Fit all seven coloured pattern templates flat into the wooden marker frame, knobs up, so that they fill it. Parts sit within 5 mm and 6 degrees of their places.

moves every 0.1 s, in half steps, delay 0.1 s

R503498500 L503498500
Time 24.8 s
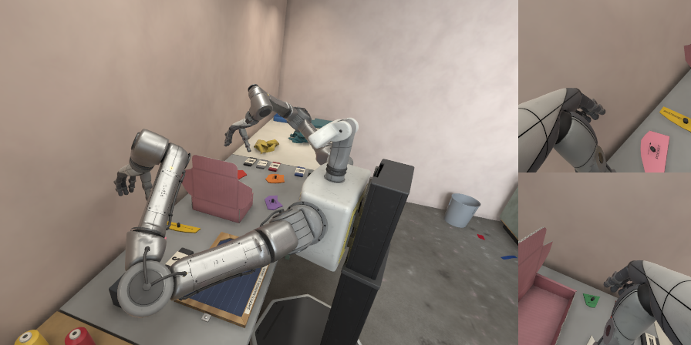C527 R482614533500600500415500553104t509490633i525612635m507613635r489613631e559590581 L412618427500600500585500447104t509510633i525388635m507387635r489387631e450618342

Li499500500m500502500
Li497500500m499521498r499511501
Li494500500m498547484r499545493
Li493500500m500558458r500563468
Lm501542454r501554444
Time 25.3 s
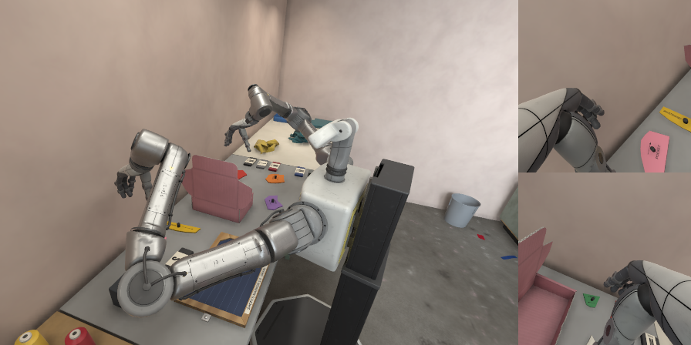C527 R481614533500600500415500553104t509490633i525612635m507613635r489613631e559590581 L412618427500600500585500447088t509510633i520388635m505424626r487418629e450618342

Li497500500m502518467r502525450
hold
Lm500501493
Lm500500495r500500497
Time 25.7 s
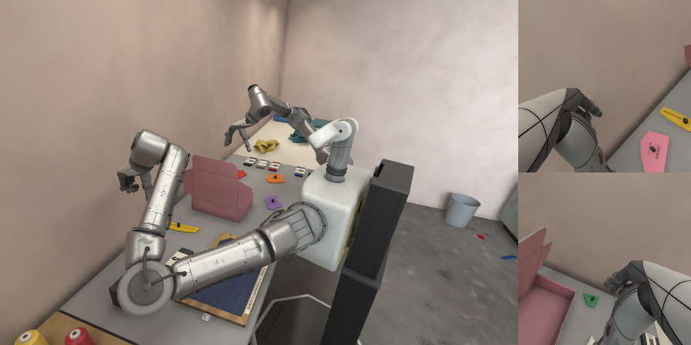C527 R481614533500600500415500553104t509490633i525612635m507613635r489613631e559590581 L412618427500600500585500447073t509510633i516388634m507453585r489457573e450618342

L503498503500504500500
L503502513497516500500e503482495
L505510525494536499500e511456486
L504514530496548498500e521436475
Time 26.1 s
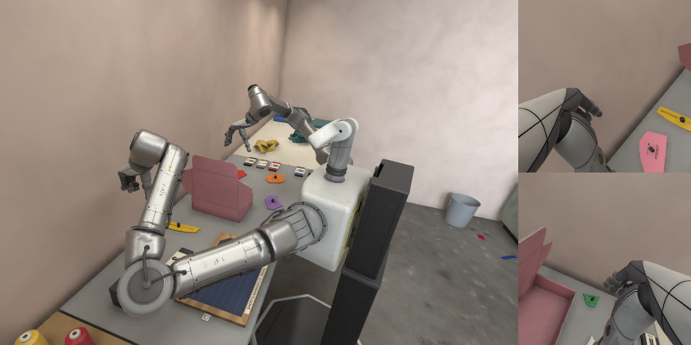C527 R481614533500600500415500553104t509490633i525612635m507613635r489613631e559590581 L412619429500600499580499441074t509510633i516388634m507453580r489457571e450617342

L500514526502550499500e525436474
L496510514506538501500e527448473
L495504504507522502500e517472483
L500500500
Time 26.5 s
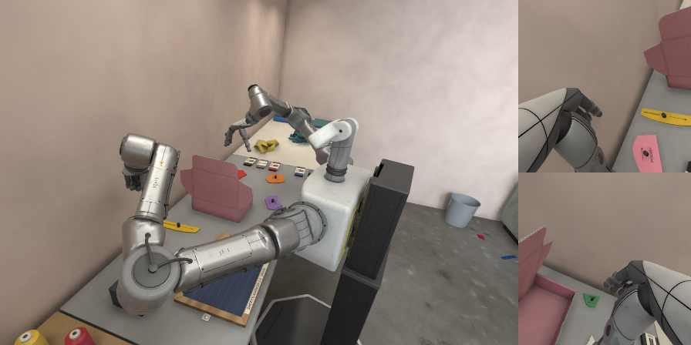C527 R482614533500600500415500553104t509490633i525612635m507613635r489613631e559590581 L411622433500600498559499419074t509510633i516388634m507453580r489457571e455605337

L503498500503502500500
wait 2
L503498500
hold
L506496501
hold
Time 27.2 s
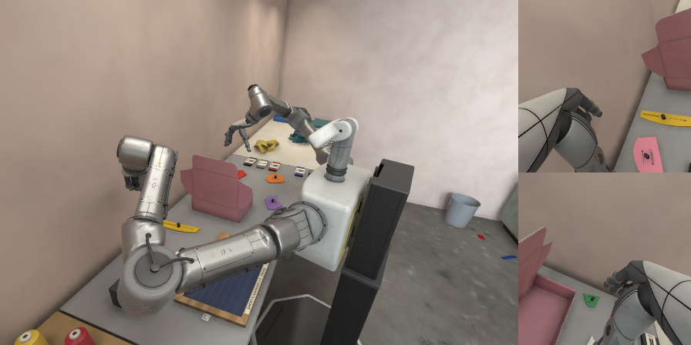C527 R481614533500600500415500553104t509490633i525612635m507613635r489613631e559590581 L411622433500600500558500418074t509510633i516388634m507453580r489457571e457603335

hold
hold
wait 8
L503522503500508500500t501495501i500507501
L501550504500516500500t501492501i500510501
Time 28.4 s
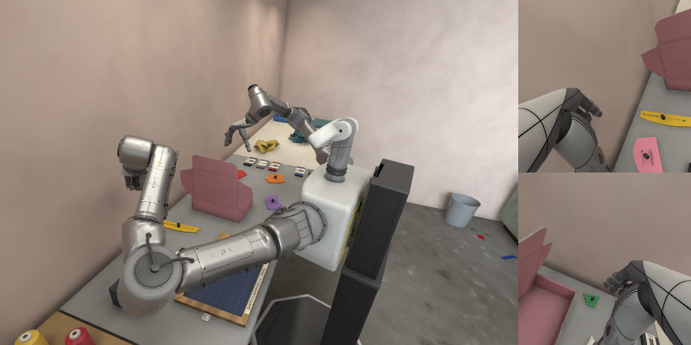C527 R481614533500600500415500553104t509490633i525612635m507613635r489613631e559590581 L411622433500600500558500418074t509510633i516388634m507453580r489457571e457603335

L499578508500524500500t502490501i500512501
L498592510500530500500t502490500i500510500
L499608511500536500500t502491500i500510500
L499618511500538500500t502491500i500511500
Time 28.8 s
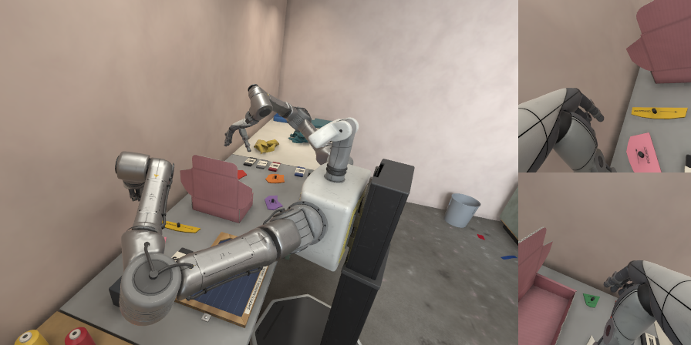C527 R482614533500600500415500553104t509490633i525612635m507613635r489613631e559590581 L411636435500600500544500410056t510499634i516401636m507453580r489457571e457609334

L499618511500538500500t502490500i500511500
L497612513500536500500t502490500i500511500e485556517
L499598511501532502500t502491500i500511500e487550519
L500582510501526502500t502491500i500511500e488550520
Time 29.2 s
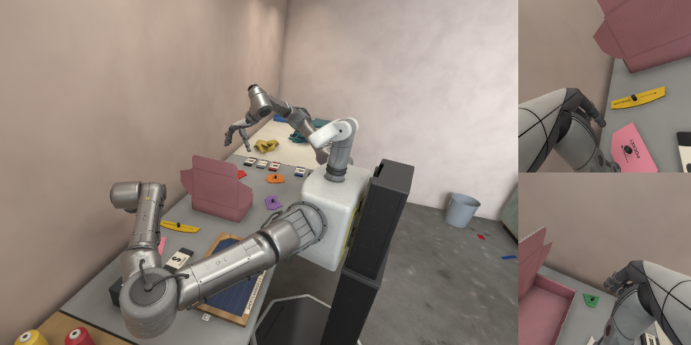C527 R481614533500600500415500553104t509490633i525612635m507613635r489613631e559590581 L410660437500600500519500402037t512487634i516415635m507453580r489457571e455620336

L501564507500522500500t501492500i500505500e490544519
L501548504500516500500t501493500i500505500
L503528503500508500500i500501500
Lt500492498i501513497m500500499r500499499
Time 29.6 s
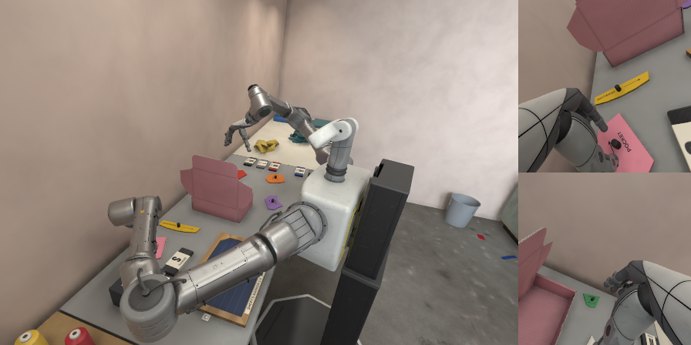C527 R481614533500600500415500553104t509490633i525612635m507613635r489613631e559590581 L409675439500600500502500400022t514477634i516424636m507453580r489457571e453628339

Lt500500499i500502500m500499500r500499500
Lt500498500
Lt500493499i500505499m500500499r501500500
Lt502479495i503520493m500500497r500500497
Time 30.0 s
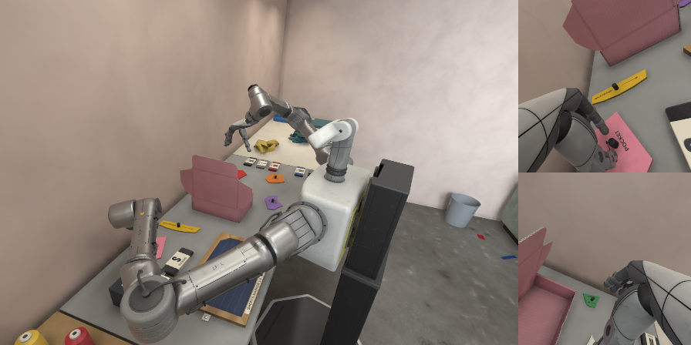C527 R482614533500600500415500553104t509490633i525612635m507613635r489613631e559590581 L409676439500600500501500400017t515474633i517429635m507453580r489456571e453629339

L500500503t500501501i500502500m500500501r500501500
L498506507t499504502i499497502m500500502
L499516508t499505503i498493504m500500502r500500502
L501526504i499500501
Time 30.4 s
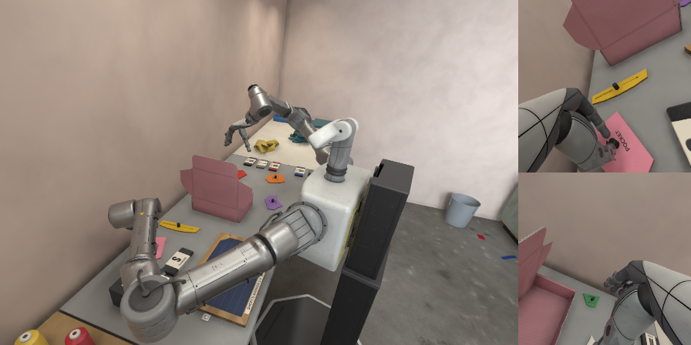C527 R482614533500600500415500553104t509490633i525612635m507613635r489613631e559590581 L409677439500600500501500400007t516467633i517435634m507453580r489457570e453630340

L501524502t501495500i500503500
Lt501495500i501505500
L503500500t501495500
Lt500497499i500503499
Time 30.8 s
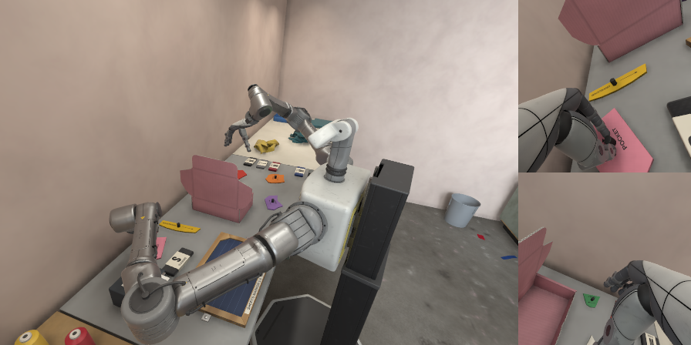C527 R481614533500600500415500553104t509490633i525612635m507613635r489613631e559590581 L409681440501600500501500400004t516464634i517436635m507453580r489456571e452632340

Lt501490497i501509496m500500497r500500498
Lt501484495i502515494r500500497
Lt502484494i503515494m500500496r500500497
Lt502484494i503515494m500500497r500500497
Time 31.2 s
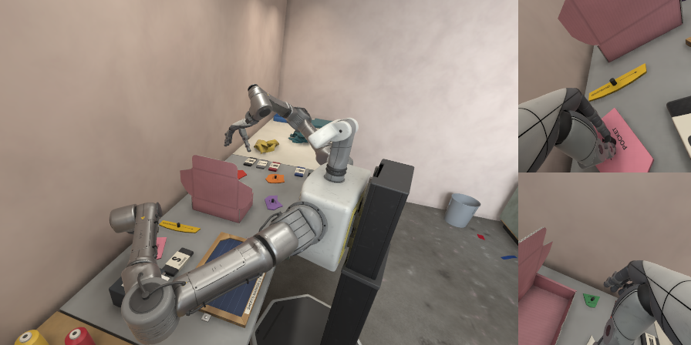C527 R481614533500600500415500553104t509490633i525612635m507613635r489613631e559590581 L409682440500600500501500400001t516463634i517438635m507453578r489456569e452632340

L503486500t501487496i502513496m500500497r500500497
L503470500t501492498i501508498m500500497r500500497
L503446500t500494498i500507498m500500497r500499497
L503426500t500494498m500500497r500499497
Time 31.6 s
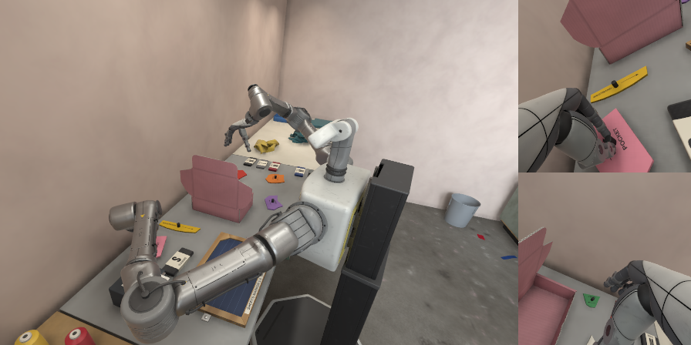C527 R481614533500600500415500553104t509490633i525612635m507613635r489613631e559590581 L409678440500600500501500400002t516463634i517438635m507452574r489456565e452631340

L507410497t500491498i501509497m500500497r500499497
L519398492t501489497i502510497m500500497r500499497
L544412475t501487496i502511496m500500497
L575444449t501486495i502513495m500499497r500499498
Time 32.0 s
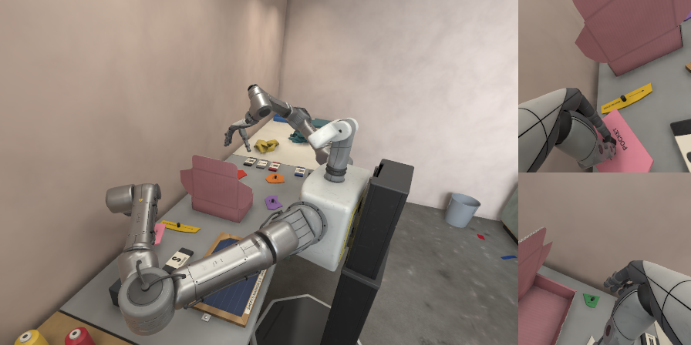C527 R481614533500600500415500553104t509490633i525612635m507613635r489613631e559590581 L411660439500600500502500400002t516463634i517438635m507452570r489455562e452623339

L594472426t501485495i502515494r500499499e575416418
L596482409t502484495i503516494e598384418
L585482395499502498500t502484495e621342433
L569482388t502484495e633310470
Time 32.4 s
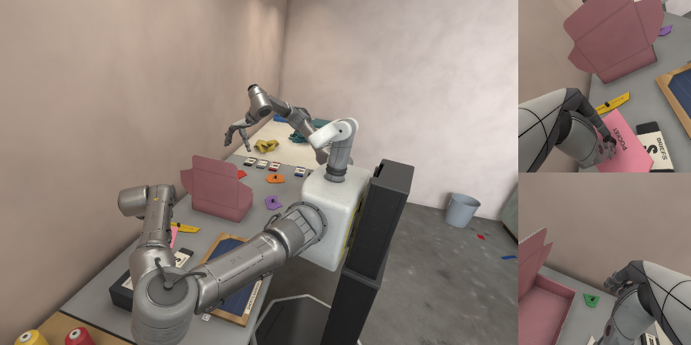C527 R482613533500600500415500553104t509490633i525612635m507613635r489613631e559590581 L428654423499600500501500400002t516462634i518438635m507451568r489454560e467605324

L549478383t501484495e627322500
L529476381t502484495
L512476387t502484495
L500480399t502484495e555476491
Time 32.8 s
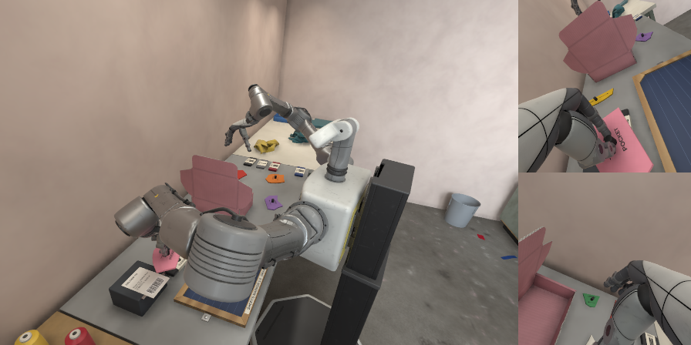C527 R482614533500600500415500553104t509490633i525612635m507613635r489613631e559590581 L437650400499600500501500400001t516462634i518438635m507451568r489454560e493570321

L496484416t502484495e536498487
L494488433t502484495e520508486
L493492454t502484495e510508490
Lt502484495
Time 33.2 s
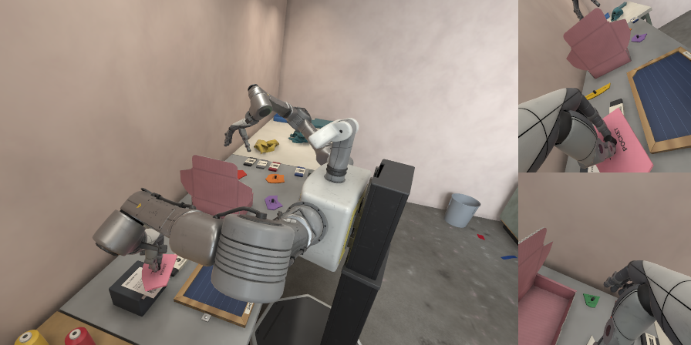C527 R481613533500600500415500553104t509490633i525612635m507613635r489613631e559590581 L436647384500600500501500400001t516462634i518438635m507451568r489454560e503567319

L501498494
hold
hold
L503496500
R503490500e500494500 L503490500e497494500
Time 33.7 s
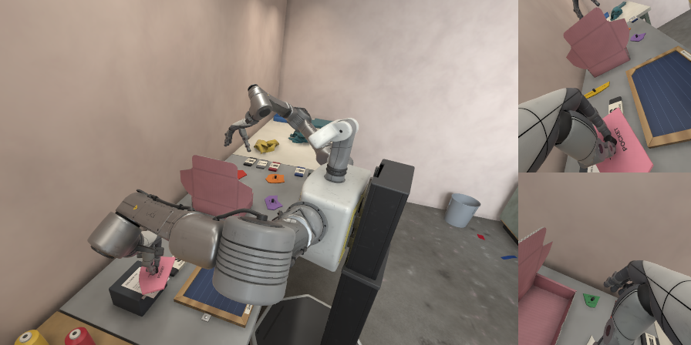C527 R481614533500600500415500553104t509490633i525612635m507613635r489613631e559590581 L435647382500600500501500400001t516462634i518438635m507451568r489454560e504567318

R503480500e500484500 L503480500e497484500
R503470500e498472501 L503470500e496474498
R506464501e498464501 L503460500e496464498
R504454502e498458501 L503452500e497458500
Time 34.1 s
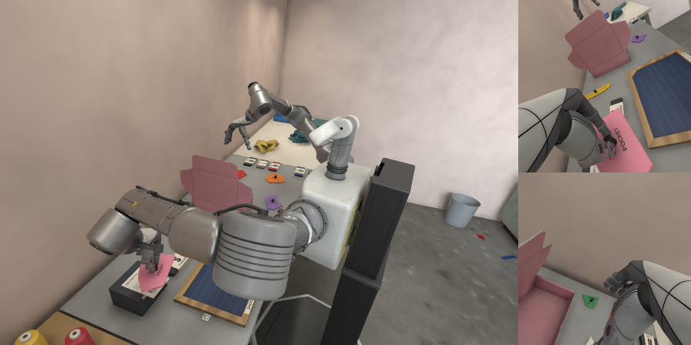C527 R481610533500600500415500553104t509490633i525612635m507613635r489613631e559586581 L435644382500600499501499400001t516462634i518438635m507451568r489454560e504564318

R503446500e499454498 L503446500e500456500
R503444500e497454497 L503444500e500458500
R503452500e499458498 L503450500e499460498
R503456500e498460501 L503454500e497460500
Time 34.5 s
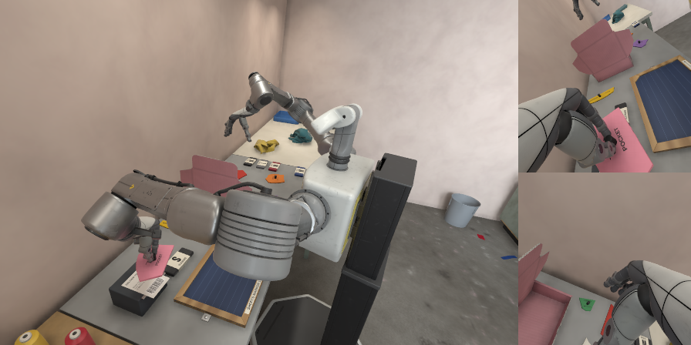C527 R481600533500600500415500553104t509490633i525612635m507613635r489613631e559577581 L435633382500600500501500400001t516462634i518438635m507451568r489454560e504555318

R503460500e498462501 L504460502e494462499
R504458502e500460500 L503456500e496460498
R504456502e500458500 L503454500e497458500
R504456502e500458500 L503454500e497458500
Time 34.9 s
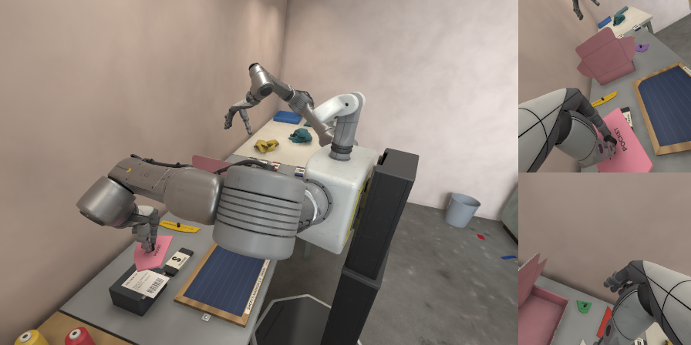C527 R481591533500600500415500553104t509490633i525612635m507613635r489613631e558568581 L435625382500600499501499400001t516462634i518438635m507451568r489454560e504547318

R503456500e497460500 L504456502e496460501
R503458500e497462500 L503458500e496462498
R503456500e497460500 L503454500e497460500
R504456499e500458500 L503454500e497460500
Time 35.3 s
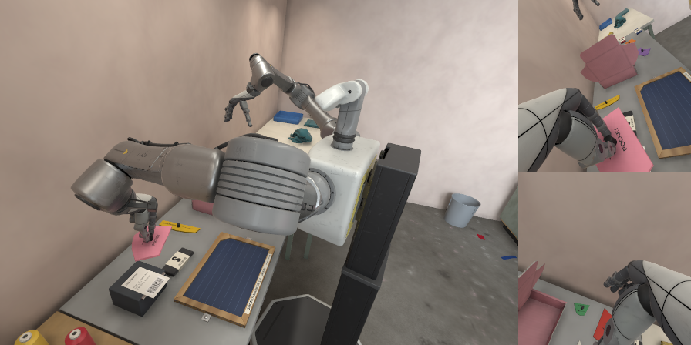C527 R481583533500600500415500553104t509490633i525612635m507613635r489613631e558560581 L435616382500600499501499400001t516462634i518438635m507451568r489454560e504538318

R506456501e500460500 L504456502e497460500
R504460502e498462501 L504458502e496462498
R504456502e498460501 L503456500e496460498
R503458500e498458501 L503456500e494458499
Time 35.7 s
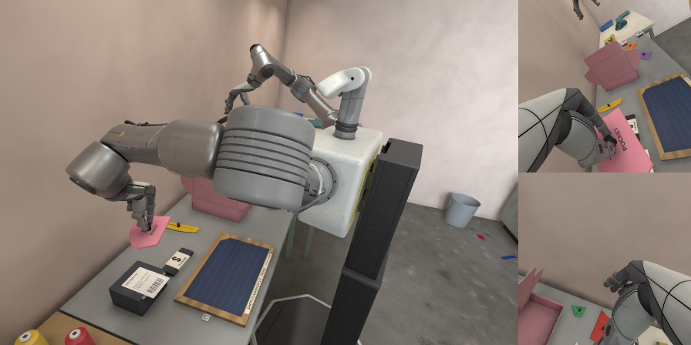C527 R482574533500600500415500553104t509490633i525612635m507613635r489613631e559551581 L435607382500600499501499400001t516462634i518438635m507451568r489454560e504529318

R503454500e497456500 L503452500e496456501
R503454500e497456500 L504452499t504484494e497456500
R506452501e499456498 L504450499e497456500
R506456501e500458500 L504454502e494458499
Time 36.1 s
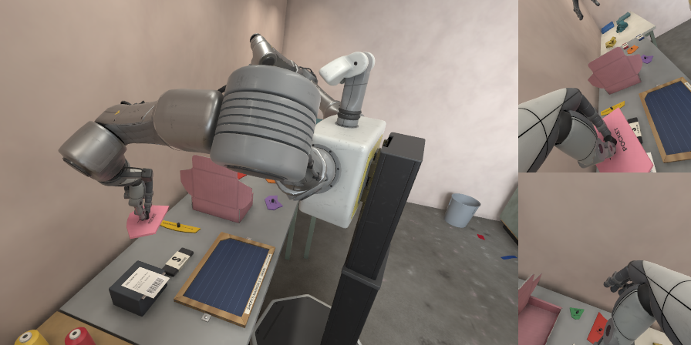C527 R481565533500600500415500553104t509490633i525612635m507613635r489613631e558542581 L435598382500600500501500400001t516462634i518438635m507451568r489454560e504520318

R504454502e500458500 L504454502e494458499
R503454500e497458500 L503454500e494458499
R503454500e497456500 L503454500t504484495e496458501
R503458500e498460501 L503456500t504484495e494460499
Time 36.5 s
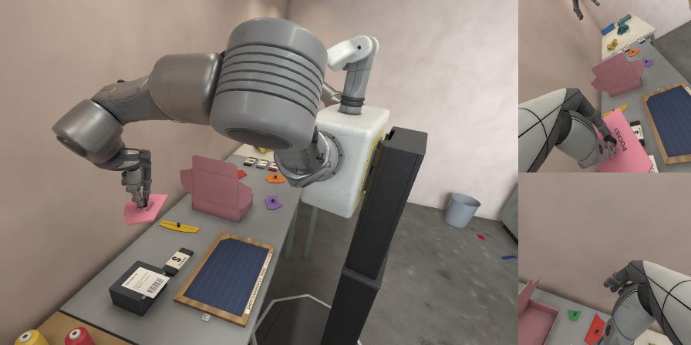C527 R481556533500600500415500553104t509490633i525612635m507613635r489613631e559533581 L435589382500600499501499400001t517462634i518438635m507451568r489454560e504511318

R504462502e500462503 L503462500t504484495e494460499
R504472502e500470503 L504470502t505484495e492466499
R504484502e498482501 L504482502t505484495e493480501
Lt505484495
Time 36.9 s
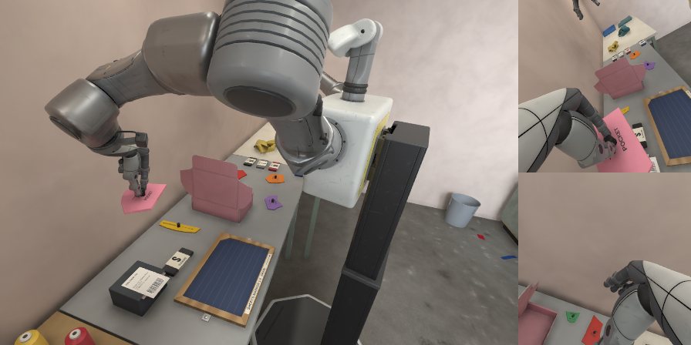C527 R481548533500600500415500553104t509490633i525612635m507613635r489613631e559525581 L435582382500600499501499400001t516462634i518438635m507451568r489454560e504502318

R503496500 L503496500t505484495
Lt505484494
Lt505484494
R506498501 Lt505484494
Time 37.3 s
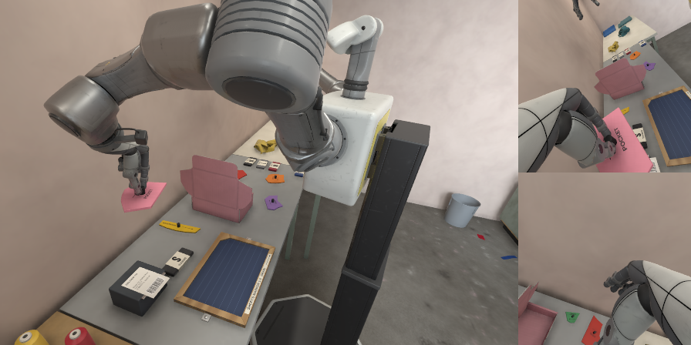C527 R481548533500600500415500553104t509490633i525612635m507613635r489613631e559524581 L435581382500600499501499400001t516462634i518438635m507451568r489454560e504501318

Lt505484495
Lt505484495 B499494500
Lt505484495 B498486500
Lt505484495 B497475500
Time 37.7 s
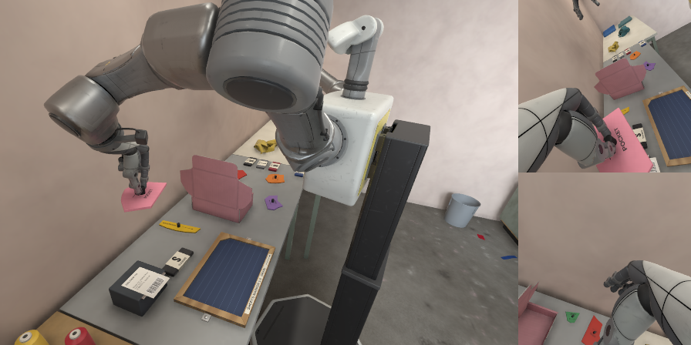C527 R482548533500600500415500553104t509490633i525612635m507613635r489613631e559524581 L435581382500600500501500400001t516462634i518438635m507451568r489454560e504501319

Lt505484495 B497466500
Lt505484495 B496456500
Lt506484495 B494448500
Lt506484495 B493441500
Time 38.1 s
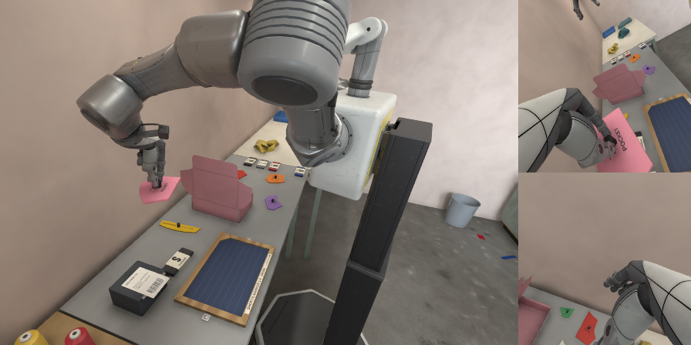C527 R490548543500600500415500553104t509490633i525612635m507613635r489613631e568524592 L444581393500600500501500400001t516462634i518438635m507451568r489454560e512501329

Lt506484494 B493437500
Lt506484494 B493433500
Lt506484495i501515494 B492429499
Lt506484495 B492426499
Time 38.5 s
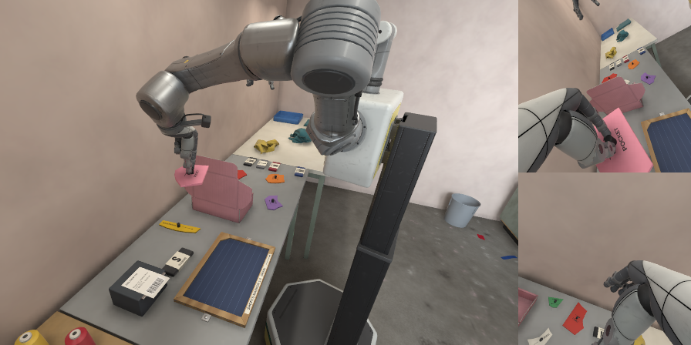C527 R506548564500600500415500553104t509490633i525612635m507613635r489613631e583524612 L460581413500600500501500400001t517462634i518438635m507451568r489454560e528501349

Lt506484495 B492427500
Lt506484494 B492428500
Lt506484494 B492432500
Lt506484494 B493436499
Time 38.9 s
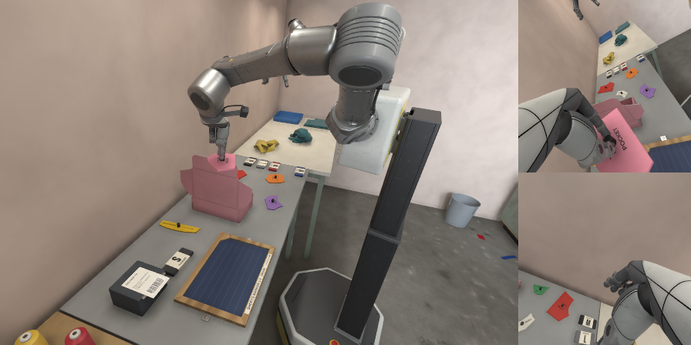C527 R525548588500600500415500553104t509490633i525612635m507613635r489613631e602524635 L479581437500600499501499400001t517462634i517438635m507451568r489454560e547501373

Lt506485495 B494441500
Lt506485495 B494448500
Lt506485495 B495457500
Lt506485495 B496465499
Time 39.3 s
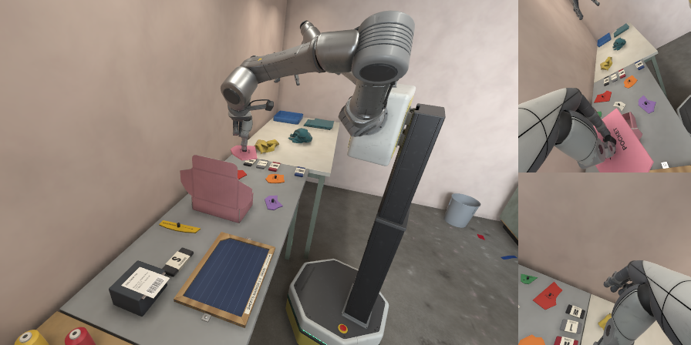C527 R540548607500600500415500553104t509490633i525612635m507613635r489613631e617524655 L494581457500600499501499400001t517462634i517438635m507451568r489454560e562501392

Lt506485495 B497475500
Lt506485495 B498485500
Lt506485495
Lt506485495
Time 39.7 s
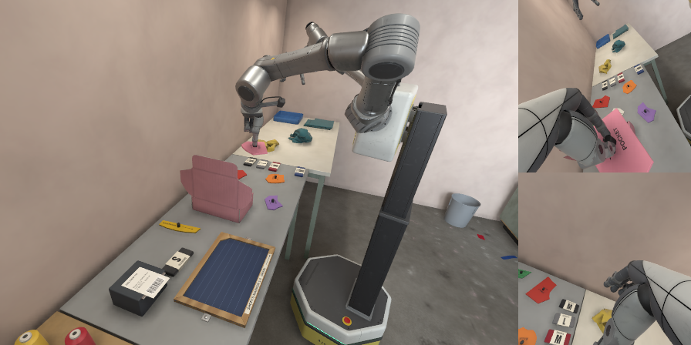C527 R548548617500600500415500553104t509490633i525612635m507613635r489613631e624524663 L501581466500600499501499400001t517462634i517438635m507451568r489454560e569501401

Lt506485495
Lt506485495
Lt506485495
Lt506485495
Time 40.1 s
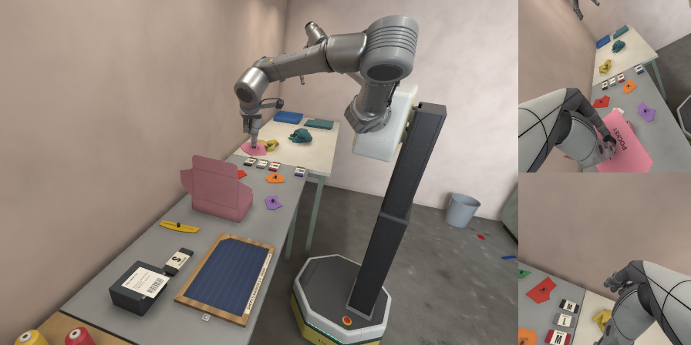C527 R547548615500600500415500553104t509490633i525612635m507613635r489613631e625524663 L500581465501600500501500400001t517462634i517438635m507451568r489454560e569501401

Lt506485495
Lt506485495
Lt506485495
Lt506485495
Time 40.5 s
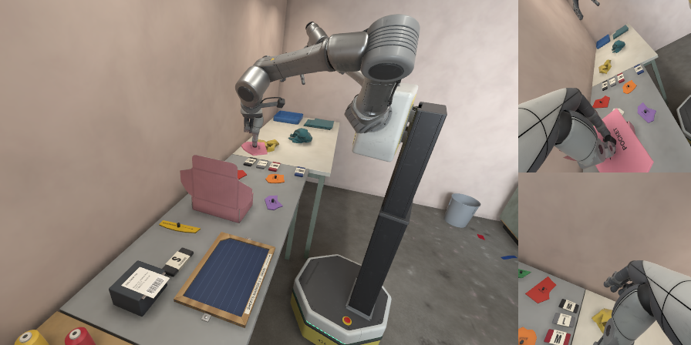C527 R547548616500600500415500553104t509490633i525612635m507613635r489613631e625524664 L501581465500600499501499400001t517462634i517438635m507451568r489454560e569501401

Lt506485495
Lt506485495 E511501
Lt506485495 E535503
Lt506485495 E569506
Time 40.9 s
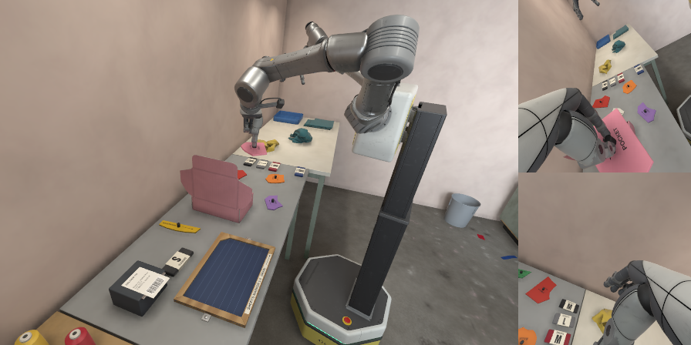C527 R547548616500600500415500553104t509490633i525612635m507613635r489613631e625524663 L501581465500600500501500400001t517462634i517438635m507451568r489454560e569501401

Lt506485495i503516494 E603508
Lt506485495 E630511
Lt505485495 E644512
Lt505485495 E643512
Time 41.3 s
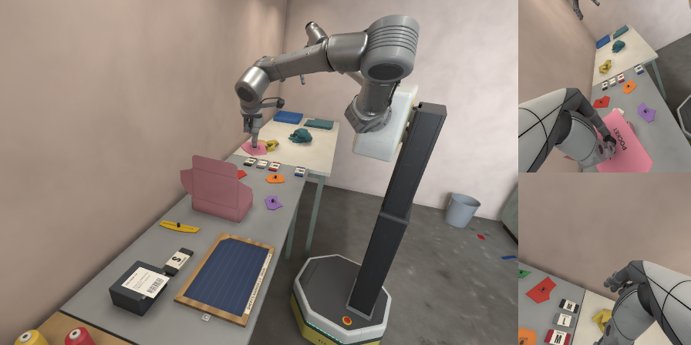C527 R547548616500600500415500553104t509490633i525612635m507613635r489613631e625524663 L501581465500600499501499400001t517462634i517438635m507451568r489454560e569501401

Lt505485495 E629510
Lt505485495 E601508
Lt505485495 E564505
Lt505485495
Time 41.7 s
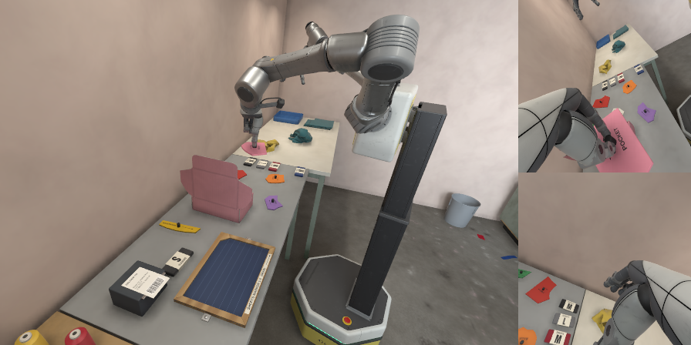C527 R547548616500600500415500553104t509490633i525612635m507613635r489613631e625524663 L501581465500600500501500400001t517462634i518438635m507451568r489454560e569501401

Lt505485495
Lt505485495
Lt505485495
Lt505485495
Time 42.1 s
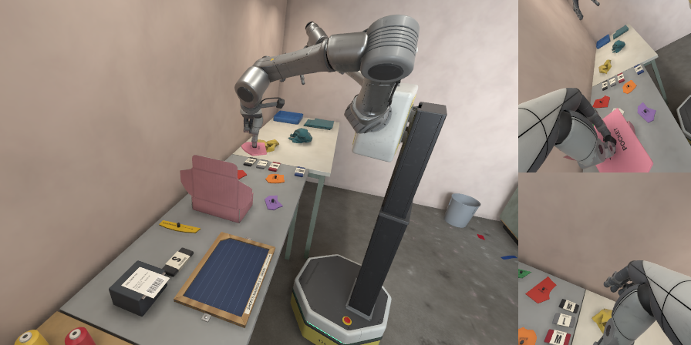C527 R547548616500600500415500553104t509490633i525612635m507613635r489613631e625524663 L501581465500600500501500400001t517462634i518438635m507451568r489454560e569501401

Lt505485495
L504500499t505485495
L505520493500504500500t505485495
L508544484500508500500t505485495
L509572474500510500500t505485495
L510590465500512500500t505485495
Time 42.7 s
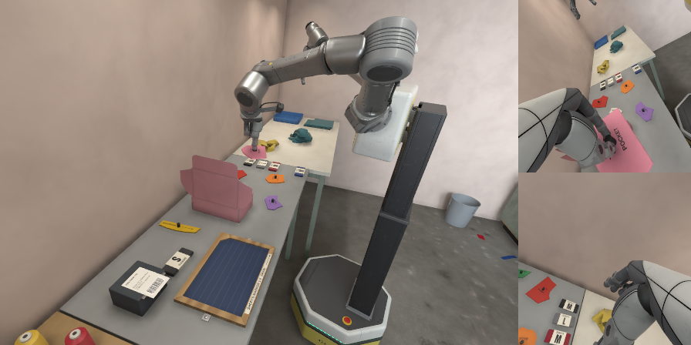C527 R547548616500600500415500553104t509490633i525612635m507613635r489613631e625524663 L501586464500600500498500400001t517462634i518438635m507451568r489454560e568503401

L512608460500516500500t505485495
L511618457499518502500t505485495
L513624456499518502500t506485495
L513622456499518502500t506485495
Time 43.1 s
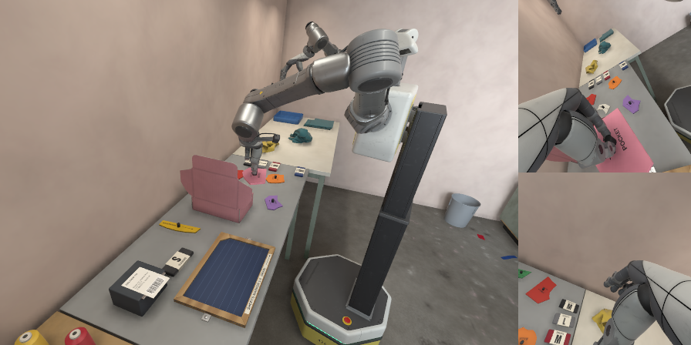C527 R547548616500600500415500553104t509490633i525612635m507613635r489613631e625524663 L503607456501600500488500401001t517462634i518438635m507451568r489454560e561509400

L513622456500518500500t506485495
L513622456500518500500t506485495
L514624454497518501500t506485495
L513622456497518501500t506485495
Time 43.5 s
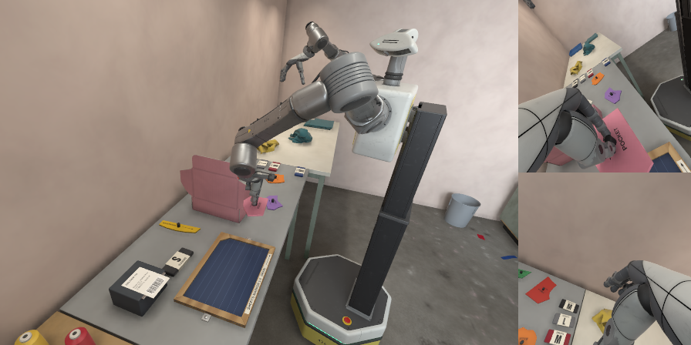C527 R547548616500600500415500553104t509490633i525612635m507613635r489613631e625524664 L504633446501600501475501403001t517462634i518438635m507451568r489454560e550521400

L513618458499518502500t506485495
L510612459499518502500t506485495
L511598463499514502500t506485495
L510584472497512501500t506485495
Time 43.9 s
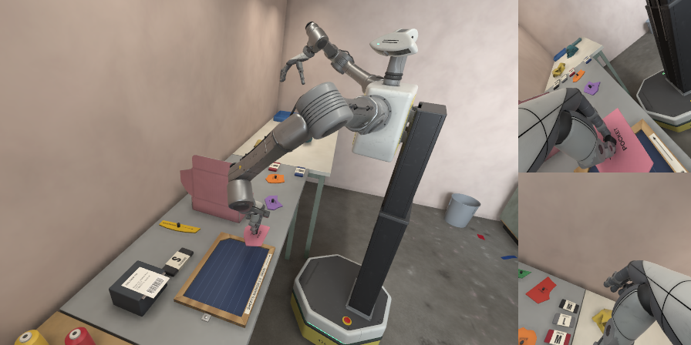C527 R547548616500600500415500553104t509490633i525612635m507613635r489613631e625524664 L506659437500600501463501407001t517462634i518438635m507451568r489454560e540537401

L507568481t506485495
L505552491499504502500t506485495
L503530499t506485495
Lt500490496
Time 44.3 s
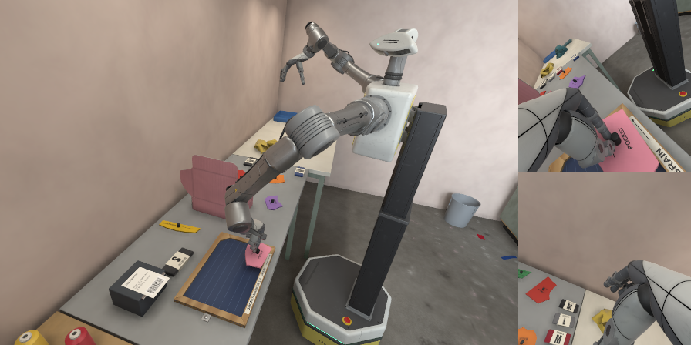C527 R547548616500600500415500553104t509490633i525612635m507613635r489613631e625524664 L507674433500600500457501410000t518456632i519444633m507451568r489454560e536549402

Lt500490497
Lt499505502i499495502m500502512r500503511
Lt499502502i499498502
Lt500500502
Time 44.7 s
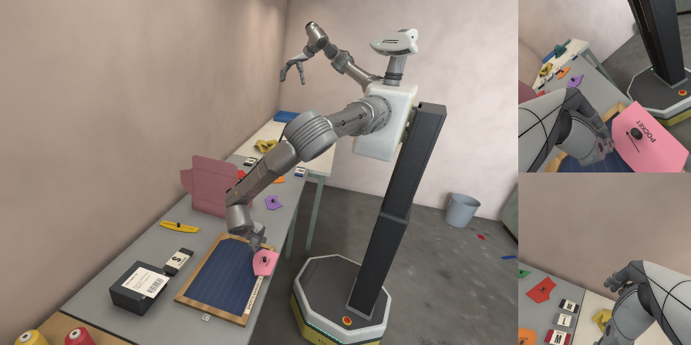C527 R547548616500600500415500553104t509490633i525612635m507613635r489613631e625524664 L507676433500600500457500410000t518456633i519444634m507452570r489455562e536551402

Li500502501
L507496498t499504500i499495500
L524492485t499508500i499492500
L542486472t498511500i498489500
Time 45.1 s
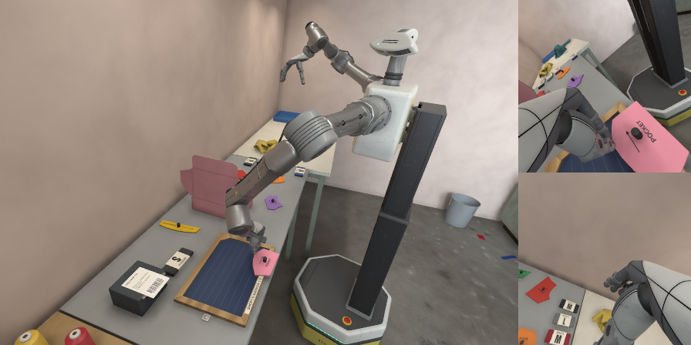C527 R547548616500600500415500553104t509490633i525612635m507613635r489613631e625524664 L508675433500600500457500410000t517458635i518442636m507453580r489457571e536550402

L547484468t498511500i499489500
L542484472
L527490484
Li500498500
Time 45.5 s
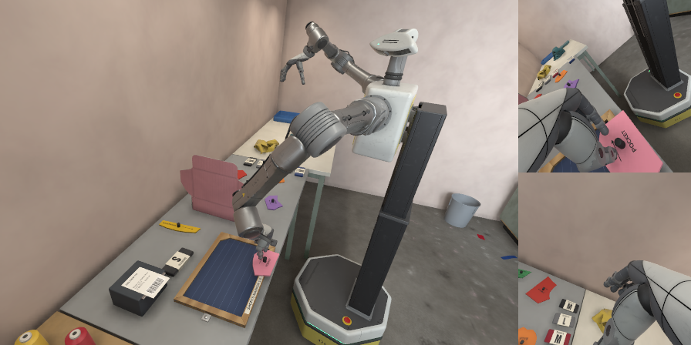C527 R547548616500600500415500553104t509490633i525612635m507613635r489613631e625524664 L516673427499600500457500410013t515470634i516429635m507453580r489457571e539545400

hold
hold
hold
hold
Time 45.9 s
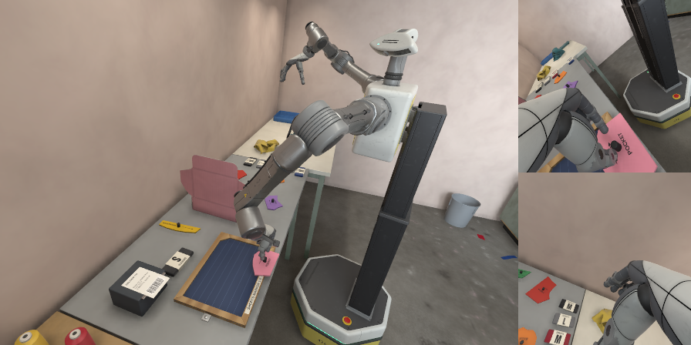C527 R547548616500600500415500553104t509490633i525612635m507613635r489613631e625524664 L517673427500600500457500410015t515472634i516427635m507453580r489457571e540545400

L503512499t501497500i500502500
L501526498t501494500i500505500
L503528499
L502518501t501495500i500505500
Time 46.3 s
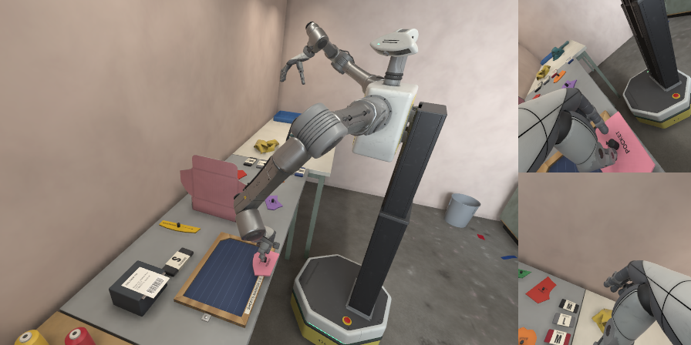C527 R547548616500600500415500553104t509490633i525612635m507613635r489613631e625524664 L517675426500600500457500410012t515469634i517429635m507453580r489457571e539548400

L504508501t500496500i500505500
Lt501496500i501505500
L503498499t501496500i501505500
Lt500500499
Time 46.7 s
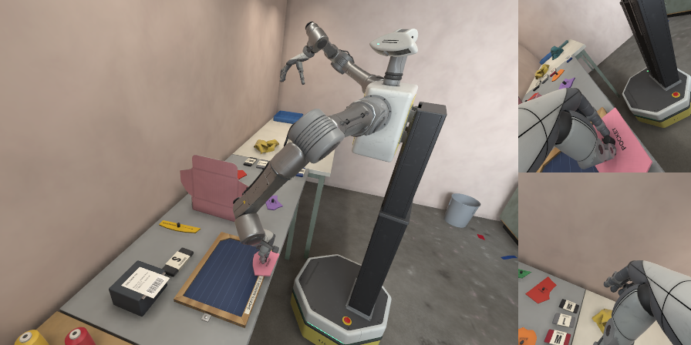C527 R547548616500600500415500553104t509490633i525612635m507613635r489613631e625524664 L517678426500600500457500410004t516464634i517435636m507453580r489457571e539550400

Lt501494498i501506498r500500499
Lt501488496i502512495m500500497r500500497
Lt502482494i502516493
Lt502483494i502515494m500500496r500500497
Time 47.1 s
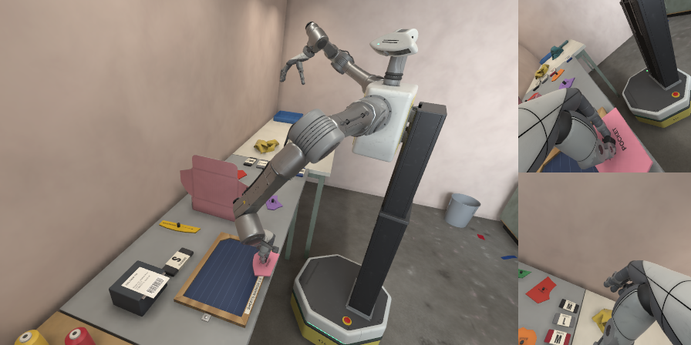C527 R547548616500600500415500553104t509490633i525612635m507613635r489613631e625524664 L516678426500600500457500410001t516463634i518438635m507453578r489457569e539550400

L504494501t501483495m500500497r500500497
L501478503t502484495m500500497r500500497
L496460505498498499500t502484495m500500497r500500497
L482454515498496499500t502484494m500500497r500499497
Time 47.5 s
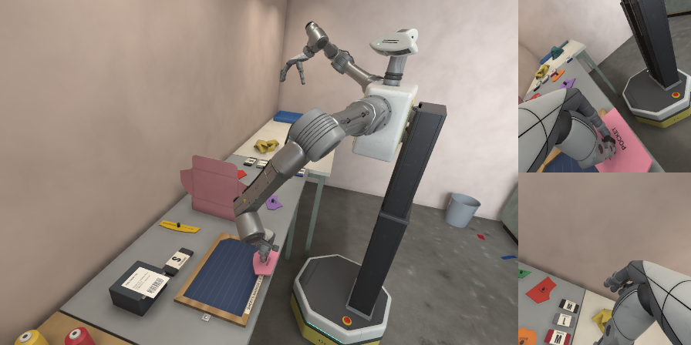C527 R547548616500600500415500553104t509490633i525612635m507613635r489613631e625524664 L516676426500600500457500410001t516462634i517438635m507453574r489457566e539549400

L470462525498494499500t502484494m500500497r500499497
L463484532500494500500t502484494m500500497r500499497
L462506529499494502500t502484495m500500497r500499498
L476524519t502484495m500500497r500499498
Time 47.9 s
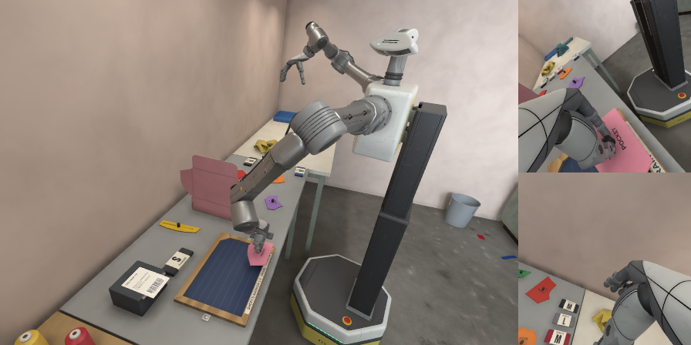C527 R547548616500600500415500553104t509490633i525612635m507613635r489613631e625524664 L510671431500600499461499408001t517462634i517438635m507453571r489455562e539545400

L490528509t502484495m500499498r500498499
L501520503500498500500t502484495
Lt502484495m500499499
L504498501t502484494
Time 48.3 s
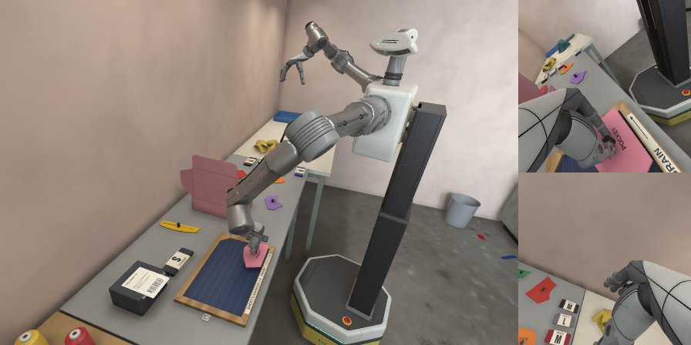C527 R547548616500600500415500553104t509490633i525612635m507613635r489613631e625524664 L507676433500600499463499407001t516462634i517438635m507452568r489453560e537550402

Lt502484494
Lt502484494
Lt502484495
L503502499500502500500t502484495e491504507
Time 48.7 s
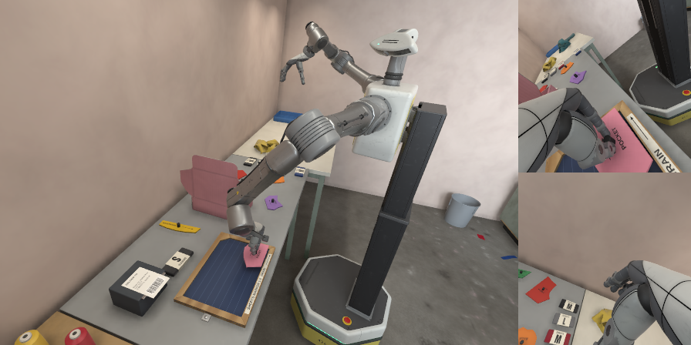C527 R547548616500600500415500553104t509490633i525612635m507613635r489613631e625524664 L507676433500600499463499407001t517462634i517438635m507451568r489453560e537550402

L501508496502506501500t502484495
L499512497504506501500t502484495
L501512498t502484495
L503510499t502484494
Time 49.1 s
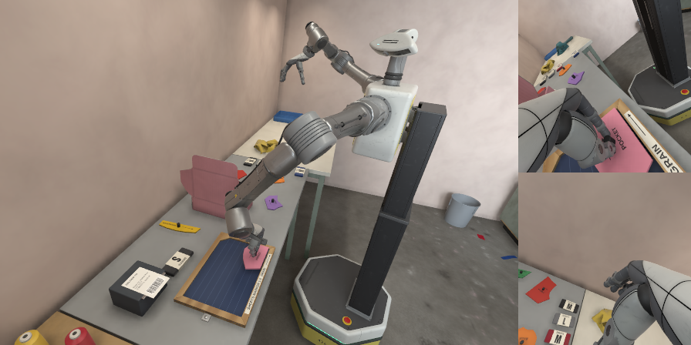C527 R547548616500600500415500553104t509490633i525612635m507613635r489613631e625524664 L507678433500600500460500408001t516462634i517438635m507451568r489453560e535552403

L504508501t502484494
L506506502t502484494
L508502503t502484495
L508498503t502484495
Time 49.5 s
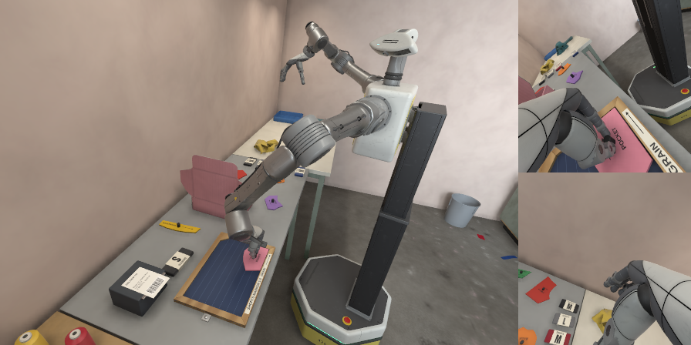C527 R547548616500600500415500553104t509490633i525612635m507613635r489613631e625524664 L507680433500600501460500408001t517462634i517438635m507451568r489453560e535554403

L506498502t502484495
Lt502484495
Lt502484494
Lt502484494
Lt500492498i501508498
Lt500500501i500501500
L502496501t500501500i500499500
hold
Lt500500499i500499499
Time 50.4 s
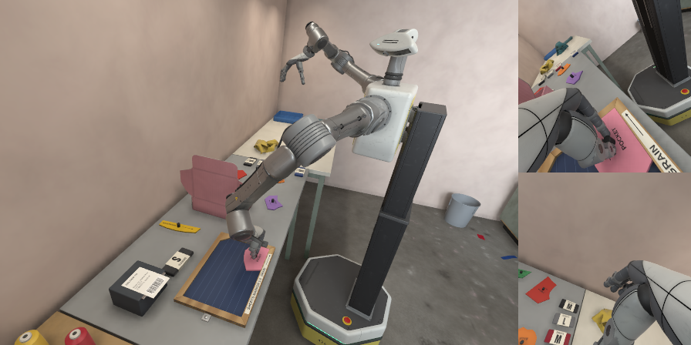C527 R547548616500600500415500553104t509490633i525612635m507613635r489613631e625524664 L508680433500600500460500408004t516464635i517436635m507451568r489453560e535554403

Lt500501500
L506484500t499505500i499495500m500500501
L508460501500502500500t499508500i499492500m500500502r500502505
L520436505500508500500t499506500m499501508r500503507
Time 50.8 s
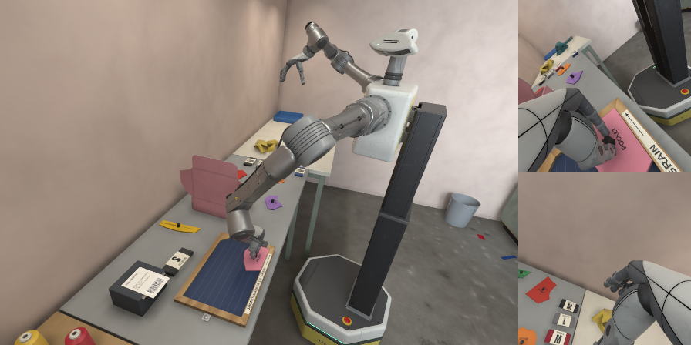C527 R547548616500600500415500553104t509490633i525612635m507613635r489613631e625524664 L508679433500600501460500408006t516465634i517434635m507451568r489453560e536553402

L541420510500516500500i500496500m499501505r500503507
L564414518500524500500m499501507r500501506
L579414528500532500500m500500506
L592432545500540500500
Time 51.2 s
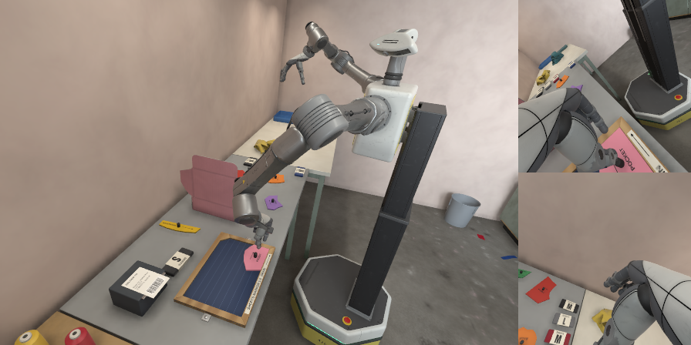C527 R547548616500600500415500553104t509490633i525612635m507613635r489613631e625524664 L515664435499600500451500413015t515471634i516427635m507453574r489457569e540539400

L600462565499548497500r500500501
L595486586499552497500
L577496606501554498500m500500501
L554498619502554501500
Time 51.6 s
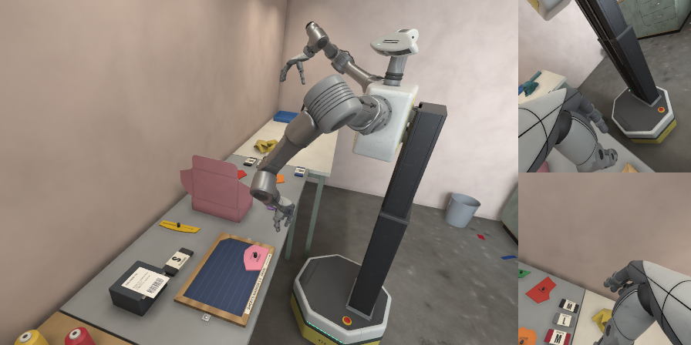C527 R548548616500600500415500553104t509490633i525612635m507613635r489613631e625524663 L534655447500600499426499433016t515472634i517427635m507453579r489457571e544531400

L527500628500554500500e436584532
L504500633500554500500
L485498634500552500500
L471498632500552500500
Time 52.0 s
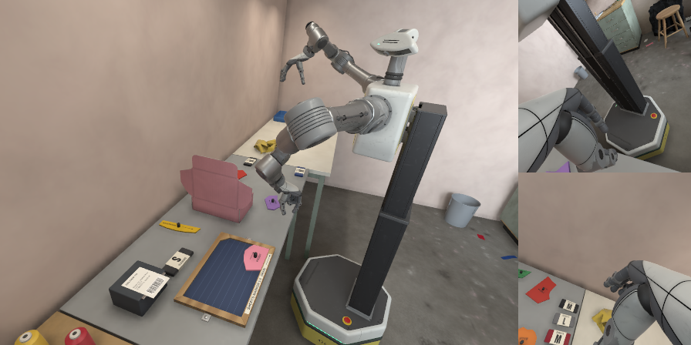C527 R547548616500600500415500553104t509490633i525612635m507613635r489613631e625524663 L540655472500600500406500466015t515472634i517427635m507453580r489457571e532547406

L459498630500554500500
L451498627502554501500
L446498623502552501500
L440498621500552500500e437548648
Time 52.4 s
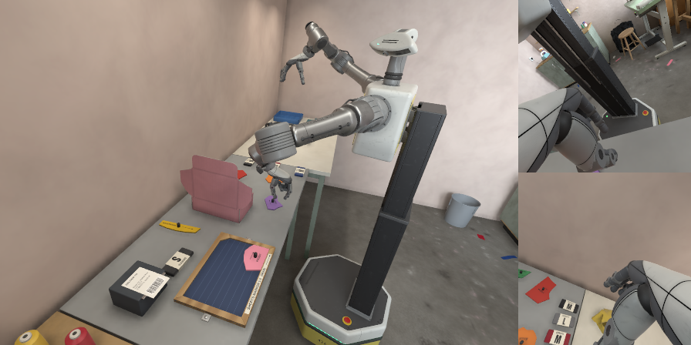C527 R547548616500600500415500553104t509490633i525612635m507613635r489613631e625524663 L532656499500600500400500504015t515472634i517427635m507453580r489457571e515566427

L437498618500554500500
L434498617499554502500
L430498615501554503500
L427500612501552503500
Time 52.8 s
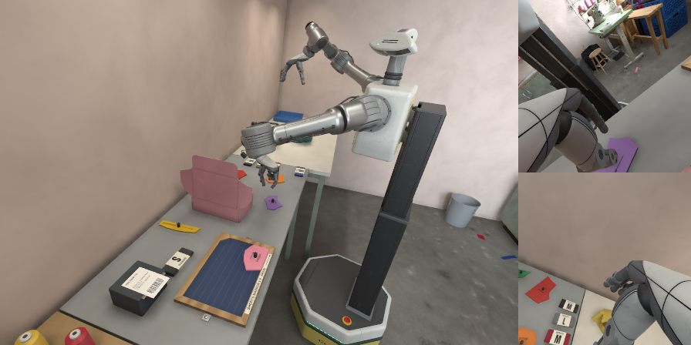C527 R547548616500600500415500553104t509490633i525612635m507613635r489613631e625524663 L519655524501600500409501541016t515472634i517427635m507453580r489457571e505575457

L426504608499552502500
L432522597499548502500e510510648
L441548583501542503500e517504638
L450566563501534503500e527512616
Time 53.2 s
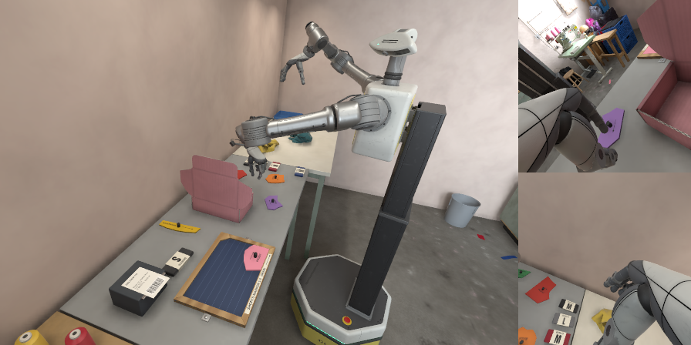C527 R547548616500600500415500553104t509490633i525612635m507613635r489613631e625524663 L504657546501600499429501571016t515472634i517427635m507453580r489457571e504578488

L459572549501528503500
L469566534503520503500
L481560519503512503500
L488542504502506505500
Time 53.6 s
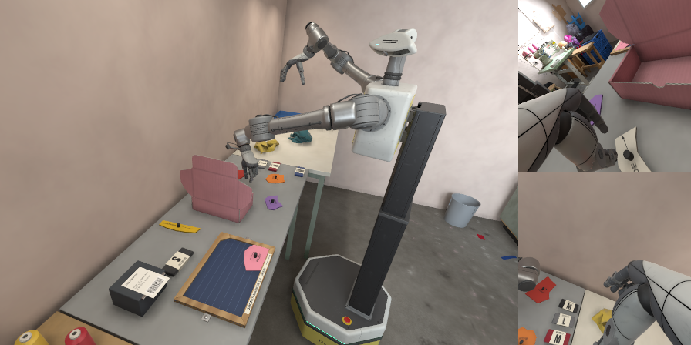C527 R547548616500600500415500553104t509490633i525612635m507613635r489613631e625524663 L495670558502600499445502584016t515472634i517427635m507453580r489457571e510583509

L495522496
hold
hold
L501500496500500500500
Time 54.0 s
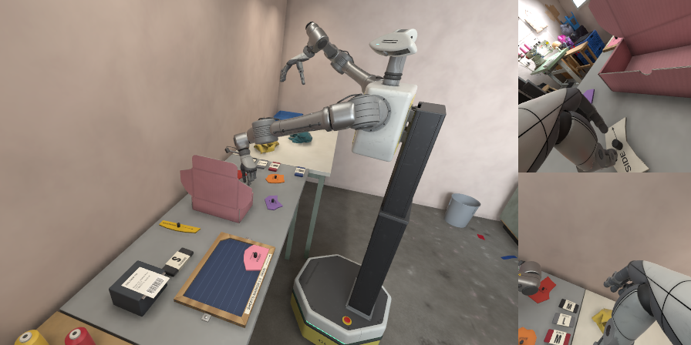C527 R548548616500600500415500553104t509490633i525612635m507613635r489613631e625524663 L494676559500600500448500585016t515472634i517427635m507453580r489457571e513586512

hold
hold
hold
hold
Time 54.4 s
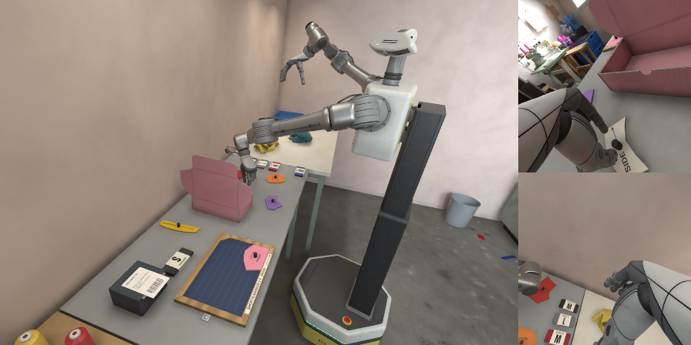C527 R547548616500600500415500553104t509490633i525612635m507613635r489613631e625524663 L493676559500600500448500585016t515472634i517427635m507453580r489457571e513587512

L501498496
L499498496
hold
L501498496
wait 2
L499512497t500498500
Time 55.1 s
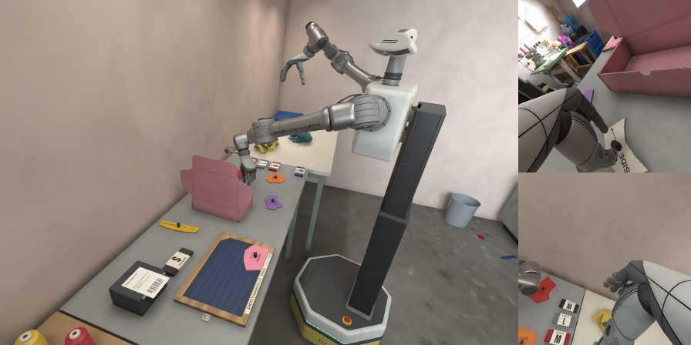C527 R547548616500600500415500553104t509490633i525612635m507613635r489613631e625524663 L493676559500600500448500585016t515472634i517427635m507453580r489457571e513587512

L497526497t501495500i500503500
L499528496
L503518499t501496500i500503500
L503508497t501496500i500503500
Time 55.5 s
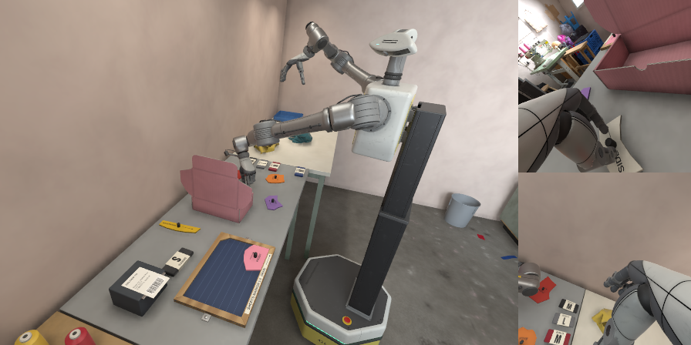C527 R547548616500600500415500553104t509490633i525612635m507613635r489613631e625524663 L493680559500600500448500585011t516468634i517429635m507453580r489457571e515589514

Li500503500
Lt501497500i500503500
Lt501497500i500504500
L501498498t501496500
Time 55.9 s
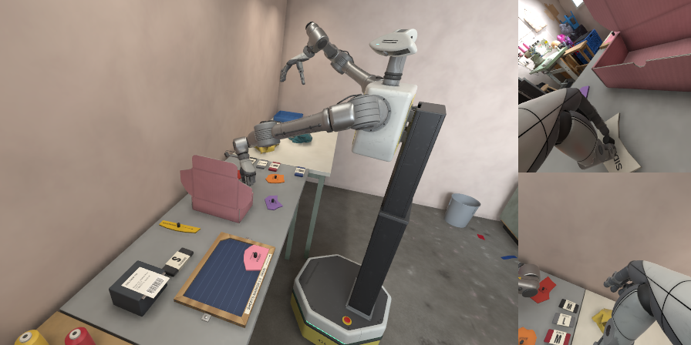C527 R548548616500600500415500553104t509490633i525612635m507613635r489613631e625524663 L493682559500600500448500585005t516464634i517432635m507453580r489457571e515590514

Li500504500
Lt500500499i500501500
L503496499t500494498i501507498m500500499r500500499
L503482497t501488496i502512496m500500496r500500497
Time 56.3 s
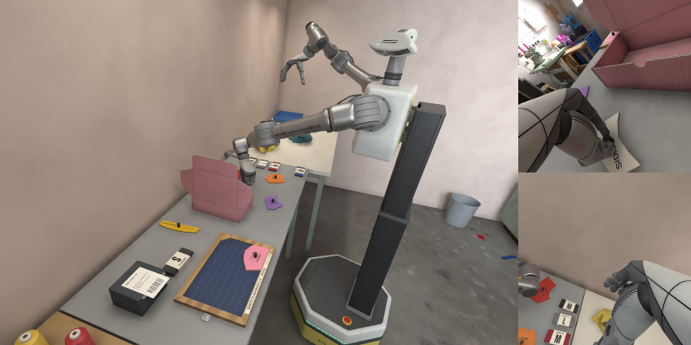C527 R547548616500600500415500553104t509490633i525612635m507613635r489613631e625524663 L493682559500600500448500585002t516462634i517434636m507453580r489457571e515590514

L506464496500498500500t501484494i502515494
L513444488500492500500t501485495m500500497r500500497e474466472
L526430480500486500500t501484495i502515495m500500497r500500497e467458455
L542414466500478500500t501485495m500500497r500500497e461450431
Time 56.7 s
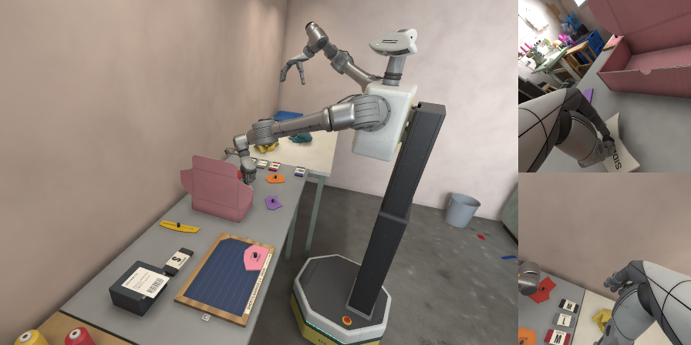C527 R547548616500600500415500553104t509490633i525612635m507613635r489613631e625524663 L494676558500600500446500584000t517460633i517436635m507453576r489457568e512586510

L558410455501470498500t501485495m500500497r500499497e462452415
L572422439501460498500t501485495m500500497r500499497e467460395
L585442426501452498500t501485495m500500497r500499497e477472386
L593470412499444497500t501485495m500500497r500499497e488488377
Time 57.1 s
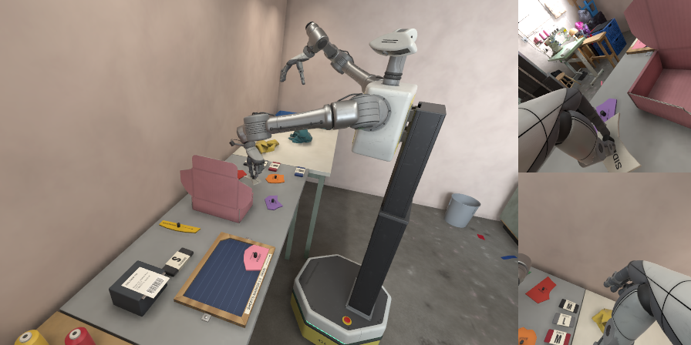C527 R548548616500600500415500553104t509490633i525612635m507613635r489613631e625524663 L505659550499600501430499572000t517460634i517436635m507452573r489456564e504576492

L593488403499440496500t501485495m500500497e499492370
L588498393499438496500t501485494i503515494m500500497r500499498
L580498386499438496500t501485494m500499498r500499499
L570500378499440497500t501485495r500499499
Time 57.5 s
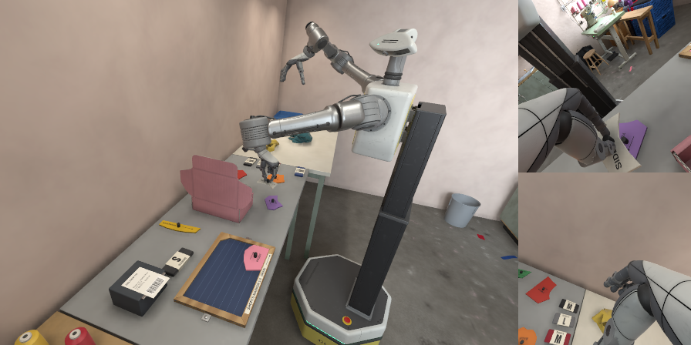C527 R547548616500600500415500553104t509490633i525612635m507613635r489613631e625524664 L523655531498600500408498538000t517460634i517436635m507452569r489455561e503573464

L557500374501440498500t501485495m500499499
L538500369501438498500t501485495
L518500364501438498500t501485495e573432354
L495500365501440498500t501485495e575416376
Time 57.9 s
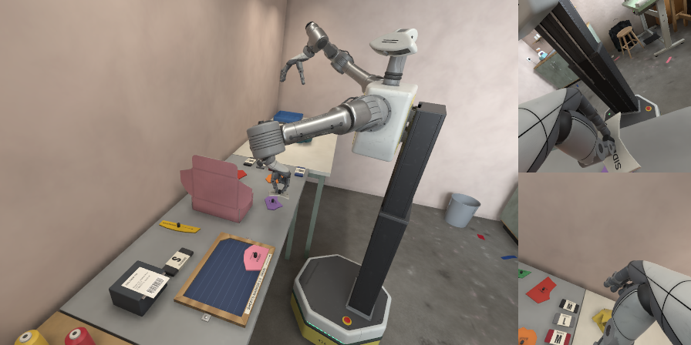C527 R547548616500600500415500553104t509490633i525612635m507613635r489613631e625524663 L534655506499600500400499497001t517460634i518436635m507451568r489454560e512566432

L474498368501440498500t501485495
L455498374501440498500t501485495
L441500379498440499500t501485495
L427498389498442499500t501485495
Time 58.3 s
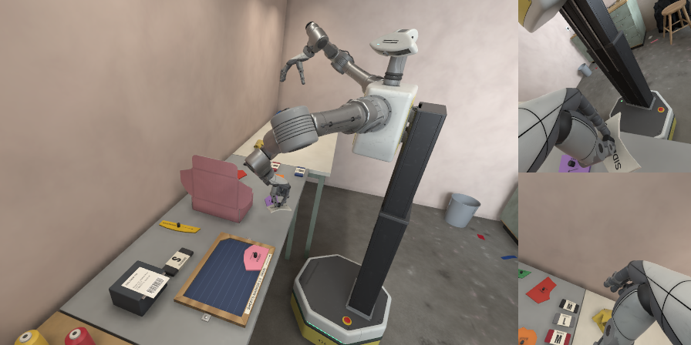C527 R547548616500600500415500553104t509490633i525612635m507613635r489613631e625524663 L529655479500600501411500455001t517460634i518436635m507451568r489454560e529549409

L418498397498442499500t501485495
L409500402500442500500t502485495
L408508411499442502500t502485495
L416528424499448502500t502485495
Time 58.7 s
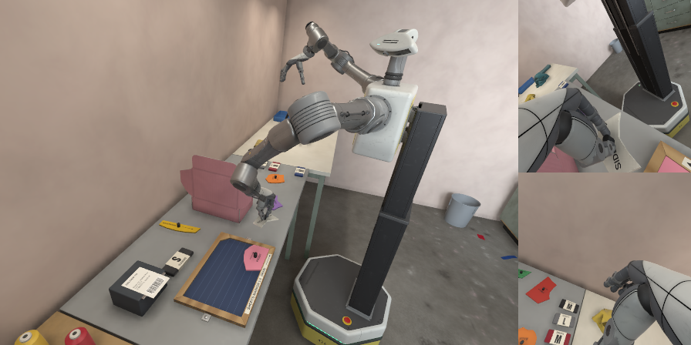C527 R547548616500600500415500553104t509490633i525612635m507613635r489613631e625524663 L513656457501600500437501423001t517460634i518436635m507451568r489454560e537540403

L428552439497456501500t502485495
L444568455498468499500t502485495e474560514
L458570468500476500500t502485495e473562518
L476562483499486502500t502485495
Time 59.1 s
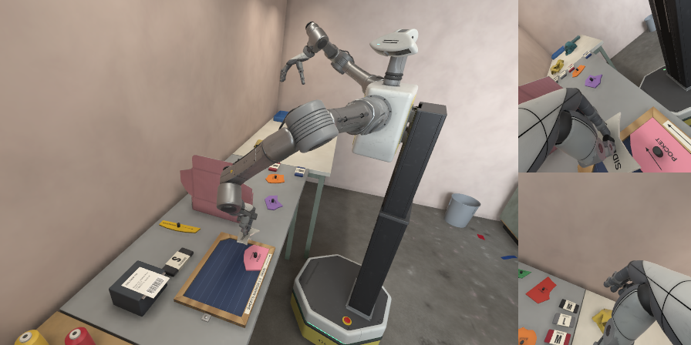C527 R547548616500600500415500553104t509490633i525612635m507613635r489613631e625524664 L497665443501600500465500406001t517460634i518436635m507451567r489454560e535547404

L491550495t502485495
L502528501t502485495
L504510501499500502500t502485495
L504498501
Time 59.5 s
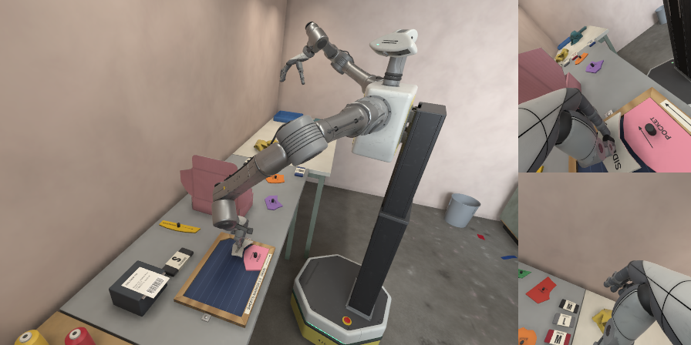C527 R547548616500600500415500553104t509490633i525612635m507613635r489613631e625524664 L493676441501600500471500404001t517460634i518436635m507451568r489454560e532556406

hold
hold
hold
L503496503
L502496505
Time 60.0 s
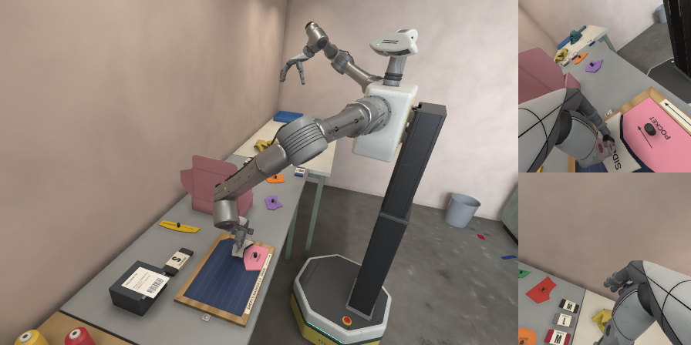C527 R547548616500600500415500553104t509490633i525612635m507613635r489613631e625524663 L493676441500600500471500404001t517460634i518436635m507451567r489454560e532556406

hold
hold
hold
L503504497504494501500
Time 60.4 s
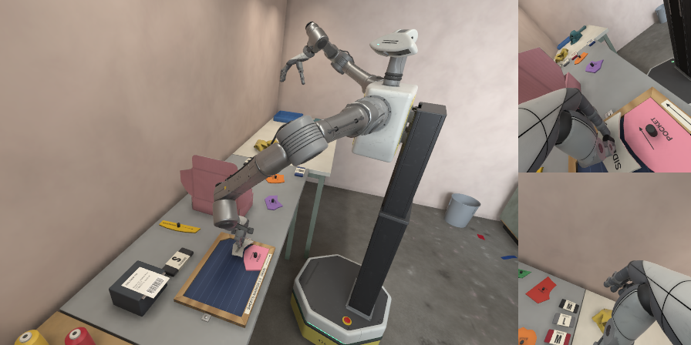C527 R547548616500600500415500553104t509490633i525612635m507613635r489613631e625524663 L493676441500600500471500404001t517460634i518436635m507451568r489454560e532556406

L503510492506492502500
L503514492504494501500e506522496
L503512497e506524496
L504512501
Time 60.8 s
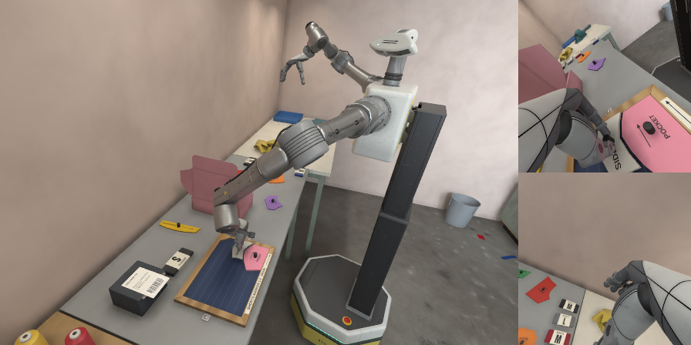C527 R547548616500600500415500553104t509490633i525612635m507613635r489613631e625524663 L493678440499600502474502403001t517460634i518436635m507451568r489454560e533558405

L506508502
L508504503
L510500501e506508496
Le506508496
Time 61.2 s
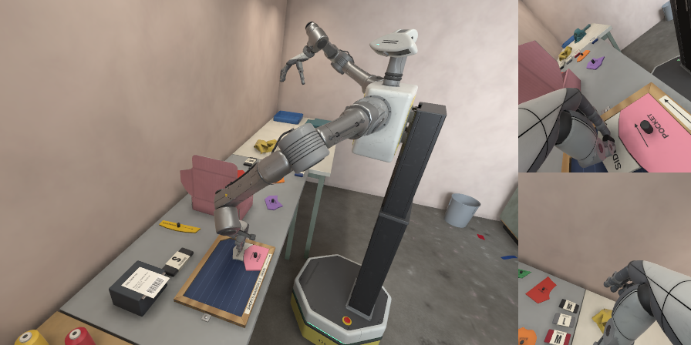C527 R547548616500600500415500553104t509490633i525612635m507613635r489613631e625524663 L494680441499600502474502403001t517460634i518436635m507451567r489454560e533560405

hold
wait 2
Lt502488496i501511496
L504496499t501496499i500504499
Lt500501500i500499500
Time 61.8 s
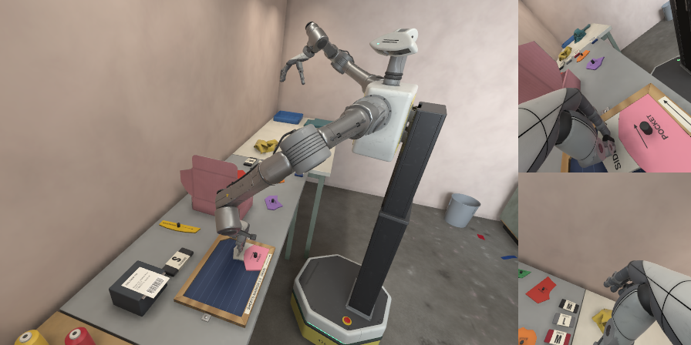C527 R547548616500600500415500553104t509490633i525612635m507613635r489613631e625524664 L494680441499600502474502403001t517460634i518436635m507451567r489454560e534560404

hold
Lt500501500
L502492501t500501500i500499500
L502470501t500503500i500497500
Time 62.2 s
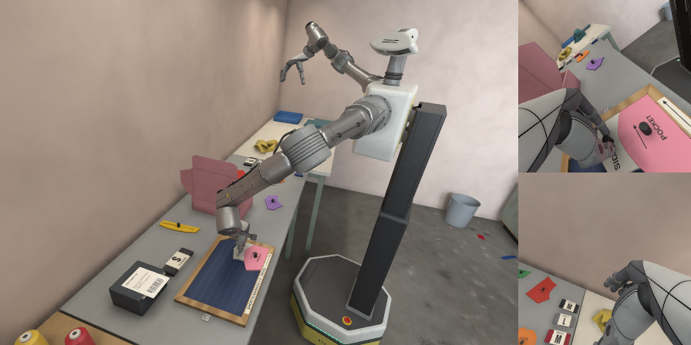C527 R547548616500600500415500553104t509490633i525612635m507613635r489613631e625524664 L494680440499600502474502403004t516462634i518434635m507451567r489454560e534560404

L501442503t499508500i500493500m500501503r500501503
L499414502500498500500t499508500i499494500m500501505r500501506
L497394503500496500500m499500507r500501507
L485380514500492500500m499500507r500501506
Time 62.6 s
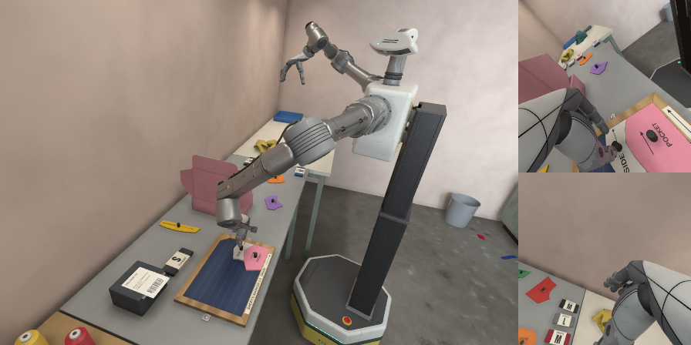C527 R547548616500600500415500553104t509490633i525612635m507613635r489613631e625524664 L494670441499600502475502403012t515469634i517428635m507452570r489455563e536552402

L471374524501486498500t500501500m500499504r500501505
L459374532501480498500m500500502r500501504
L456374535501476498500m500500502
L453374538500474500500r500501501
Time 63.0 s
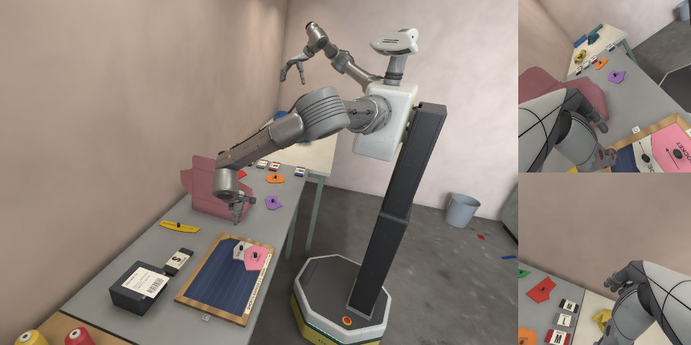C527 R547548616500600500415500553104t509490633i525612635m507613635r489613631e625524664 L488645445499600502484501401016t515471634i517427635m507452576r489456570e541535401

L454374539500474500500m500500502
L454374539500476500500m500500502
L456376542501476498500
L452386547503472499500
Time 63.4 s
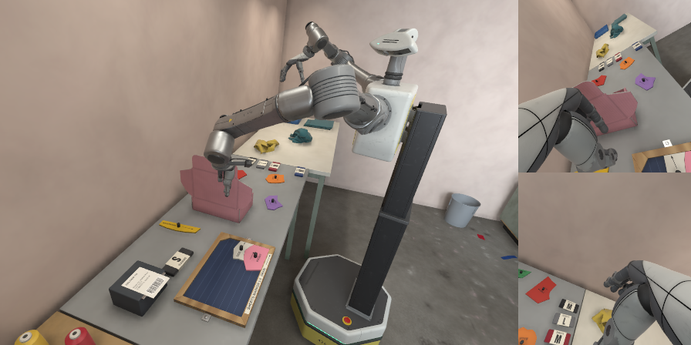C527 R547548616500600500415500553104t509490633i525612635m507613635r489613631e625524664 L478620452499600501502501400016t515471634i517427635m507452578r489457571e545524401

L446400557502468501500m500501501
L436436575500460500500
L425470592500450500500
L422494608500446500500
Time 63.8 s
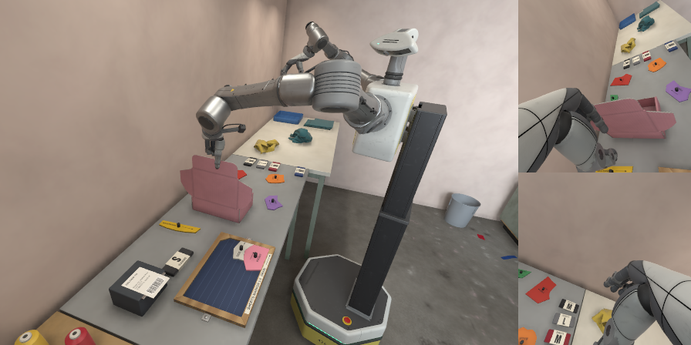C527 R547548616500600500415500553104t509490633i525612635m507613635r489613631e625524664 L467600464500600501524501403015t515471634i517427635m507453580r489457571e544523402

L425498618499444502500e428572536
L435500625501444503500
L443498631501444504500
L455500633501444504500
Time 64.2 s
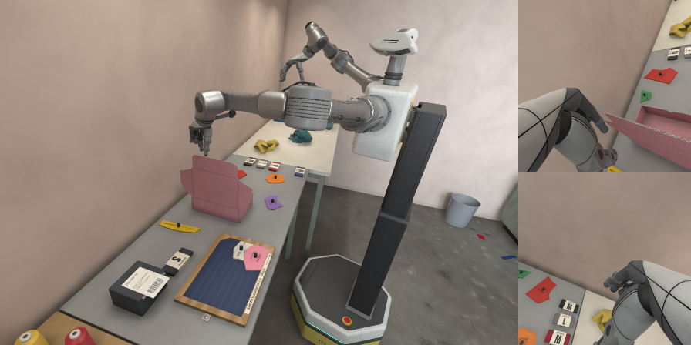C527 R547548616500600500415500553104t509490633i525612635m507613635r489613631e625524663 L451599486501600501559500419015t515471634i517427635m507453580r489457571e531537409

L463498635499444502500
L472502639499444502500
L483502640499444502500
L493508640499444504500
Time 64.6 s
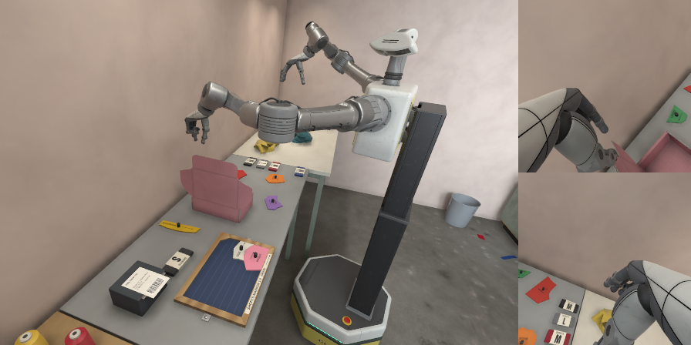C527 R547548616500600500415500553104t509490633i525612635m507613635r489613631e625524663 L442599514501600501585500448015t515471634i517427635m507453580r489457571e515551426

L502516634499448502500e443548643
L509550613497456501500e461550630
L511586591497464501500e478562611
L513614572497470501500e491576597
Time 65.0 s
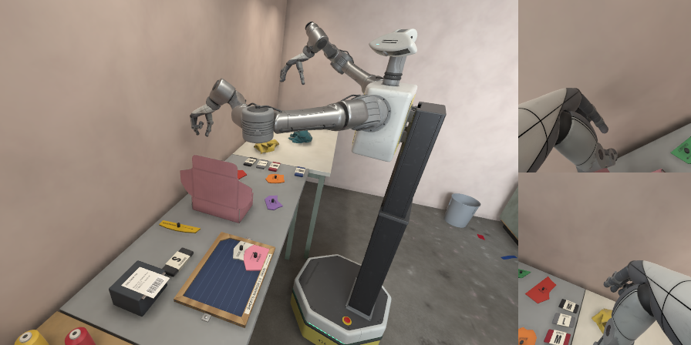C527 R547548616500600500415500553104t509490633i525612635m507613635r489613631e625524663 L441603540501600501598500482015t515471634i517427635m507453580r489457571e503561452

L513624564499474502500e500580589
L515628560499476502500e507578589
L515630560499476502500e512574593
L517628561498476499500
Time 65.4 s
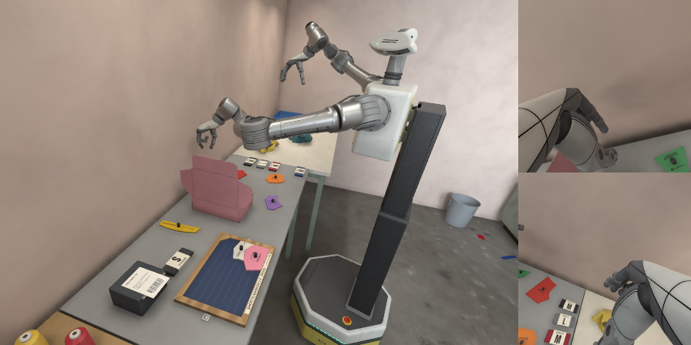C527 R547548616500600500415500553104t509490633i525612635m507613635r489613631e625524663 L442626554500600501600500502015t515471634i517427635m507453580r489457571e503575470

L519628560498476499500
L519624553499478502500
L519620543499482502500
L513610524e537550570
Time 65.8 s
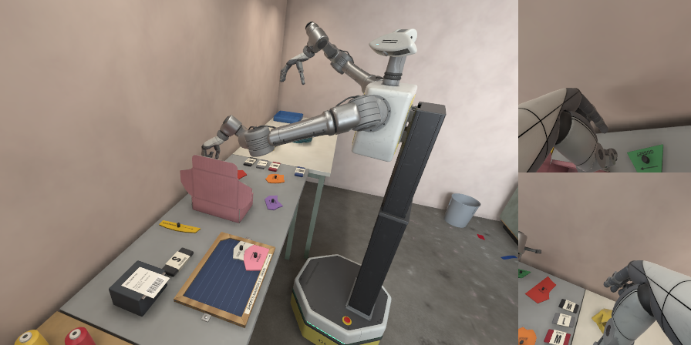C527 R547548616500600500415500553104t509490633i525612635m507613635r489613631e625524663 L445652566500600500598500519015t515471634i517427635m507453580r489457571e508590489

L510598508e531542551
L504578499e525532536
L505562498500500500500
L503536497
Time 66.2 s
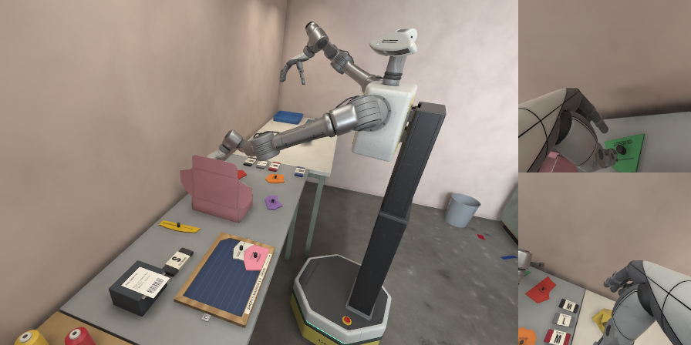C527 R547548616500600500415500553104t509490633i525612635m507613635r489613631e625524663 L446671570500600500597500523015t515471634i517427635m507453580r489457571e514598499

hold
hold
hold
hold
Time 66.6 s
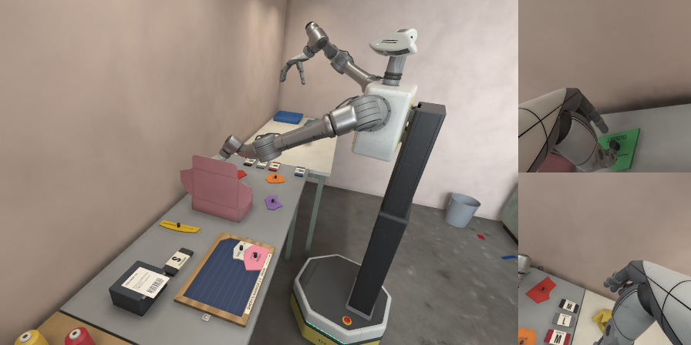C527 R547548616500600500415500553104t509490633i525612635m507613635r489613631e625524663 L446676570500600500597500524015t515471634i517427635m507453580r489457571e516600501

hold
L502498494
hold
hold
hold
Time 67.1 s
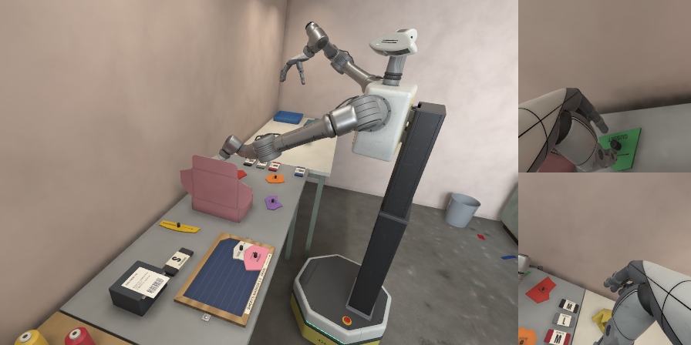C527 R547548616500600500415500553104t509490633i525612635m507613635r489613631e625524663 L446676569500600500597500524015t515471634i517427635m507453580r489457571e516600500

L501512498t500498500i499502500
L500524500t501496500i500503500
L502526501i500504500
L502516501t500497500i500504500
L503508499t500497500i500504500
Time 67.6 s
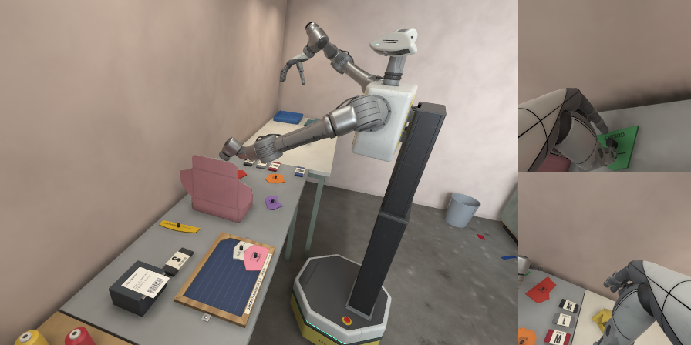C527 R547548616500600500415500553104t509490633i525612635m507613635r489613631e625524663 L446680570500600500597500524011t516468634i517429635m507453580r489457571e517602503

Li500504500
Lt500497500i500504500
Lt500497500i500504500
Lt500497500i500504500
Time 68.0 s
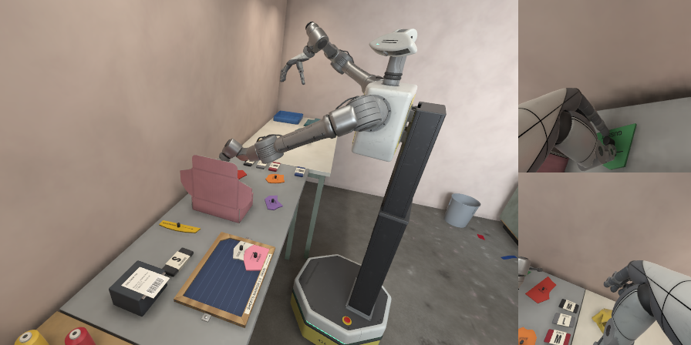C527 R547548616500600500415500553104t509490633i525612635m507613635r489613631e625524663 L446681570500600500597500524005t516465634i517434635m507453580r489457571e518603504

Lt501497500i501505500
Li500503499
L503496497t501491497i502509496m500500498r500499498
L505482498t501485495i502514494m500500496r500500497
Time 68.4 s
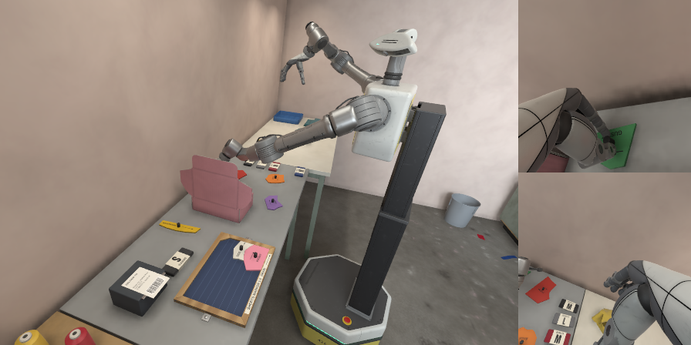C527 R547548616500600500415500553104t509490633i525612635m507613635r489613631e625524663 L446681570500600500597500524003t516464634i517437636m507453580r489457571e518603504

L508464496500502500500t502484494i503515494r500500497
L527450490500512500500t501484495m500500497r500500497
L553448483500524500500t501485495m500500497r500500497e473484420
L587456471500538500500t501485495m500500497r500500497e475486391
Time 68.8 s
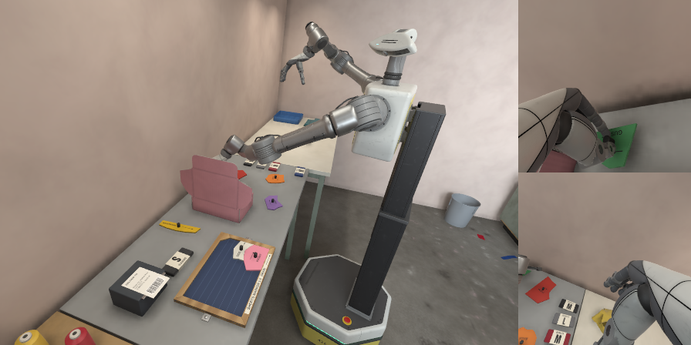C527 R547548616500600500415500553104t509490633i525612635m507613635r489613631e625524663 L449674569500600500598500518000t517462634i518437635m507453576r489456567e515601498

L613468461500550500500t501485495m500500497r500499497e482488377
L629484454501558498500t501485495m500500497r500499497e493492375
L635494448499562497500t501485495m500500497r500499497e501490382
L634500443499564497500t502485495m500500497r500499497e508486388
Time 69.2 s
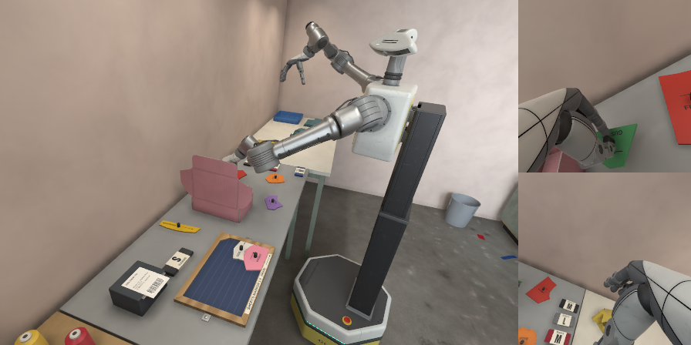C527 R547548616500600500415500553104t509490633i525612635m507613635r489613631e625524663 L472669561499600500599501483000t517462634i518437635m507453572r489455563e511598473

L634502439499564497500t502485495m500499497e513482392
L629500433501564496500t502485495r500499499e516476395
L628500426499564496500e519470398
L622502418499564497500e523462400
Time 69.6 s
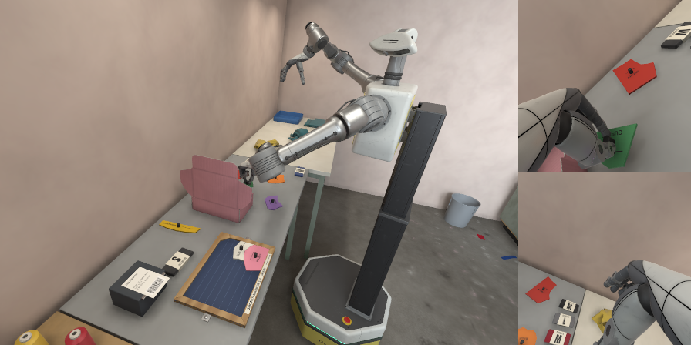C527 R547548616500600500415500553104t509490633i525612635m507613635r489613631e625524663 L498669549499600500582501442001t517462634i518437635m507452569r489454561e514595450

L618502410499564497500e526454401
L609502401499564496500e528442402
L602502392499564496500e533434401
L588500383501564498500e538422405
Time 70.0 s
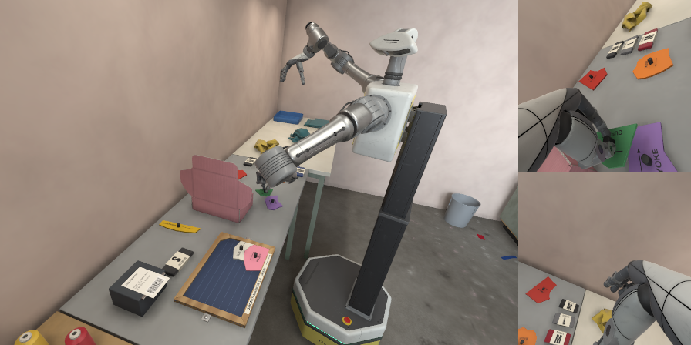C527 R547548616500600500415500553104t509490633i525612635m507613635r489613631e625524664 L521669530499600500549500413001t517462634i518437635m507452568r489454561e519586430

L575500376501564498500
L557500367499564497500
L545502361499564497500
L528502355499564497500
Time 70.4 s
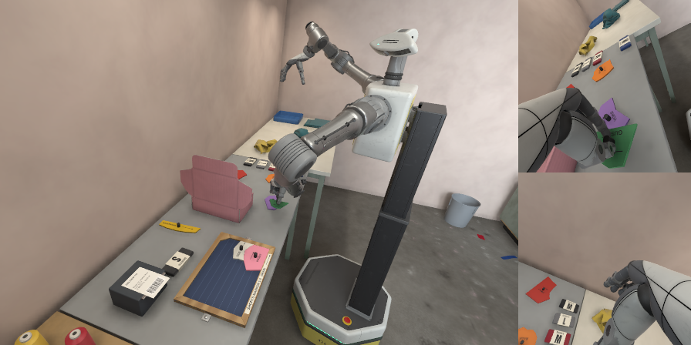C527 R547548616500600500415500553104t509490633i525612635m507613635r489613631e625524663 L534669505498600500507500400001t517462634i518437635m507452568r489454561e528570411

L511502353499564497500
L494500354499564497500
L483500354497564497500
L471502354497564497500
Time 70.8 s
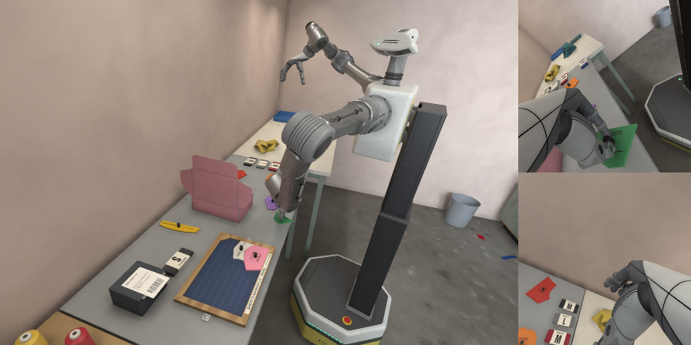C527 R547548616500600500415500553104t509490633i525612635m507613635r489613631e625524663 L535669476498600501463500407001t517462634i518437635m507452568r489454561e534551404

L461502357497564497500
L452500360497564497500
L446500364496564499500
L438500368496564499500
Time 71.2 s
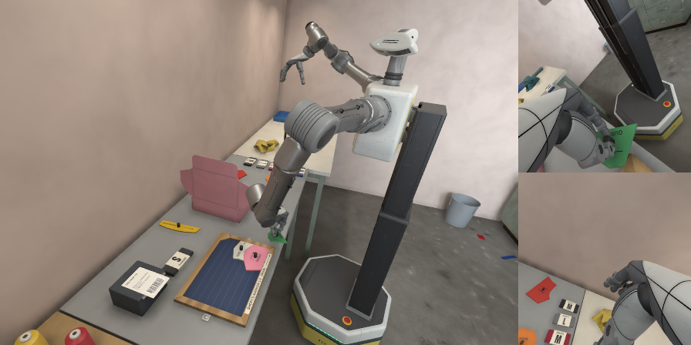C527 R547548616500600500415500553104t509490633i525612635m507613635r489613631e625524663 L527669448500600501426501432001t517462634i518437635m507452568r489454561e535545403

L433500370498562499500
L429498375498562499500
L432500385496558501500
L439504402496552501500
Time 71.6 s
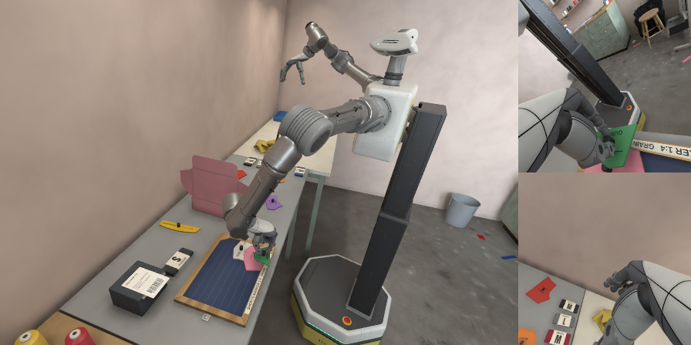C527 R547548616500600500415500553104t509490633i525612635m507613635r489613631e625524664 L513669422500600502405501469001t517462634i518437635m507452568r489454561e533548405

L448512420496542501500
L467526450496528501500
L483536475497514501500
L495526490
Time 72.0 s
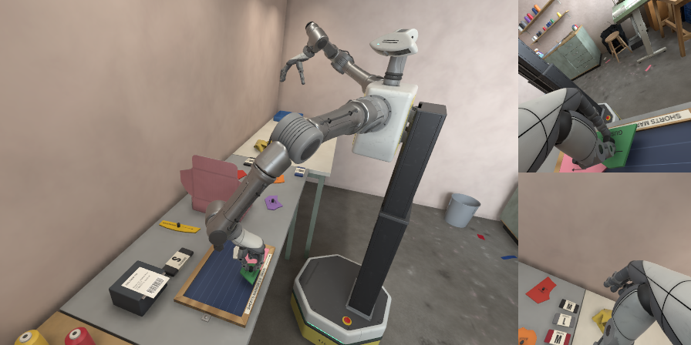C527 R547548616500600500415500553104t509490633i525612635m507613635r489613631e625524664 L504673408501600501400501494001t517462634i518437635m507452568r489454561e529555408

L499508496497502501500
L502498501
Lt504484495i501514495m500499499r500499499
hold
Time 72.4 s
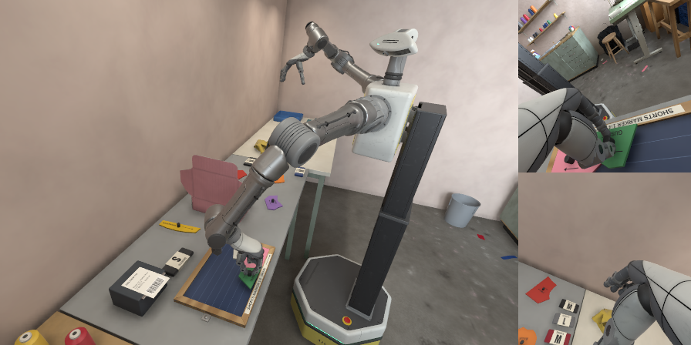C527 R547548616500600500415500553104t509490633i525612635m507613635r489613631e625524664 L504676408500600500400500496001t517462634i518437635m507452568r489454561e528558410

hold
hold
L503496503
L503496503
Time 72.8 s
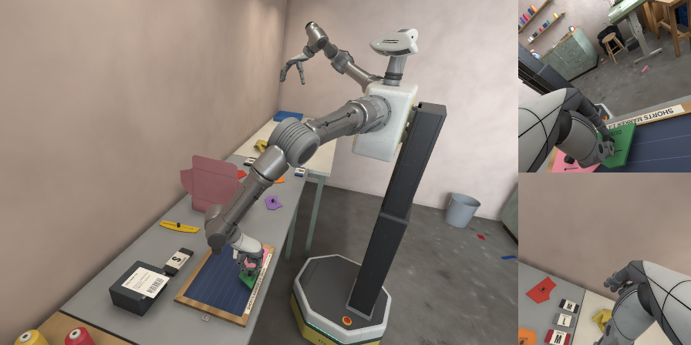C527 R547548616500600500415500553104t509490633i525612635m507613635r489613631e625524664 L503676407500600500400500495001t517461634i517437635m507451568r489453560e528558410

hold
hold
L501510498501500498500
L499520497501500496500
L500520500
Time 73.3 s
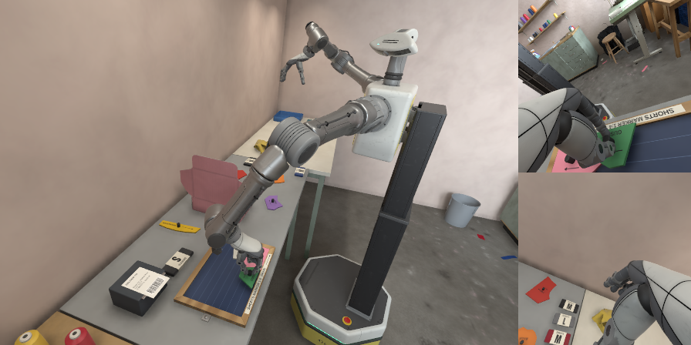C527 R547548616500600500415500553104t509490633i525612635m507613635r489613631e625524664 L503676408501600500400501496001t517461634i517437635m507451568r489453560e528559410

L503512503
L508504503
L509500503
hold
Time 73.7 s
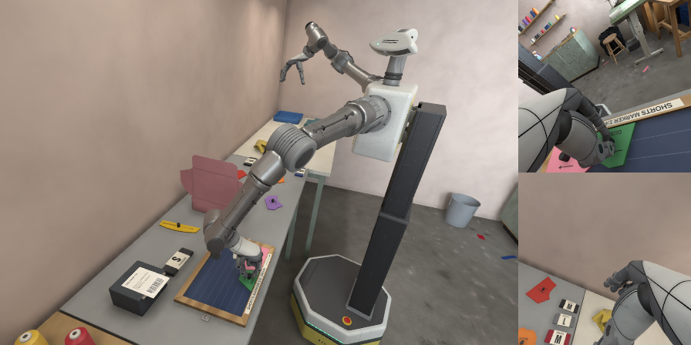C527 R547548616500600500415500553104t509490633i525612635m507613635r489613631e625524664 L503680408502600501400502495001t517461634i517437635m507451568r489453560e527562411

hold
hold
Lt503489496i502512496
L504496501t501496499i501504499
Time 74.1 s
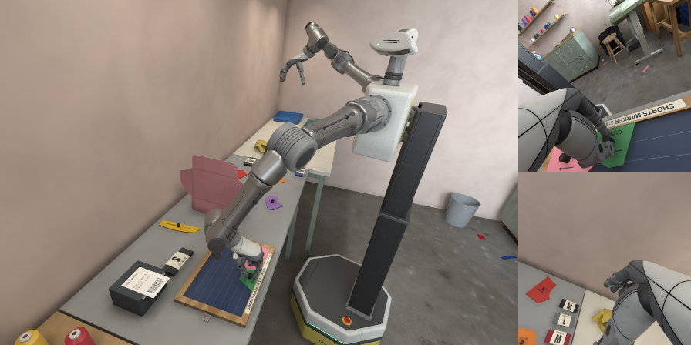C527 R547548616500600500415500553104t509490633i525612635m507613635r489613631e625524664 L504680408502600500400502495001t517461634i517437635m507451568r489453560e527562411

Lt500501500i500499500
hold
L502498501i500499500
L501494503t500501500i500499500
L504474506500498500500t499503500i499497500
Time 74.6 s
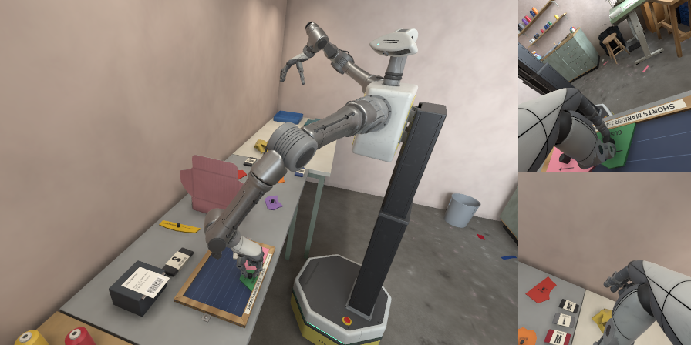C527 R547548616500600500415500553104t509490633i525612635m507613635r489613631e625524664 L504680408502600500400502496004t516463634i517435635m507451568r489453560e527562411

L509454512500494500500t499508500i499493500m500501503r500501503
L524448534500484500500m500501505r500503506
L541456563500472500500m500502508r500503508
L555472589500460500500i500498500m500501504r500502507e515460486
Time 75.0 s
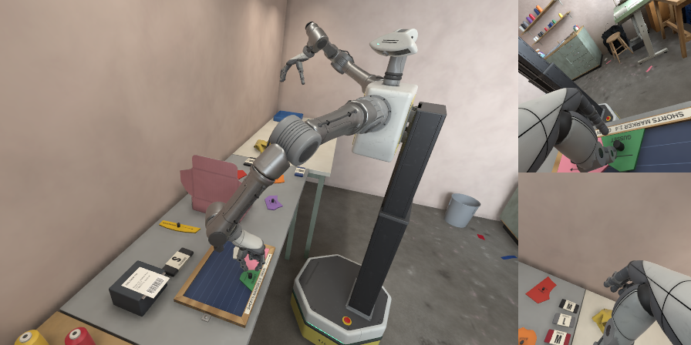C527 R547548616500600500415500553104t509490633i525612635m507613635r489613631e625524664 L506673411502600500400502491013t515470634i516429635m507452570r489455563e529555409

L560486606500452500500m500500502r500500505e512468491
L560494619500448500500m500500502r500500503
L559496622501446498500
L554496625501446498500m500500502r500500501
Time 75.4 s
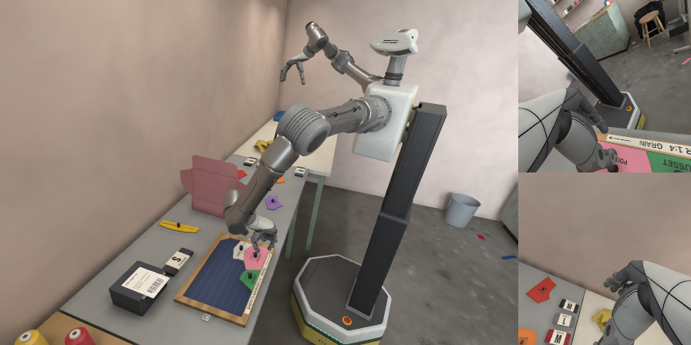C527 R547548616500600500415500553104t509490633i525612635m507613635r489613631e625524664 L517669432501600499408501461015t515471634i516427635m507453575r489456570e532548406

L550498628502446501500m500500502
L543498630502448501500m500500502
L537498630502448501500m499500502
L532500632502446501500m499500502
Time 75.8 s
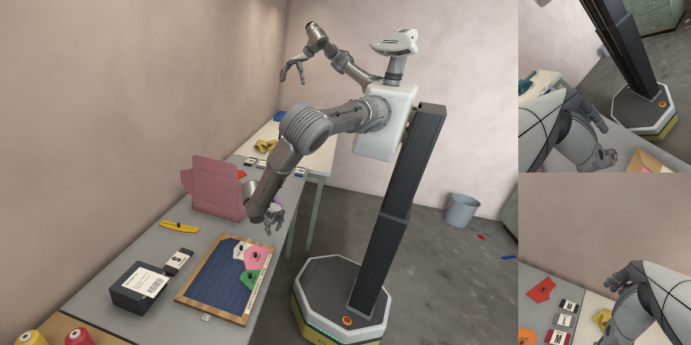C527 R547548616500600500415500553104t509490633i525612635m507613635r489613631e625524663 L526669457501600499429500430015t515471634i516427635m507453578r489456571e532548405

L525500634502446501500m500500502
L519498634502446501500
L514498634502448501500
L509498637501448503500
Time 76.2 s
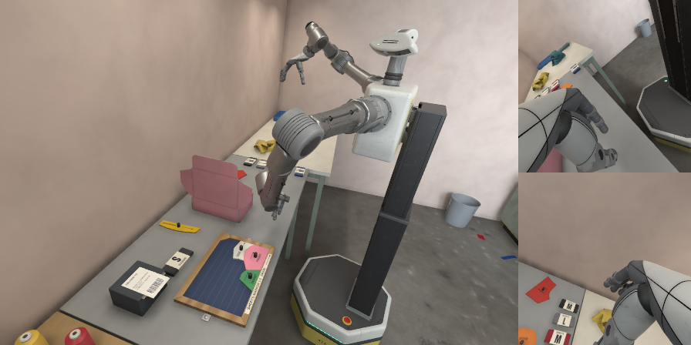C527 R547548616500600500415500553104t509490633i525612635m507613635r489613631e625524663 L531669484501600499459500409015t515471634i516427635m507454580r489456571e528553409

L503498637501448503500
L498498631501448503500e451554572
L495502621501452503500e458560570
L496512602501460503500e465562568
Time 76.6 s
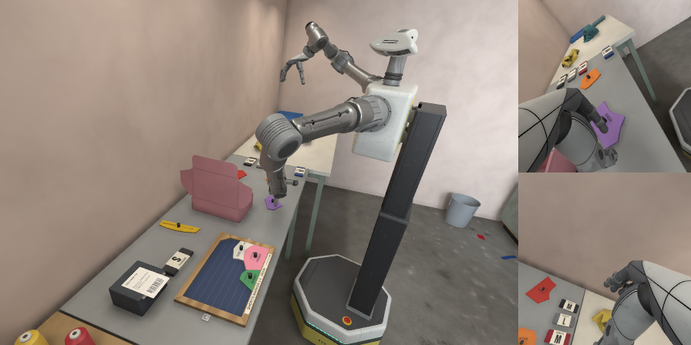C527 R547548616500600500415500553104t509490633i525612635m507613635r489613631e625524663 L531669511501600500495500400015t515471634i516427635m507454580r489456571e517561423

L494520585501466503500
L495530556501476503500
L497534533501486503500
L499524515
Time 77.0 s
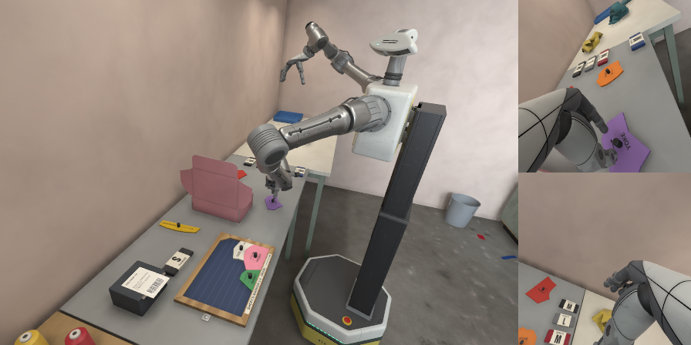C527 R547548616500600500415500553104t509490633i525612635m507613635r489613631e625524663 L529673528501600500518499402015t515471634i516427635m507454580r489456571e512572435

hold
hold
hold
L503514499t501497500i500503500
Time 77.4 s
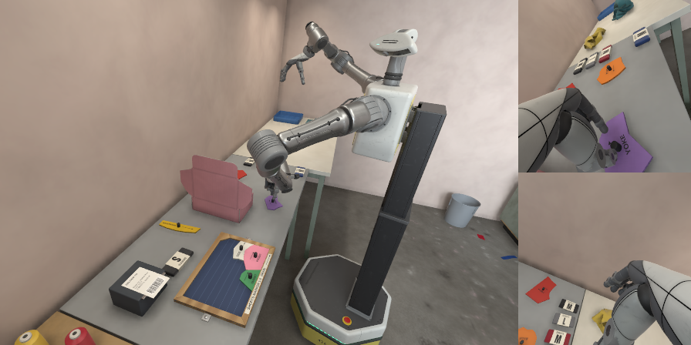C527 R547548616500600500415500553104t509490633i525612635m507613635r489613631e625524663 L529676530500600500521500402015t515471634i516427635m507454580r489456571e512576436

L505528498t501496500i500505500
L505530498i500505500
L503520499t500497500i500505500
L502510501t500497500i500505500
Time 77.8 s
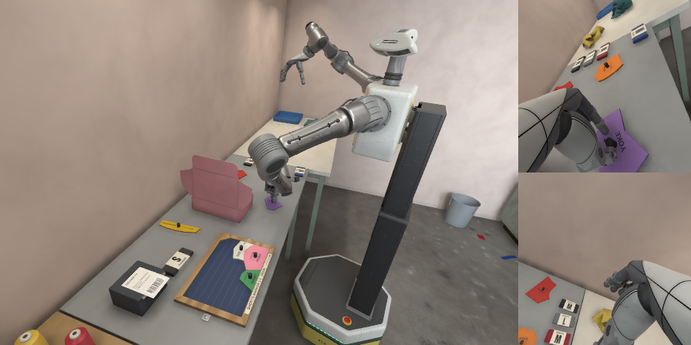C527 R547548616500600500415500553104t509490633i525612635m507613635r489613631e625524663 L529680530500600500521500402010t516468634i517431636m507454580r489456571e513580436

Li500505500
Lt501497500i501506500
Lt501497500i501506500
Lt500499501i500502500
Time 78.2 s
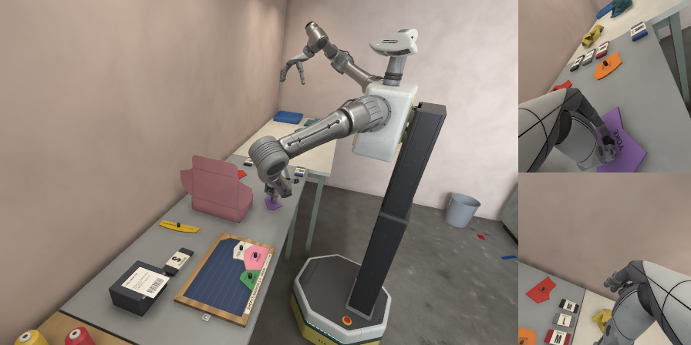C527 R547548616500600500415500553104t509490633i525612635m507613635r489613631e625524663 L529682530500600500521500402004t516465634i517436636m507453580r489456571e514581437

Lt500495499i501506498r500500499
Lt501488496i502512495m500500497r500500497
L503496499t502483494i503517493
L503484499t502483494m500500496r500500497
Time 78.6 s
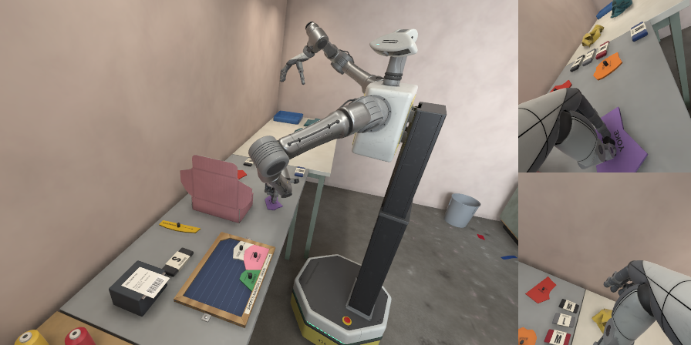C527 R547548616500600500415500553104t509490633i525612635m507613635r489613631e625524663 L529682530500600500521500402002t516464634i517439636m507453579r489456570e514581437

L501468496t502482494i503516494m500500497r500500497
L506456483500502500500t502483494m500500497r500500497e493456489
L511452462500504500500t502483495m500500497r500500497
L516454431500508500500t502483495i502517494m500500497r500499497
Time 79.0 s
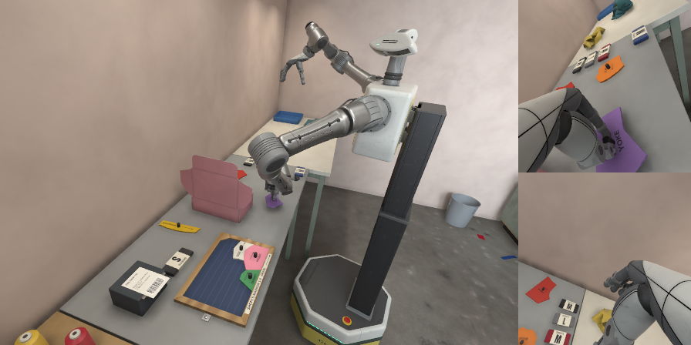C527 R547548616500600500415500553104t509490633i525612635m507613635r489613631e625524663 L530677529500600500520500402001t516463634i518439636m507453575r489456566e513577435

L519464403500512500500t502484494i502517493m500500497r500499497
L516476383500514500500t502484494m500500497r500499497
L510488376500514500500t502484494m500500497
L500498386499514497500t502483495m500499497r500499498
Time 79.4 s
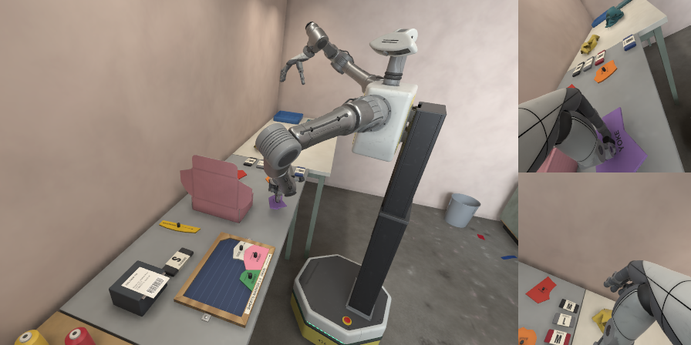C527 R547548616500600500415500553104t509490633i525612635m507613635r489613631e625524663 L532669511499600501513501401001t516464634i518439635m507453571r489455562e521565419

L493502398499512497500t502483495i502516494
L486502406498512499500t502483495r500498499
L479500408498512499500t502483494m500499499
L473498408500512500500
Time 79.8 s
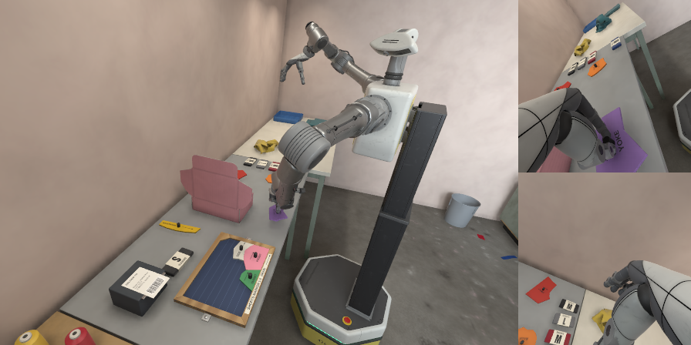C527 R547548616500600500415500553104t509490633i525612635m507613635r489613631e625524663 L531669489500600500504500400002t516463634i517439636m507452568r489454560e535559403

L460498403500512500500
L442500399500512500500
L424500401499514502500
L414498408499514502500
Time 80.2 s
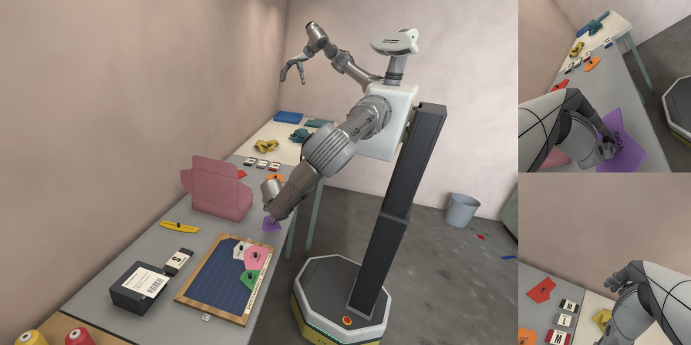C527 R548547615500600500415500553104t509490633i525612635m507613635r489613631e625524664 L523669470500600500495500400002t516463634i517439636m507451568r489453560e547556394

L404498417500514500500
L396498427500514500500
L393498437497516501500
L395498448497514501500
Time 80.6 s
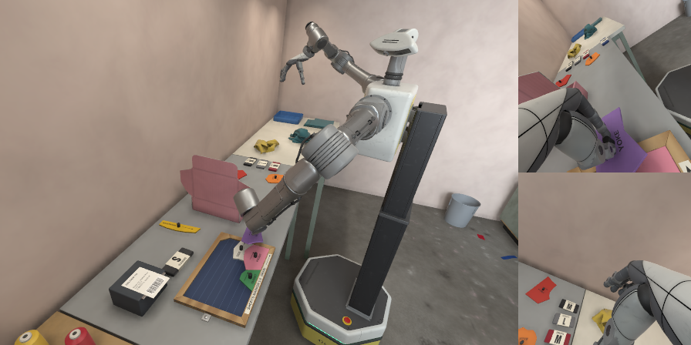C527 R547548616500600500415500553104t509490633i525612635m507613635r489613631e625524664 L503669452500600501485501401002t516463634i517439636m507451568r489453560e546558395

L406502461497512501500
L418510473497510501500
L442520484497508501500
L470532494
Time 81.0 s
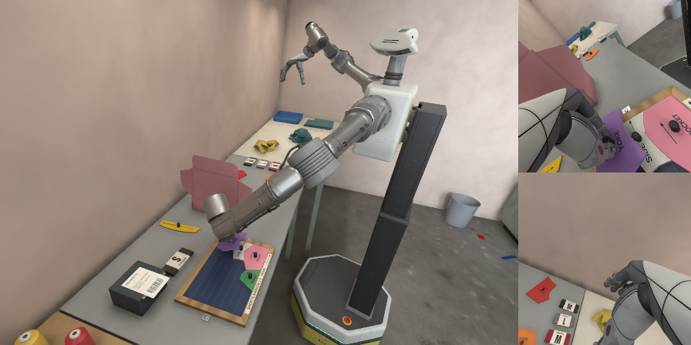C527 R547548616500600500415500553104t509490633i525612635m507613635r489613631e625524664 L483670443500600501476501403002t516463634i517439636m507451568r489453560e539569401

L492530497
L502516501
hold
hold
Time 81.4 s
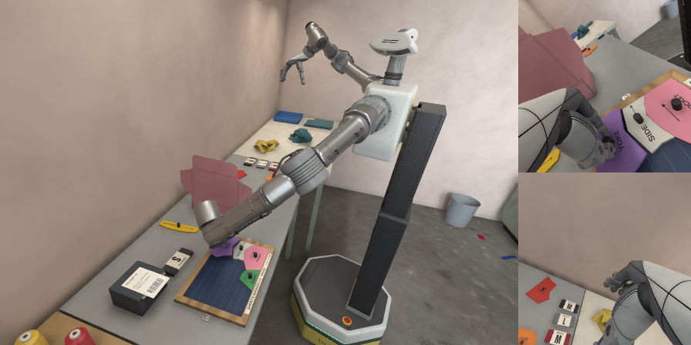C527 R547548616500600500415500553104t509490633i525612635m507613635r489613631e625524664 L478676442500600501474500403002t516463634i517439636m507451568r489453560e536576405

hold
L503504499504498499500
L503508497509496499500
L505512498509498499500
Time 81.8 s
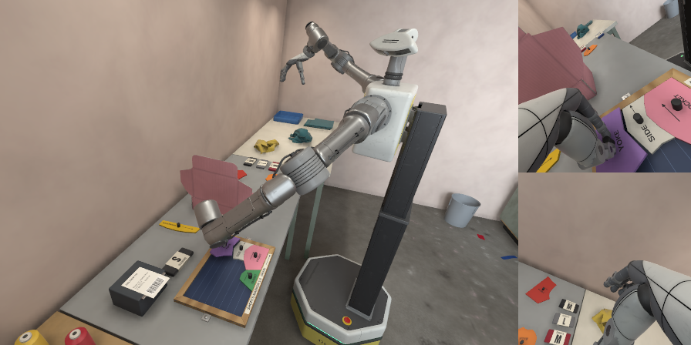C527 R547548616500600500415500553104t509490633i525612635m507613635r489613631e625524664 L478676442500600501474501403002t516463634i517439636m507451568r489453560e536577405

L504510501
L504508501500500500500
L503508503
hold
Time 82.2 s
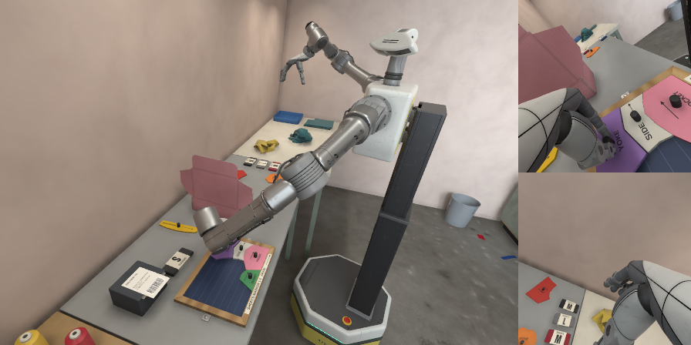C527 R547548616500600500415500553104t509490633i525612635m507613635r489613631e625524664 L479679442501600505475505403002t516463634i517439636m507451568r489453560e537580406

L503500503
hold
L504498501t502484494i503517493
Lt502484494
Lt502484495
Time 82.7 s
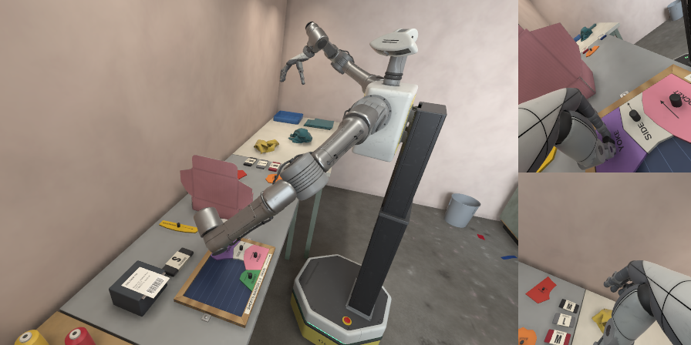C527 R547548616500600500415500553104t509490633i525612635m507613635r489613631e625524664 L479680442501600505476505403002t516463634i517439636m507451568r489453560e537581406

Lt501487496i502513495
L502496501t501495499i501504499
Lt500499500i500499500
Lt500501500
Li500499500
Lt500501500
L504492501t500502500i500497500
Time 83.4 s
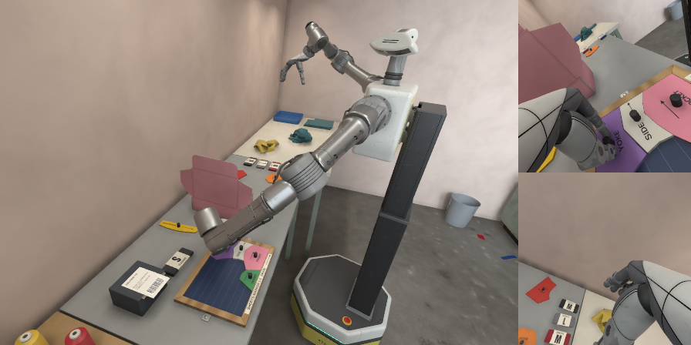C527 R547548616500600500415500553104t509490633i525612635m507613635r489613631e625524664 L479680442501600505476505403005t516466634i517437636m507451568r489453560e537581406

L508474501t499507499i499491499m500501503r500502503
L516454502500498500500t499508500i499490500m500502505r500503507
L546448508500492500500t499505500m500501508r500503507
L580454513500484500500m499500505r500502507
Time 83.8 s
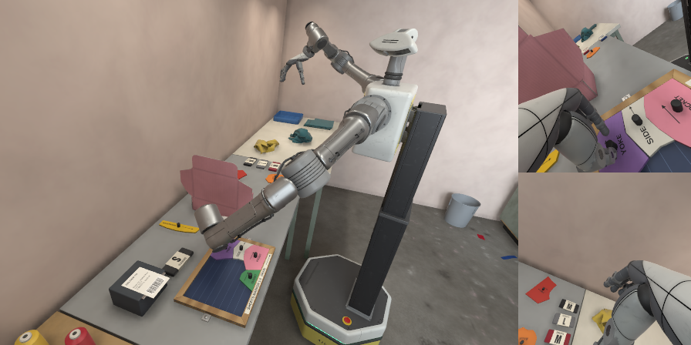C527 R547548616500600500415500553104t509490633i525612635m507613635r489613631e625524664 L480676442501600504476504403014t515471634i517430635m507452570r489455563e538576404

L608470523500478500500t500499500m500500503
L627484532501476498500m500500502r500500503
L631494544501474498500m500500502
L627498555501474498500m500500502r500500501
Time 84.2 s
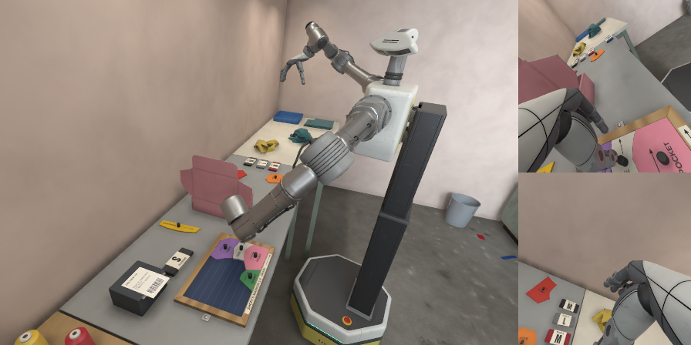C527 R547548616500600500415500553104t509490633i525612635m507613635r489613631e625524664 L499669446500600504489504401017t515472634i517427636m507453576r489457570e547559394

L620500570501472498500m500500502
L609500583501474498500m500500502
L590498599500474500500m500500502
L572496614500474500500m499500502
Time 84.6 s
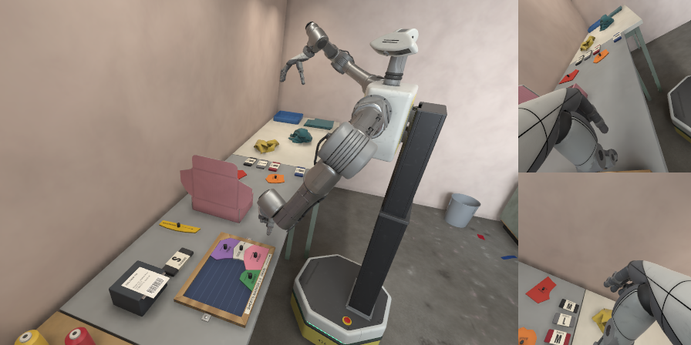C527 R547548616500600500415500553104t509490633i525612635m507613635r489613631e625524664 L523669460501600503508503400016t515472634i517427636m507453578r489457571e555554389

L547496625500474500500
L526498632500474500500m500500501
L506498634500474500500
L491496633500474500500
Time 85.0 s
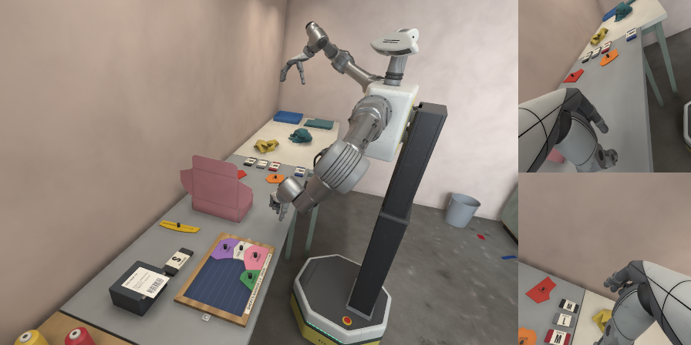C527 R547548616500600500415500553104t509490633i525612635m507613635r489613631e625524663 L533669485500600503527503404016t515472634i517427636m506453580r489457571e552567392

L479496632500474500500
L469496631500474500500
L459498628500474500500
L451498627500472500500
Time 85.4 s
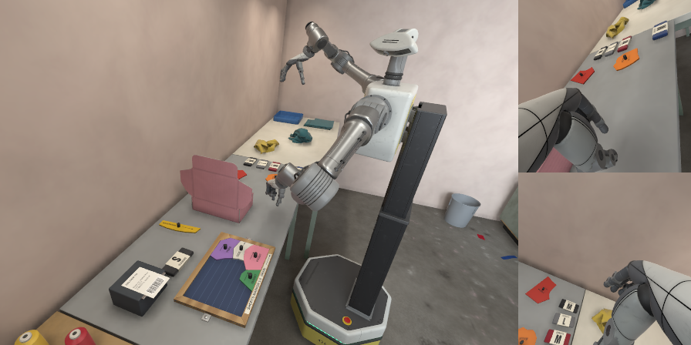C527 R547548616500600500415500553104t509490633i525612635m507613635r489613631e624524663 L529669512501600503544502410016t515472634i517427636m507453580r489457571e543590405

L444498622497472501500
L440496621497474501500e454572624
L435496619499474502500e457558627
L432498616501472503500e464548627
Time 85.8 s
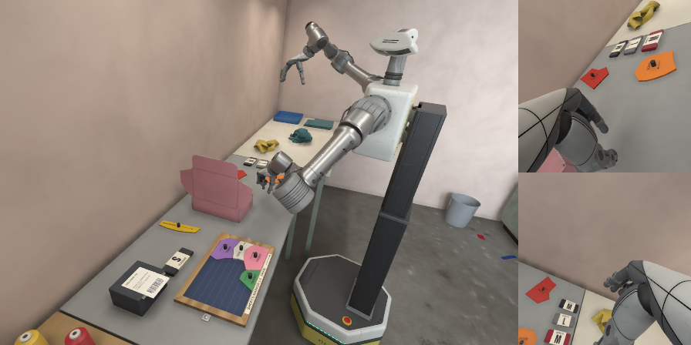C527 R547548616500600500415500553104t509490633i525612635m507613635r489613631e625524663 L518669537501600501560500420016t515472634i517427636m507453580r489457571e533608428

L429498613499472502500
L427498612499472502500
L425498611499474502500
L421498610501472503500e485510634
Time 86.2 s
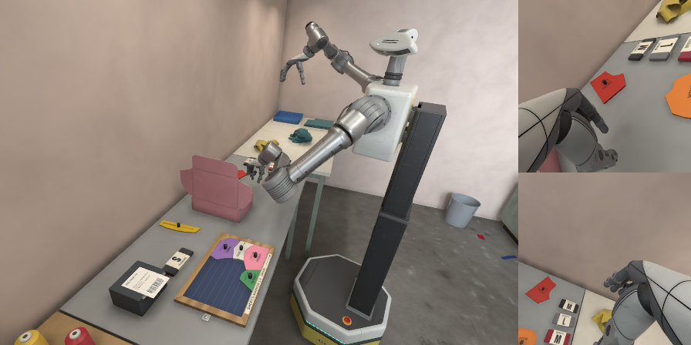C527 R547548616500600500415500553104t509490633i525612635m507613635r489613631e625524663 L504669561501600501574500433016t515472634i517427636m507453580r489457571e526616454

L419498609501472503500e486498637
L419498605501472503500e492490637
L419500599499474502500
L421502591499476504500
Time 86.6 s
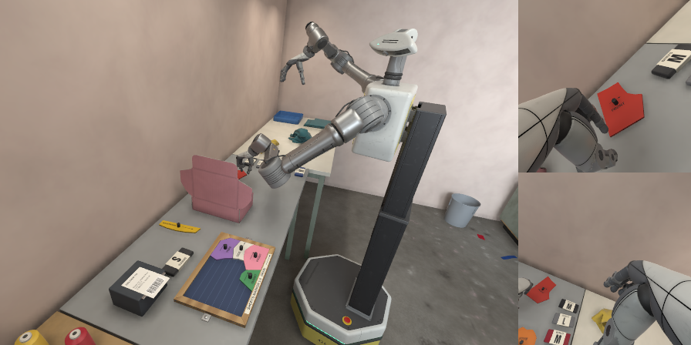C527 R547548616500600500415500553104t509490633i525612635m507613635r489613631e625524663 L488669584502600501585499448016t515472634i517427636m507453580r489457571e524616482

L432512578501478504500
L444520563501482504500
L461530539501488503500
L474532520501492503500
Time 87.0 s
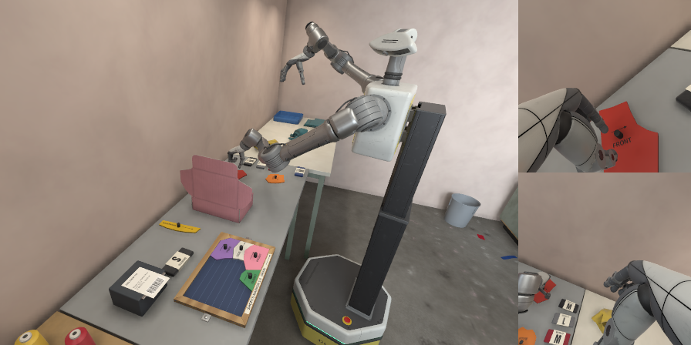C527 R547548616500600500415500553104t509490633i525612635m507613635r489613631e625524663 L475671602501600499592499461016t515472634i517427636m507453580r489457571e526612507

L486526504
hold
hold
hold
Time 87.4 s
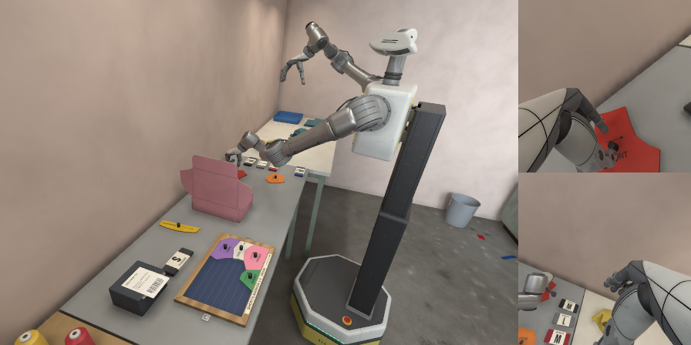C527 R548548616500600500415500553104t509490633i525612635m507613635r489613631e625524663 L471676606501600499593499464016t515472634i517427636m507453580r489457571e529611514

hold
hold
L499500496
L498500493
hold
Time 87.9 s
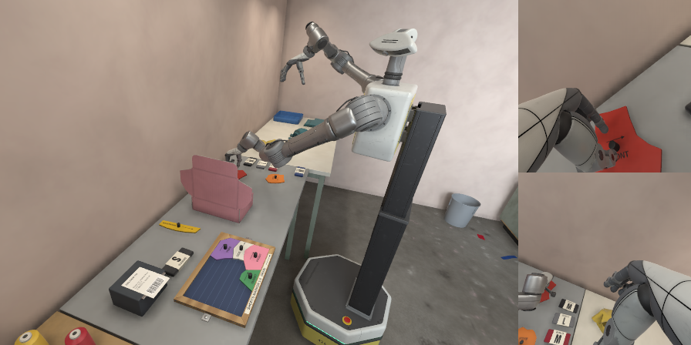C527 R548548616500600500415500553104t509490633i525612635m507613635r489613631e625524663 L471676605500600500593500464016t515472634i517427636m507453580r489457571e529611514

hold
hold
L503510497i500503499
L503522497t501496501i500506500
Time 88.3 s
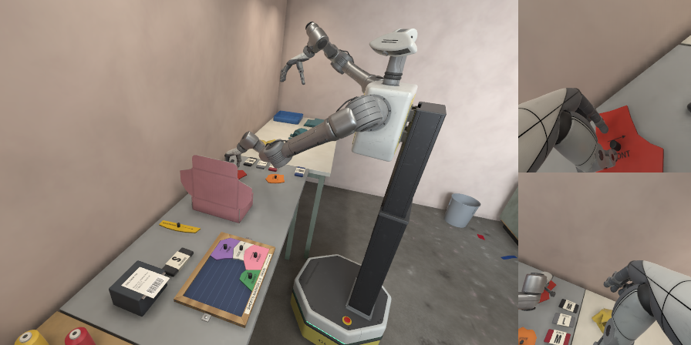C527 R548548616500600500415500553104t509490633i525612635m507613635r489613631e625524663 L471677605500600500593500464016t515472634i517427636m507453580r489457571e529611514

L503524497
L503518497t501496500i500504500
L503508499t501494500i500506500
Li500506500
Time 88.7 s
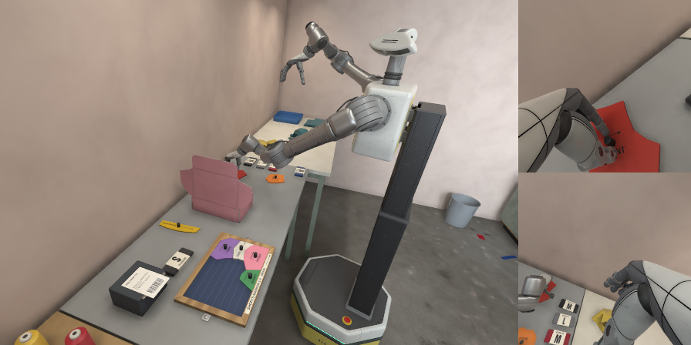C527 R547548616500600500415500553104t509490633i525612635m507613635r489613631e625524663 L471681605500600500593500464009t516468634i517433636m507453580r489457571e531612515

Lt501495500i501506500
Lt501495500i501507500
L501498496t501496499i501505499
Lt501490497i502511496m500500498r500499498
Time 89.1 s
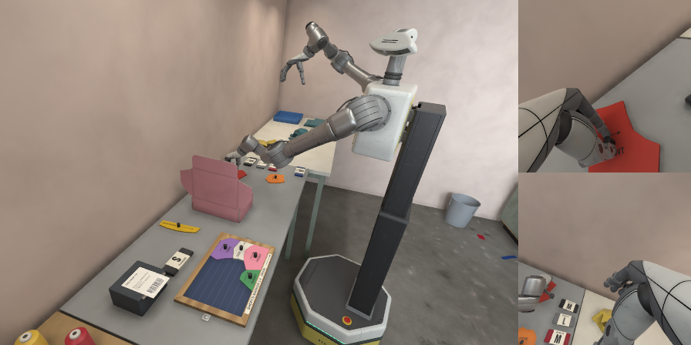C527 R548548616500600500415500553104t509490633i525612635m507613635r489613631e625524663 L471681605500600500593500464003t516464635i517437637m507453580r489457571e531612515

Lt502483494i503516493m500500496r500500497
Lt502482493i503517492r500500497
Lt502481494i503518493m500500497r500500497
Lt502482494m500500497r500500497
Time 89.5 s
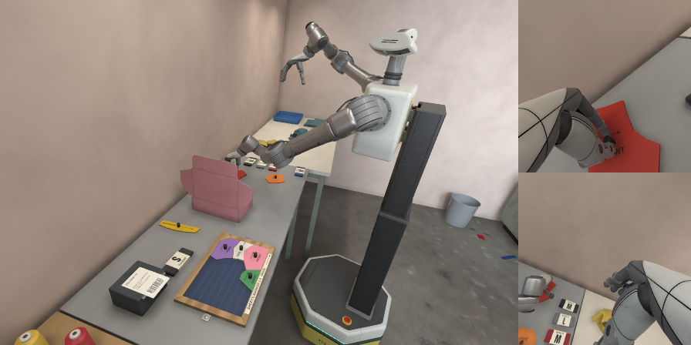C527 R547548616500600500415500553104t509490633i525612635m507613635r489613631e625524663 L471682605500600500593500464001t516463634i518438636m507453577r489457568e531613515

L503494499t502482494m500500497r500500497
Lt502482494i502519493m500500497r500499497
Lt502482494m500500497r500499497
hold
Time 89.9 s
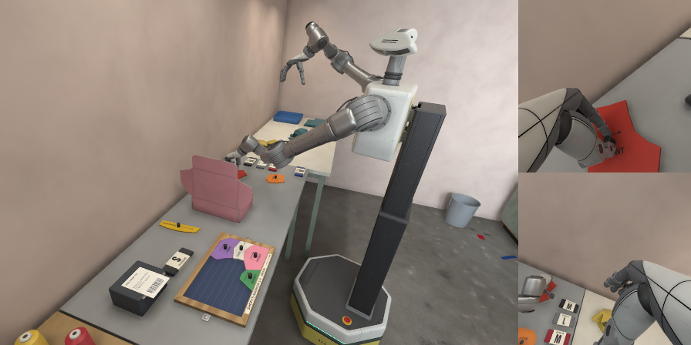C527 R548548616500600500415500553104t509490633i525612635m507613635r489613631e625524663 L471681605500600500593500464000t516462634i519438636m507453573r489456564e531612515

Lt503482494m500500497r500499497
L503496497
L503480497e491490501
L501454496t503482494m500499498r500499499e480484491
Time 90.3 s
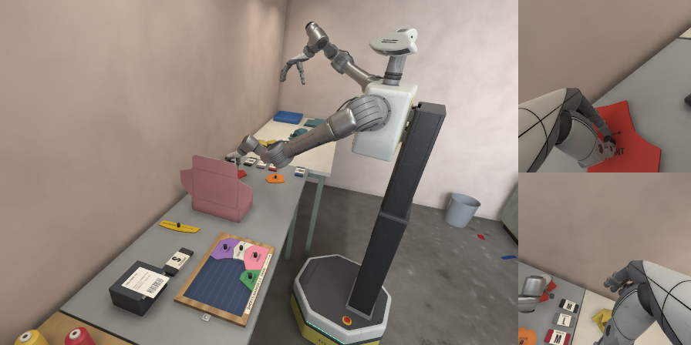C527 R548548616500600500415500553104t509490633i525612635m507613635r489613631e625524663 L471681605500600500593500464001t516462634i520438636m507453570r489455561e531613515

L501422498e471476486
L502396494e466472482
L499378485500498500500e462466474
L495368466e458464464
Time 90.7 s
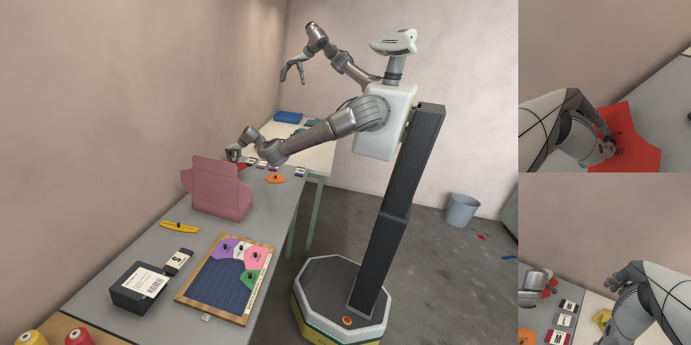C527 R547548616500600500415500553104t509490633i525612635m507613635r489613631e625524663 L471665604500600500593500465001t516462634i520438636m507452568r489454560e525609511

L492366451e456462455
L491366440499498497500e458458451
L491368435499496497500e459454454
L492366433e462452457
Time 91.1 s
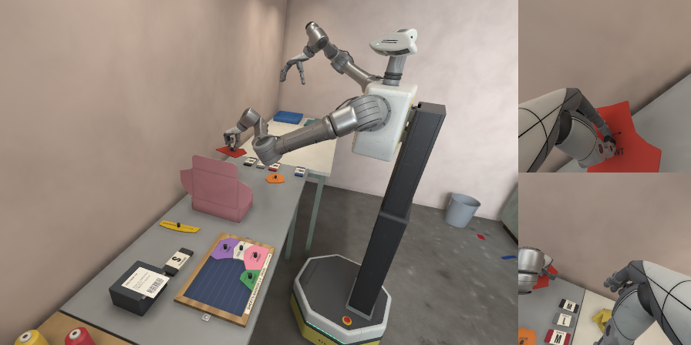C527 R547548616500600500415500553104t509490633i525612635m507613635r489613631e625524663 L470638595500600500594500466001t516462634i520438636m507452568r489454560e517602501

L492368433498496499500e465450460
L493368434t505482494m500499500e468446465
L493376430498496499500t505482494e471448462
L492390419499496497500t506482494e474452453
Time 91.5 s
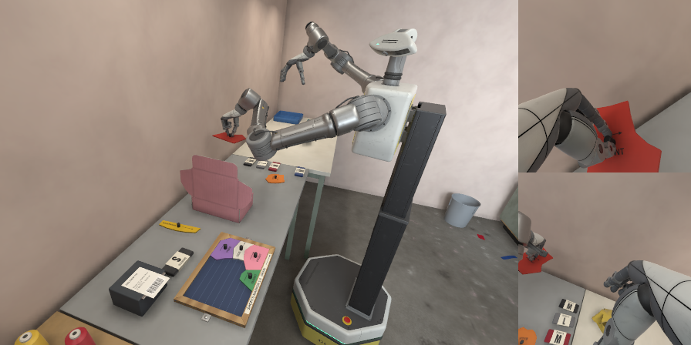C527 R547548616500600500415500553104t509490633i525612635m507613635r489613631e625524663 L468612581499600500595501468001t516462634i520438636m507452568r489454560e510593491

L491422399499494497500t506482494
L489456375498494499500t506482494
L488486358498492499500t506482494
L490496352499492497500t506482494
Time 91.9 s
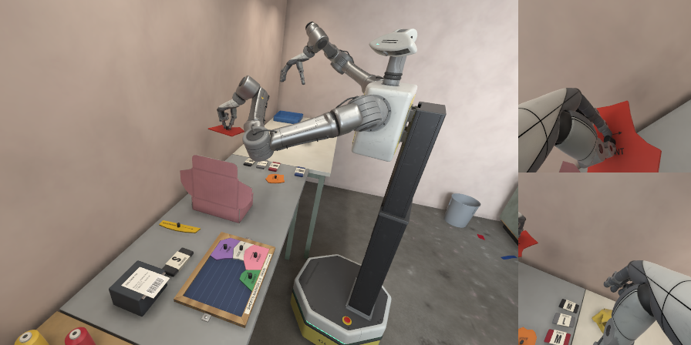C527 R547548616500600500415500553104t509490633i525612635m507613635r489613631e625524663 L466599560499600500596501472002t516462634i520438636m507451568r489454560e506587476

L495498352499492497500t506482494
L497498353498492499500t507482494e529494370
L499498353498492499500t507482494
L501498354498492499500t507482494
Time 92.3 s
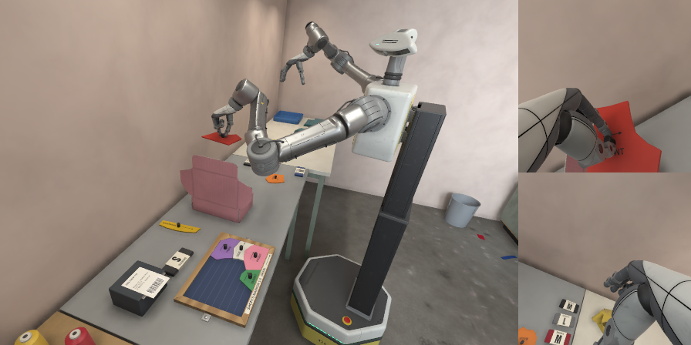C527 R547548616500600500415500553104t509490633i525612635m507613635r489613631e625524663 L464599530500600500597500478001t516462634i520438636m507451568r489454560e511588450

L503498353500492500500t507482494
L507498354500492500500t507482494
L509496355498492499500t508482494
L512496356498492499500t508482494
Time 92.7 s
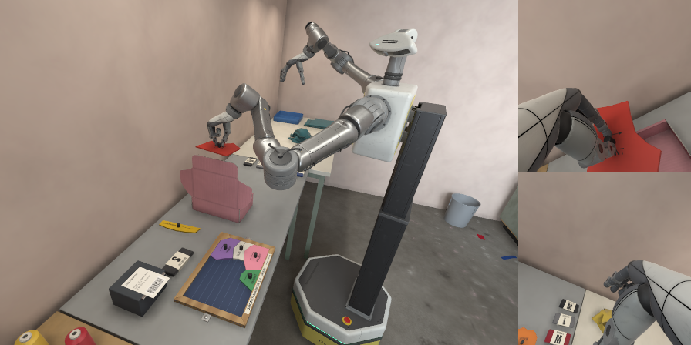C527 R547548616500600500415500553104t509490633i525612635m507613635r489613631e625524663 L465599501500600501598500483001t516462634i520438636m507451568r489454560e522585424

L514496359498492499500t508482494
L516498357498492499500t508482494
L518498358498492499500t508482494
L522498359498492499500t509482494
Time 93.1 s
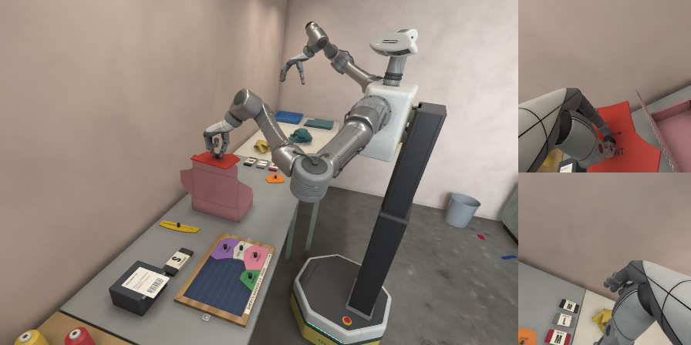C527 R547548616500600500415500553104t509490633i525612635m507613635r489613631e625524663 L467599471500600501599500488001t516462634i520438636m507451568r489454560e541580402

L524498358498492499500t509482494
L524498358498492499500t509482494
L526500359498492499500t509482494
L530502360498492499500t509482494
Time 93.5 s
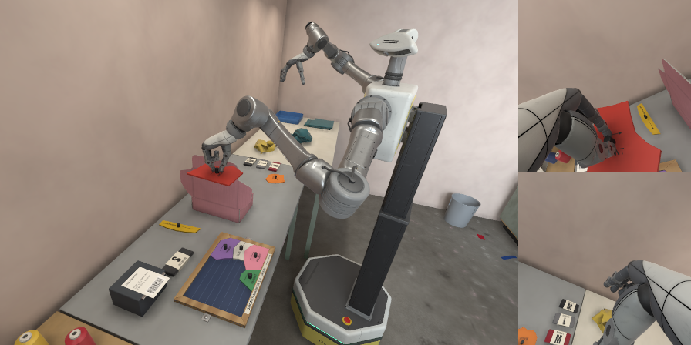C527 R547548616500600500415500553104t509490633i525612635m507613635r489613631e625524664 L471599442500600501600500493001t516462634i520438636m507451568r489454560e560584392

L531520371498492499500t509482494
L526552388498492499500t509482494
L523586411498494499500t509482494
L520612426498496499500t509482494
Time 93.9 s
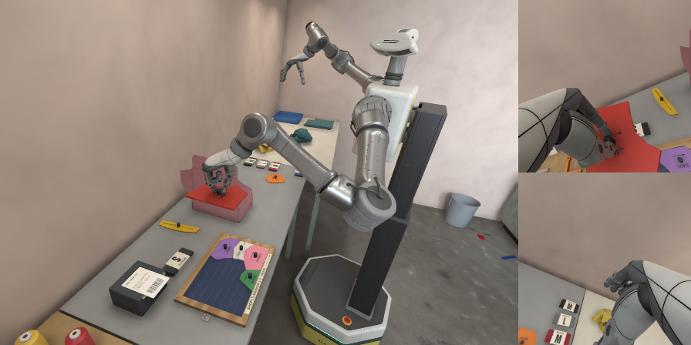C527 R547548616500600500415500553104t509490633i525612635m507613635r489613631e625524664 L476606417500600500600500498001t516462634i520438636m507451568r489454560e576590388

L519624435498496499500t509482494
L519628439498496499500t509482494
L521630440500496500500t509482494
L522630442500496500500t509482494
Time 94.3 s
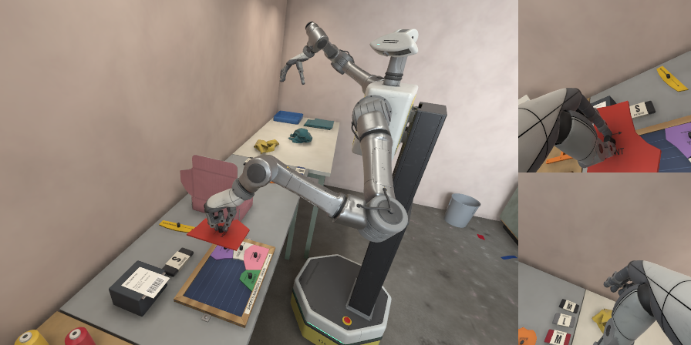C527 R547548616500600500415500553104t509490633i525612635m507613635r489613631e625524664 L479631403500600500600500500001t516462634i520438636m507451568r489454560e588601390

L520628443t509482494
L518624449499496502500t509482494
L513618462t509482494
L510608482t509482494
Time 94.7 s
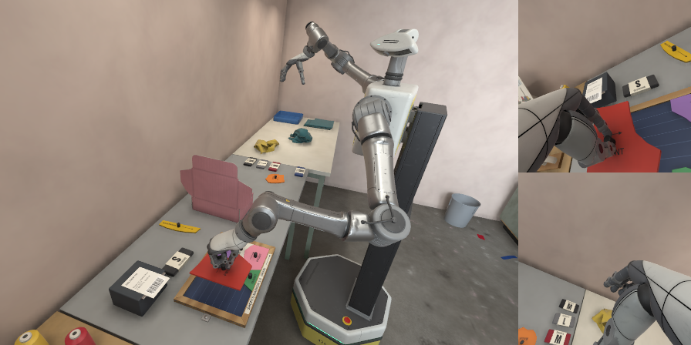C527 R547548616500600500415500553104t509490633i525612635m507613635r489613631e625524664 L483656392500600500600500503001t516462634i520438636m507451568r489454560e595610395

L506590496t509482494
L503572503t509482494i501519492
L501548504t509482494
L501522503t509482494
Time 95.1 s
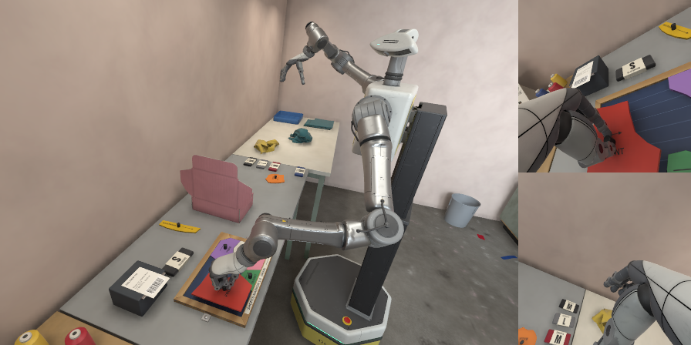C527 R547548616500600500415500553104t509490633i525612635m507613635r489613631e625524664 L483674390500600500600500503001t516462634i519438636m507451568r489454560e596617400

Lt509482494
L503496503t509482494
Lt509482494
L502500505499502502500t509482494
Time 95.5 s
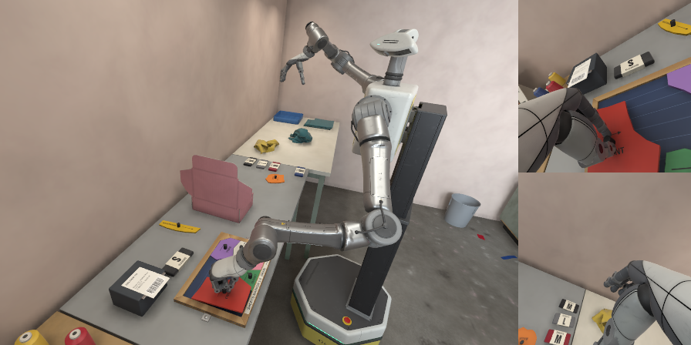C527 R547548616500600500415500553104t509490633i525612635m507613635r489613631e625524664 L483676390500600500600500503001t516462634i518438636m507451568r489454560e596618402

L502504507499508508500t509482494
L502508507499508510500t509482494
L502510505t509482494
L504510501499502502500t509482494
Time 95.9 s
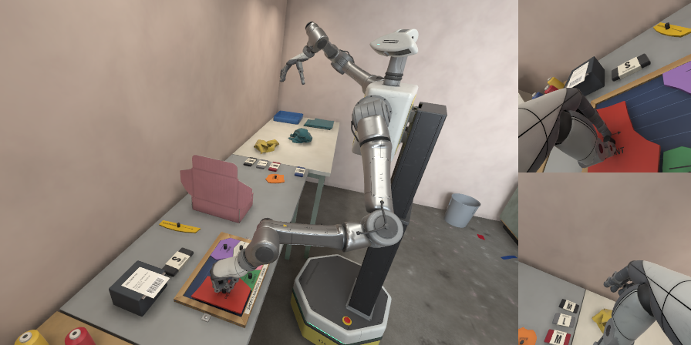C527 R547548616500600500415500553104t509490633i525612635m507613635r489613631e625524663 L483677391495600499600505499001t516462634i518438636m507451568r489454560e597619402

L504508499t509482494
L505506498t509482494
L506502496t509482494
L506498496t509482494
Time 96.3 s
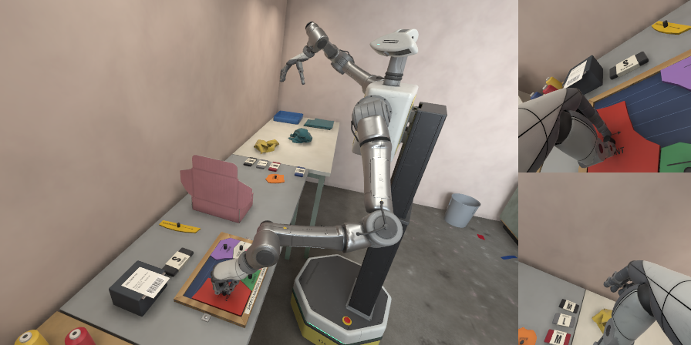C527 R547548616500600500415500553104t509490633i525612635m507613635r489613631e625524663 L484680391495600499600505498001t516462634i518438636m507451568r489454560e597620403

L505496498t509482494
L504496499t509482494
Lt509482494
Lt509482494
Lt509482494
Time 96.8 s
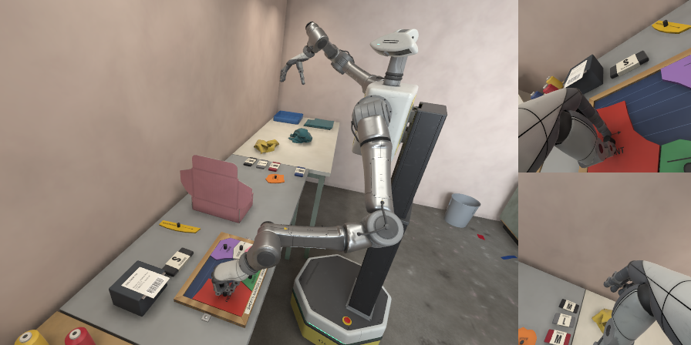C527 R547548616500600500415500553104t509490633i525612635m507613635r489613631e625524663 L484680390495600499600505498001t516462634i518438636m507451568r489454560e598620402

Lt509482494
L503498503t509482494
Lt509482494
Lt509482494
Lt509482494
Lt509482494
Lt509482494
L503496497t509482494
L502496494t509482494
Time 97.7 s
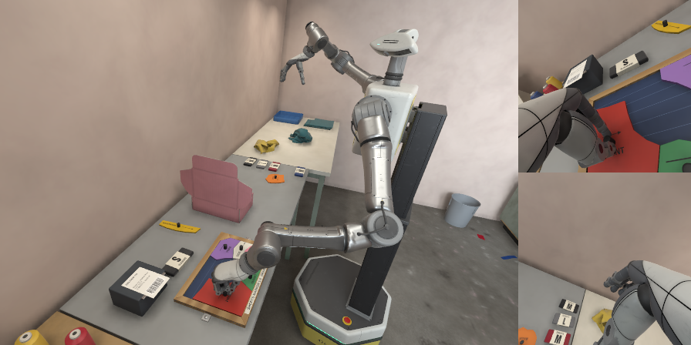C527 R547548616500600500415500553104t509490633i525612635m507613635r489613631e625524663 L484680391495600499600505498001t516462634i518438636m507451568r489454560e598620403

Lt509482494
Lt509483494
Lt509483494
Lt509483494
Lt507487496i502514495
Lt502496499i500505499
L502496501t500501500i499500500
Li499500500
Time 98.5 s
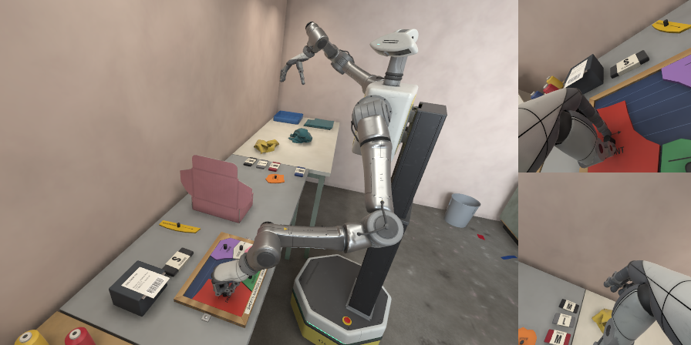C527 R547548616500600500415500553104t509490633i525612635m507613635r489613631e625524663 L484680390495600499600505498002t516462634i519437636m507451568r489454560e598620402

Lt500501500i500500499
Li501499500
L502492501t500503500i501497500
L504474506500502500500t499507499i499492499m500501503r500501503
L510454514500506500500t498509500i498491499m500501504r500502506
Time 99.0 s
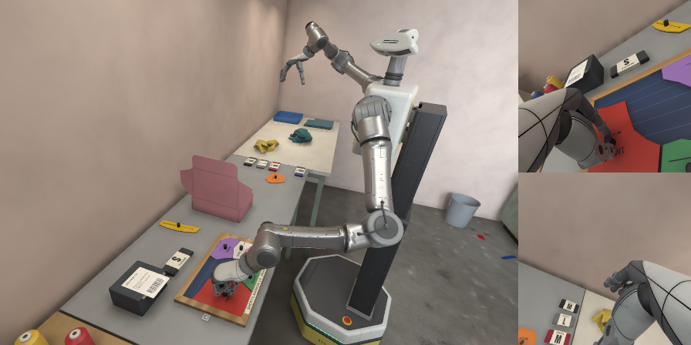C527 R547548616500600500415500553104t509490633i525612635m507613635r489613631e625524663 L484679390495600499600505498006t516465634i518435637m507451568r489454560e598619402

L523448542500520500500t499506500i498494499m500501508r500503507
L538456573498536499500t500502500m500500505r500502507
L551472601498550499500m500499504
L559486616499556497500m500500502r500500503e529466476
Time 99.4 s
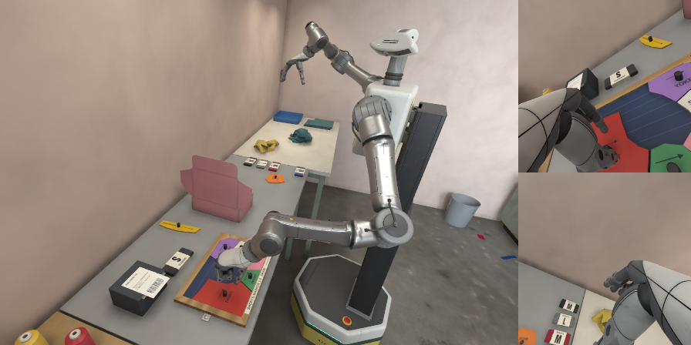C527 R547548616500600500415500553104t509490633i525612635m507613635r489613631e625524663 L488671398495600499599505485017t515472634i516427635m507453575r489457568e602614398

L562496626499560497500m499500502e520470479
L561498628501562498500m499500502r500500501e507468479
L561500628501564498500m500500502e495468479
L561500629501562498500m500500502e483472483
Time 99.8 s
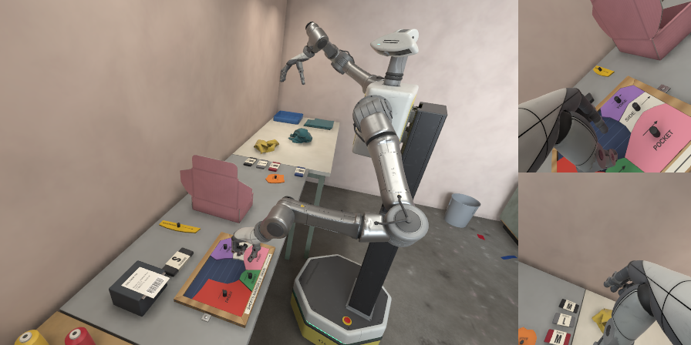C527 R547548616500600500415500553104t509490633i525612635m507613635r489613631e625524663 L499669422495600498585503447016t515472634i516427635m507452577r489457571e608608394

L559500629499562497500m500500502e469478485
L559498629501562496500m500500502e457484489
L559498629501562496500e444492495
L558498631501562498500e434496500
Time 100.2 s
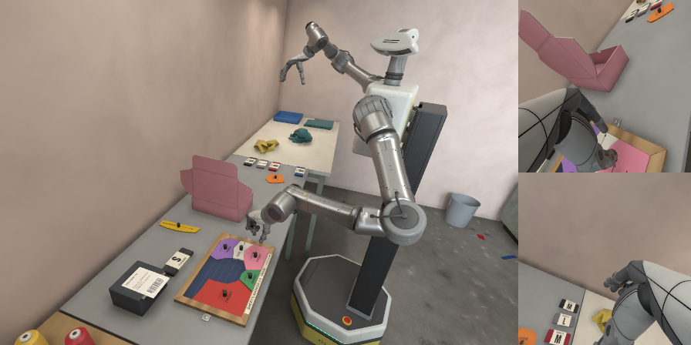C527 R547548616500600500415500553104t509490633i525612635m507613635r489613631e625524663 L511669448496600498555501416016t515472634i516427635m507453580r489457571e603604391

L555500632499564497500e423506509
L554498631501562498500e412516520
L554498631501562498500e406526533
L552498631501562498500e397534546
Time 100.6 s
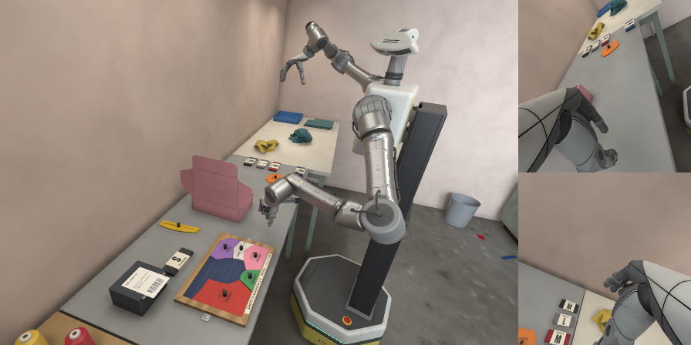C527 R547548616500600500415500553104t509490633i525612635m507613635r489613631e625524663 L522669474496600499515499401016t515472634i516427635m507453580r489457571e589605392

L551498632499562497500e391542563
L548498634499562497500e389548580
L546496635501562498500e390550597
L544496634501562496500e392552615
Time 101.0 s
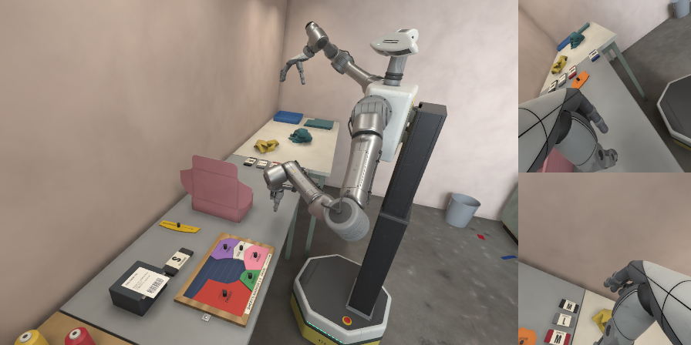C527 R547548616500600500415500553104t509490633i525612635m507613635r489613631e624524663 L532669501497600498472498404016t515472634i516427635m507453580r489457571e569613404

L541498635501562496500e397550631
L539498637501562498500e402542646
L536496638501562498500e408532659
L532496638501562498500e417522670
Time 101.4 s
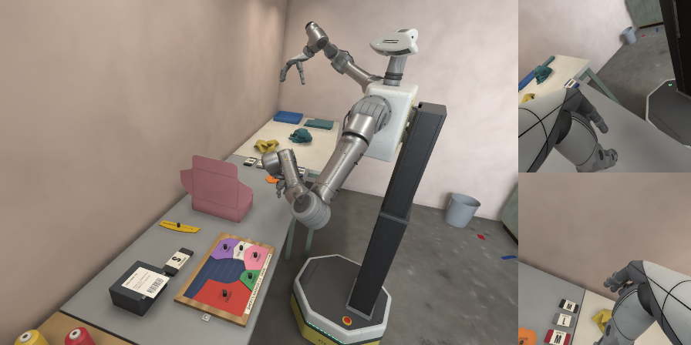C527 R547548616500600500415500553104t509490633i525612635m507613635r489613631e625524663 L540670528498600499434498425016t515472634i516427635m507453580r489457571e548623429

L526496638501560498500e429510677
L522496637501560498500e440496682
L513496638500560500500e451482688
L503498635500560500500e465468689
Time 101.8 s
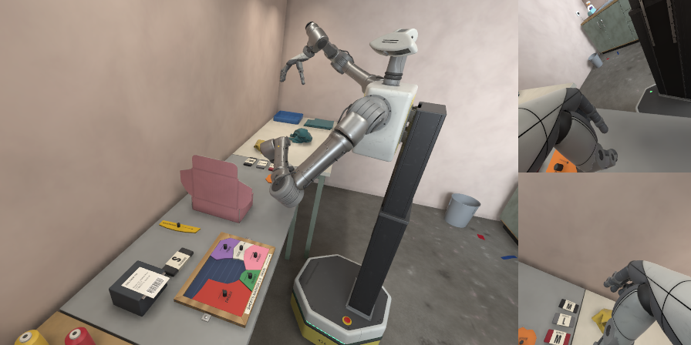C527 R547548616500600500415500553104t509490633i525612635m507613635r489613631e625524663 L545669556499600499408499460016t515472634i516427635m507453580r489457571e533625464

L490498630501558498500
L479500620501554498500
L469508599502546501500
L465518575502538501500e507440625
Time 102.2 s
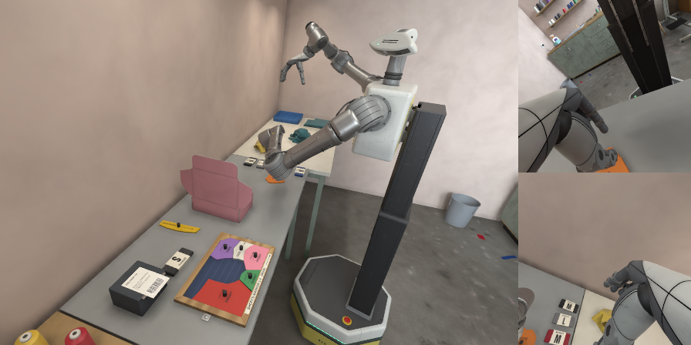C527 R547548616500600500415500553104t509490633i525612635m507613635r489613631e625524663 L544670583500600499400500501016t515472634i516427635m507453580r489457571e528617502

L470528544502526501500e507448589
L478532522502514501500e510468556
L488522504
hold
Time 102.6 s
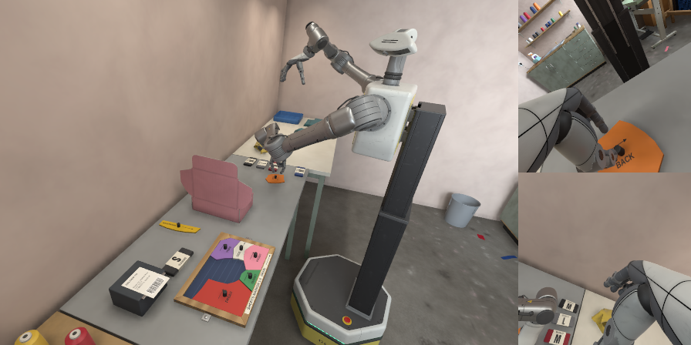C527 R548548616500600500415500553104t509490633i525612635m507613635r489613631e625524663 L538675595501600499402501521016t515472634i516427635m507453580r489457571e530607522

L499498497501500503500
hold
hold
hold
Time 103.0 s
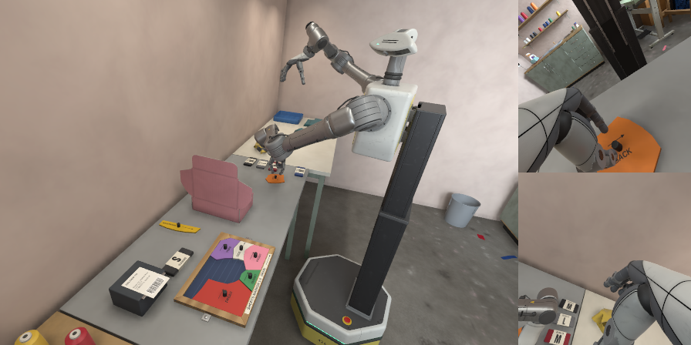C527 R548548616500600500415500553104t509490633i525612635m507613635r489613631e625524663 L537676595500600499402500522016t515472634i516427635m507453580r489457571e530607523

L501498496
L499502496t500498500i500503500
L496510492t501496500i500504500
L496518492i500504500
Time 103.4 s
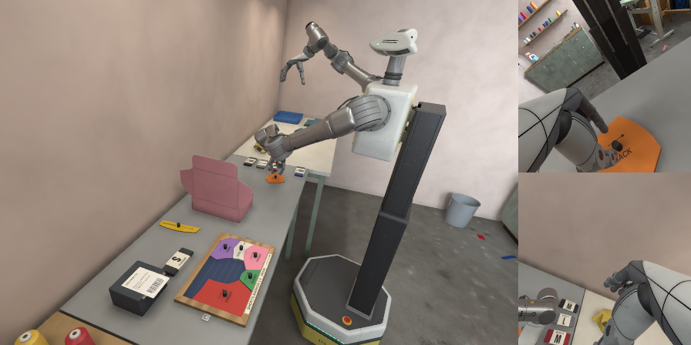C527 R548548616500600500415500553104t509490633i525612635m507613635r489613631e625524663 L537677595500600499402500522016t515472634i516427635m507453580r489457571e530607522

L499526496t500497500i500505500
L501524496t500497500i500505500
Li500505500
Lt500497500i500505500
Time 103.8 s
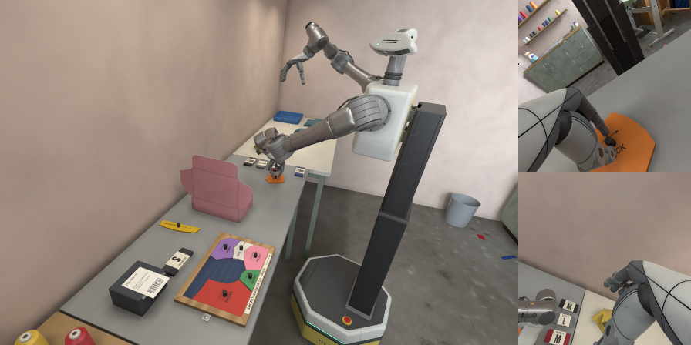C527 R548548616500600500415500553104t509490633i525612635m507613635r489613631e625524663 L536681595500600499402500522008t516467634i517433635m507453580r489457571e532608523

Lt501497500i501505500
Lt501497500i501505500
Lt500501500i500502499
Lt500494498i501507497m500500499r500499499
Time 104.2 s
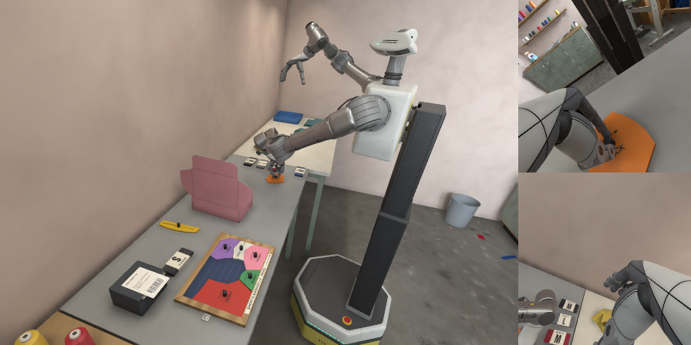C527 R548548616500600500415500553104t509490633i525612635m507613635r489613631e625524663 L536682595500600499402500522004t516465634i517437636m507453580r489457571e532608523

Lt501487496i502513495m500500496r500500497
L501490496t502482494i503516494r500500497
L501474496t502484495m500500497r500500497
L503460484500494500500t501484495m500500497r500500497
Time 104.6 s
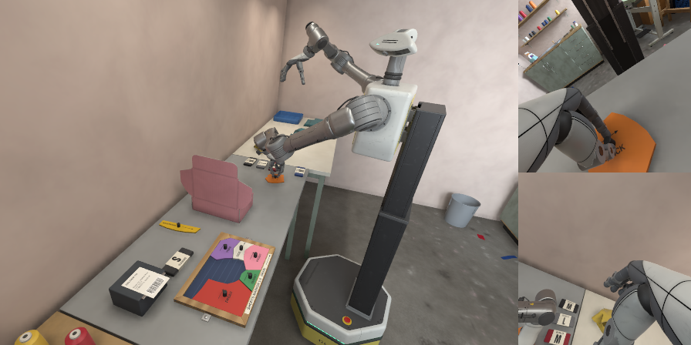C527 R548548616500600500415500553104t509490633i525612635m507613635r489613631e625524663 L536681595500600499402500522002t516464634i518439635m507452577r489457568e532608523

L508450465500486500500t501484495m500500497r500500497
L511452434500472500500t501484495m500500497r500499497
L512458405503458499500t501484495m500500497r500499497
L515472378501448498500t502484495m500500497r500499497
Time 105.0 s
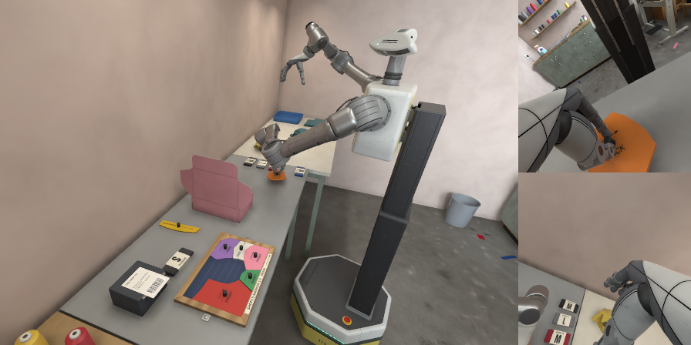C527 R548548616500600500415500553104t509490633i525612635m507613635r489613631e625524663 L538672586499600500400499508002t516464634i518439635m507452573r489456564e526610511

L516486364501442498500t502484495m500500497r500499497
L515496361499440497500t502484495m500500497
L510500362499438497500t502484495m500500497r500499499
L505500360499438497500t502484495m500499497r500498499
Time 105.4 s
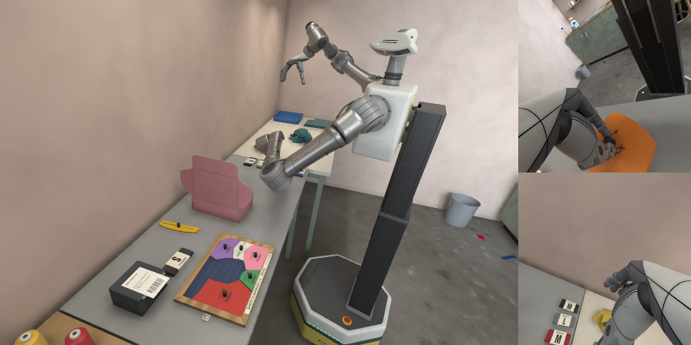C527 R547548616500600500415500553104t509490633i525612635m507613635r489613631e625524663 L541669560499600500405500468002t516464634i518439635m507452570r489455561e525618473

L500500360500438500500t502484495
L494500360500438500500
L490502361498438499500
L485502361498440499500
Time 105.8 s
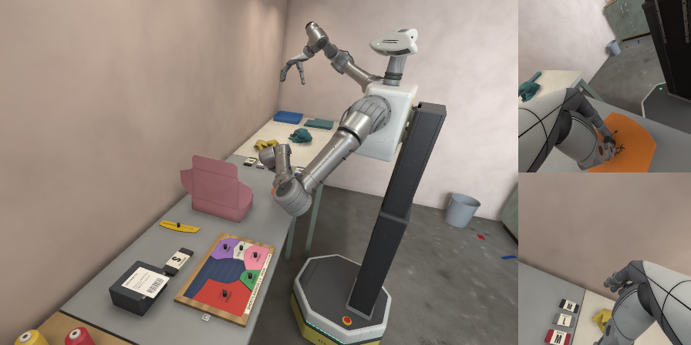C527 R547548616500600500415500553104t509490633i525612635m507613635r489613631e625524663 L540669531500600500428500430002t516463634i518439635m507451567r489453560e537617435

L480500364500440500500
L473500365500440500500e596432373
L469500366500438500500e598430390
L464500368497438501500e596430409
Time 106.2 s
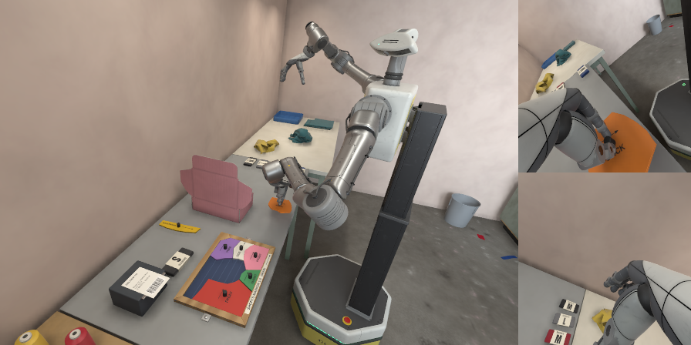C527 R547548616500600500415500553104t509490633i525612635m507613635r489613631e625524663 L535669503500600501464501407002t516463634i518439635m507451567r489453560e555605405

L459500369497440501500e590432426
L454500371497440501500
L449502374499440502500
L442500376499438502500
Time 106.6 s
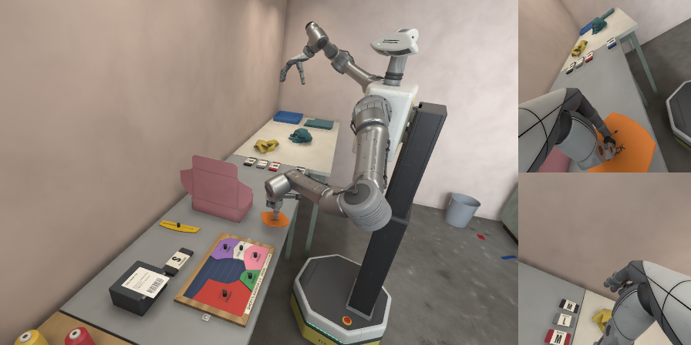C527 R547548616500600500415500553104t509490633i525612635m507613635r489613631e625524664 L526669477501600500506500400002t516463634i518439635m507451567r489453560e574590388

L437500376497438501500e572490481
L432500379497438501500
L429502382497438501500
L424500384499438502500
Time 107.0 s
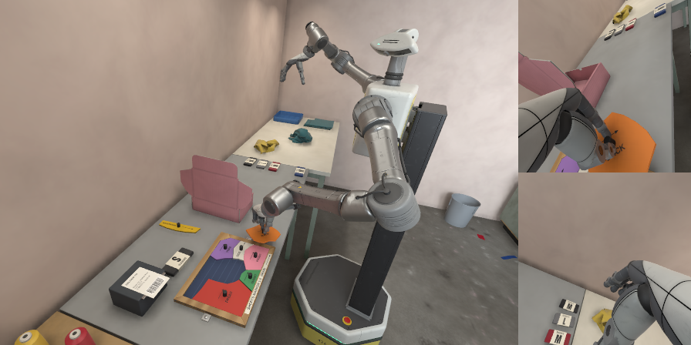C527 R547548616500600500415500553104t509490633i525612635m507613635r489613631e625524664 L513669452500600501547500412002t516463634i518439635m507451567r489453560e588585383

L421500387497438501500
L419500393497438501500
L421502400497440501500
L427504413499446502500
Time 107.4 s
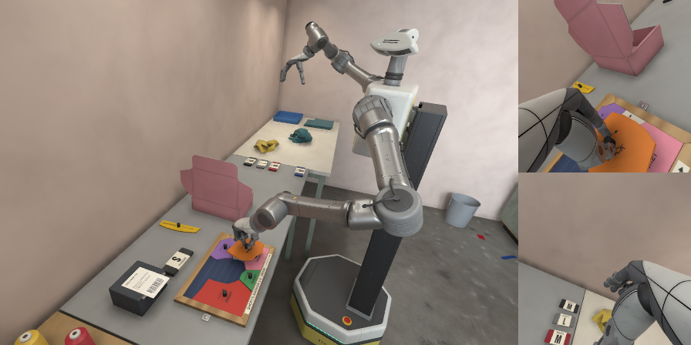C527 R547548616500600500415500553104t509490633i525612635m507613635r489613631e625524664 L497669430501600501580500440002t516463634i518439635m507451567r489453560e594590384

L437510427499456502500
L454524450497468501500
L475536474497482501500
L493536491498492499500
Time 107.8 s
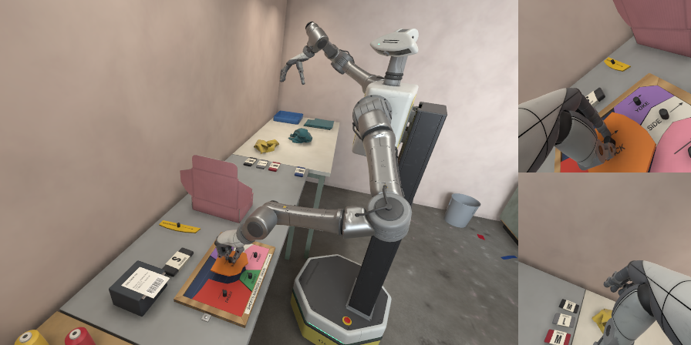C527 R547548616500600500415500553104t509490633i525612635m507613635r489613631e625524664 L484672416500600501593500464002t516463634i518439635m507451567r489453560e591598388

hold
hold
L503498503
hold
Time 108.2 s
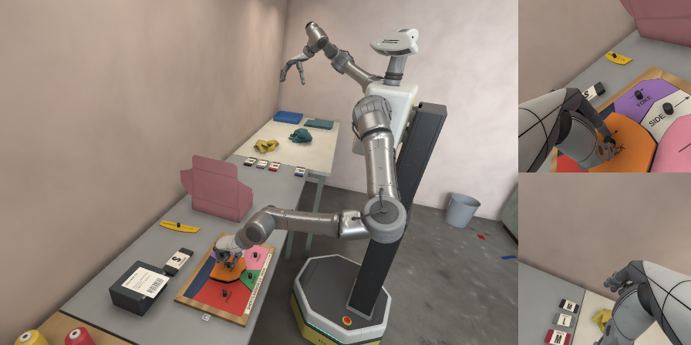C527 R547548616500600500415500553104t509490633i525612635m507613635r489613631e625524664 L484675415501600500594500465002t516463634i518439635m507451567r489453560e590602390

hold
L499504502501500504500
L499510504501498509500
L501512503502498507500
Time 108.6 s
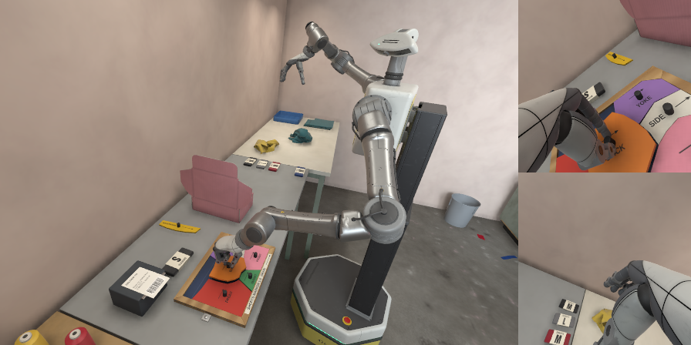C527 R547548616500600500415500553104t509490633i525612635m507613635r489613631e625524664 L484676416499600500594501465002t516463634i518439635m507451567r489453560e591603391

L504510501
L502508501
L502508501
L502506501
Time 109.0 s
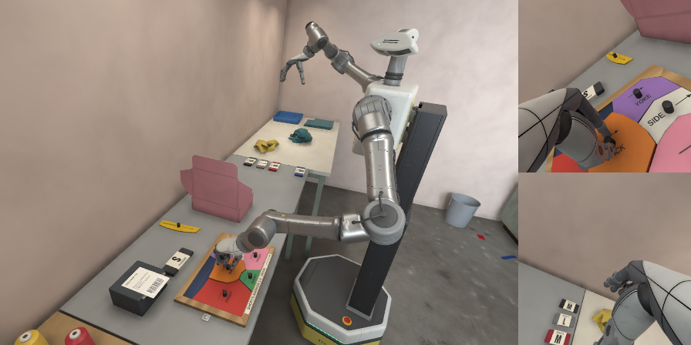C527 R547548616500600500415500553104t509490633i525612635m507613635r489613631e625524664 L483679416497600501594504466002t516463634i518439635m507451567r489453560e592605392

L504502499
hold
hold
hold
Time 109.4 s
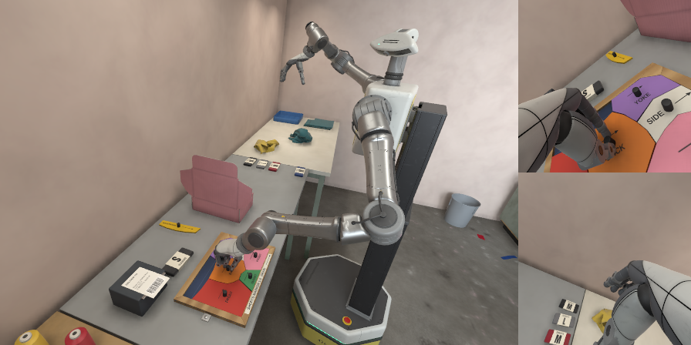C527 R547548616500600500415500553104t509490633i525612635m507613635r489613631e625524664 L483680416497600501594504466002t516463634i518439635m507451567r489453560e592606393

Lt503488496i501511496
Lt501496499i500504499
L502496501t500501500i500499500
hold
Lt500501500
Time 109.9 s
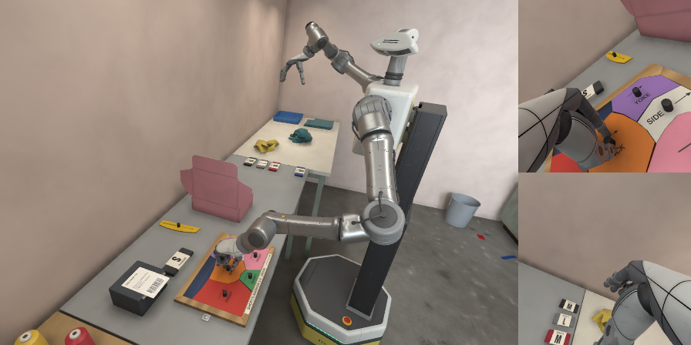C527 R547548616500600500415500553104t509490633i525612635m507613635r489613631e625524664 L483680416497600501594503466005t516465634i517437636m507451567r489453560e592606393

L502494501i500499500
L501476504t500503500i500497500
L495458509500502500500t499507500i499491500m500502503r500502503
L476450526500506500500t499507500i499491500m500501505r500503507e470486496
L454454547501510498500t499504500m500501509r500503507
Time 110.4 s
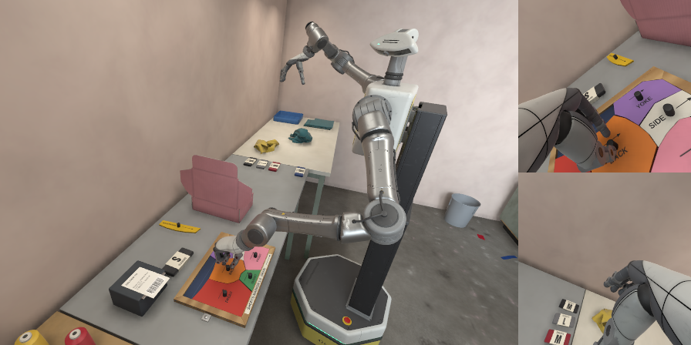C527 R547548616500600500415500553104t509490633i525612635m507613635r489613631e625524663 L483676417497600501594503466009t515468634i518434635m507452568r489453561e592604391

L431468569501514498500r500501506
L416482581498518499500t500499500m500500503r500500504
L411492585498518499500m500500502r500500503
L410494587500518500500m500500502r500500502
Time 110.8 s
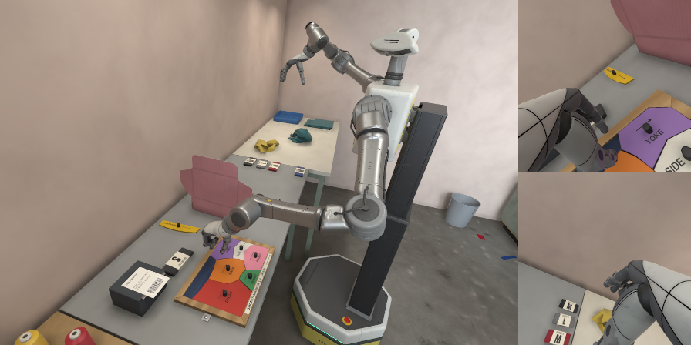C527 R547548616500600500415500553104t509490633i525612635m507613635r489613631e625524664 L470670429498600501590502457016t515472634i517427635m507453576r489456569e577603394

L411496590500518500500
L411494590500518500500m499500502
L411494590500518500500m499500502
L412496588499520502500
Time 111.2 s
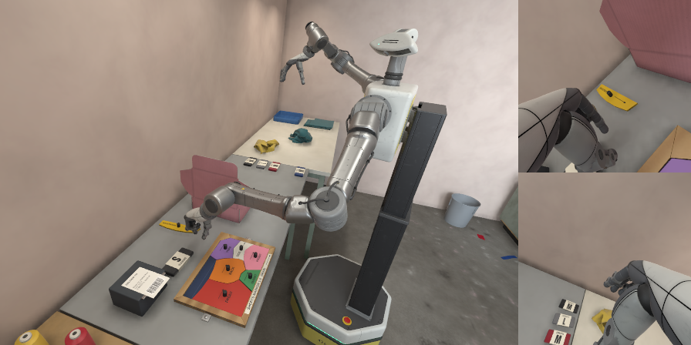C527 R547548616500600500415500553104t509490633i525612635m507613635r489613631e625524664 L451669447499600501584501446015t515471634i517427635m507453578r489456571e555605406

L417498585499518502500
L423500579500516500500i499500500m500500501
L436510567500514500500
L447518554499510502500
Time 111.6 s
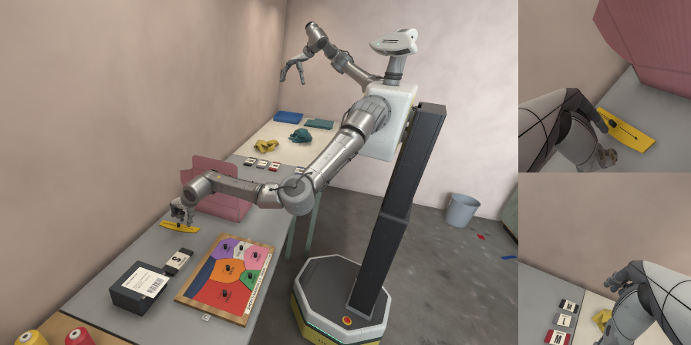C527 R547548616500600500415500553104t509490633i525612635m507613635r489613631e625524663 L433670464500600500576500436015t515471634i517427636m506453580r489456571e535605423

L468528536499506502500
L484528520500504500500
L495518507
hold
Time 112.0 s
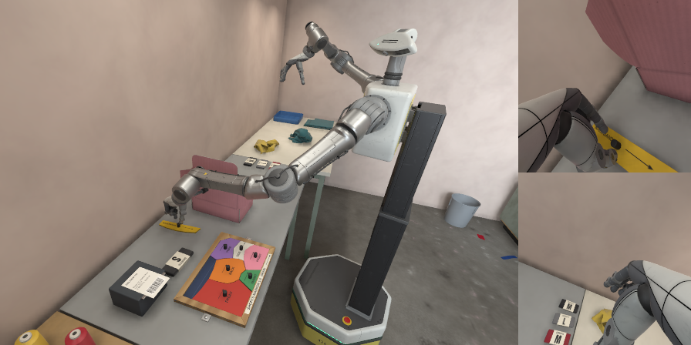C527 R547548616500600500415500553104t509490633i525612635m507613635r489613631e625524663 L425675472500600500573500431015t515471634i516427636m506453580r489456571e526606437

hold
hold
hold
L502512501t500499500i500502500
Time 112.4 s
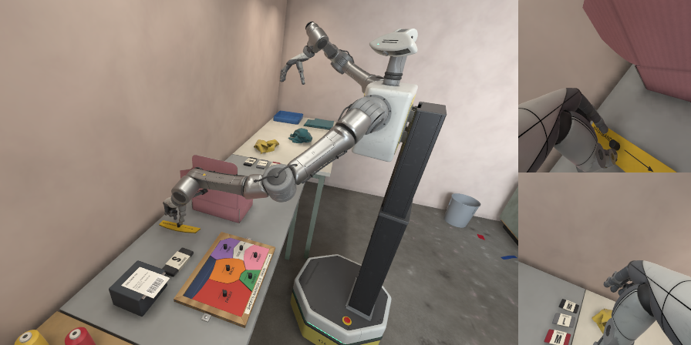C527 R547548616500600500415500553104t509490633i525612635m507613635r489613631e625524663 L424676473500600500572500431015t515471634i516427636m506453580r489456571e525606438

L502524501t500496500i500506500
L502526501
L504516501t500496501i500506500
L504506501t501497500i501506500
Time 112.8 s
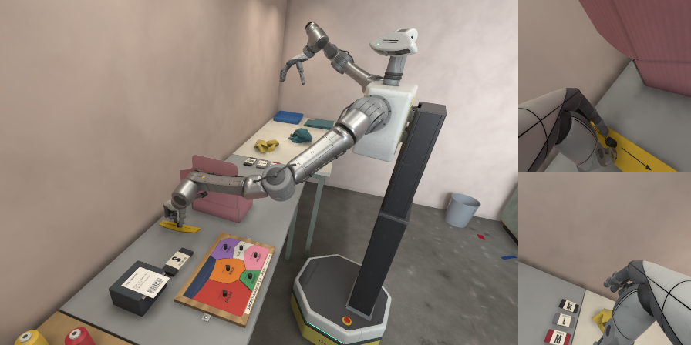C527 R547548616500600500415500553104t509490633i525612635m507613635r489613631e625524664 L424680472500600500572500431010t515469634i516431636m506453580r489456571e524607441

Lt501496500i501506500
Lt501495500i501506500
Li501506500
Lt500498499i500504498
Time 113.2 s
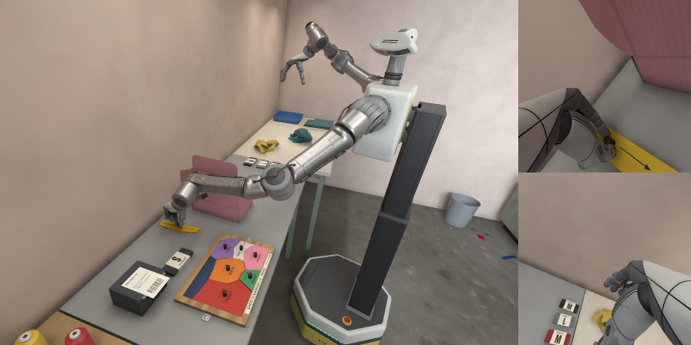C527 R547548616500600500415500553104t509490633i525612635m507613635r489613631e625524663 L424682473500600500572500431004t516465634i517437636m506453580r489456571e524607442

Lt501491497i502510496m500500498r500500498
Lt501484494i502516493m500500496r500500497
L504494501t502482494i503516494r500500497
L504480501t502483494i503516494m500500497r500500497
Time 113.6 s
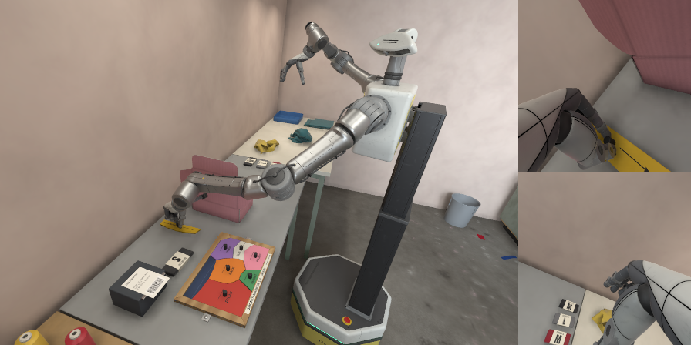C527 R547548616500600500415500553104t509490633i525612635m507613635r489613631e625524663 L424682473500600500572500431002t516464634i518439635m506453578r489456569e524607442

L505464498t501483495i503517494m500500497r500500497
L508446488497494501500t501484495m500500497r500500497
L517434476498484499500t501484495m500500497r500499497
L527420459500472500500t501484494m500500497r500499497
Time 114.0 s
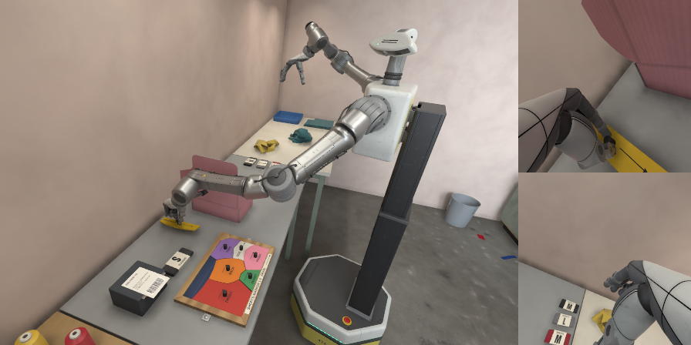C527 R547548616500600500415500553104t509490633i525612635m507613635r489613631e625524664 L425676472500600500573500432001t516463634i518439636m506453574r489456565e526606437

L537412443502464501500t502483494m500500497r500499497
L546420429502454501500t502483494m500500497r500499497e558494421
L551436421500448500500t502483494m500500497
L557464410500440500500t502483494m500499497r500499499
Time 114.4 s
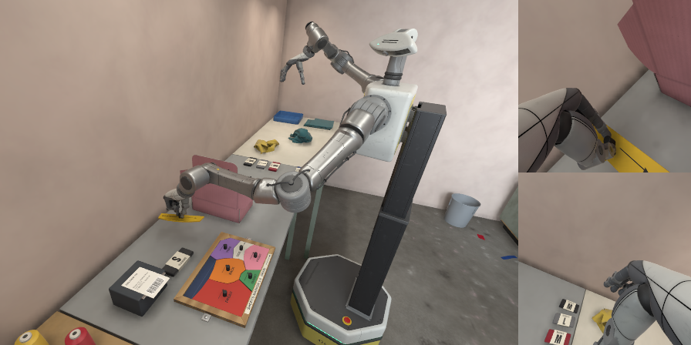C527 R547548616500600500415500553104t509490633i525612635m507613635r489613631e625524664 L431660461500600500588500452001t516463634i518439636m507453571r489455562e536604420

L560484402500436500500t502483494
L564498397501434498500t502484495
L564500397499432497500t502484495
L564502397498432499500t502484495
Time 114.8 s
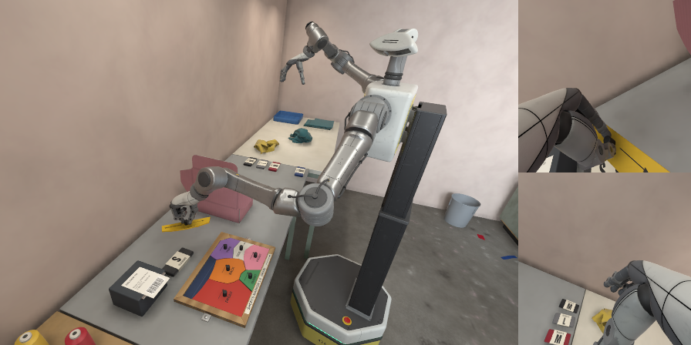C527 R547548616500600500415500553104t509490633i525612635m507613635r489613631e625524664 L442655442499600501600501493002t516463634i518439636m507452568r489454561e552607409

L564502397498432499500t502483494
L564502397498434499500t502483494
L562506401499436497500t502483494
L553526417499444497500t502483494
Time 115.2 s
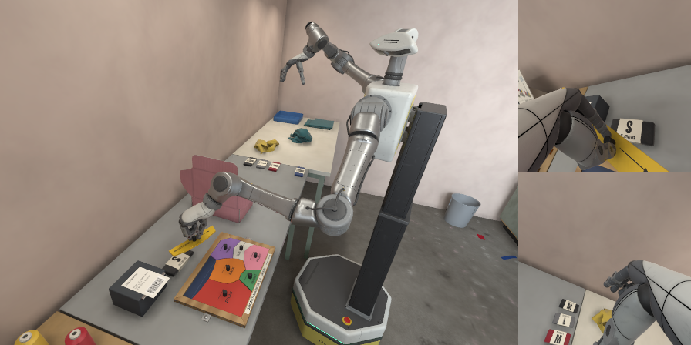C527 R547548616500600500415500553104t509490633i525612635m507613635r489613631e625524664 L455655421499600501592501540002t516464634i518439636m507452568r489454561e564612406

L542552436499456497500t502484495
L526572462498476499500t502484495
L514578484498490499500t502484495
L505570498t502483494
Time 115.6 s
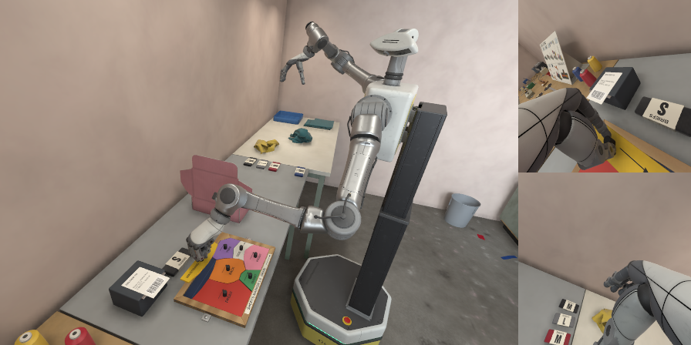C527 R547548616500600500415500553104t509490633i525612635m507613635r489613631e625524664 L463664408499600501576500565002t516464634i518439636m507452568r489454561e571618408

L504554501t502483494
L504530501t502483494
Lt502483494
Lt502484495
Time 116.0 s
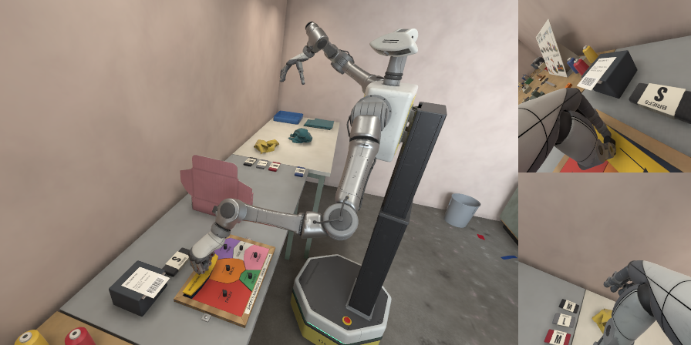C527 R547548616500600500415500553104t509490633i525612635m507613635r489613631e625524664 L463676407500600500575500566002t516463634i518439636m507452568r489454561e571622412

Lt502484495
L502498501498498499500t502484495
L497500501494492494500t502483494
L492504504489488488500t502483494
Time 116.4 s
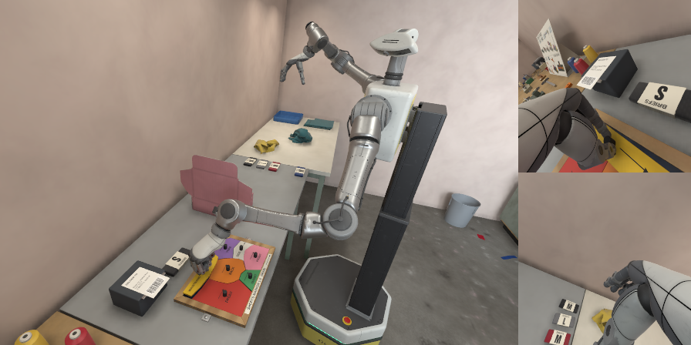C527 R547548616500600500415500553104t509490633i525612635m507613635r489613631e625524664 L463676407500600499574500567002t516464634i518439636m507452568r489454561e571622412

L495508502491490490500t502483494
L497510501t502484495
L502506501t502484495
L502500501501500504500t502484495
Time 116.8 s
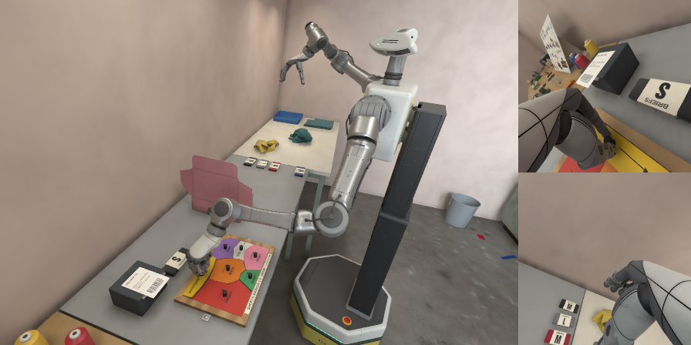C527 R547548616500600500415500553104t509490633i525612635m507613635r489613631e625524663 L462678407506600495570500571002t516464634i518439636m507452568r489454561e566623415

L504500499502500513500t502483494e517504495
L509504499502500520500t502483494
L511506500502500518500t502483494
L508504501502500511500t502483494
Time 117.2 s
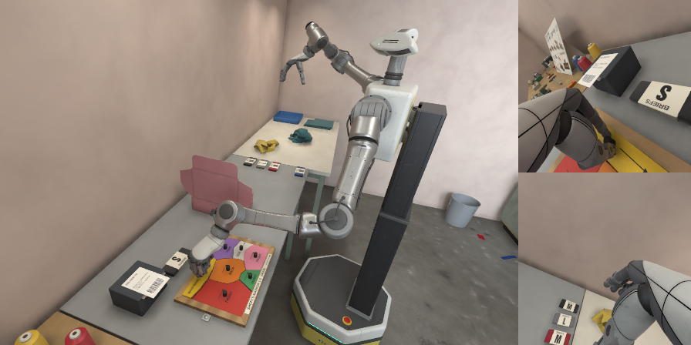C527 R547548616500600500415500553104t509490633i525612635m507613635r489613631e625524664 L462679407497600495570505571002t516464634i518439636m507452568r489454561e569624415

Lt502483494
L502500501499500502500t502483494
Lt502483495
Lt502483495
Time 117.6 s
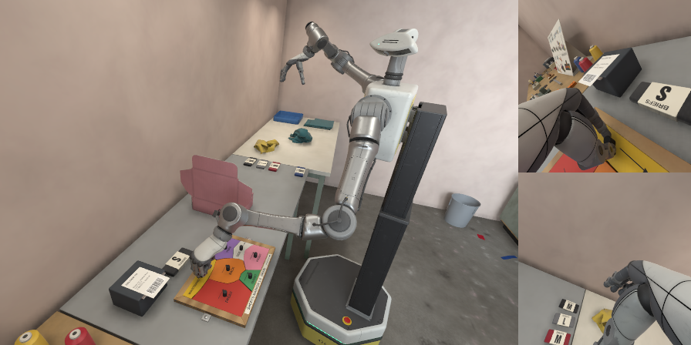C527 R547548616500600500415500553104t509490633i525612635m507613635r489613631e625524663 L462680407493600496570507571002t516464634i518439636m507452568r489454561e572625415

Lt502487496i502513495
Lt500496499i500504499
L503496499t500501500i500499500
hold
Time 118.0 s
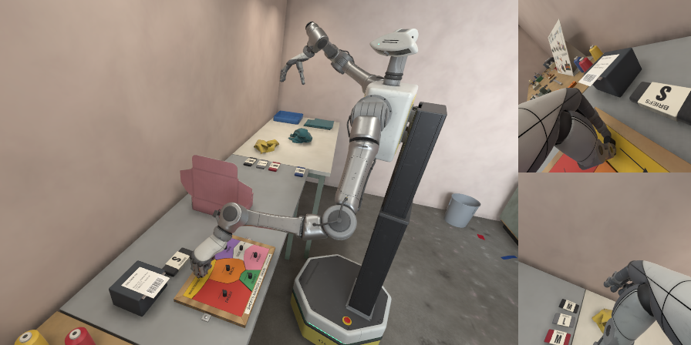C527 R547548616500600500415500553104t509490633i525612635m507613635r489613631e625524664 L462680407493600496570507571003t516464634i517439636m507452568r489454561e572625415

Li500499500
Lt500500499
L504492501t500502499i500497499
L506474502501500498500t499507499i499492499m500501503r500501503
L509452505t499509500i499490499m500503505r500502506
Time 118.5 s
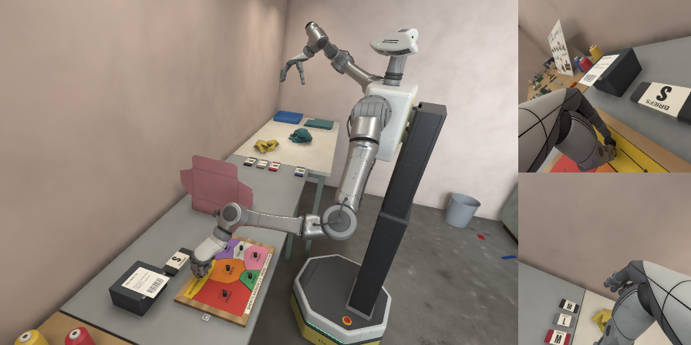C527 R547548616500600500415500553104t509490633i525612635m507613635r489613631e625524663 L462679407493600496570507571006t516466634i518437636m507452568r489454561e572625415

L523432514503500497500t499505500i499492500m500501507r500503507
L540422525503500497500t500501501r500501506
L556416533501500496500t500498501m500500503r500500505e524484473
L561418536502500494500m500500502r500500503e524484473
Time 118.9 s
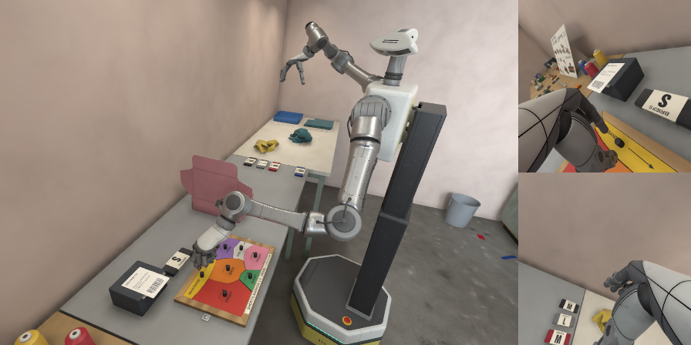C527 R547548616500600500415500553104t509490633i525612635m507613635r489613631e625524664 L466668410495600497570505571017t515473634i517427635m507453575r489457568e575623411

L556424533m500500502e518486479
L550434528504500495500m500500502
L538446524504500495500m500500502
L532460518502500494500m500500503
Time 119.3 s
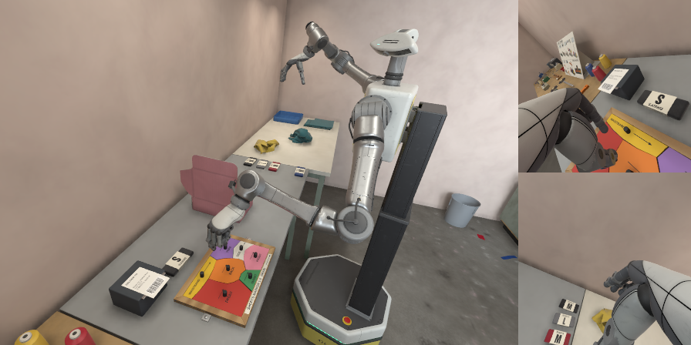C527 R547548616500600500415500553104t509490633i525612635m507613635r489613631e625524663 L478652416497600499570503571015t515472634i517427635m507454577r489457571e580620406

L519474511
Lm500499502
L502496501501500498500
L502498501
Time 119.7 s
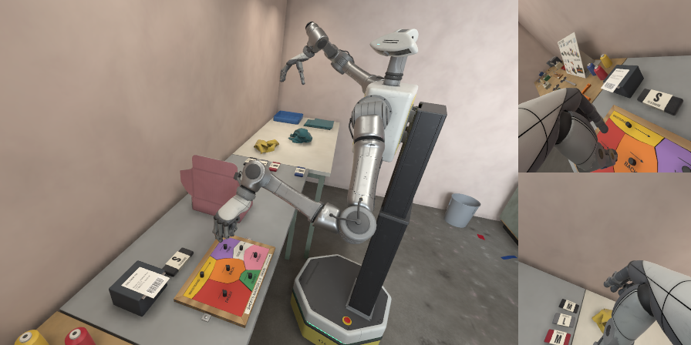C527 R547548616500600500415500553104t509490633i525612635m507613635r489613631e625524663 L482647419499600500570501571015t515472634i517427635m507454579r489457571e581620405

hold
hold
hold
hold
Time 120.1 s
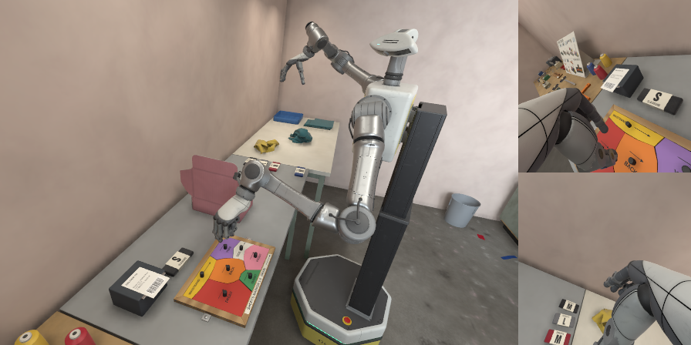C527 R547548616500600500415500553104t509490633i525612635m507613635r489613631e625524663 L482647419500600500570500571016t515472634i517427635m507453580r489457571e580620405

hold
hold
hold
hold
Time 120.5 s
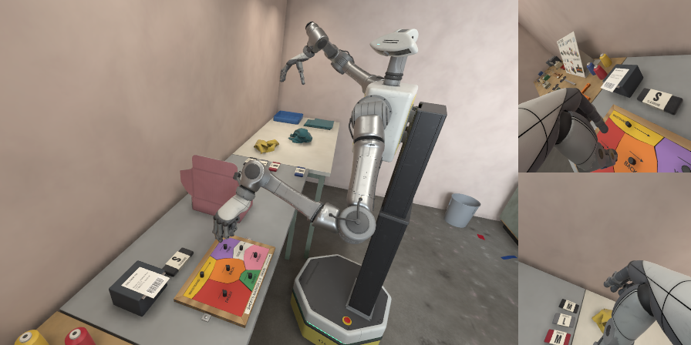C527 R547548616500600500415500553104t509490633i525612635m507613635r489613631e625524663 L482647419500600500570500571016t515472634i517427635m507453580r489457571e580620405

hold
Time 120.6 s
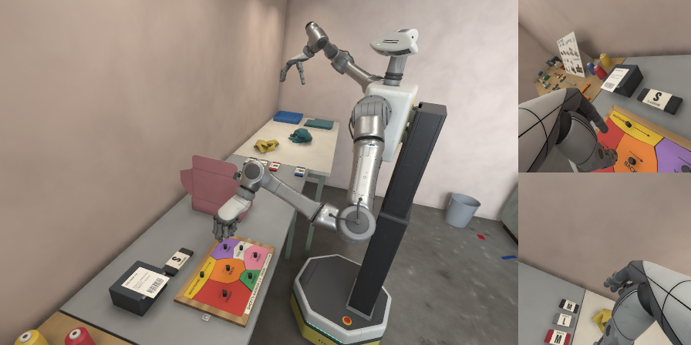C527 R547548616500600500415500553104t509490633i525612635m507613635r489613631e625524663 L482647419500600500570500571016t515472634i517427635m507453580r489457571e580620405

hold
hold
hold
hold
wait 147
done
